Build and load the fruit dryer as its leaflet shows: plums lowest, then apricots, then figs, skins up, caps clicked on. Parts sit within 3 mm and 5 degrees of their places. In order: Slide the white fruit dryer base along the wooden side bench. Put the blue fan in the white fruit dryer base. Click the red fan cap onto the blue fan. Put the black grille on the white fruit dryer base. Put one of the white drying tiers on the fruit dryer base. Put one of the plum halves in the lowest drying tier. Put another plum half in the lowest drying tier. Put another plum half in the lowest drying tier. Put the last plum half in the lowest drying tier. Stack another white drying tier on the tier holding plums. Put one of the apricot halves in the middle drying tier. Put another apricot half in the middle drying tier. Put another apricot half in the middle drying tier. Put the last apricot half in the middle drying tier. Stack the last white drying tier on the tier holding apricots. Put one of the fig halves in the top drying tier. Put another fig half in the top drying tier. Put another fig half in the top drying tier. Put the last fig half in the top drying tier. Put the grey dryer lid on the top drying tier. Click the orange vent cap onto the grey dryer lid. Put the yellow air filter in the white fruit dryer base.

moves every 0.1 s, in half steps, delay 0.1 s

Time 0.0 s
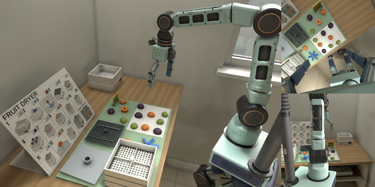C532 R528619469500600500560501580138e608537433

hold
R500496500
R500484500e500484500
R500468500e500466500
R500456500e500456500
R500448500e502456500
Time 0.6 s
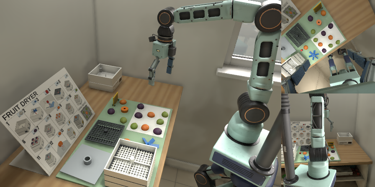C532 R528614469500600500560501580138e608533433

R500448500e502458500
R500456500e500460500
R500462500e498460500
R500462500e498458500
R500460500e500458500
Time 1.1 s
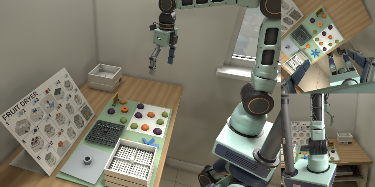C532 R528601469500600500560500580138e608522433

R500458500e500458500
R500462500e500458500
R500474500e498462500
Re498480500
hold
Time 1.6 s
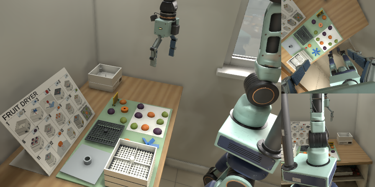C532 R528592469499600500560501580138e608511433

hold
hold
hold
hold
B503497500
B509491500
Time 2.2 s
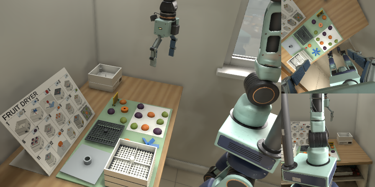C532 R528592469500600500560500580138e608510433

B515485500
B521480499
B526475499
B530471499
B533468500
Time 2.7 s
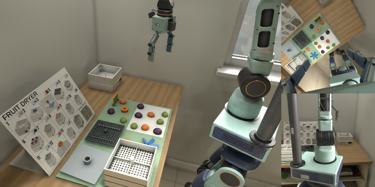C532 R526592484499600500560500580138e606510446

B535465500
B536464499
B536464499
B535466499
B532469499
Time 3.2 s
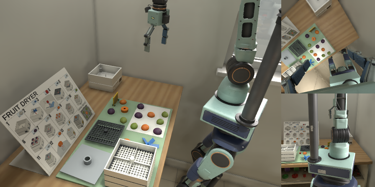C532 R523592511500600500560501580138e602510472

B528473500
B525476500
B520481500
B514487499
B507493500
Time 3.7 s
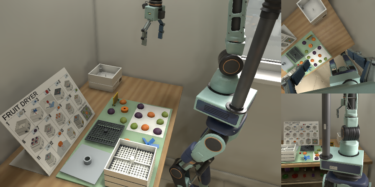C532 R520593530500600499561501580138e599510493

hold
hold
hold
hold
hold
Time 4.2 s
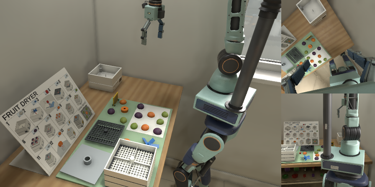C532 R520592531500600500560501580138e599510495

R478496506502498502500
R455496511504494503460
R425514519503490505460
R403536525505486507460
R394554527506486509460
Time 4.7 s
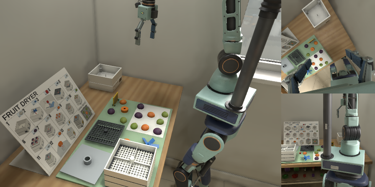C532 R508594534497600502556500583123e591512497

R395560525506486511460
R395564525506486511460
R397568525506486511460
R399572526506486511467
R401574524506486511500
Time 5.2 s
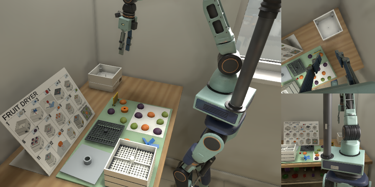C532 R479611541488599505545500590051e568521503

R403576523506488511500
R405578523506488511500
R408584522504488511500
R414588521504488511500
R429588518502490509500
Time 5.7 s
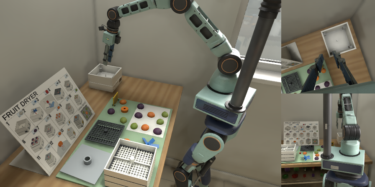C532 R454632547480598507534500594040e548538510

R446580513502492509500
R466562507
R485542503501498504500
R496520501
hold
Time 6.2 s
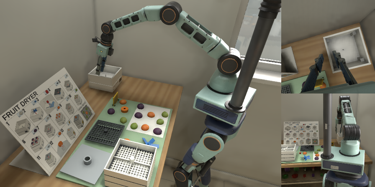C532 R444649550476597507529500596040e538552515

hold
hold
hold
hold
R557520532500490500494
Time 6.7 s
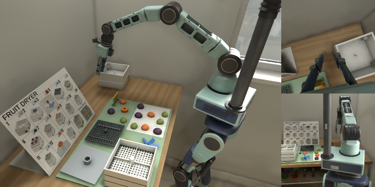C532 R444649550475597507529500596040e538552515

R606536559500482500500
R588534549500486500500
R530526514
R505528497
R503530495497500495465
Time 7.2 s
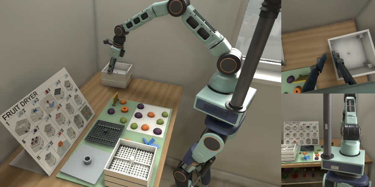C532 R458654559473596507521499598033e547545521

hold
R502530488
hold
hold
hold
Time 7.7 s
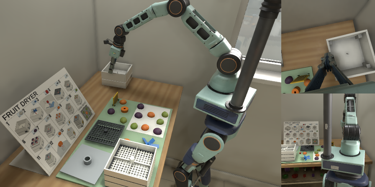C532 R459654560473596508521498598000e546545521

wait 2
R499514484
R499502484
R498486489
R500468500498502502538
R500474500
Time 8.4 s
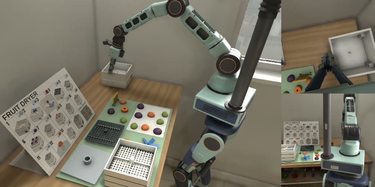C532 R459654558475597506520499598000e547545521

R498486500
hold
hold
hold
R511502508
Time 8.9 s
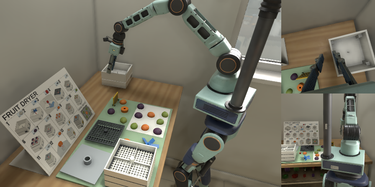C532 R459650558474596505521500598038e548543521

R519504516500502498500
R523504519
R519504514
R512502509
hold
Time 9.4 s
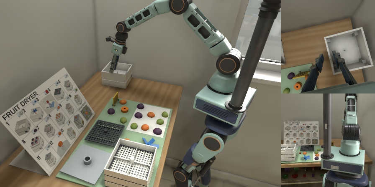C532 R463651562475597506522500598038e550542522

hold
hold
R498516500500502500496
R498532500
R498534500
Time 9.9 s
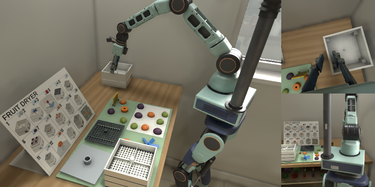C532 R463653562475597506523500597034e549542523

R500524500
R500512500
R500508500
hold
R500502500
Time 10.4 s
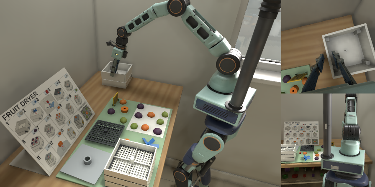C532 R463658562475597506523500597034e548545524

R502500500500500500466
hold
R500500500
hold
hold
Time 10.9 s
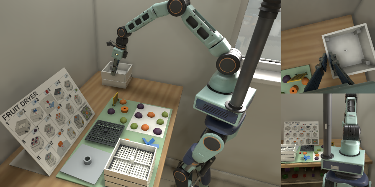C532 R463658562475597506523500597008e548545524

hold
hold
hold
R498502498500502500500
R497502493500506500500
R492502488500514502500
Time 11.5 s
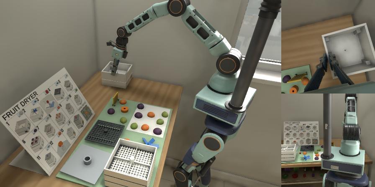C532 R463658562475597506523500597008e548545523

R487502483500522502500
R481500476500532502500
R474500470498538500500
R471500472498544500500
R470500475498548502500
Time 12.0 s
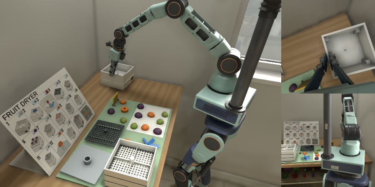C532 R460658559477597513544498590008e544545517

R470500477497552504500
R470498479500556502500
R469498483502558502500
R472498486502556502500
R479498492502554502500
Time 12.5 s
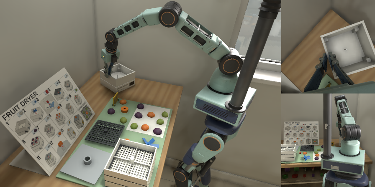C532 R454658555485597521579499562010e536552506

R483496494500550502500
R487496495500546502500
R489496496502540502500
R493496496502532500500
R495496497500522500500
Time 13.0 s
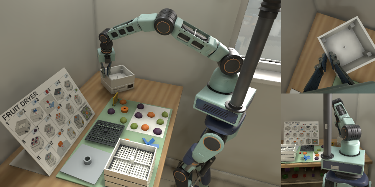C532 R452658555491596525595500531014e531559501

hold
R496496497500510500500
hold
hold
R495496497
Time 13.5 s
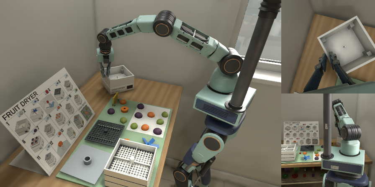C532 R451658555493596525597500526014e530561501

R488496498500508500500
R482496498500510500500
R476496499500512500500
R476494499
R482494500500510500500
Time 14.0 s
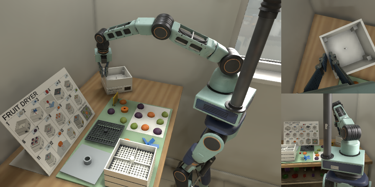C532 R448658555494597525597500523010e529565502

hold
hold
hold
R495494497
R500500500500500500500
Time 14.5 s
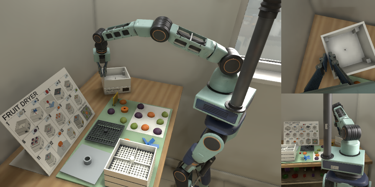C532 R447658555495597526598499521009e528569503

hold
hold
hold
R500500500500506500520
hold
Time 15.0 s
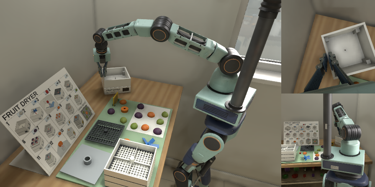C532 R447658555495597526597499523008e528568503

R500500500
hold
hold
hold
R496472497500504502500
R498444491499504504540
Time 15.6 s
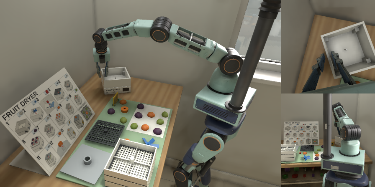C532 R447658555496597526598499521028e528569503

R511432468498496502540
R530442443496490499540
R545458413496486499540
R557474393495482497540
R561486386493482496540
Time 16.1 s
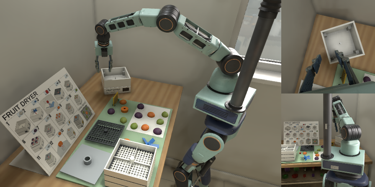C532 R452644543493597523597501526065e535552495

R563494386493482496540
R563500386493480494527
R563504384493480494500
R563506386493482494500
R563508386495482495500
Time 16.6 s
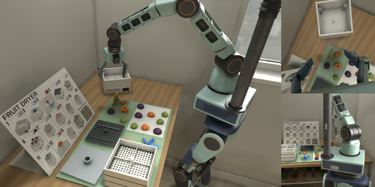C532 R469643512492598516590501543120e550534481

R560512388495482495500
R559516386493482494500
R560516388493480494500
R560518388493480494500
R560522388493482494500
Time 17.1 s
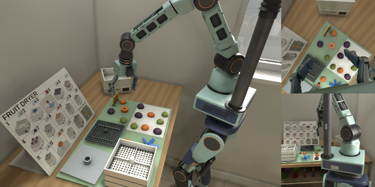C532 R486646481493599510581500559120e562526473

R560524388495482495500
R560526388495480495500e522498464
R560530390495482495500
R557536391493482494500
R555542395493482494500
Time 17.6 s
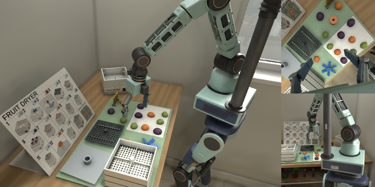C532 R503653451496600504569500572120e569524464

R551548404495484495500
R543552421497486495500
R529546449496492497500
R514534474496496499500
R504518493498498500500
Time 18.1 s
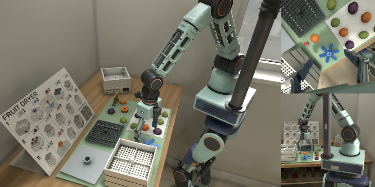C532 R515666428499600501559500581120e567530454

hold
R500500500
hold
R502504500500500500494
R505522503
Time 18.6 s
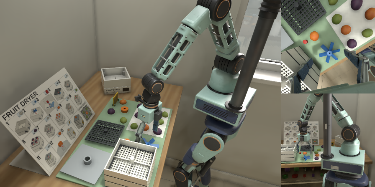C532 R516668427499600500559500581120e566531453

R511540504
R508542502
R504534501
R500524500
R500520500
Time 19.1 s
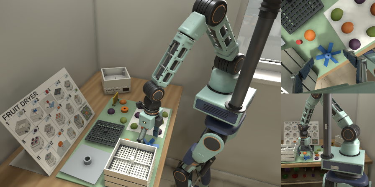C532 R517677427500600500559500581114e563535451

R500512500
R500506500
hold
hold
R500500500500500500482
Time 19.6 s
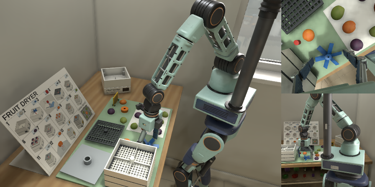C532 R517679427500600500559500581114e561537450

hold
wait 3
R500502500500500500494
hold
hold
R500492500
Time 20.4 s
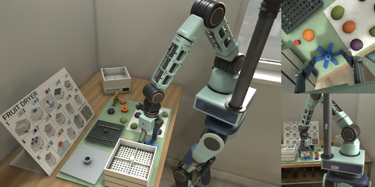C532 R517679427500600500559500581101e561537450

R499478504
R493456523500498500500
R482440547500496500500
R470436577500494500500
R463442600500492498500
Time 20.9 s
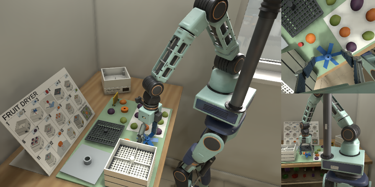C532 R515671432499600500557501582101e564531455

R458450612500492498500
R457458616500492498500
R455462617502492500500
R455468617502490500500
R457470618502490500500
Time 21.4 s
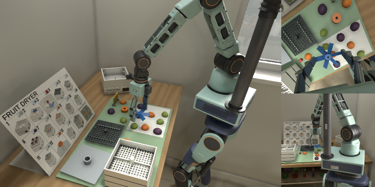C532 R504657462500600500551501586101e564524474

R457474620500492500500
R455476619500492500500
R454478621502490500500
R454480621502490500500e477516542
R454482621502492500500e473520543
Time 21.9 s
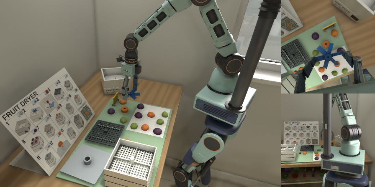C532 R492650495500600500542500591101e560525488

R454486621500492500500e469524549
R455488619500490500500
R454492623502490502500
R454496623502490502500
R454502623502490500500
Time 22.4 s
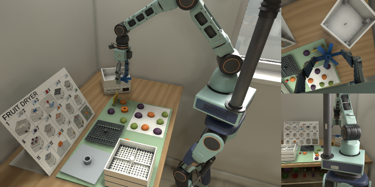C532 R479646528500600499534501594101e551533502

R455508619502492500500
R460518602502492502500
R468526583502494502500
R479530553502496502500
R488530526
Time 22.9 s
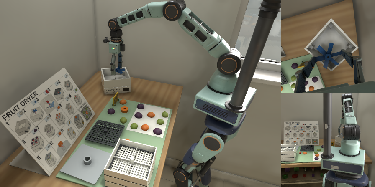C532 R468649557500600499527501596101e541550519

R494516509
R500504502
hold
R500500498
hold
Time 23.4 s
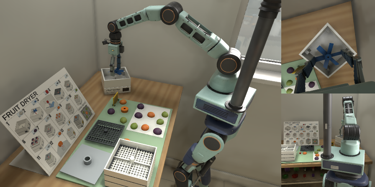C532 R467653561499600500526500597101e540554521

hold
R498516502
R496532501
R496536501
R498526500
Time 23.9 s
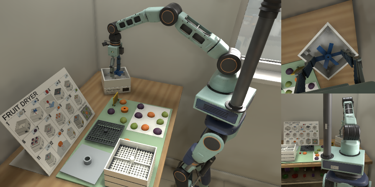C532 R466657561499600500526500597101e539556522

R500518500
R500514500
R500510500
hold
hold
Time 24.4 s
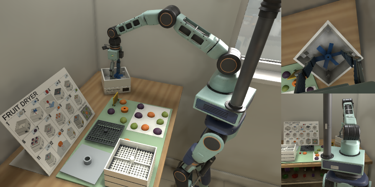C532 R466662561499600500526500597101e538558522

R500500500
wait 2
R500502500
R500504500
R500506500
R500508500
R500510500
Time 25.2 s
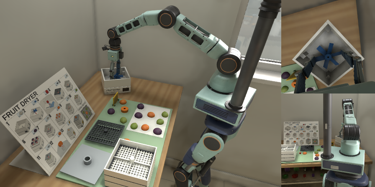C532 R466663561499600500526500597101e538559523

R500512500
R500512500
R500512500
R500512500
R500512500
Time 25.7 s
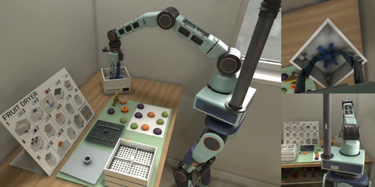C532 R466666561499600500526500597101e537560523

R500510500
R500510500
R500510500
hold
hold
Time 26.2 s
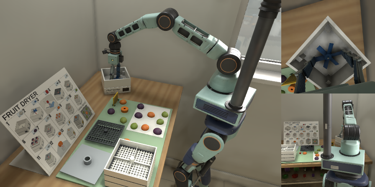C532 R466669561499600500526500597101e536562523

R500500500500500498510
R500500500500500498507
hold
R502500500
hold
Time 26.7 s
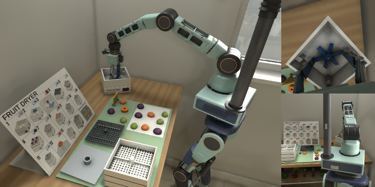C532 R466669561500600500526500597108e536562523

R500500500
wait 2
R500484500
R500464500
R500436500
R499416496500498500460
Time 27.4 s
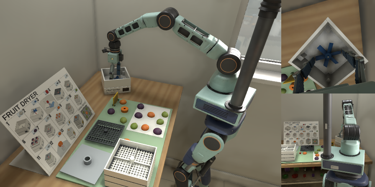C532 R466666561500600500526500597108e537560523

R504408472500492500460
R508418442498486500460
R513438409498478500500
R517460387500470498500
R520480375500466498460
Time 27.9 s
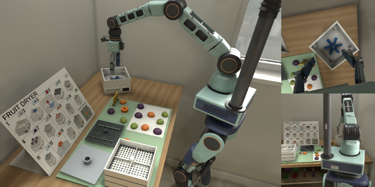C532 R468644550499600500516501599102e544545516

R518490373498466500460
R520498373498466500460
R521504372500466498500
R518510373500466498500e513480448
R518512373498466498500e511486449
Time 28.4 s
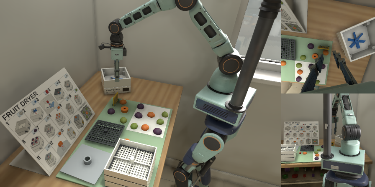C532 R473642515499600500483499599036e551533501

R520516373498466500500
R520518375498466500500
R518522375498468500500
R518526375500468500500
R520528375500468500500
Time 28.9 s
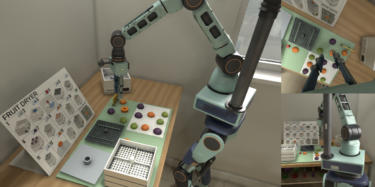C532 R479646481500600500453500588036e553530488

R520530375498468500500
R517534379498466500500
R517538379500468500500
R519544379500468500500
R518548385498470500500
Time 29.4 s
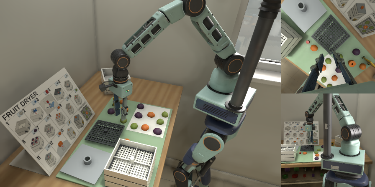C532 R484655447500600500428500570036e550535475

R515554397498472500500
R512558413500476500500
R508550444500486502500
R503536474498494502500
R501518494
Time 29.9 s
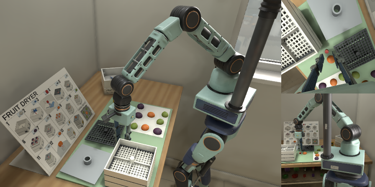C532 R488670422500600501414500552036e545546462

hold
hold
R500500500500500500500
R500502500500500500494
R500514500
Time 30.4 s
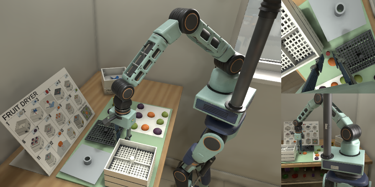C532 R488672421500600500414500551036e544547461

R500526500
R500528498
R500522498
R500514500
R498506502
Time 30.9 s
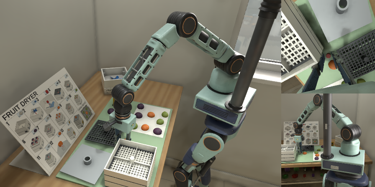C532 R488678421500600500414500551030e542550460

R498504500
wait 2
R500500502
R500496502500500500490
R500494502500500500470
R500496500
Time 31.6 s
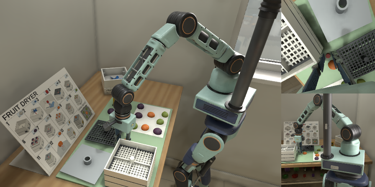C532 R488678421500600500414500551025e542550460

hold
hold
hold
hold
hold
R500490500
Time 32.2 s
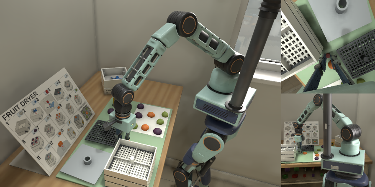C532 R488677421500600500414500551017e542550461

R499478504
R497456524500504500500
R493442552500508500500
R486438587500514498500
R483446611500518498500
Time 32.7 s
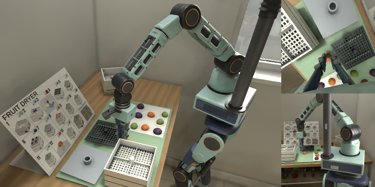C532 R487667428499600499416500554017e545544465

R481456623500518498500
R482462627500520500500
R481468629502520500500
R481472629502520498500
R479476628500520498500e507490546
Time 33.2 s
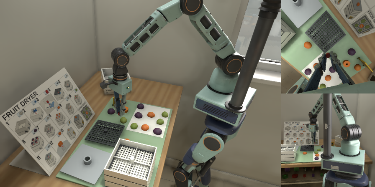C532 R482656463500600500428500569017e549534482

R479480628500520500500
R479482628502522500500
R479484630502522500500
R478486632500520500500
R481490631500520500500
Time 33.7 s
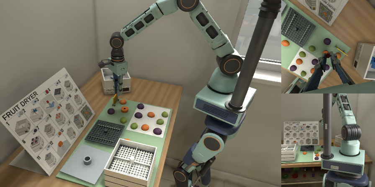C532 R476651498500600499443501582017e550533496

R481492631502520500500
R478496632502520500500
R479500630502522500500
R480504633500522500500
R479512630500520502500
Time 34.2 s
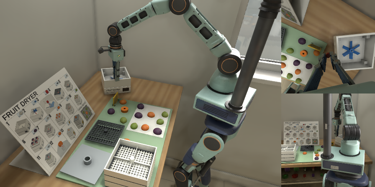C532 R470649534501600499460501592017e546540511

R480522627502520502500
R485538601502516500500
R490548569502512500500
R493542535
R498526510
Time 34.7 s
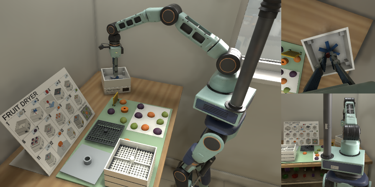C532 R466658561500600499474501596017e540556525

R500512498
R500504498
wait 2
R500500500
R500502500
R502506502
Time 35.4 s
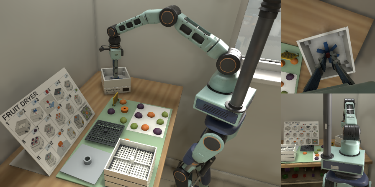C532 R466660561500600500474500596017e540558526

R502510500
R500512500
R498508500
R500504500
hold
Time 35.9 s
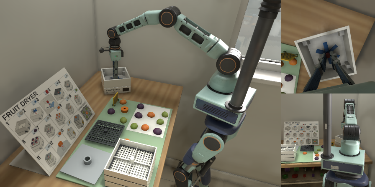C532 R466663561500600500474500596017e539559526

hold
hold
R500504500
R500510500
R500512500
R502516498
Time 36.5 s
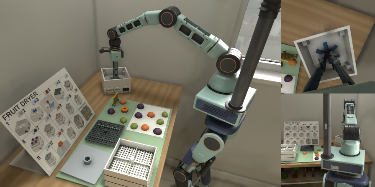C532 R466663561500600500474500596017e539559526

R502520498
R502524498
R502526498
hold
R502522498
R502516498
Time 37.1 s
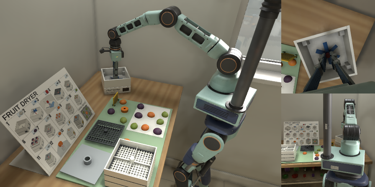C532 R466663561499600500474499596017e539559526

R500510500
R500506500
hold
hold
R500500500
R500496500
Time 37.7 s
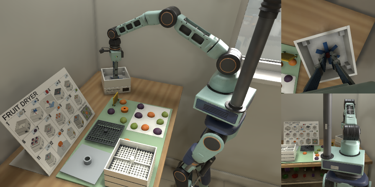C532 R466663561500600500474500596017e539559526

hold
hold
hold
R500506500
R500512500
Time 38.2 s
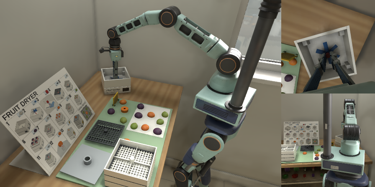C532 R466663561500600500474500596017e539559526

R502516498
R502522498
R502530498
R505536497
R505538497
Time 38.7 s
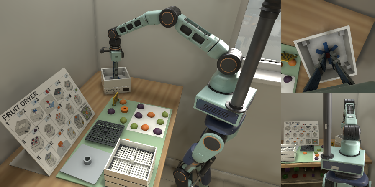C532 R466663561499600500474499596017e539559526

hold
R502526498
R502516498
R500508498
R500500500
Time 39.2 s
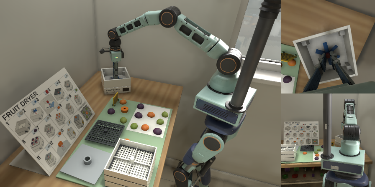C532 R466664561499600500474500596017e539559526

hold
R500498500
hold
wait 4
R500496500500500500510
hold
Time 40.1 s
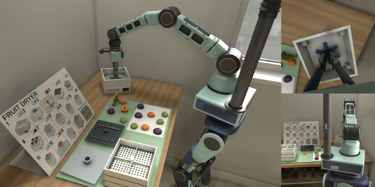C532 R466664561500600500474500596016e539559526

hold
hold
hold
R500502500
hold
hold
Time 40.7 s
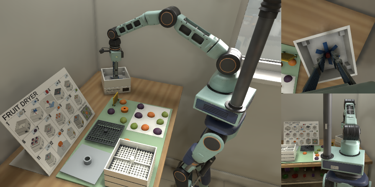C532 R466664561500600500474500596027e539559526

R500486500
R500470500
R500450500
R499440494500500500510
R498434469500496500500
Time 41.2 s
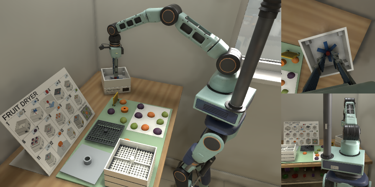C532 R466656561500600500474500596027e540557526

R499438436500492500500
R500454404500488500500
R500474382500486500500
R498488371500484498500
R499496369498484498500
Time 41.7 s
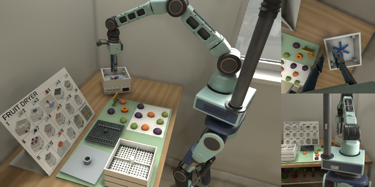C532 R466644538499600500464499593037e545544515

R499504369498484498500
R498508371500484500500
R498512371500484500500
R498514371498484500500e496496442
R500520371498484500500
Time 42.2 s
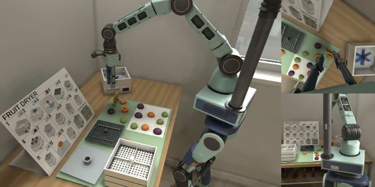C532 R466645503500600500451500587037e546538500

R498524371500484500500
R498528373500484500500
R498530375498484500500
R499536377500484500500
R500544382500484500500
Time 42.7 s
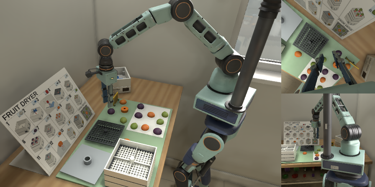C532 R466653468500600500438500578037e543541485

R500552392498486502500
R498556412498488502500
R499550445
R499540473500498500500
R500522492
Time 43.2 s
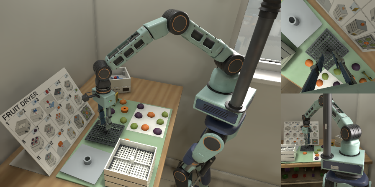C532 R466666445500600500431500572037e537551473

hold
hold
hold
R500512500500498500495
R500524500
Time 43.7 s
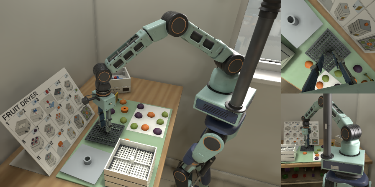C532 R466668445500600500430500572037e536553472

R500524500
R500518500
R500512500
R500506500
R500502502
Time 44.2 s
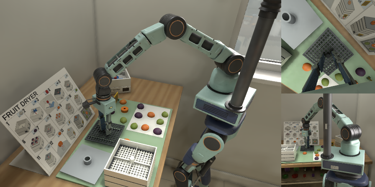C532 R466673445500600500430500571032e535556471

R500500502500500502468
R500500500
hold
hold
hold
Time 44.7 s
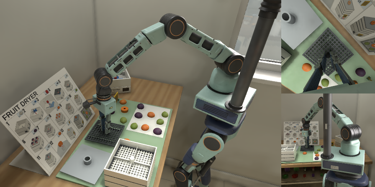C532 R466673445499600500430500571017e535555471

hold
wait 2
R500490500
R499478504
R499456522500506500500
R501438545500512498500
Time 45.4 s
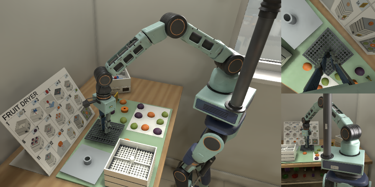C532 R466671445499600500430499571016e536554472

R501432576498520498500
R500436600500526500500
R501446615500528500500
R502454617500530498500
R501460623500532498500
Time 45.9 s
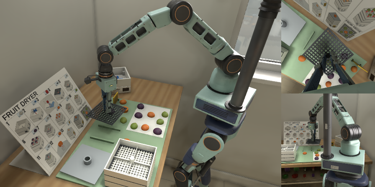C532 R466655466499600500445500583016e542543482

R501464625500532500500
R501468623500532500500
R501470623502532500500
R501476625502532500500
R501480625502530500500
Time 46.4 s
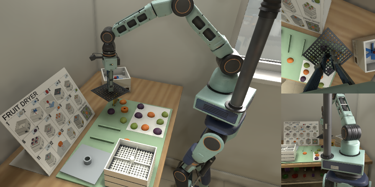C532 R466645500500600500472500596016e546538496

R500482629500532500500
R500486627500532500500
R500492627502532500500
R501498625502532500500
R501508625500532500500
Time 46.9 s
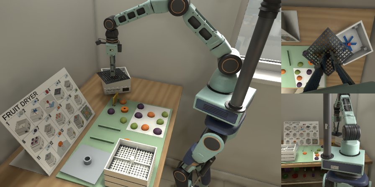C532 R466641535500600500502500600016e545541509

R500520616500530500500
R500534588502522500500
R500542551502514500500
R499534522
R501522504
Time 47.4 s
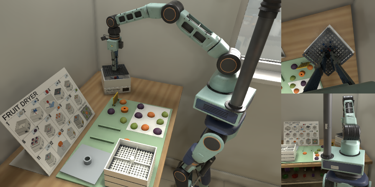C532 R466647561500600500525500597016e541553522

R502510498
hold
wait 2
R500502500
R498504500
R498508500
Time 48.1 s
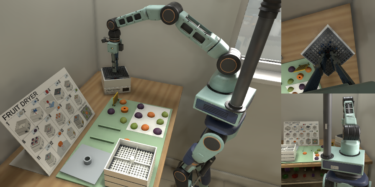C532 R466651561500600500525500597016e540554522

R500510498
R500512498
R500510500
R500510500
R500510500
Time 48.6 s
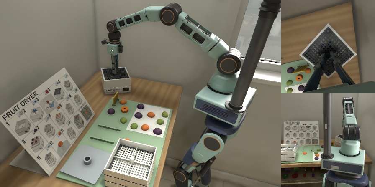C532 R466653561500600500525500597016e540555522

R500512500
R500512500
R502512500
R502510500
R500510500
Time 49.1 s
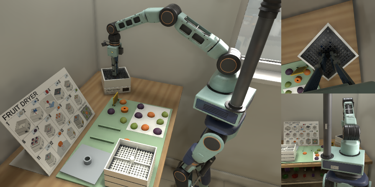C532 R466656561500600500525500597016e539557523

R498510500
R500512500
R500508500
hold
hold
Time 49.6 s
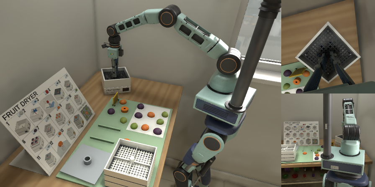C532 R466659561500600500525500597016e538558523

R500502500500500500510
R500502500500500500508
hold
hold
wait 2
R500472500
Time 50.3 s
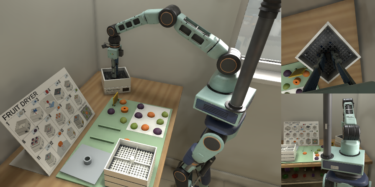C532 R466659561500600500525500597025e538558523

R501444496500500500513
R504422472502496500500e516454471
R510420441500490500500e524438454
R517430410500484500500
R521446388500480500500
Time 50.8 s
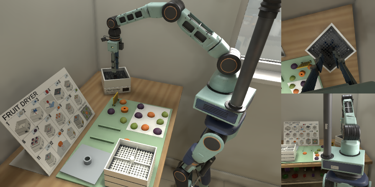C532 R467645555499600501522500598038e542548517

R521462378500480498500
R522472374498480498500
R524478374498478498500
R524482374498478498500
R523486370498478500500
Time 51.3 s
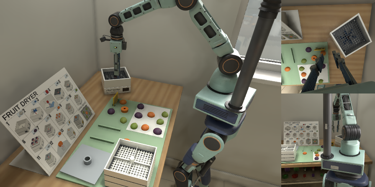C532 R473634523499600501503499600038e553532502

R523490372498478500500
R524492374500478498500
R524496374500478498500
R523498370498478500500
R523498370498478500500
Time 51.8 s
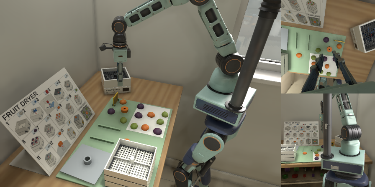C532 R480632488499600501482499598038e560525489

R523500372498478500500
R523504372498478500500
R522506374500478500500
R523508372500478500500
R525510372498478500500
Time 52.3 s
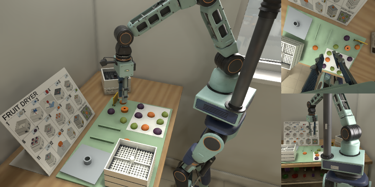C532 R487632452499600501462499592038e562525478

R525514372498476498500
R522514374498478500500
R523518372500478500500
R522524374500478500500
R522530376498478500500
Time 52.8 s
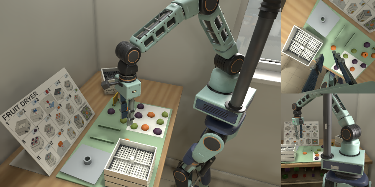C532 R493636418500600501443499582038e559531464

R519536388498480502500
R520542402498484502500
R513540435498490500500
R505534468498494500500
R500520490
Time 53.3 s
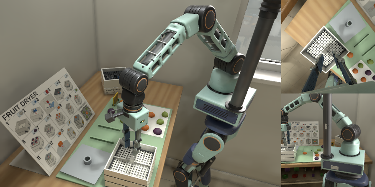C532 R499646390500600501431500572038e554543449

hold
hold
hold
R502516498500500500495
R506530493
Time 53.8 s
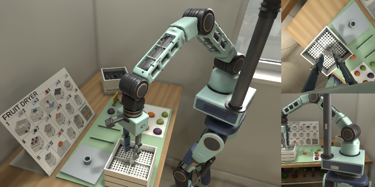C532 R499648389500600500430500571038e554544448

R505532495
R500524498
R500514502
R500508500
R500504500
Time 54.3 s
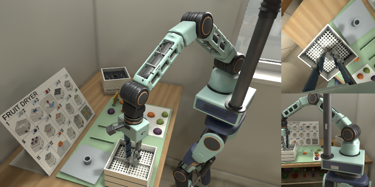C532 R500655388500600500430500571033e552547447

hold
R500500500500500502467
hold
R500500500500500500500
hold
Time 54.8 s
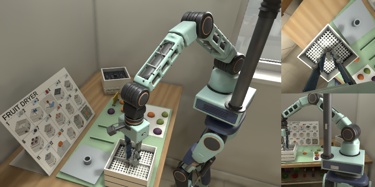C532 R500655388499600500430500571025e553547447

hold
hold
hold
hold
R500486500
R499470504500502500500
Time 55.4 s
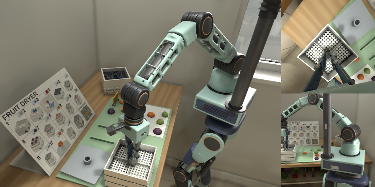C532 R500655388500600500430500571017e553547447

R495444523500504500500
R490428549500508500500
R485428581500514500500
R482442607500518498500e523446556
R477456622500520498500
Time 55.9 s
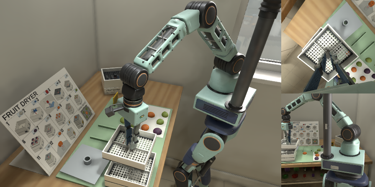C532 R498641398499600500434500575017e556538455

R477466622500522498500
R476474624502522500500
R476478626502522500500
R478482626500522500500
R478486626500520498500
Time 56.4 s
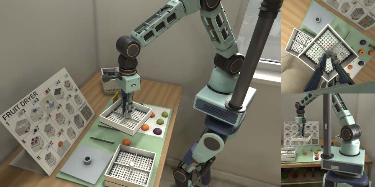C532 R491632431499600500451500587017e562526471

R478490626502520498500
R476492626502522500500
R476492626502522500500
R475494628502522500500
R476498626502522500500
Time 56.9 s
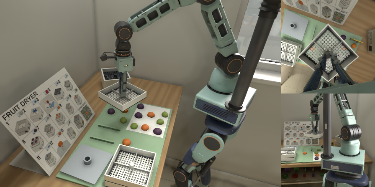C532 R485629466500600500469500595017e563523483

R475500628500522500500
R477502628500522500500
R478504626502522500500
R476506626502522500500
R476506626502520500500
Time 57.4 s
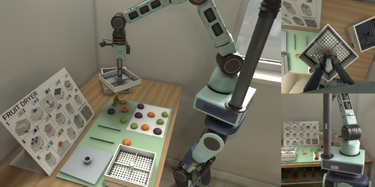C532 R478630501500600500490500599017e559526494

R476510626502520500500
R478514626502522502500
R476518626502522502500
R476520624500522500500
R477528622502520500500
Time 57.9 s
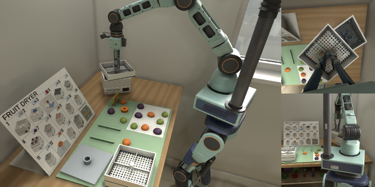C532 R471633535500600500510500600017e550535508

R479538612502518502500
R485542583502514502500
R489544553502510502500
R495534523
R499520506
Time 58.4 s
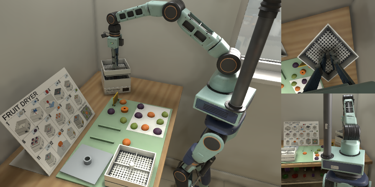C532 R466643561500600500525500597017e542551521

R500510498
hold
hold
R500498500
hold
R500502500
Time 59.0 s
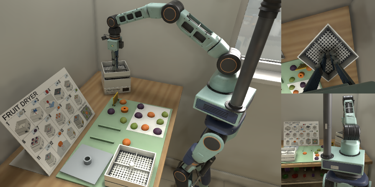C532 R466646561499600501525500597017e541552522

R500506500
R500510500
R500510500
R500510500
R500508498
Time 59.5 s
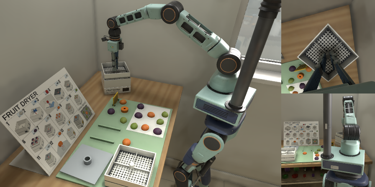C532 R466649562499600501525500597017e541553522

R500508500
R502506500
hold
hold
hold
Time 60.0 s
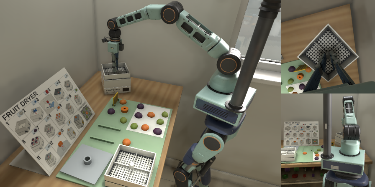C532 R466650561499600500525500597017e541553522

R500502500500500498510
R500502500500500498509
hold
hold
hold
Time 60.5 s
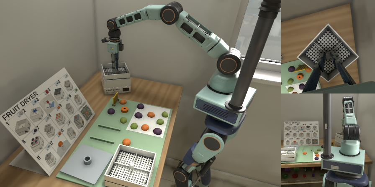C532 R466650561500600500525500597026e540554522

hold
R500476500
R501454496500500500528
R514442474
R531446447e531436458
R548462418
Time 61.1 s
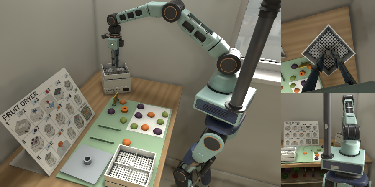C532 R467642559500600500525500597040e543549520

R559482396
R564498389
R564506391498502500500
R564512391
R564516389
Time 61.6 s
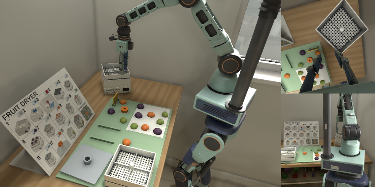C532 R483638533499600501526500597054e557529504

R564518391
R564522391
R561526392
R561528392
R561530392
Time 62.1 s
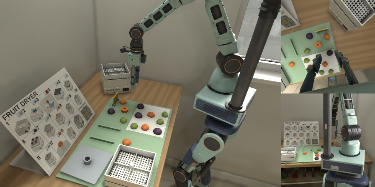C532 R500644503499600500526500596054e569520492

R561532392
R561538394
R560542396
R560546398
R557550404
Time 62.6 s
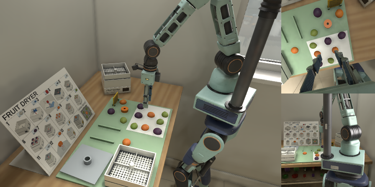C532 R517654474499600501526500596054e574517483

R549556414
R541558429
R526550454
R513538478
R504520493
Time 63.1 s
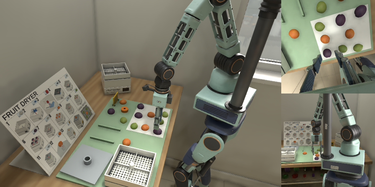C532 R529668453500600501526499596054e569522470

hold
hold
R500500502
R500504500500502500496
R500514500
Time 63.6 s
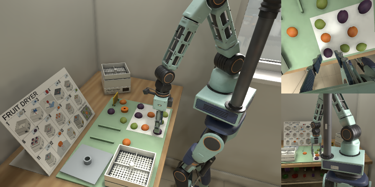C532 R530671452500600500526500596054e567523469

R500526500500500500500
R500528500
R500520500
R500512500
R500508500
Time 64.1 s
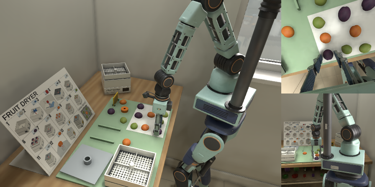C532 R530676452500600500527500596050e563527467

hold
hold
R500500500500500500487
hold
hold
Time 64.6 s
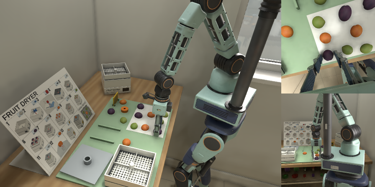C532 R530677452500600500527500596048e562527467

hold
hold
hold
hold
hold
R502490500
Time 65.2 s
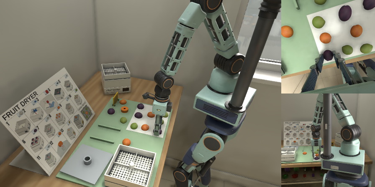C532 R530677452500600500527500596039e562527467

R499476504
R490456516
R480436537500502500500
R466428566500506500500
R455430591500508500500
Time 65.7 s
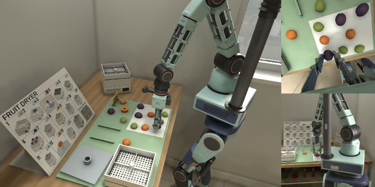C532 R528668456500600500527500596039e568522472

R447436605500508498500e525480548
R447444609500508498500
R445450609500506500500
R442454612502508500500
R441458614502508500500
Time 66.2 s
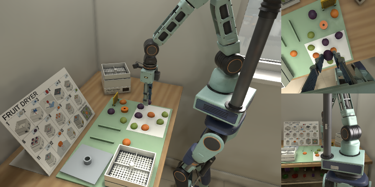C532 R514651483500600499534501594039e574517486

R441464614502508500500
R443468617502508500500
R443470617502508500500
R441472618502508500500
R438478620502508500500
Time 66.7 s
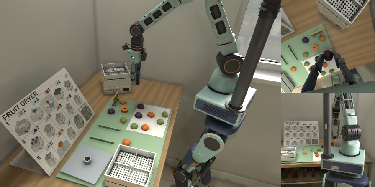C532 R498641515500600500541500591039e567521496

R438486620500510500500
R441494616500510502500
R447506605502508502500
R455518589
R470528557502504500500
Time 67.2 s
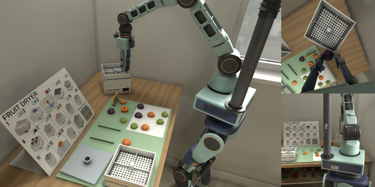C532 R482638546501600499548501588039e554533510

R484532527
R494520509
hold
hold
hold
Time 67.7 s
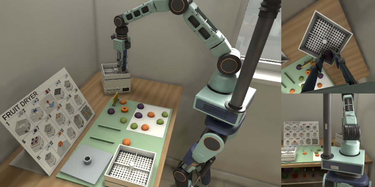C532 R478643555501600500550500587039e548540515

R500516498502500502500
R500532498
R500536498
R498528500
R500522500
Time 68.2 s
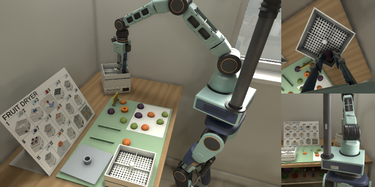C532 R478649554500600500550500587039e547541515

R500514500
R500508500
R500506500
hold
hold
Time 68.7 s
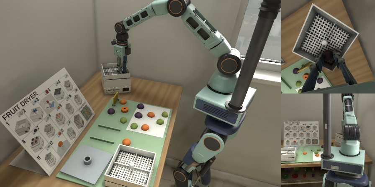C532 R477652554499600500550500587039e546543516

hold
R500500500500500500505
hold
hold
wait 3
R500466500
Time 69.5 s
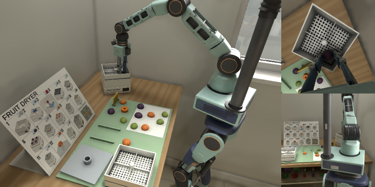C532 R478653554499600500550500587044e546543516

R503434496500500500511
R512424480500502500500
R525440458
R541468429500504498500e539450451
R556498408500506498500e542450443
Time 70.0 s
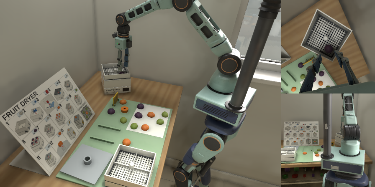C532 R480639550499600500551500586055e552535512

R560524400498506500500e541456449
R559538404498506500500
R556550406498508498500
R555558405500506498500
R551566413500504500500
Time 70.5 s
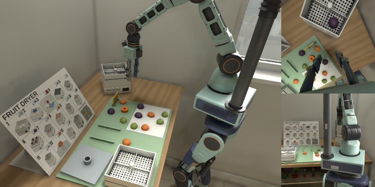C532 R496645524500600500556500583055e562524498

R547574420498506500500
R540578437
R528574453
R516558471500502500500
R509540488
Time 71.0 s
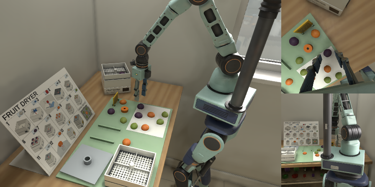C532 R507665505500600500559500581055e559526492

R503520496
hold
hold
hold
hold
R498516500500500500497
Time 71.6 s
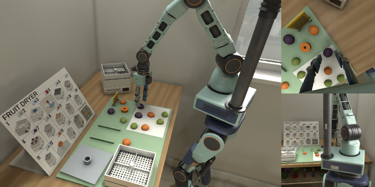C532 R508671503500600500560500580055e556528491

R498528502
R498530502
R500520500
R502512500
R500508500
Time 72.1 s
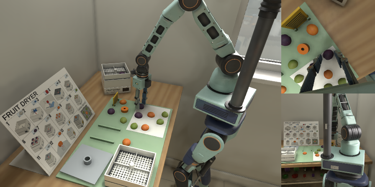C532 R508676503500600500560500580052e552531492

R500504500
hold
R502500500500500500488
hold
hold
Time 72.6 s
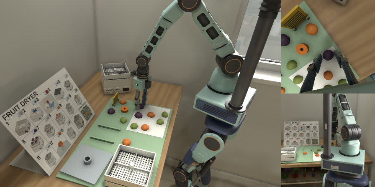C532 R508677503500600500560500580049e552532492

hold
hold
hold
hold
R500490500
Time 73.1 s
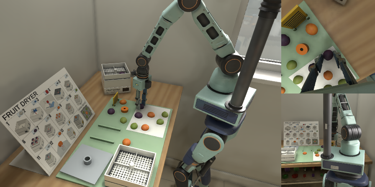C532 R508677503500600500560500580042e552532492

R498476502
R494450509
R490426520500498500500
R476410544
R465406568498496498500
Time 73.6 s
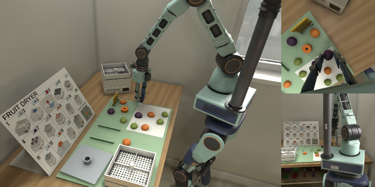C532 R506664506500600500559500581041e558527492

R455414589498496498500
R449424600500496500500
R447436605500494500500
R445446609500494500500
R441456614500496500500
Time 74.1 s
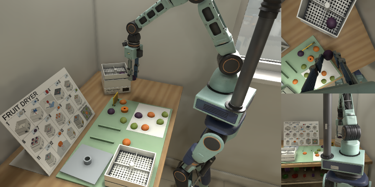C532 R494643532500600499555500583041e562525501

R441466614502496500500
R441478618502494500500
R441490616502494500500
R445510605502494500500
R454528584502496502500
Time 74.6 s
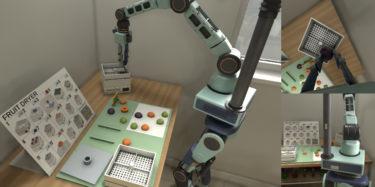C532 R478636563501600500551500586041e550539517

R471536553
R486534526502498502500
R494520507
hold
hold
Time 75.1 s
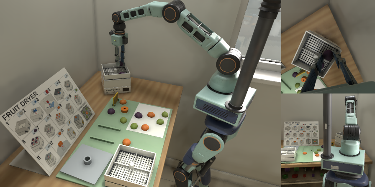C532 R473644573501600500549500587041e543553526

hold
R502516498
R502534498
R500536498
R500528500
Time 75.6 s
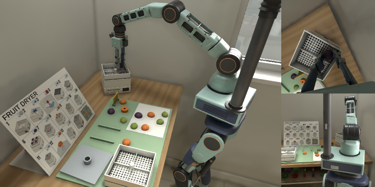C532 R473648573500600500549500587041e543553526

R500518500
R500514500
R500510500
R500506498
R500502500
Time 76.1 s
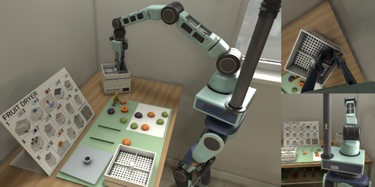C532 R473652573500600500550500587041e542555527

R500500500
hold
hold
R500500500500500500506
hold
hold
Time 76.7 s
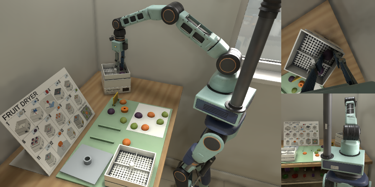C532 R473652573500600500549500587045e542555527

hold
hold
hold
R500466500
R501434496500502500507
R510426473
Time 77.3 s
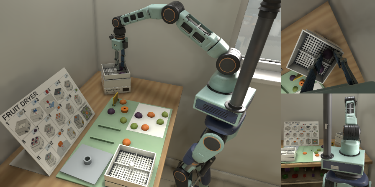C532 R473648573500600500550500587048e542554526

R520440443500500500500
R531464412e532428437
R539486390
R541506382
R541516380
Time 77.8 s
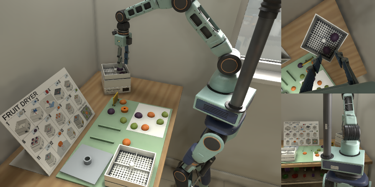C532 R480637552499600500550500587054e551537514

R541522382
R541528382498498500500
R543534384
R540538386
R538542387
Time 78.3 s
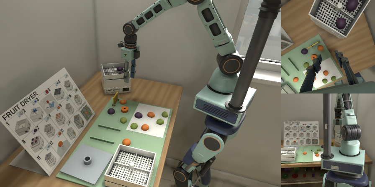C532 R492645520499600500549500587054e560526499

R539546390
R539554390
R536560395
R531566410
R525566430
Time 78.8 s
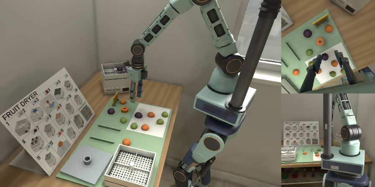C532 R502660491500600500549500587054e561524487

R517556457
R506540479500498500500
R501520494
R500506498
hold
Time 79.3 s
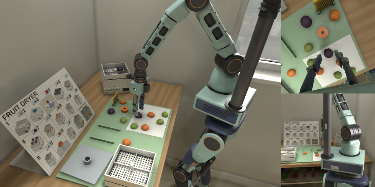C532 R505671482500600501549500587054e556529482

hold
R502514500498500500495
R504528501
R502528500
R500522500
R500514500
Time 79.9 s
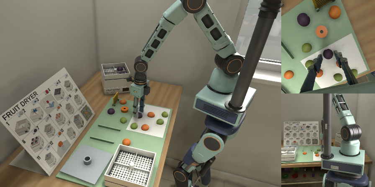C532 R505675482500600500549500587049e553531482

R500508500
hold
hold
R500500500500500500487
hold
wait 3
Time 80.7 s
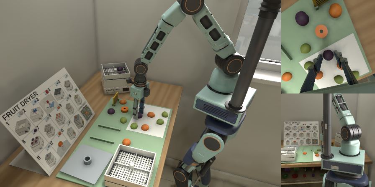C532 R505677482500600500549500587049e551533482

hold
hold
hold
hold
hold
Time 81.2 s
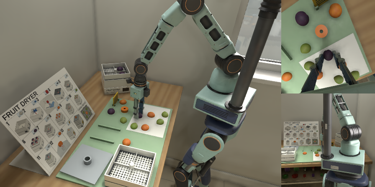C532 R505677482500600500549500587039e551533482

R500490500
R499476504
R491456512
R480436527
R465426552
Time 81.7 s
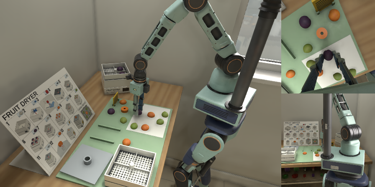C532 R504670484500600500549500587038e554530483

R450426575
R438434589
R436442593
R433450594502502500500
R433456596e471524531
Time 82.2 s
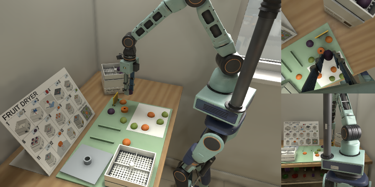C532 R489652506500600499549500587038e557527492

R432460600e466532536
R430464602e460540543
R429470604e455550548
R430478600
R436488593
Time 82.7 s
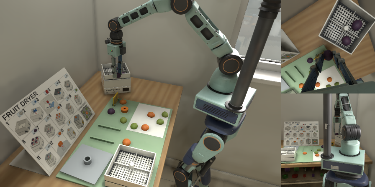C532 R470642533501600500549500587038e547537503

R442496582
R457508558
R475518534
R489512512
hold
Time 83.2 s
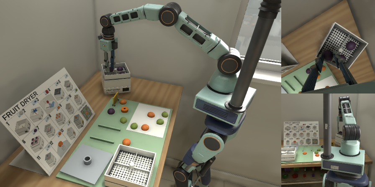C532 R459643549500600500549500587038e538554515

hold
hold
R498518500500502500500
R500536498
R500538498
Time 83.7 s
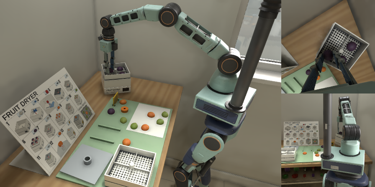C532 R459646549500600500550500587038e537554515

R500528498
R500520500
R500516500
R500510500
R500506500
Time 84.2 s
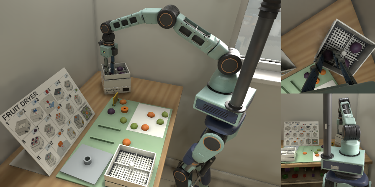C532 R459652549500600500550500587038e536557515

hold
hold
R500500500500500500506
hold
hold
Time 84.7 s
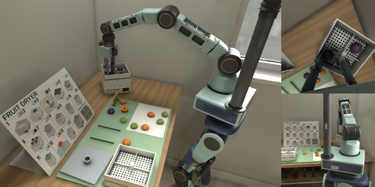C532 R459653549500600500550500587044e536557515

hold
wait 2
R500466500
R498434498500498500510
R490428478500490500500
R482448451500478500500
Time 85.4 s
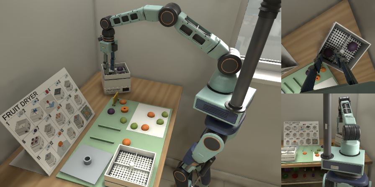C532 R459644549500600500549500587051e537554515

R472478419500462500500
R475508395500450498500
R483534384500446498500
R495546385500446500500
R511552390498446500500
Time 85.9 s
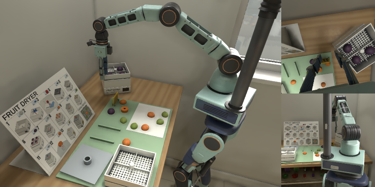C532 R453644523500600500510500599055e536552505

R524558395498448500500
R536564403500450500500
R545566411500454500500
R547566422498460500500
R543564440498468500500
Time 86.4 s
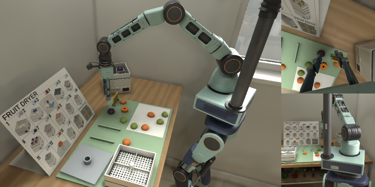C532 R462661496500600500464500593055e538547496

R529554461500478500500
R515538479500488500500
R506518491
R502506498
hold
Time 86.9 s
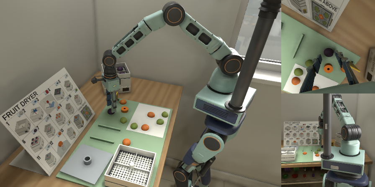C532 R468671489500600500451500587055e537548493

hold
R497514504
R495528505
R497530505
R500522502
R500512500
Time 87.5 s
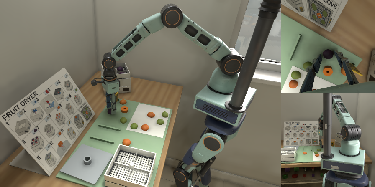C532 R467676490500600500451500587055e535551493

R500506500
R500504500
hold
hold
R500500500500500500486
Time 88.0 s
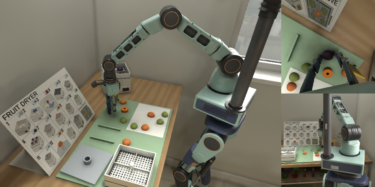C532 R467678490500600500451500587055e535552493

hold
hold
hold
hold
hold
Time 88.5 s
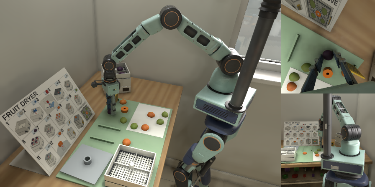C532 R467678490500600500451500587042e535552493

R500490500
R500476502
R498448510500504502500
R495424523500510502500e526462503
R491408551498520502500e530460514
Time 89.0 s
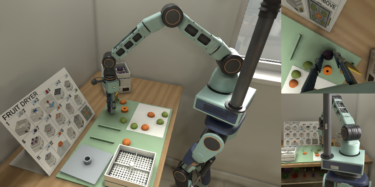C532 R467672490500600500452500588042e537549494

R488404575498528502500
R485412599500536502500
R483424611500542502500
R481436619500546502500
R481446623499546504500
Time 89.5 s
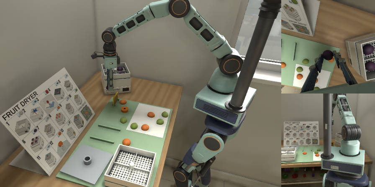C532 R464648512497600499479500598042e544540501

R480454627501546504500
R480464627501548504500
R479474630501550504500
R480488633501550504500
R482508617503544505500
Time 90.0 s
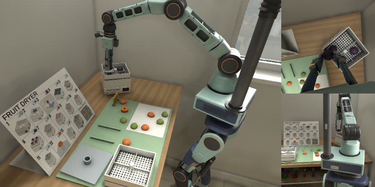C532 R458636546494600501524501597042e542547513

R484526597504536503500
R489534561502522502500
R494534527502510502500
R498520508
hold
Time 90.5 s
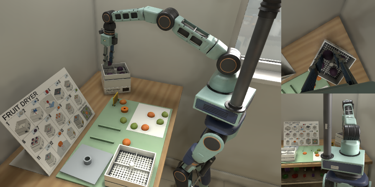C532 R455642568493600503550501587042e537562524

hold
hold
R500518500
R498534500
R498538500
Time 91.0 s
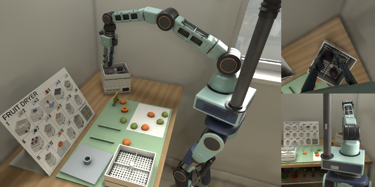C532 R455644568492600504550500587042e536562524

R498528498
R500520498
R500514500
R500510500
R500506500
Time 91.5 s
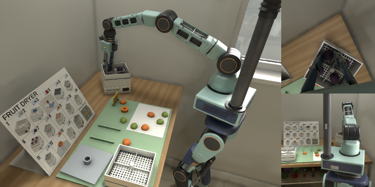C532 R454652568492600504550500587042e535564524

hold
hold
R500502500500500500506
hold
hold
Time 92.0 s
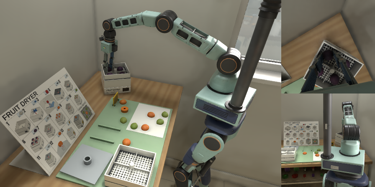C532 R454652568492600504550500587045e535565524

hold
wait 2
R500466500
R501432496500500500490
R508414473500496500500
R514422442500490498500
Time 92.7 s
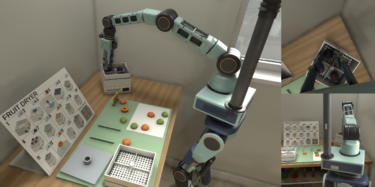C532 R454645568492600504550500587048e536562523

R521438408500486498500
R528458387498482498500
R531474380498480498500
R530484377498480498500
R530490374498480498500
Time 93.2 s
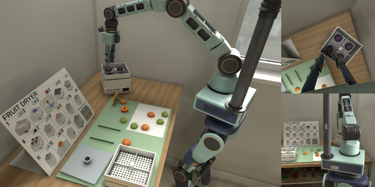C532 R461631543492600503537500593038e545541509

R530494376499480496500
R530498374499478496500
R530500376498480498500
R530502377498480498500
R530504376498480498500
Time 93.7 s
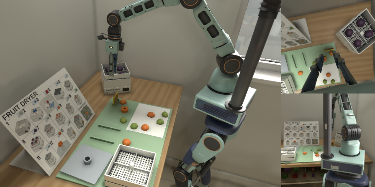C532 R469629509494600502518500598038e555529495

R530508377499480496500
R530510374499478496500
R530512376498478498500
R530514376498480498500
R532516376498480498500e506502452
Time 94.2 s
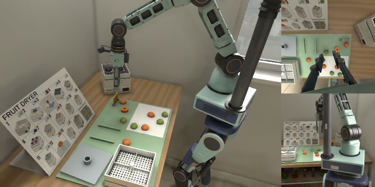C532 R478632475496600500499500600038e560525484

R530516374500480498500
R530518376500480498500
R529520379498480498500
R527522379498480498500
R530524376500478500500
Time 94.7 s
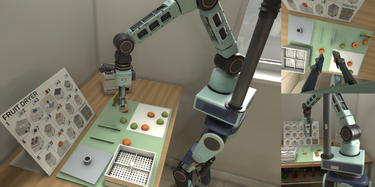C532 R486636441498600500480500598038e560527472

R530528377500480500500
R530530377498480498500
R527536379498480498500
R528540383500480500500
R526544395500482500500
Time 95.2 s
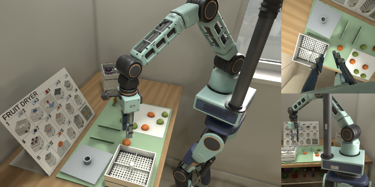C532 R494644408500600500461500592038e557536457

R520546412498486500500
R514544444498492500500
R508534473498496500500
R502518492
hold
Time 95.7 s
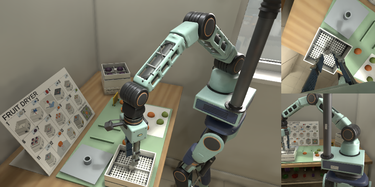C532 R500656388500600501451500587038e554547444

hold
hold
R502516500500500500494
R502532500
R502534500
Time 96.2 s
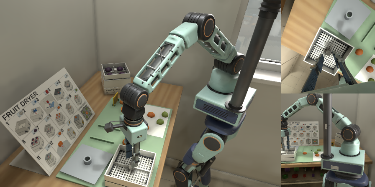C532 R500657388500600500451500587036e554548444

R500524500
R500514500
R500510500
hold
hold
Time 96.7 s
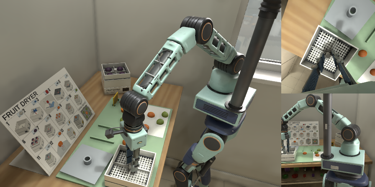C532 R500664388500600500451500587032e552550443

R498498500500498500468
hold
R500500500
hold
hold
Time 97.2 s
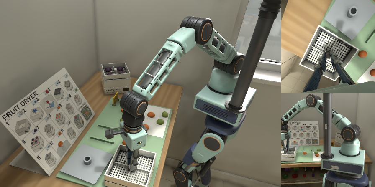C532 R500664388500600500450500587017e552551443

hold
hold
hold
R500486500
R499470504500502500500
R496444522500504500500
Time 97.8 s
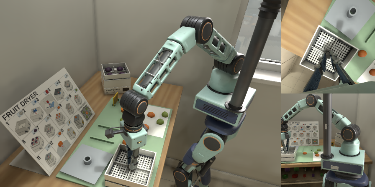C532 R500662388500600500451500587017e552550443

R492426547500508500500
R484422576500514500500
R481434602500518500500
R478446616500520498500
R479454620502520498500
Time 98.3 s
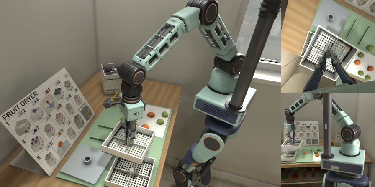C532 R496644407499600499461501592017e557537455

R479462622502520498500
R478466624502522500500
R476470626500522500500
R476472626500520498500
R476476626502522498500
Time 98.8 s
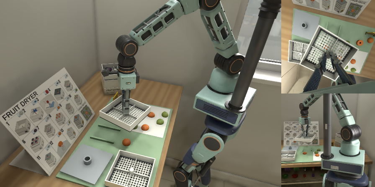C532 R490635440500600499480501598017e562527471

R476478626502522500500
R478480626502522500500
R477482628500522500500
R476486626500520500500
R476486626502520500500e490504531
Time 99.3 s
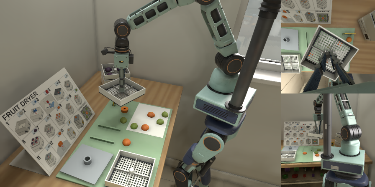C532 R483629475500600499500501600017e563524484

R476488626502522500500
R476490626502522500500
R475492628500522500500
R477496628500522500500
R477498628502522500500
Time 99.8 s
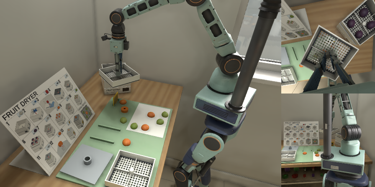C532 R476627509500600499521501598017e558527494

R476500626502522500500
R475504628502522500500
R475510628502522502500
R476516626502522502500
R478524616500520500500
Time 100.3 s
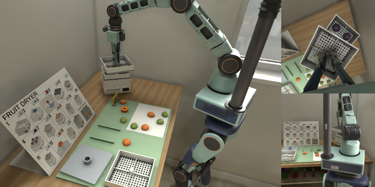C532 R469628544500600499541500591017e549537508

R484536589500514500500
R490542557502510502500
R495532523
R497518505
R498508500
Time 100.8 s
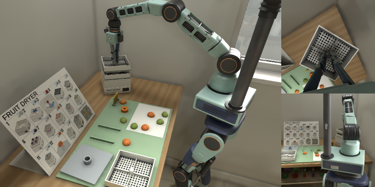C532 R466637562500600499550501587017e542550520

R500502498
hold
hold
hold
R500504500
R498508500
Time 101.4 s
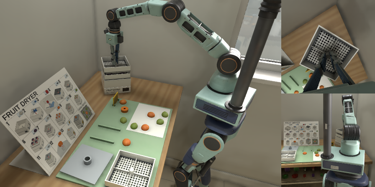C532 R466638561500600500550500587017e542550520

R498510500
R500510500
R502510500
R500510500
R498508500
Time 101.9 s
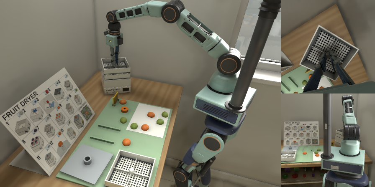C532 R466640561500600500550500587017e541551520

hold
R500500498
hold
R500500500
R500500500500500500510
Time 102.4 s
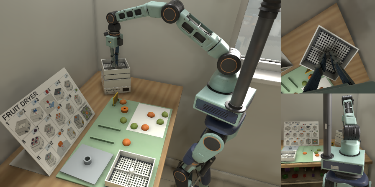C532 R466641561500600500550500587017e541552520

R500500500500500500509
hold
hold
hold
hold
R500478500
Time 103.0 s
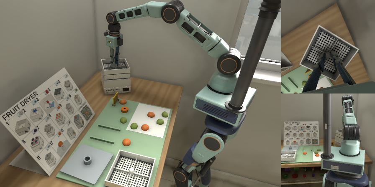C532 R466641561500600500550500587026e541552520

R503454496500500500526
R517444477500498500500
R536450452500496500500
R555472424500492500500
R571496404500490498500
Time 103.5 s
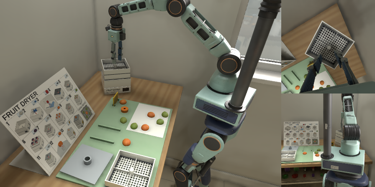C532 R471630554499600500548500588052e546543516

R577516396500490498500
R577526397498492498500
R576536399498492498500e549454451
R574540401498490498500e546464454
R574544401498490498500
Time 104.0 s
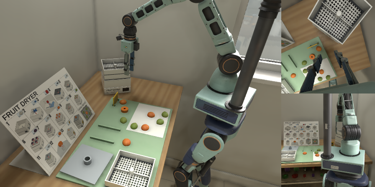C532 R492637527499600500540500592052e562524501

R571548403498492498500
R571554406500492500500
R569558406500490500500
R568562408498492498500
R563566415498492498500
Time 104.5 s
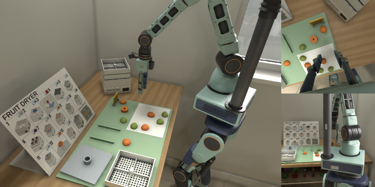C532 R511651501499600501532500595052e572519492

R554572426498492500500
R545572442498494500500
R528560463
R512542482
R503520495500500500500
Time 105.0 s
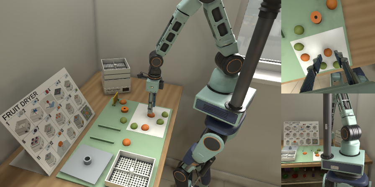C532 R523669485500600500527500596052e566522486

R502506500
hold
R500500500
R500502500500500500495
R500514500
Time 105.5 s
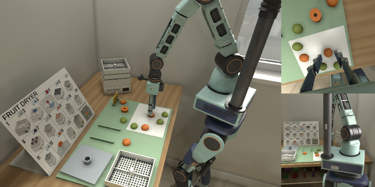C532 R523671485500600500527500596052e564523485

R500526502
R498528502
R498520500
R502512500
R500508500
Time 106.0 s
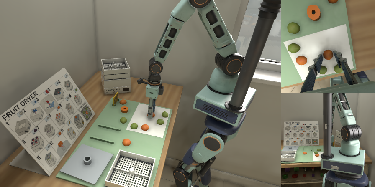C532 R523677485500600500527499596047e559526485

hold
hold
R500500500500500500488
hold
hold
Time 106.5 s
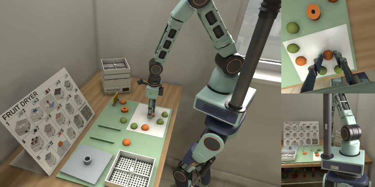C532 R523677485500600500527500596044e558527485

hold
hold
hold
R500490500
R500476502
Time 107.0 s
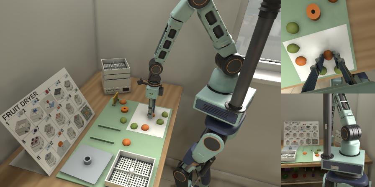C532 R523677485500600500527500596037e558527485

R494456509
R485438521500502500500
R470424545500506500500
R458420565500506500500
R451422578500508500500
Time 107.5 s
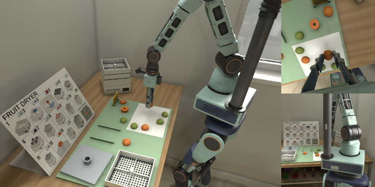C532 R518662492500600500530500596037e568521488

R446426583500508500500
R446434585500508498500
R443440588500510498500
R440444592500510500500
R440448594500510500500
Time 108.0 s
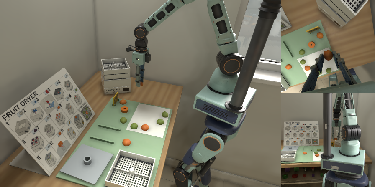C532 R503643515500600500537500593037e571519496

R440454594502510500500
R437456595502510500500
R437464597502510500500
R436474599502510502500e447544538
R443494588500510502500e448548536
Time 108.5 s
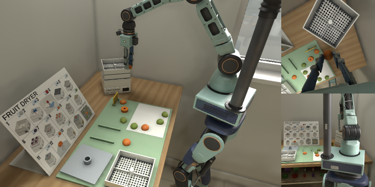C532 R487631541501600500546500589037e561526505

R455510570500508502500
R471524543
R486528519
R495518505
hold
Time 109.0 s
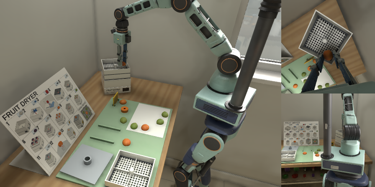C532 R478635554500600499550501587037e550537513

R502500500502500500500
hold
R500502500
R500516500
R500532500
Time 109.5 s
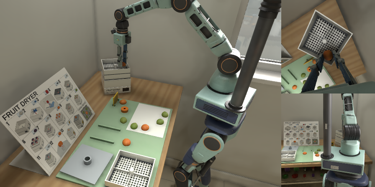C532 R478635554500600500550500587037e550537513

R500534500
R500528500
R500520500
R500516500
R500510500
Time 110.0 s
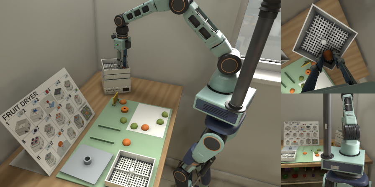C532 R478643554500600500550500587037e548539514

hold
R500502500
hold
R500500500
hold
R500500500500502500505
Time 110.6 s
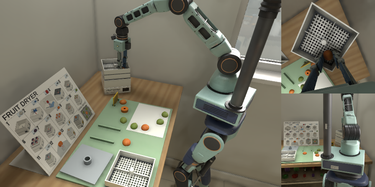C532 R478644554500600500550500587037e548540514

R500500500
R500500500500500500500
hold
hold
hold
R500466500
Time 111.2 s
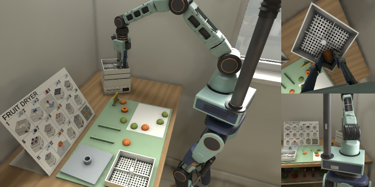C532 R478644554500600500550500587042e548540514

R501434496500498500511
R501424474500492500500
R506438444500482500500
R506464411500472500500
R510492392500466500500
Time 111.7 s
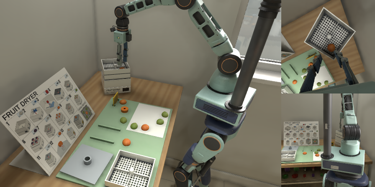C532 R479629546499600500542500591053e553533510

R509524388500464498500
R509548396498466498500
R508574412498472500500
R508592430498478500500
R506606452500484500500
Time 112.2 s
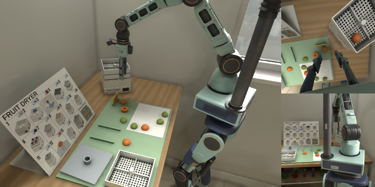C532 R481641519500600500513500599053e557528500

R502610470500490500500
R503602486
R501586496
R502562498
R500538500
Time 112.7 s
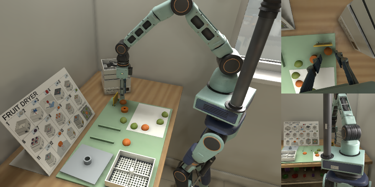C532 R482668513501600500507500600053e546538500

R500518500
hold
hold
hold
R500514502500498500496
R500528502
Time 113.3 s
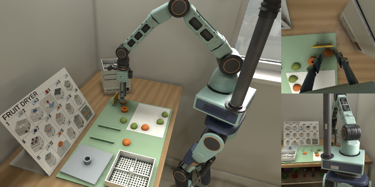C532 R482671513500600500507500600053e544540500

R500530502
R498520500
R500512500
R500508500
hold
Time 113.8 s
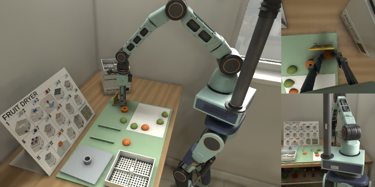C532 R482677513500600500506500600049e541544501

hold
R500500500500500500487
hold
hold
hold
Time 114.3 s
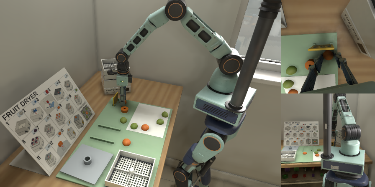C532 R482678513500600500506500600040e541544501

hold
hold
hold
R500490500
R500476500
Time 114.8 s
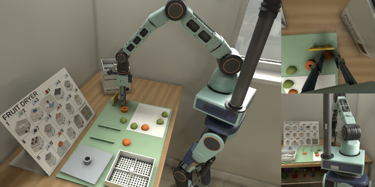C532 R482678513500600500506500600038e541544501

R500450502
R499426506500502500500
R497400516500504500500
R496384528500506500500
R493382543500510500500
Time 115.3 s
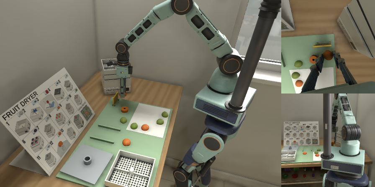C532 R482662515500600500508500600038e548536500

R490390559498514500500e529476508
R488404579498518498500e515490517
R487420593500520498500e502504529
R483438609500524500500
R482458617500526500500
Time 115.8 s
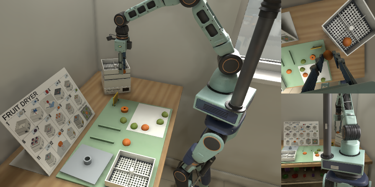C532 R479633533500600500521500598038e555530505

R482480625500526498500
R481500623500526500500
R483520613502526500500
R486532595502522500500
R490536559502514500500
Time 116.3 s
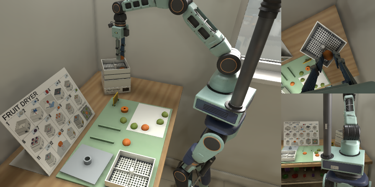C532 R474629565500600500544500590038e547543520

R496532530
R498518510502502502500
hold
hold
hold
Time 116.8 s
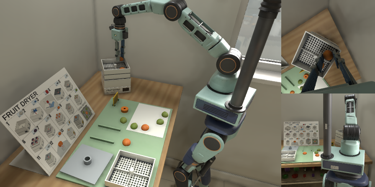C532 R473635573500600500550500586038e544550525

R500516500
R500532500
R500536498
R498528498
R500520500
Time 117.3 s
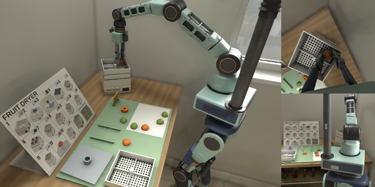C532 R473640573500600500550500586038e544551525

R500514500
R500510500
R500506500
hold
hold
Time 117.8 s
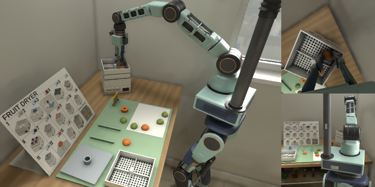C532 R473644573500600500550500586038e543552525

hold
R500500500500500500506
hold
hold
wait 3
R500466500
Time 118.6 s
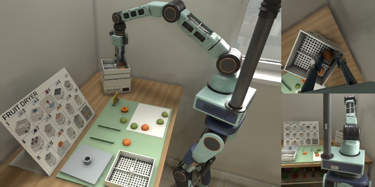C532 R473644573500600500550500586044e543552525

R501434494500498500509
R502428470500492500500
R505448438500486500500
R507472406500478500500
R512490382500472500500
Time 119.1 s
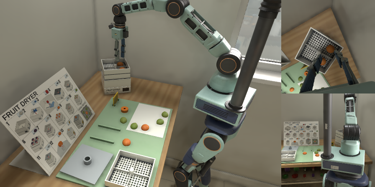C532 R473631567499600500545500589053e547544521

R516506373500468498500
R520514375498468498500
R524522376498470498500
R528524377500470500500
R534528378498470500500
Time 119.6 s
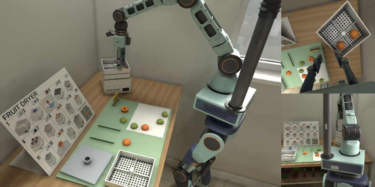C532 R478633534500600500519500598053e555531506

R537532381498470500500
R540536386498470500500
R546536387498468498500
R552540390500470498500
R553542395500472500500e514490460
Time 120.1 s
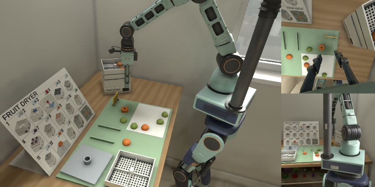C532 R489642501500600500489500599053e562524495

R555546395498470500500
R558548398498470500500
R561554402498472500500
R560560406498474500500
R556564420500478500500
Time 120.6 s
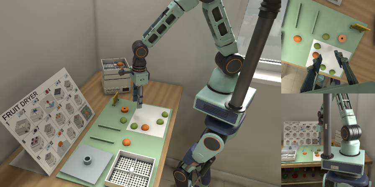C532 R505655473500600500463500593053e565522485

R546564434500482498500
R529552459498488500500
R514538481498494500500
R505520495
hold
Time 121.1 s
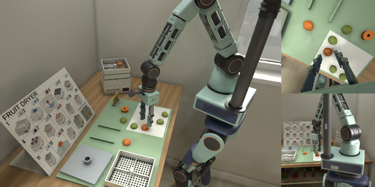C532 R515670459500600500450500586053e560527477

R500500500
hold
R500502500500500500495
R498514502
R496526501
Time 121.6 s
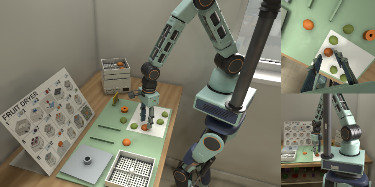C532 R515671458500600500450500586048e559527477

R496528499
R498520500
R500512500
R500508500
R500504500
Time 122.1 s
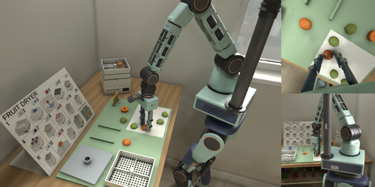C532 R514677458500600500450500586048e555531475

hold
R500500500500500500488
R500500500
hold
hold
hold
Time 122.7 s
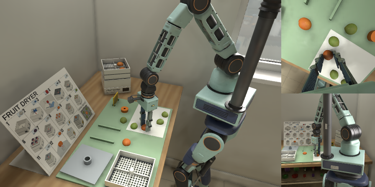C532 R514677458500600500450500586039e554531475

hold
R500490500
R500478502
R493456515500504500500
R481436531500510500500
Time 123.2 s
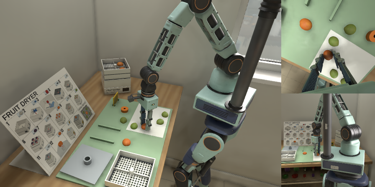C532 R514675458500600500450500586037e556530476

R464424556500518500500
R453424578500526500500
R444428591500530500500
R444434594500532498500
R439440598500532500500
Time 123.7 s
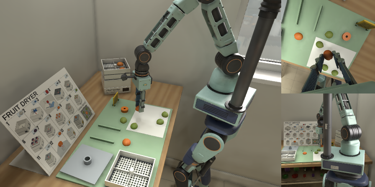C532 R504656475500600500467500594037e564522486

R438446601500532500500
R440450600500534500500
R438452601502534500500
R436456603502534500500
R435460605502536500500e463530523
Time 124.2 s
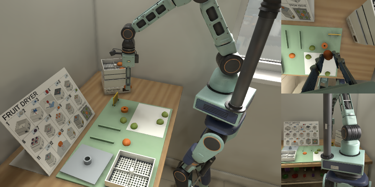C532 R488640502500600499497501600037e562524495

R435464607502536500500
R435468605502534500500
R434474609502536502500
R432482608502536502500
R441498596500530502500
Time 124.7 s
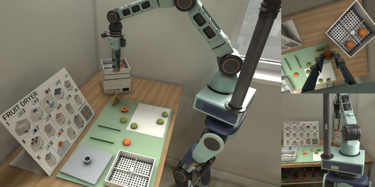C532 R470631531501600500531500595037e549536504

R449512579500526502500
R467524552502518502500
R483526525502508502500
R494516507
R498506502502500500500
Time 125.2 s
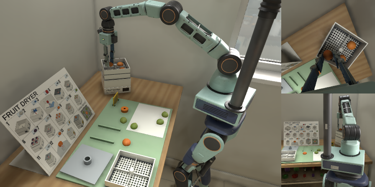C532 R459634549500600499549501587037e538552514

R500500500502500500500
hold
hold
R500518500
R500534500
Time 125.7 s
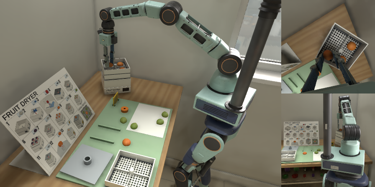C532 R459635549500600500550500587037e538552514

R500538498
R500528500
R500520500
R500516500
R502510500
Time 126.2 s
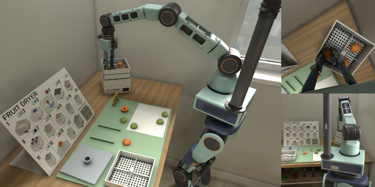C532 R459643549500600500550500587037e537554514

R502506500
R500502500
hold
hold
R500500500500500500505
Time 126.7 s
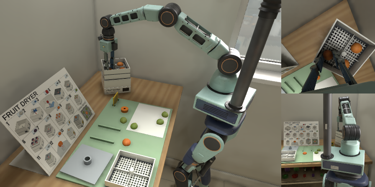C532 R459644549500600500550500587037e537554514

hold
hold
hold
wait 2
R500466500
R501432496500500500512
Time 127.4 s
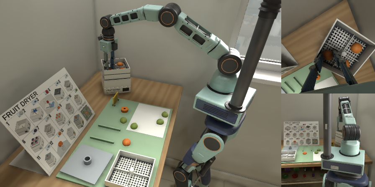C532 R459644549500600500550500587042e537554514

R507418475
R515424448500502500500
R522450413502504502500
R530476388502506502500
R534498374502506502500
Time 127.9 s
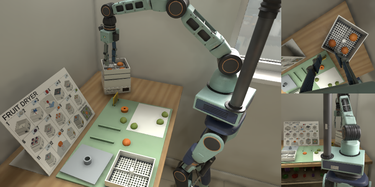C532 R463626535498600501551500586054e544542507

R536512377
R536524377500504500500
R534528378500506500500
R534532378502506502500
R533534382502504502500
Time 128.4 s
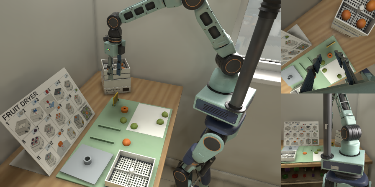C532 R472631501497600502556500583054e555529491

R532538384500504500500
R530544384500504500500e511498445
R530548384500504502500
R532550384500506502500
R532552388502506502500
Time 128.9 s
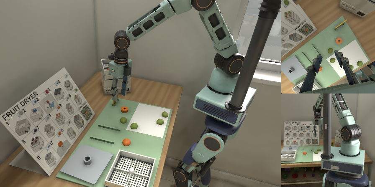C532 R481643469495600504559500581054e559527476

R531556390502504502500
R531562392500504502500
R528566397500504502500
R525570411
R519570426500502502500
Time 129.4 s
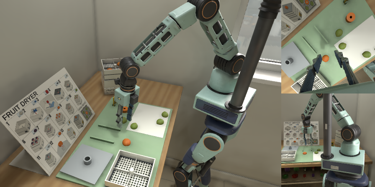C532 R490660440494600505563500578054e558533460

R512558451500502502500
R507540477
R503518495
hold
R500500500
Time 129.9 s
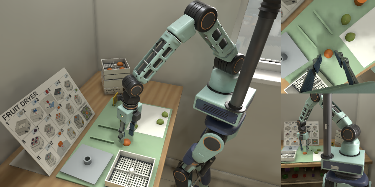C532 R492671431493600506564500577054e556540451

hold
R500502500500500500495
R502514500
R502528498
R502530498
R500520500
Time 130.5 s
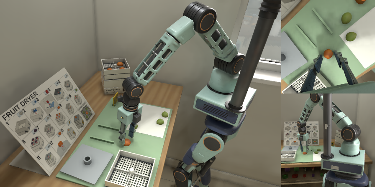C532 R493674431493600506564500577049e554542451

R500512500
R500508500
hold
hold
R500500500500500500488
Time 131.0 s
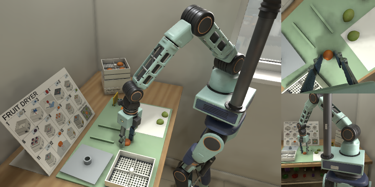C532 R493678431493600506564500577049e553544450

hold
hold
hold
hold
hold
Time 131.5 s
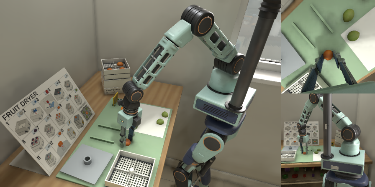C532 R493678431493600506564500577039e553544450

R500490500
R499476504
R494456519
R489440543
R479430573502498500500
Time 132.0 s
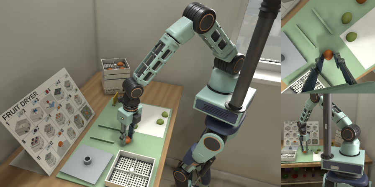C532 R492673433493600506564500577038e555541452

R473430599502496500500
R470436612502496500500
R470442616502496500500
R468448616502496500500
R467452618502496500500
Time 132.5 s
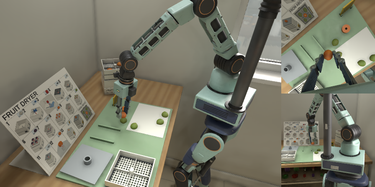C532 R485655459492599506561500579038e558530468

R466454622502496502500
R467456620502496502500
R467458620502496500500
R466462622502496500500
R466466624502496502500
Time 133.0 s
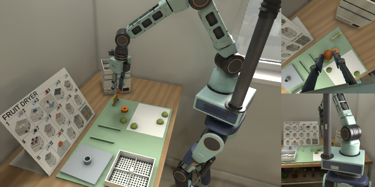C532 R476642491490599507558500581038e558527483

R466466624504496503500
R466468626504496503500
R466472626502496502500
R466474626502496502500
R466478626504496503500
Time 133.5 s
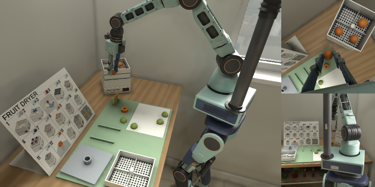C532 R466633525488599507555500584038e553531498

R466484626504496503500
R466490626502496502500
R468502612502496502500
R475514593502496502500
R481524559
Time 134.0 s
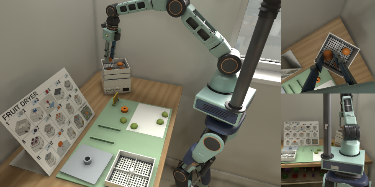C532 R457629559487599508551500586038e544545515

R490526531
R496518509504500503500
hold
hold
hold
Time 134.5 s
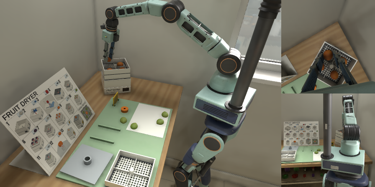C532 R455634568485599509550500587038e542551521

R500516500
R500534500
R500538500
R500530500
R500520500
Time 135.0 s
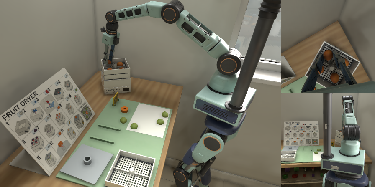C532 R455640568485598509550500586038e541552521

R500514500
R500510500
R500506500
hold
hold
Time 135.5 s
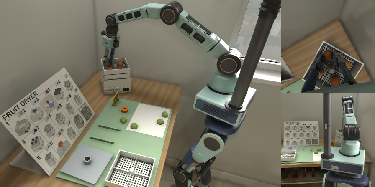C532 R455644568485598509550500586038e540554521

R500500500500498500506
hold
hold
hold
hold
hold
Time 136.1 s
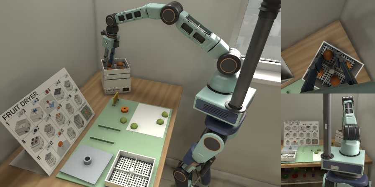C532 R455644568485598509550500587044e540554521

R500466500
R501432496498500500494
R508418471498496500500e516462475
R515430440498490498500e523448460
R522448406500486498500
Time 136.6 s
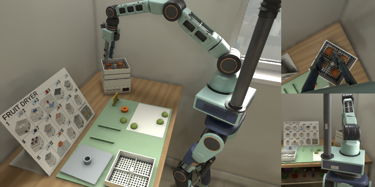C532 R456630564485599508548500588039e542549519

R528468385498482498500
R532486376499480496500
R530496374499478496500
R530502374497478495500
R530506376497480495500
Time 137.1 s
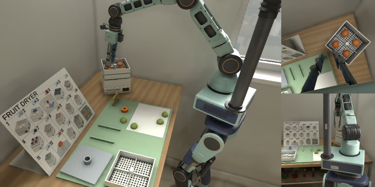C532 R464624531486599505531500595039e553532504

R530510376499480496500
R530512374499478496500
R530514374499478496500
R530518376499480496500
R530520376497480493500
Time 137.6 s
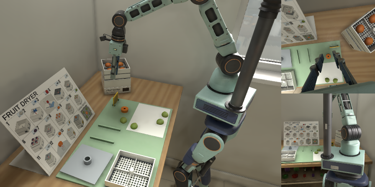C532 R472628497488599502512499599039e561525492

R530520374499480496500
R530524377499480496500
R530526377499480496500
R530528376499480496500
R530528376499478496500
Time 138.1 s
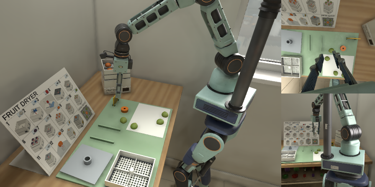C532 R481634463493600500493500600039e562524482

R530528377499478496500
R530532377498480498500
R530534377500480498500
R530536377501480496500
R529538379501480496500
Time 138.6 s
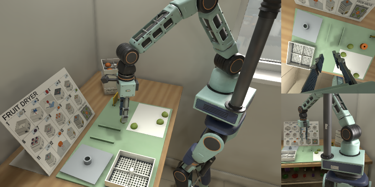C532 R489642430496600499473499596039e559529470

R529542381498480498500
R529546381498480498500e487544434
R528548387500482498500
R525554399500484498500
R520554414498486500500
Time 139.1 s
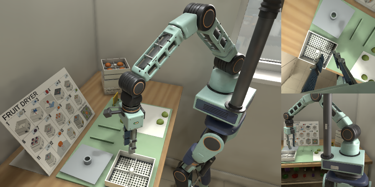C532 R497655398499600500456500590039e555541452

R513546446498490500500
R506536473
R502520490
hold
hold
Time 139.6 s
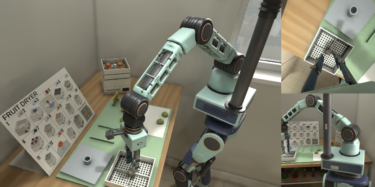C532 R500665387500600500451500587039e552551443

hold
R498518502500498500494
R498534502
R498534502
R500524502
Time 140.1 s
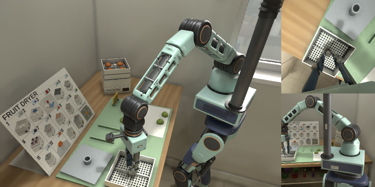C532 R500669387500600500450500587033e551552442

R500516500
R500510500
hold
hold
R500500500500500500468
hold
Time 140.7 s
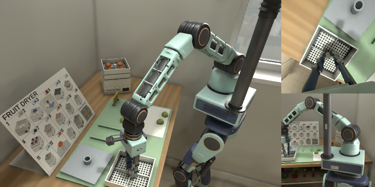C532 R500672388500600500450500587033e550554442

hold
hold
hold
hold
hold
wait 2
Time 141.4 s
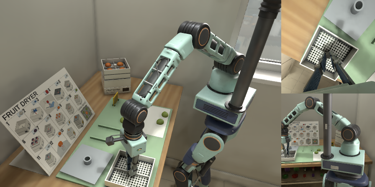C532 R500672388500600500450500587017e550554442

hold
R500486500
R500468502500502500500
R496442522500504500500
R493422545500508500500
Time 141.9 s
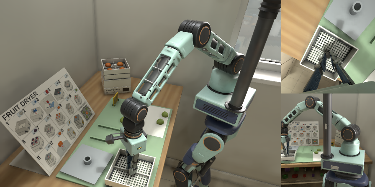C532 R500669388500600500451500587017e551553442

R486416577500514500500
R482424598500516498500
R479436612500518498500
R477444618502520498500
R479450622502522498500
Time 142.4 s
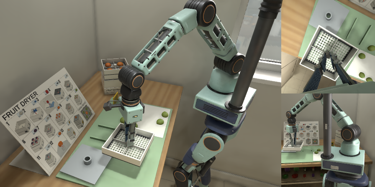C532 R495649409500600499462501593017e556536457

R477454622502522498500
R476458624500520500500
R476462624500520500500
R478464624502522500500
R476466624502522498500
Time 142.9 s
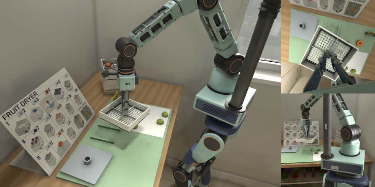C532 R489637443499600499481501598017e561526474

R476468624500522498500
R476470626500522500500
R476472626502520500500
R475474628502522500500
R475476628502522500500
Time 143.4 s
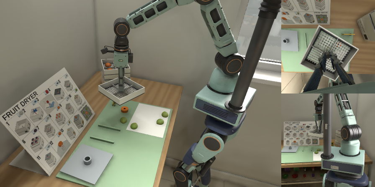C532 R482629477500600499501501600017e563524486

R476478626502522500500
R478480626500522500500
R475482630500522500500
R475486630502522500500
R475488628502522500500
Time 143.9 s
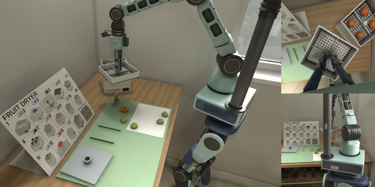C532 R476623512500600499522501597017e558527497

R475490630502522500500
R475496630502522502500
R475506628502522502500
R477514620502520500500
R482526594502516500500
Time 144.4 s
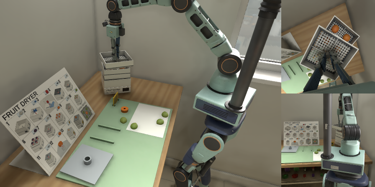C532 R469621547500600499542501591017e548539512

R489536561502510502500
R495530525502504502500
R499518506
R498508500
R500502498
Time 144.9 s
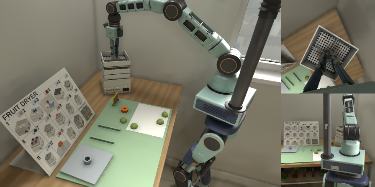C532 R466629561499600500549500587017e543549520

hold
hold
hold
R500502500
R500504500
R500508500
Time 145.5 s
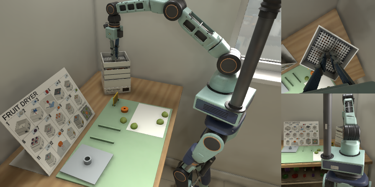C532 R466630561499600500549500587017e543549520

R500510500
R500512500
R500510500
R500508500
R500504500
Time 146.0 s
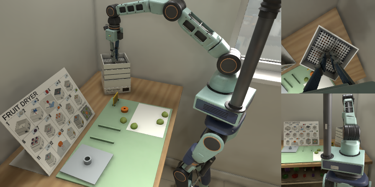C532 R466632561499600500549500587017e543549520

hold
hold
R500502500500500500510
R500502500500500500509
hold
hold
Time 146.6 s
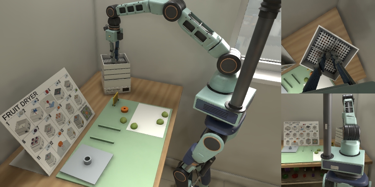C532 R466633561499600500549500587026e543550520

hold
hold
R500476500
R501452496500502500524
R505432477500506500500
R510432451500512500500
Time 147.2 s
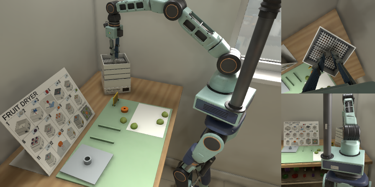C532 R466626561499600500550500586033e543548520

R518460414500518498500e525444438
R524496384500524498500
R525524372500526500500
R528538375500528500500
R528550377498526500500
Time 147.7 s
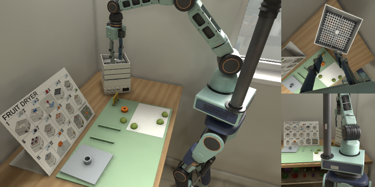C532 R472623534499600500566500575050e551534504

R525558381498526500500
R524564384500526498500
R524566386500524500500
R523570390498522500500
R522576392498524500500
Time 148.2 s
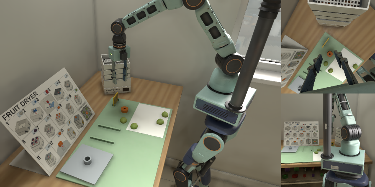C532 R479639502500600500582500557050e555529489

R522584396500524500500
R520586402500520500500
R520586416498518500500
R514584431498514500500
R509568459500508502500
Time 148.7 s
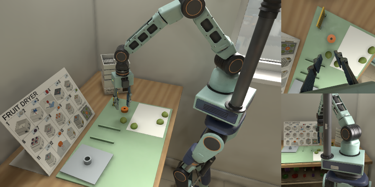C532 R484663476501600500592499539050e551534476

R504546480500504502500
R503522495
hold
hold
hold
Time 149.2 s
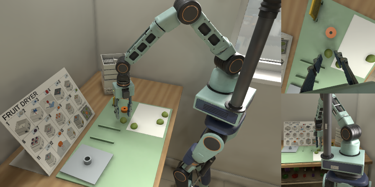C532 R485671472500600500593500536050e547539472

R500514498500500500496
R501528496
R500530498
R500520500
R502512500
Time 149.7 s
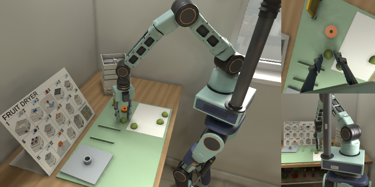C532 R485676471500600500593500536046e545541471

R500508500
hold
hold
R500500500500500500487
hold
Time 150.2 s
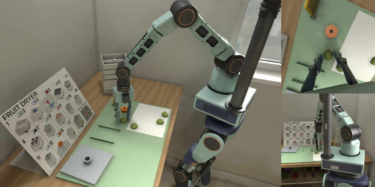C532 R485678471500600500593500536046e544542471

hold
hold
hold
R500500500500500500497
hold
hold
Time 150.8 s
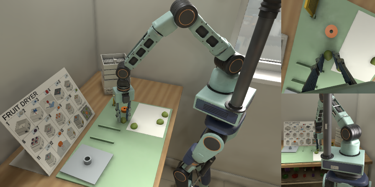C532 R485678471500600500593500536035e544542471

R500490500
R502476502
R500454512500496500500
R496434528500494500500
R495418552500488500500
R495410574500482498500
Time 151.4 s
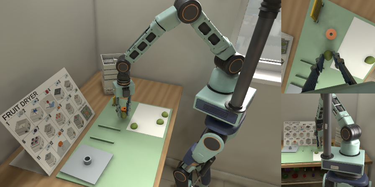C532 R485668474500600500592500539035e548537473

R492414588498480498500
R491420594498478498500
R491424600500476498500
R491426604500476500500
R491434604500476500500
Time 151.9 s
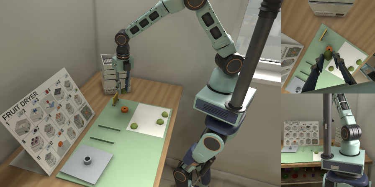C532 R483645498500600499583500556035e556528487

R490436608502476500500
R489442610502474498500
R489444612500474498500
R490452616500474500500
R490460616500474500500
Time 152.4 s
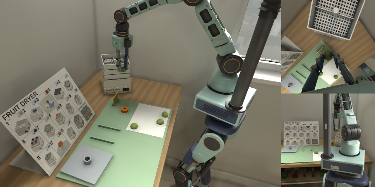C532 R480628527501600500567500574035e557528500

R490480606500476500500
R491500592500478500500e477530540
R494518558502486500500e481524523
R497524526502494500500
R499518506502498500500
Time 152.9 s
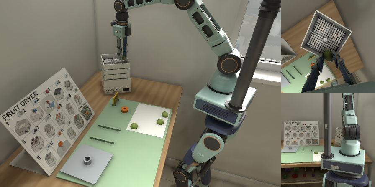C532 R478624553500600499551500586035e553535512

R500506502
hold
hold
R500518498
R500534498
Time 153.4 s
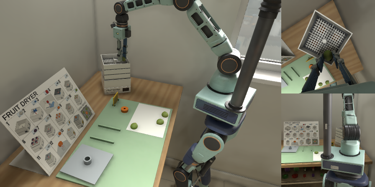C532 R478626554500600500550500587035e552535513

R500536498
R500528500
R500520500
R500514500
R500508500
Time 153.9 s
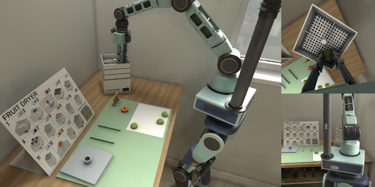C532 R478634554500600500550500587034e550537513

R500506500
hold
hold
hold
R500500500500500500506
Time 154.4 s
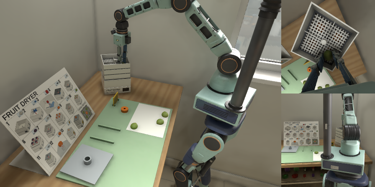C532 R478636554500600500550500587034e550537514

hold
hold
hold
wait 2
R500466500
R501432496500498500510
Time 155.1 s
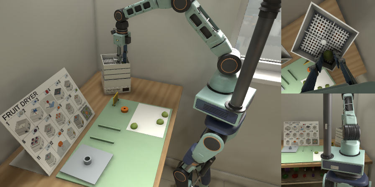C532 R478636554500600500550500587041e550537514

R506418479500490500500
R511430455500480500500
R517458420500468500500
R524490393500456500500
R526516383500450498500
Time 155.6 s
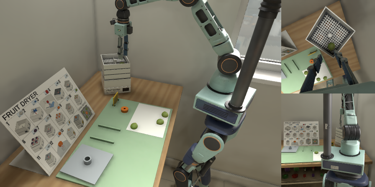C532 R480619544500600500537500593051e558529508

R526530385498450498500
R526540387498452500500
R526546387498452500500
R527552391500454500500
R524556393498456500500
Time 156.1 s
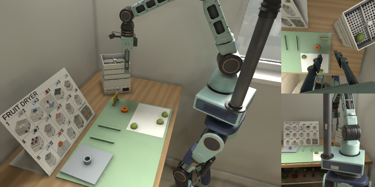C532 R488627513500600500491500600051e567521498

R524560393498456498500
R524564395498456500500
R523566401500456500500
R522568403500458500500
R522574404498460500500
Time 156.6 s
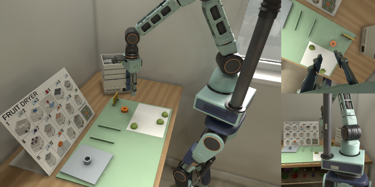C532 R494644484500600501451499587051e565522491

R521580410498462500500
R518580424498468500500
R515574440498474500500
R509558465500484502500
R505540485500494502500
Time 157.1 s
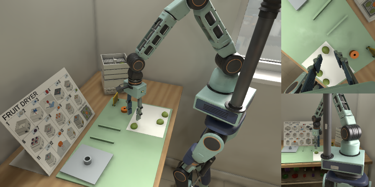C532 R499665462501600500426500567051e554530483

R501520494
hold
hold
hold
hold
R500514502500498500495
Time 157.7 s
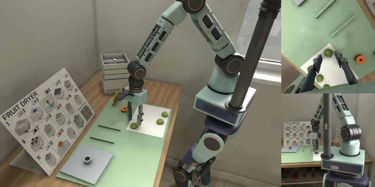C532 R500671460500600500424500565051e551533481

R499528504
R500530502
R500520500
R500512500
R500508500
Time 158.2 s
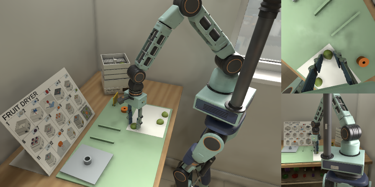C532 R500676460500600500423500564046e548536481

hold
hold
R500500500500500500487
hold
hold
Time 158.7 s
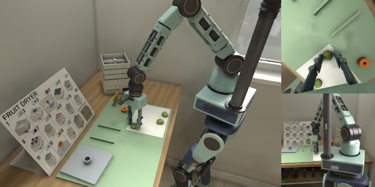C532 R500677460500600500423500564045e548536481

hold
hold
hold
hold
R502490500
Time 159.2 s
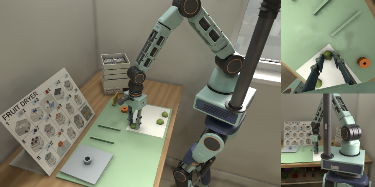C532 R500677460500600500423500564035e548536481

R500476502500502500500
R497454516500506500500
R491434535500512500500e537464518
R485420562500522500500
R479414583500530500500
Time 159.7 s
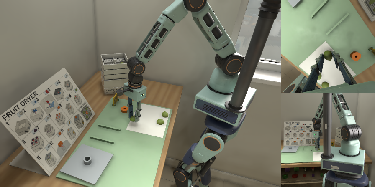C532 R499666465500600500428500569035e553531483

R475418601500536498500
R476424607500538498500
R473428609500538500500
R475434609500538500500
R474438613500540498500
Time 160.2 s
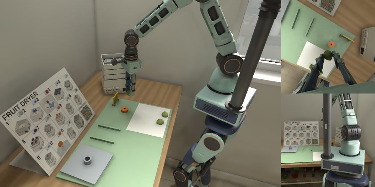C532 R492644493500600500455500589035e563523494

R472440615502540498500
R472444615502540500500
R472446617502542500500
R473450619500542500500
R471454619500542500500
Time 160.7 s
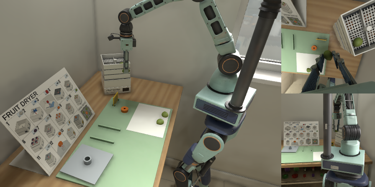C532 R485628525500600500492500600035e563524502

R470458623502544500500
R470466623502544500500
R470476626502544500500
R470488624502542500500
R474512607502538500500
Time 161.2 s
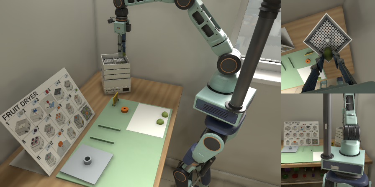C532 R477618558501600500533500594035e554535515

R481534582502530502500
R486540546502516502500
R494534519502506500500
R498520502
hold
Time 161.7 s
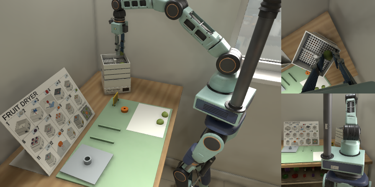C532 R473626573501600500550500587035e546549526

hold
hold
R500516500
R500532500
R500536500
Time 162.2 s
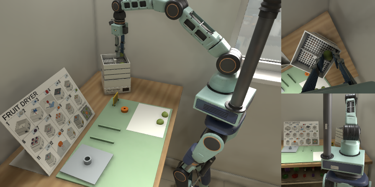C532 R473629573500600500550500587035e546549525

R500528500
R500520500500500502500
R500516498
R500510500
R498504500
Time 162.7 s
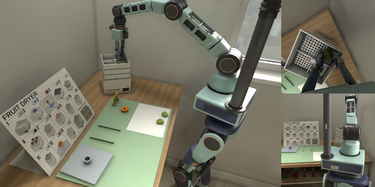C532 R473635573500600500550500587035e545550526

R500502500
hold
hold
hold
R500500500500500500506
hold
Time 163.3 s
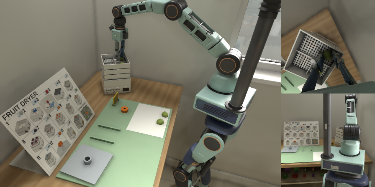C532 R473635573500600500550500587035e545550526

hold
hold
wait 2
R500466500
R501432496500500500510
R513418478500496500500
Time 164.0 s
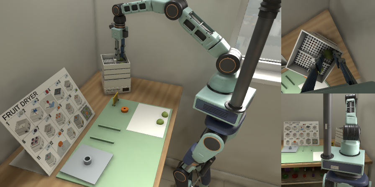C532 R473631573500600500550500587041e545549526

R528430453500488500500
R545456422500482500500
R560484400500476498500
R566508389500474498500
R566522389498474498500
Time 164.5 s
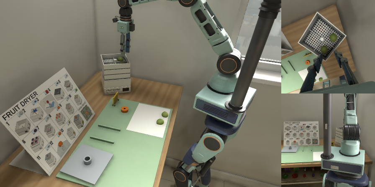C532 R484619555499600501536500593051e557532515

R566532391498474498500
R565538393498474498500
R563542395498476500500
R563546393498476498500
R562548397498476498500
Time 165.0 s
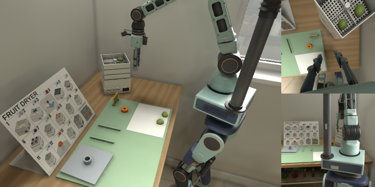C532 R501629526499600501513500599051e574518502

R562550399498476498500
R562554400498476500500
R559556402498478500500
R557560402498478498500
R557564402498476498500
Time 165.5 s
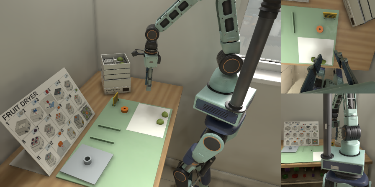C532 R518643498500600500491500600051e583514494

R556570406498478500500e482506470
R553572413498480500500
R547574422498482500500
R538572436498484500500
R525560460
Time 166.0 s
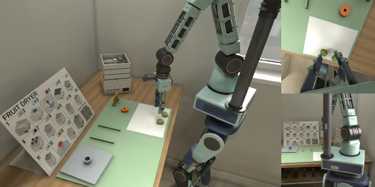C532 R532663475500600500472500596051e576516486

R512542482500496500500
R503520495
hold
hold
R500514500498500500495
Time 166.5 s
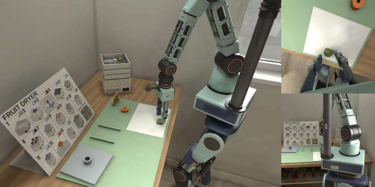C532 R535671471500600500469500595051e568520482

R500530500
R498530502
R498520502
R500512500
R500508500
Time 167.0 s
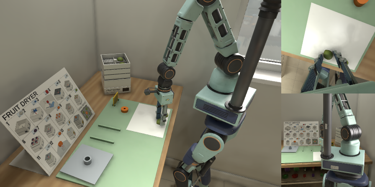C532 R534677471500600500469501595046e563524481

hold
R500500500
R500500500500500500487
hold
R500500500
hold
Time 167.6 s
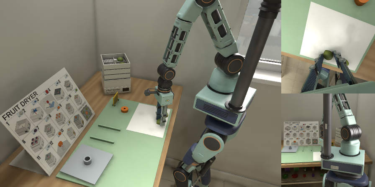C532 R534677471500600500469500595038e562525481

hold
hold
R500490500
R498476502
R489454512500504500500
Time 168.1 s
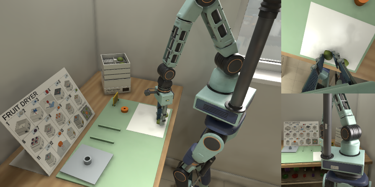C532 R534677471500600500469500595035e563524481

R474434527500508500500
R453422547500514500500
R437418567500520500500
R426420579500524500500
R422426582500526500500
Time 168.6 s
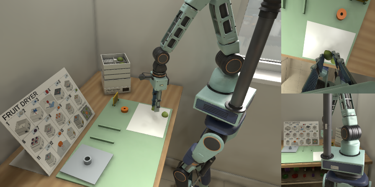C532 R525659480500600499478501598035e575517489

R419434583502526500500
R419438585502526498500
R416440589502526500500
R416444589500526500500
R414448588500528500500
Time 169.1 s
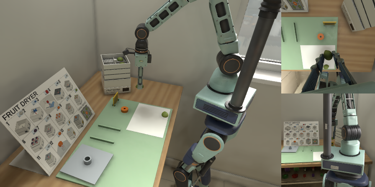C532 R503640503500600499502501600035e573518496

R414450590502528500500
R413454592502528500500
R411458592502528502500
R409464593502528502500
R409472593502528502500
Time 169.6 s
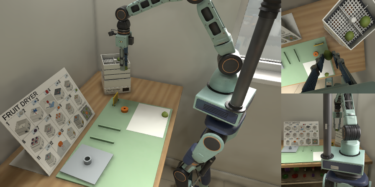C532 R480626528501600499528500596035e559527504

R415488586502526502500
R427504575502524502500
R451518549502516502500
R475526523502508502500
R490518508
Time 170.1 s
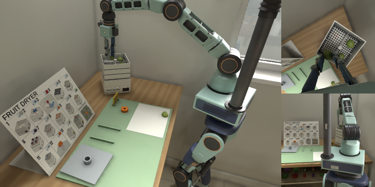C532 R460624548501600499549500587035e541549515

hold
hold
R500500500
R500504500
R500518500
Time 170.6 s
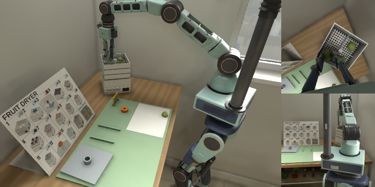C532 R459626549500600500550500587035e540551516

R500532498
R500536498
R500530500
R500522500
R500516500
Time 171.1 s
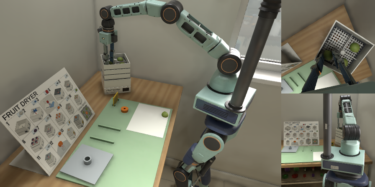C532 R459633549500600500550500587035e539551516

R500510500
R500506500
hold
hold
R500502500500500500506
hold
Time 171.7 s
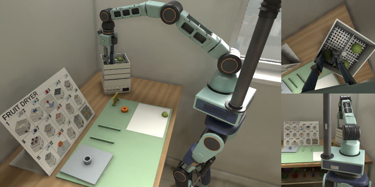C532 R459636549500600500550500587035e539552516

hold
hold
hold
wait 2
R500466500
R502432498500502500511
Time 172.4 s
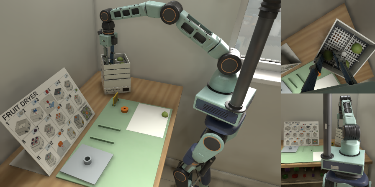C532 R459635549500600500550500587041e539552516

R519418486502512500500
R541428470502526500500
R566456448502540502500
R583486434503552505500e578404430
R595510426505560503500
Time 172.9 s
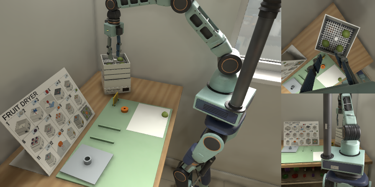C532 R470619541498600502569500573052e549537509

R600526423504562503500
R601540425504562501500
R599546427504560499500
R597550426504560499500
R595554428504560499500
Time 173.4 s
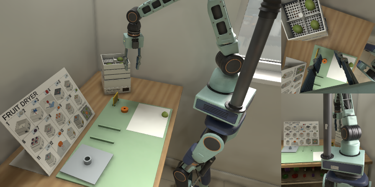C532 R496628521497600508597501524052e570519492

R594558430504558499500
R592562431505558497500
R590566431505558497500
R588568432505556497500
R585572434505554497500
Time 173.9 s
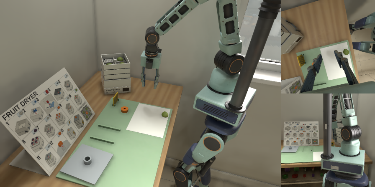C532 R521645502504599513595500470052e581515484

R583578438505552497500
R573580446503546496500
R560578455500538498500
R539564471500526498500
R519544486500512498500
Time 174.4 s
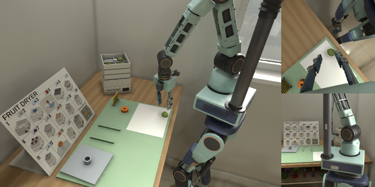C532 R541666488511598513575500434052e574519473

R507524495
R502508500
hold
hold
R499516496500500502496
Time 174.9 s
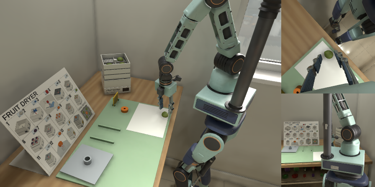C532 R542671487512598513573500431052e569522471

R497528495
R499528496
R500520500
R500514500
R500508500
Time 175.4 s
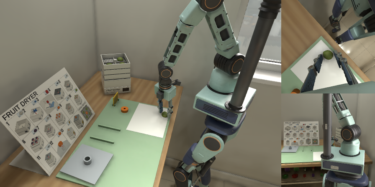C532 R542677486512598513573500431048e564525469

hold
R500500500
R500500500500502500487
hold
hold
hold
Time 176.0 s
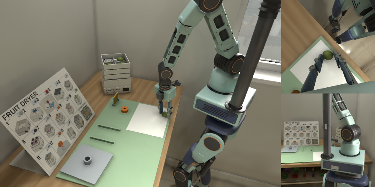C532 R542677486512598513572500431038e563526469

hold
hold
R500490500
R498476500500498500500
R489452506500494500500
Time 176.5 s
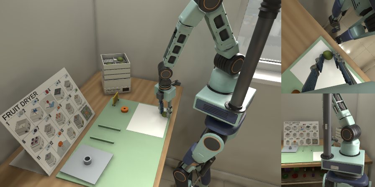C532 R542677486512598513572500431036e564526469

R475430513500488500500
R450416526500476500500
R424412539500464498500
R409418553500458498500
R402424559500454498500
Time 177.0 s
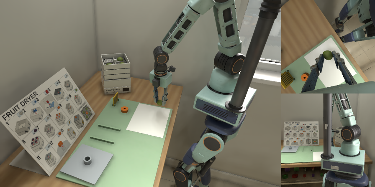C532 R531658491509599514583500444036e576518476

R401432563500450500500
R400438567500448500500
R399442573502446500500
R402446578502448500500
R406452580500446500500
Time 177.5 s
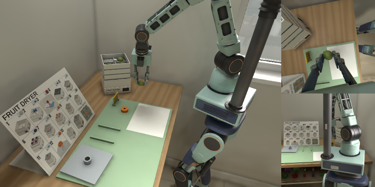C532 R505639508503599517599499488036e573518484

R407454585500444502500
R410458589500444502500
R411460594502444502500
R414466600502444502500
R419472604500444500500
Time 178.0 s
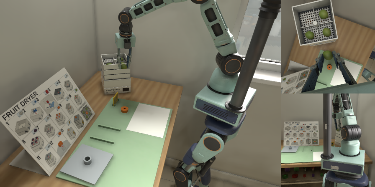C532 R480626532494599516592500538036e561525495

R425478607500442500500
R427486607500444502500
R434498599502450502500
R446512583502458502500
R464524554502472502500
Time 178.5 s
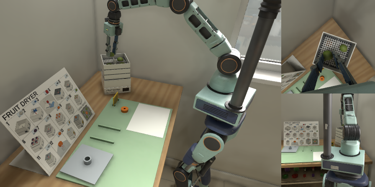C532 R460621560488599510562500579036e547542516

R482528529502486502500
R492516509502494502500
hold
R498498500502500502500
R500498500
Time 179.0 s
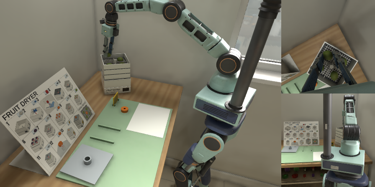C532 R454626568486599508550500587036e543551523

hold
R500504500
R500518498
R502532498
R502534498
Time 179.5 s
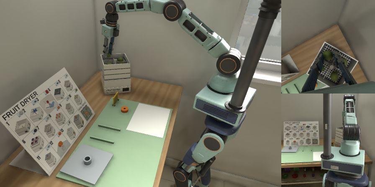C532 R454628568485598509550500587036e543550522

R500526500
R500520500
R500514500
R500508500
R500504500
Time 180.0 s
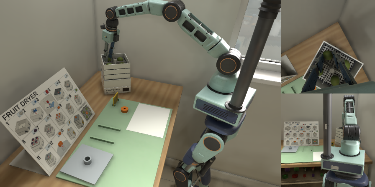C532 R455635568485598509550500587036e543551523

hold
hold
R500500500
hold
R500500500500500500506
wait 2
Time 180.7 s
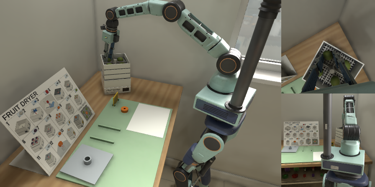C532 R455635568485598509550500587036e543551523

hold
hold
hold
R500466500
R499434496500500500512
R500420471500496500500
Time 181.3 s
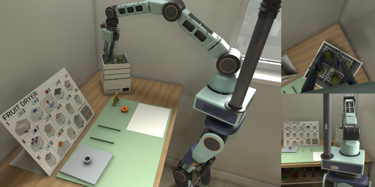C532 R454630568485598509550500587042e543551523

R500432441498490500500
R497452405500484500500
R498476381500480500500
R498494371500480498500
R500504371500480498500
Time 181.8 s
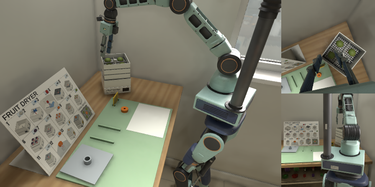C532 R454617545483598507538500592054e548540513

R500512373498480500500
R498518371498478500500
R499522369498478500500
R498524371500480500500
R499524375500480500500
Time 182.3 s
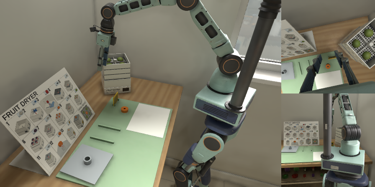C532 R454622510483598503519500598054e551533500

R498528373498478500500
R498532375498480500500
R498534375500480500500
R500536373500480500500
R499536375498480500500
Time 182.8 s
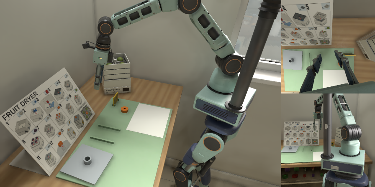C532 R454630475483598500500500600054e549534488

R499538377498480500500
R497540377500480500500
R499544375500480500500
R499546377500480502500
R499546379498480502500
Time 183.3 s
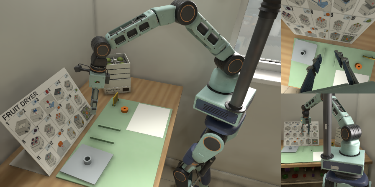C532 R454641441484599497481500598054e544542475

R498550381498480502500
R497556385500480500500
R499558387500482500500
R499562398498484502500
R499562416498486502500
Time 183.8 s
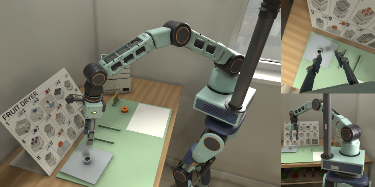C532 R454656410485599494464500593054e537559459

R498550449500492502500
R499538473500496502500
R500520490
hold
hold
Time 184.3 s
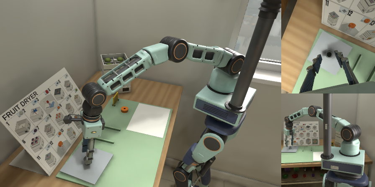C532 R454666399484599493459500591054e535572451

hold
R499516504500500500494
R499530506
R499532506
R500524502
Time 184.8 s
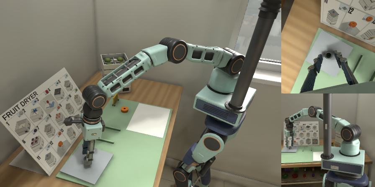C532 R454670400484599493459500591048e535573451

R500514500
R500508498
hold
R500502500
R500500500498500500460
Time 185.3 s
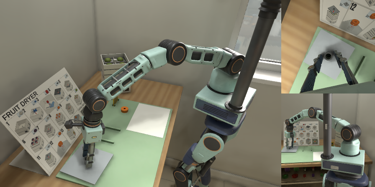C532 R454673400484599493459500591048e534575451

R500500500498500500460
R500500500500500500460
R500500500500500500460
hold
hold
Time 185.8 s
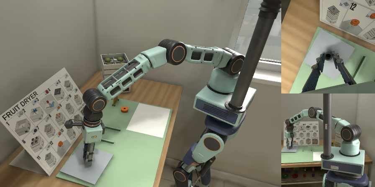C532 R454673400484598492459501591031e534575451

hold
hold
R500490500
R499476504
R500448518500502500500
R502424537500506500500
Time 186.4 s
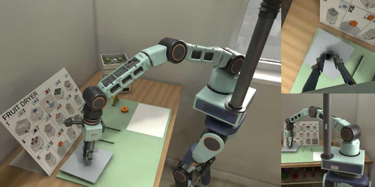C532 R454670401484598492459501591030e534573451

R506414569500512500500
R509416596500516500500
R510424610500518498500
R510430617500520498500
R510440619500520498500
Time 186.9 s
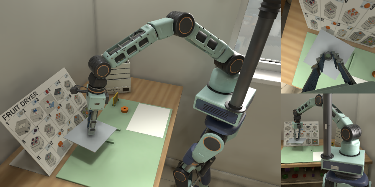C532 R456648424483598494471501596030e540551464

R509444622502520498500
R509450624502522498500e531450545
R511452625500522498500e532456543
R510454627500522498500
R510456629500522498500
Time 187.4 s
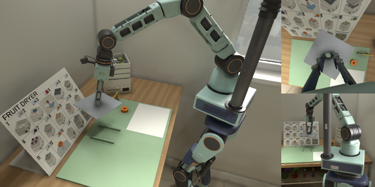C532 R458634457483598497491501600030e549535478

R510460627500522500500
R510462629502522500500
R510462629502522500500
R510466629500522498500
R511468631500522498500
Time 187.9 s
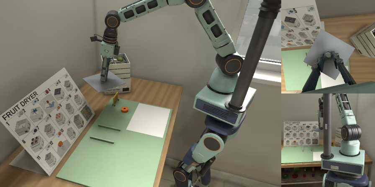C532 R461623492482598501512501599030e556528491

R509470633502522500500
R511474631502522500500
R511476631500522500500
R511482633500522500500
R510486631500522500500
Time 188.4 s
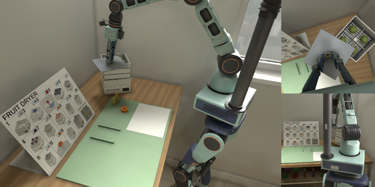C532 R464616528483599504532501595030e558528502

R509494633502522500500
R511504625502522500500
R509520596502518500500
R505532564502512500500
R502530529
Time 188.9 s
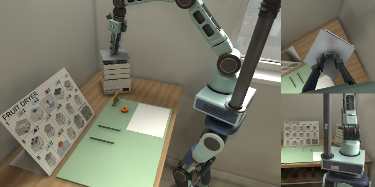C532 R466618559485599507549501587030e554534514

R502522509
R500508498
hold
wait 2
R500502500
R500506498
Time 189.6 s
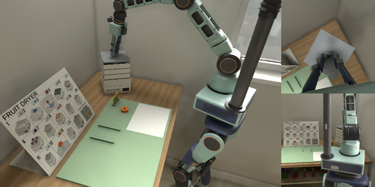C532 R466622561485598508550500587030e553536516

R500508498
R500508498
R500510500
R500512500
R502510500
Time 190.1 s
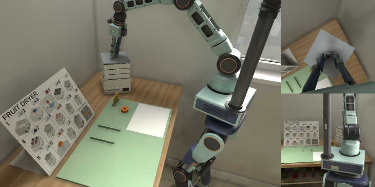C532 R466624561485598508550501587030e553536516

R502506500
R500502500
hold
hold
R500504500500500500512
hold
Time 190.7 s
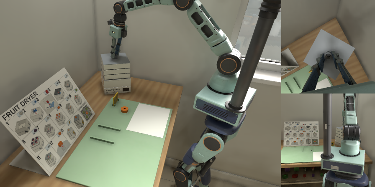C532 R466625561485598508550501587030e553536516

hold
hold
R500498500
hold
hold
R500478500
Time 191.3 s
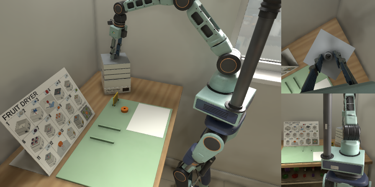C532 R466626561485598508550501587043e553536516

R501458496500500500516
R508450473498500498500
R516458444497500495500
R525488409497500495500
R532522386495500493500
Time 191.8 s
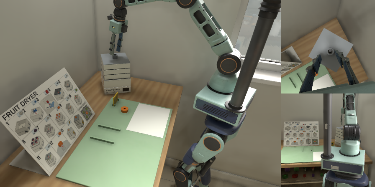C532 R468617555486599507550501587059e556532513

R533546380496500491500
R533560382496500491500
R533568388496502491500
R533572390495502493500
R530578394495500493500
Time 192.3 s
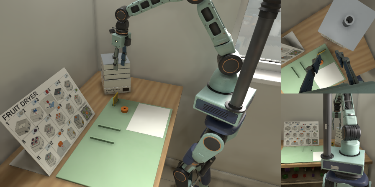C532 R477629524493600504550500586059e560526501

R529586398495500493500
R525594407495500493500
R523600419495500495500
R516604444496500497500
R510600469498500498500
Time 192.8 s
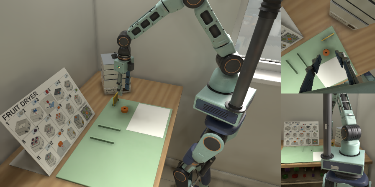C532 R484653498499600501551500586059e554530493

R504576489
R503550496
R500522500
hold
hold
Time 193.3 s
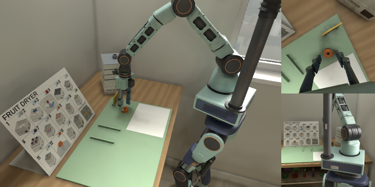C532 R486671494500600500551500586059e546538491

hold
R500512500500500500494
R500524500
R500526500
R500518500
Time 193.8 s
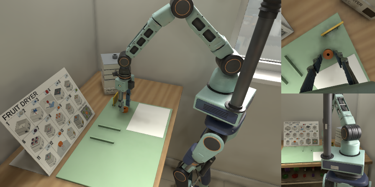C532 R486675494500600500551500586053e545539491

R500510500
R500506500
hold
hold
R500500500500500500468
hold
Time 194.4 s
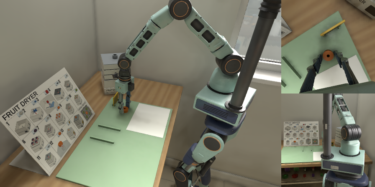C532 R486677494500600500551500586053e543541491

hold
hold
hold
hold
hold
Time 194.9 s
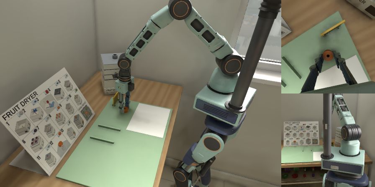C532 R485677494500600500551500586040e543541491

hold
R500490500
R500476502
R499450504
R498424512
R492402527500500500500
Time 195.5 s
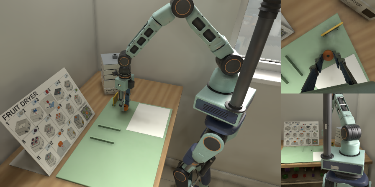C532 R485671494500600500551500586040e546537492

R487390542502500502500
R484392558
R481400570502500502500
R477410581502500502500
R473414588503500505500
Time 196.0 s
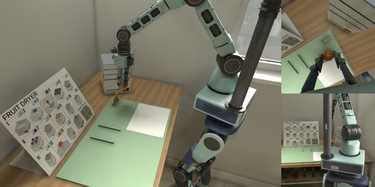C532 R482643507498600501551500586040e558527496

R472422596503500505500
R472430603505500505500
R470442606505500505500
R469446610505498505500
R468456612503498507500
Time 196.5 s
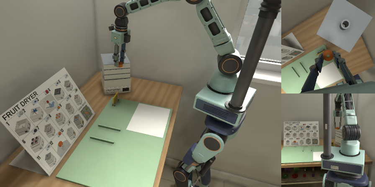C532 R475622533493600504550500586040e559527505

R469468610503500507500
R474492595505500505500
R482514568503500505500
R489522534
R496522511502500502500
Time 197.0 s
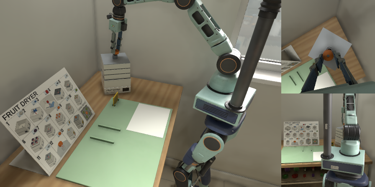C532 R467617559489599506550500587040e553536516

R500514500
hold
hold
hold
hold
R500504500
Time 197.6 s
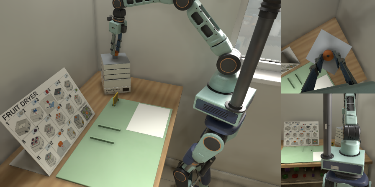C532 R467620561488599507550500587040e553536517

R500508500
R498508500
R498506500
R498502502
hold
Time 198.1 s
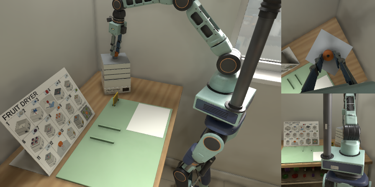C532 R467621561488599506550500587040e552537517

R498502502499500496500
R498506502496500491500
R496508501493500486500
R495508503490500481500
R498506502493500486500
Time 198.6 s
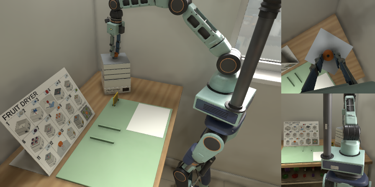C532 R466622561496600502550500587040e548542519

hold
hold
hold
hold
R500506500
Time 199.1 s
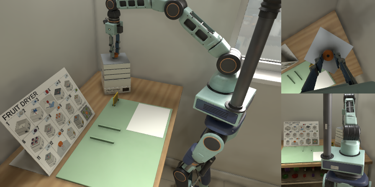C532 R466623561500600500550500587040e544548522

R500512500
R500516500
R500522500
R500528500
R500532500
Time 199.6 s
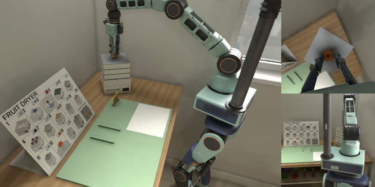C532 R466624561499600500550500587040e544548522

R500536500498500498500
hold
R500530500
R500520500
R500512500
R500506500
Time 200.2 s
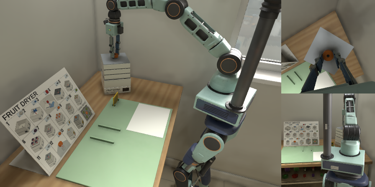C532 R466624561499600501550500587040e545548522

hold
hold
R500500500500500500500
hold
hold
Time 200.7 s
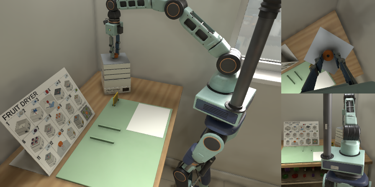C532 R466624561499600500550500587040e545548522

hold
R500500500500500500510
hold
hold
hold
hold
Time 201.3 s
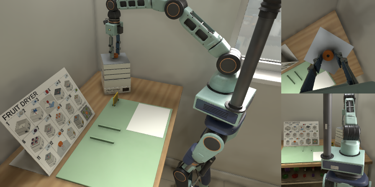C532 R466624561499600500550500587050e545548522

hold
R498488500
R499472494500500500540
R505458468501496504500
R512454435504490509500
R519470400509484516500
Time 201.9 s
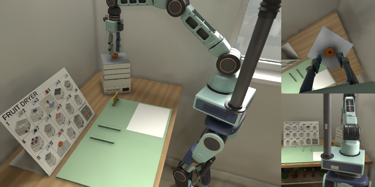C532 R466617557497600501548501588062e546544520

R523498380510480519500
R524528376508478518500
R523550382506478520500
R520572394505482517500
R519590410503486515500
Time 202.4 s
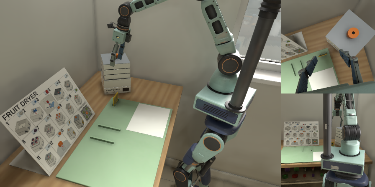C532 R472622526478597507531500595090e565523503

R513610429502488511500
R510618451503492507500
R506616473501494504500
R502604488
R502576498
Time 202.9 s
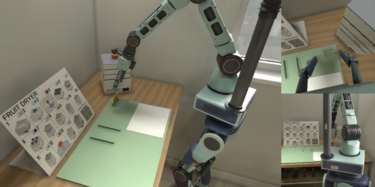C532 R475652511470595507523499597090e561525497

R502546500
R500522500
hold
hold
hold
R500514502500506500492
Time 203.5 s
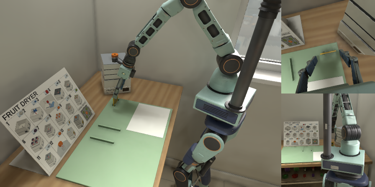C532 R475661511470595507523500597090e554530498

R500530502500510500500
R498534500
R500526500
R500518502
R502514500
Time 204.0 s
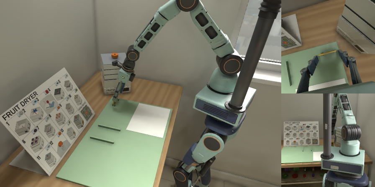C532 R475667511471595508527500596082e551533497

R500510500
R500506500
hold
hold
R500500500500500500481
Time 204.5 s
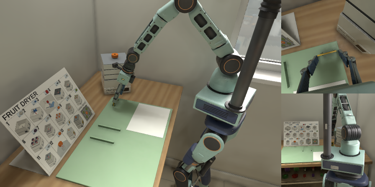C532 R475670511471595508527500596082e549534497

hold
hold
hold
hold
hold
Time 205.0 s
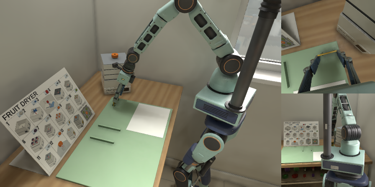C532 R475670511471595508527500596069e549534497

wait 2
R500472500
R504444501
R529436510500496500500
R557450520500492500500
R583460534500486500500
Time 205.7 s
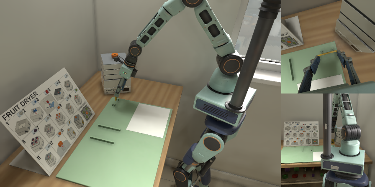C532 R479659513470595508525500597069e556529497

R599466545500482498500
R601472556500480498500
R594478567500478498500
R576482585500474498500e570486557
R556486602500472498500
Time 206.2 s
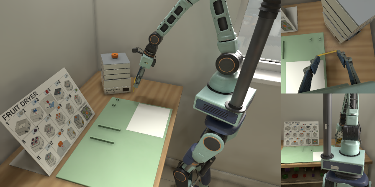C532 R504651528469595504507498600069e578518509

R522490611500470498500
R490496616502472498500
R464504615502476500500
R450510604502480500500
R444520584504482501500
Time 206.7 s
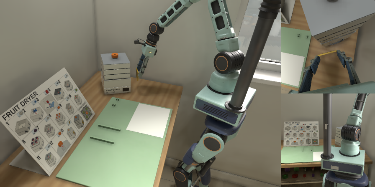C532 R504650558470595496481498598069e584523529

R447530560504488501500
R461532531502494502500
R476528505
R489516496
hold
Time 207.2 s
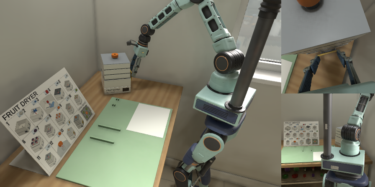C532 R493657568470595494473497596069e576535542

hold
hold
R498502500
R494504501
R491506502
R491508502502500498500
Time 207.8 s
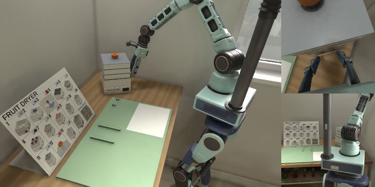C532 R492658568469595495474497596069e575535542

R494510501
R498510500
R500510500
R498508500
R496506497
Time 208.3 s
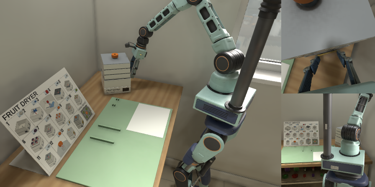C532 R491660569470595496474496596069e572537542

R498504498
R500504498
R500502498
R501502496
R500502498
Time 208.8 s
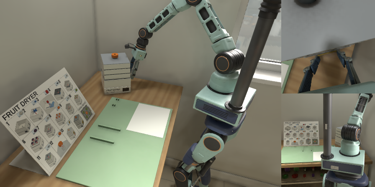C532 R491661568470595495474496596069e572537542

R500504500498500500500
R500508502494500499500
R500512502
R500512502496500499500
R500510502
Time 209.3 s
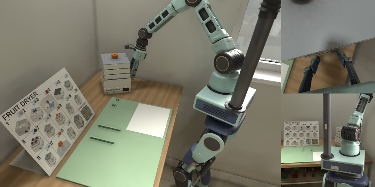C532 R491663568471595493474499596069e571539544

R500510502
R500512500
R500512500
R500512500
R500510500
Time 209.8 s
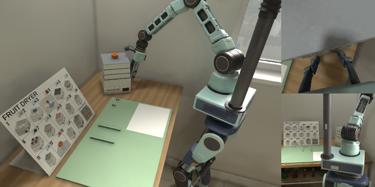C532 R491666568471595492474500596069e571541546

R500510500
R500510500
R500512500
R500508500
R500504500
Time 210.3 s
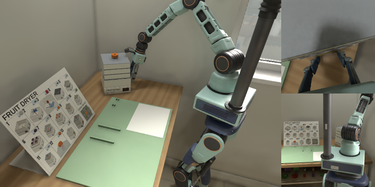C532 R491669569471595492474500596069e570543547

R500500500
hold
hold
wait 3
R500500500500500500513
hold
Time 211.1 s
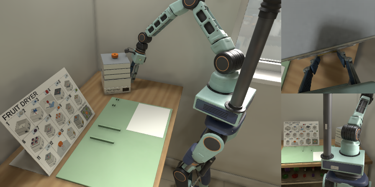C532 R491669568471595492474500596069e570543547

hold
hold
hold
hold
hold
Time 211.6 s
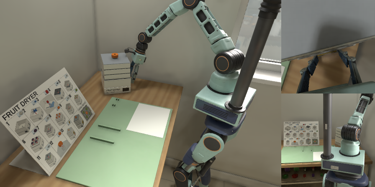C532 R491669568471595492474500596082e570543547

hold
hold
hold
hold
hold
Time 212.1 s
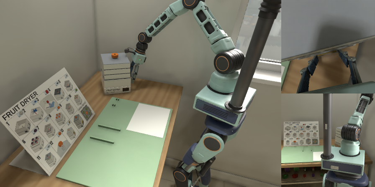C532 R491669568471595492474500596082e570543547

hold
hold
hold
hold
hold
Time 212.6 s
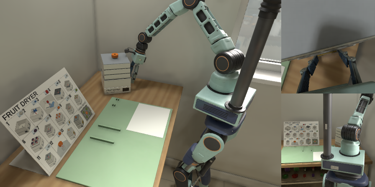C532 R491669568471595492474500596082e570543547

hold
R502500500497500505518
R502498500496502511500
R502498502495502515500
R498496500497500516500
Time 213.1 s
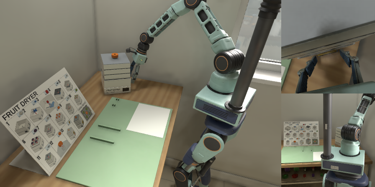C532 R491669569466593491475500597098e572543549

R496498499
R492498498
R490500498
R488500498
R482500496
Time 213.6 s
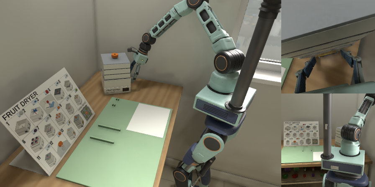C532 R490668569461592489474500596100e576544552

R477500493
R471500492
R463500490
R465500491
R467500491
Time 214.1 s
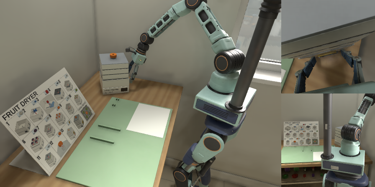C532 R487668568462592490474500597101e574545551

R467500491
R466500489
R466500489
R468500489
R471500492
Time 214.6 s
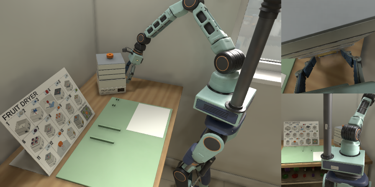C532 R482668567462592490474500597101e570546550

R471500492
R471500490
R475500491
hold
hold
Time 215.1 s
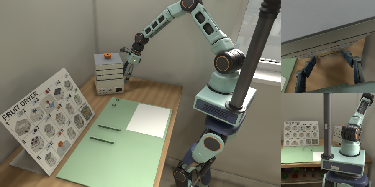C532 R479668566462592490474500597100e568547549

hold
hold
hold
hold
hold
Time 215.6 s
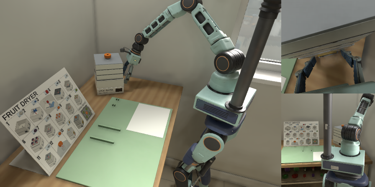C532 R479668566462592490474500597101e568547549

hold
hold
hold
hold
hold
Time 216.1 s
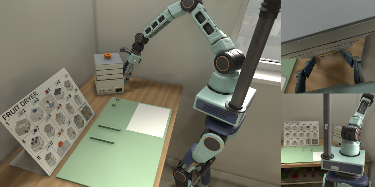C532 R479668566462592490474500597101e568547549

R483500494
R479500492
R477500491
R473500490
hold
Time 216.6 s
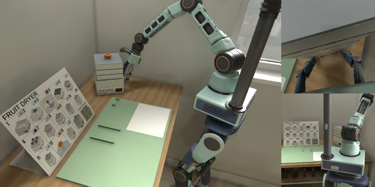C532 R479668566462592490474500597101e567547549

hold
hold
hold
hold
R496500497
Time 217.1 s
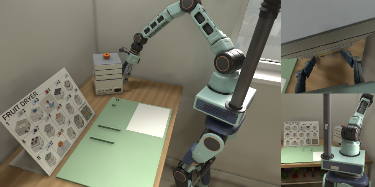C532 R478668565462592490474500597100e567547549

R508498500
R520496502
R533494509
R552492515
R567490514500504500460
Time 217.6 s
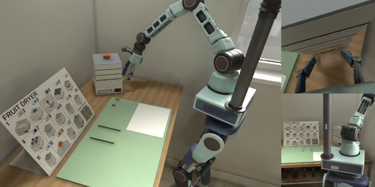C532 R483667566461591490474500597100e570545550

R569488492498522500460
R560490468498542498460
R544492448501556496460
R527494438501564496460
R513496439501562496460
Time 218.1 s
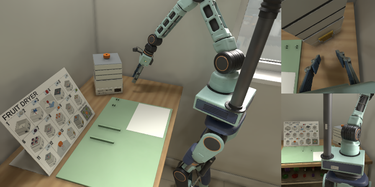C532 R498665560460592503508500600056e577533541

R498496449499554496460e442474388
R489496455499550496465e445488392
R487498456499548496500
R479496455500550498500
R468496457500552498500e448516385
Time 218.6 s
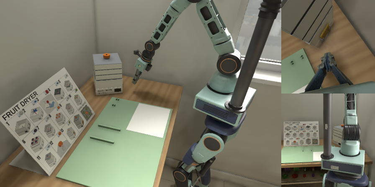C532 R497664546469593520555501584000e563526511

R462498455498550498500e454524398
R452502457498556498500e451538400
R434500454498564498500e444556396
R428502463500562498500e444564415
R432506482500550500500e449564451
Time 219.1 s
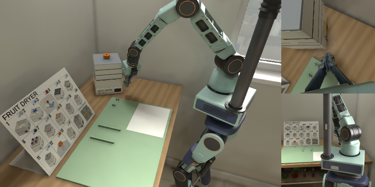C532 R484664534485594531590500544000e549535482

R452508504500534502500
R476508519
R492504521
hold
R500500500500500500500
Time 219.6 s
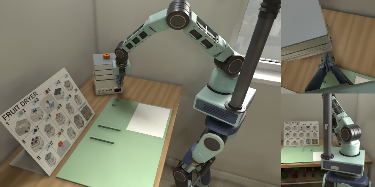C532 R475665536491594533597500525000e541545477

hold
hold
R498502508
R496502511
R496502511
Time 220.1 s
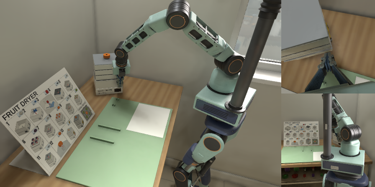C532 R475665537492594533597500525000e540546478

R496500509
R498500510500498500500
R497500514
R501500516500496500500
R504500521502496500500
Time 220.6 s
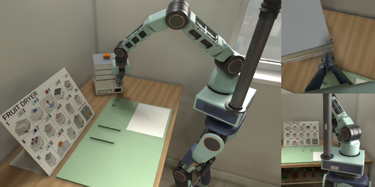C532 R474666538492594532597500526000e540546480

R506500528502494502500
R510500533502492500500
R513500535502490500500
R510500533502488500500
R510500533502488500500
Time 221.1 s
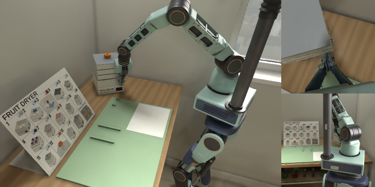C532 R477665542489594531594500534000e541544484

R511500533502488500500
R514500540504488501500
R514500540502486500500
R509500535502486500500
R510500533502488500500
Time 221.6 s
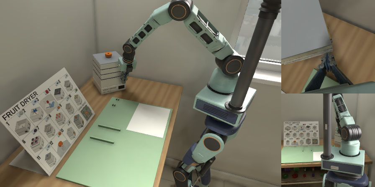C532 R480665549485594530589500545000e544540491

R508500530502488500500
R508500530500488500500
R507500526500490500500
R507500526502492500500
R504500527
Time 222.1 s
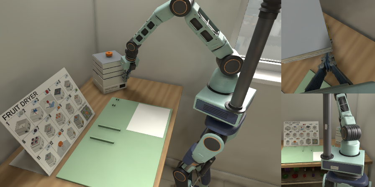C532 R482665554481594527583501555000e546538499

R501500523502498500500
hold
hold
R500500510502498500500
R500500512
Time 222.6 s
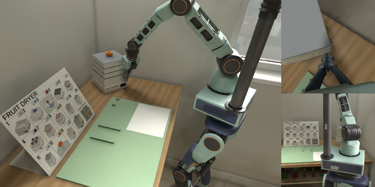C532 R483665556481594527582500557000e547538501

R500500518502496500500
R503500523502494500500
R504500529502494500500
R503500533502492500500
R505500536502490502500
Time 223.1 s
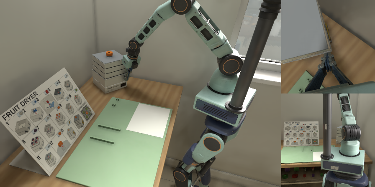C532 R484665559480594526579500562000e548537504

R504500529502488502500
R504500529502488500500
R506502530502488500500
R506502532502488500500
R506500530502486500500
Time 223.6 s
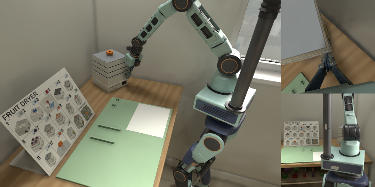C532 R486666566476594523571500571000e551536513

R505500536502488500500
R504500538502488502500
R504500531502488502500
R503498523502490500500
R502498521502492500500
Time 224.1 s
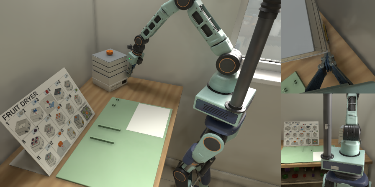C532 R487666572473594521562500578000e555537522

R500500520500494500500
R498500520
R496500518502498502500
hold
hold
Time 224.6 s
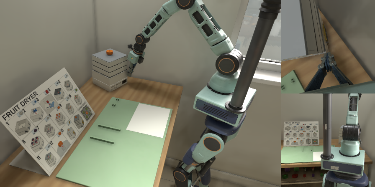C532 R488666574473594519558501581000e557537526

R503498507
R510496500
R519494488
R524494472500502500500
R517492448502510500500
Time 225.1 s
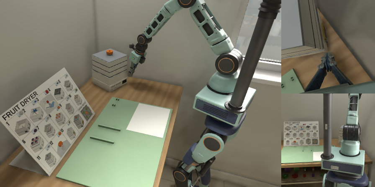C532 R491665573472594520559500581000e559535525

R506494424502520500500
R485494407502528500500
R467494405502532500500
R452496408504536503500
R442498416504540503500
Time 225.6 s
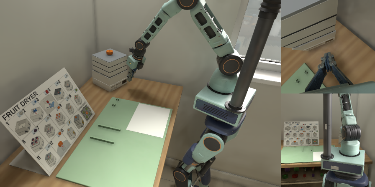C532 R488663551476593527575500566000e554531502

R428498426504542501500
R415500435504542501500
R406502450506540501500
R401502465505540503500
R397504483505540503500
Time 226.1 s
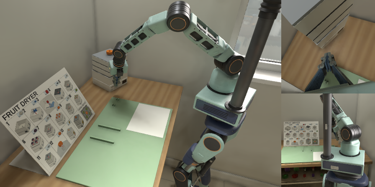C532 R467663533488592538595499532000e540547474

R401506504504538503500
R422510531502532502500
R449512551502522502500
R478508548502510502500
R495504532
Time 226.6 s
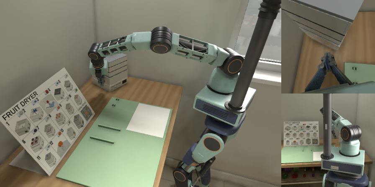C532 R447666539500591542600499503000e526573479

R501500515
R501500506
hold
hold
R504500503
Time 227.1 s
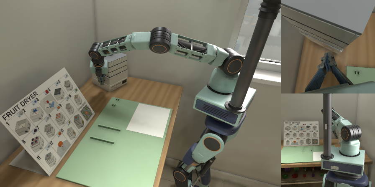C532 R447666542499591542600500503000e525575481

R507500506
R511500506
R511500506
R507498508
R507498508
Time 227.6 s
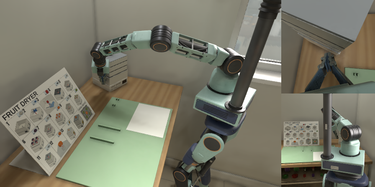C532 R449666543499591542600500504000e526573481

R507500506
R507500504
R509500506
R512500511
R514500513
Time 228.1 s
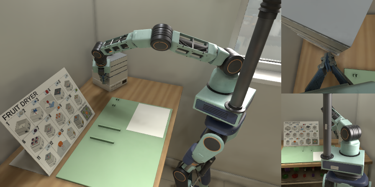C532 R450666544498591542600501504000e527571481

R517502516
R521502517
R521502519
R518502520
R516502520
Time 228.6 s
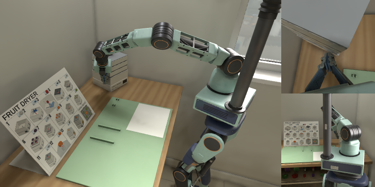C532 R451666544497591541600501505000e527569481

R516502522
hold
hold
R514502521
R517502524
R519502526
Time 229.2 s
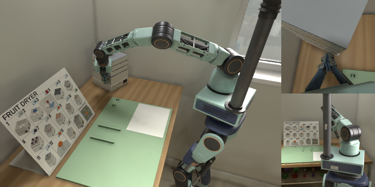C532 R452666544497591541600501504000e527569481

R519502526
R519502528
R519502528
R519502528
hold
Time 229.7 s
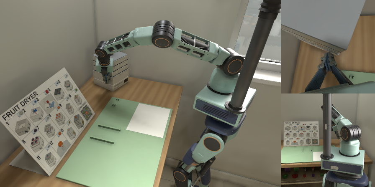C532 R454666545498591541600501504000e528567481

R513502525
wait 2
R507500514
R505498505
R501498496
R497496485
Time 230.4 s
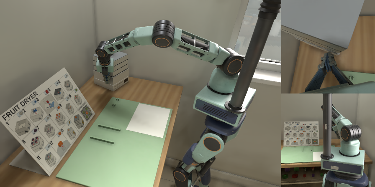C532 R455666546498591541600500504000e528567480

R492494472
R486494460
R479492445
R478486430500498500540
R499474438498492500540
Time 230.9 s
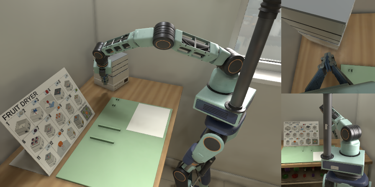C532 R452664537498591542600500504000e528568476

R527458459496484499540
R555444483494476501540
R572438499494472499540
R580438509495470497540e573394505
R583442513493470496540e576402518
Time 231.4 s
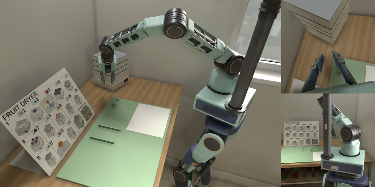C532 R461652528491592538598501520045e539550470

R586446518493470496540
R586448520493470496537
R585454522493468494500
R585464524495470495500
R564488517497478495500
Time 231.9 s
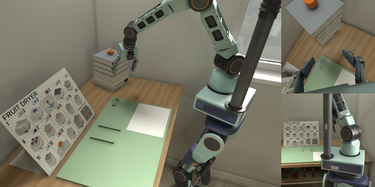C532 R484637532483594529587501549110e562525479

R539508510497486495500
R517512506
hold
R500500500
hold
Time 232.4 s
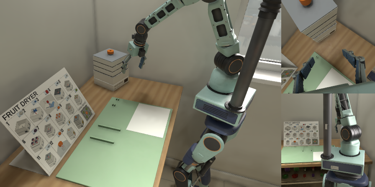C532 R494637535481595525581500559110e570520484

hold
hold
hold
hold
hold
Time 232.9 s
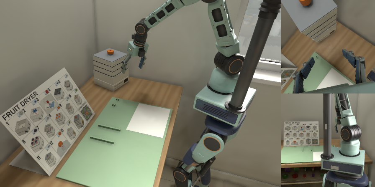C532 R494637535482595525581500559110e570520484

hold
hold
hold
hold
hold
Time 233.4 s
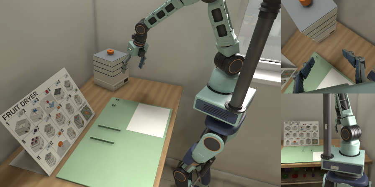C532 R494637535482595525581500559110e570520484

done
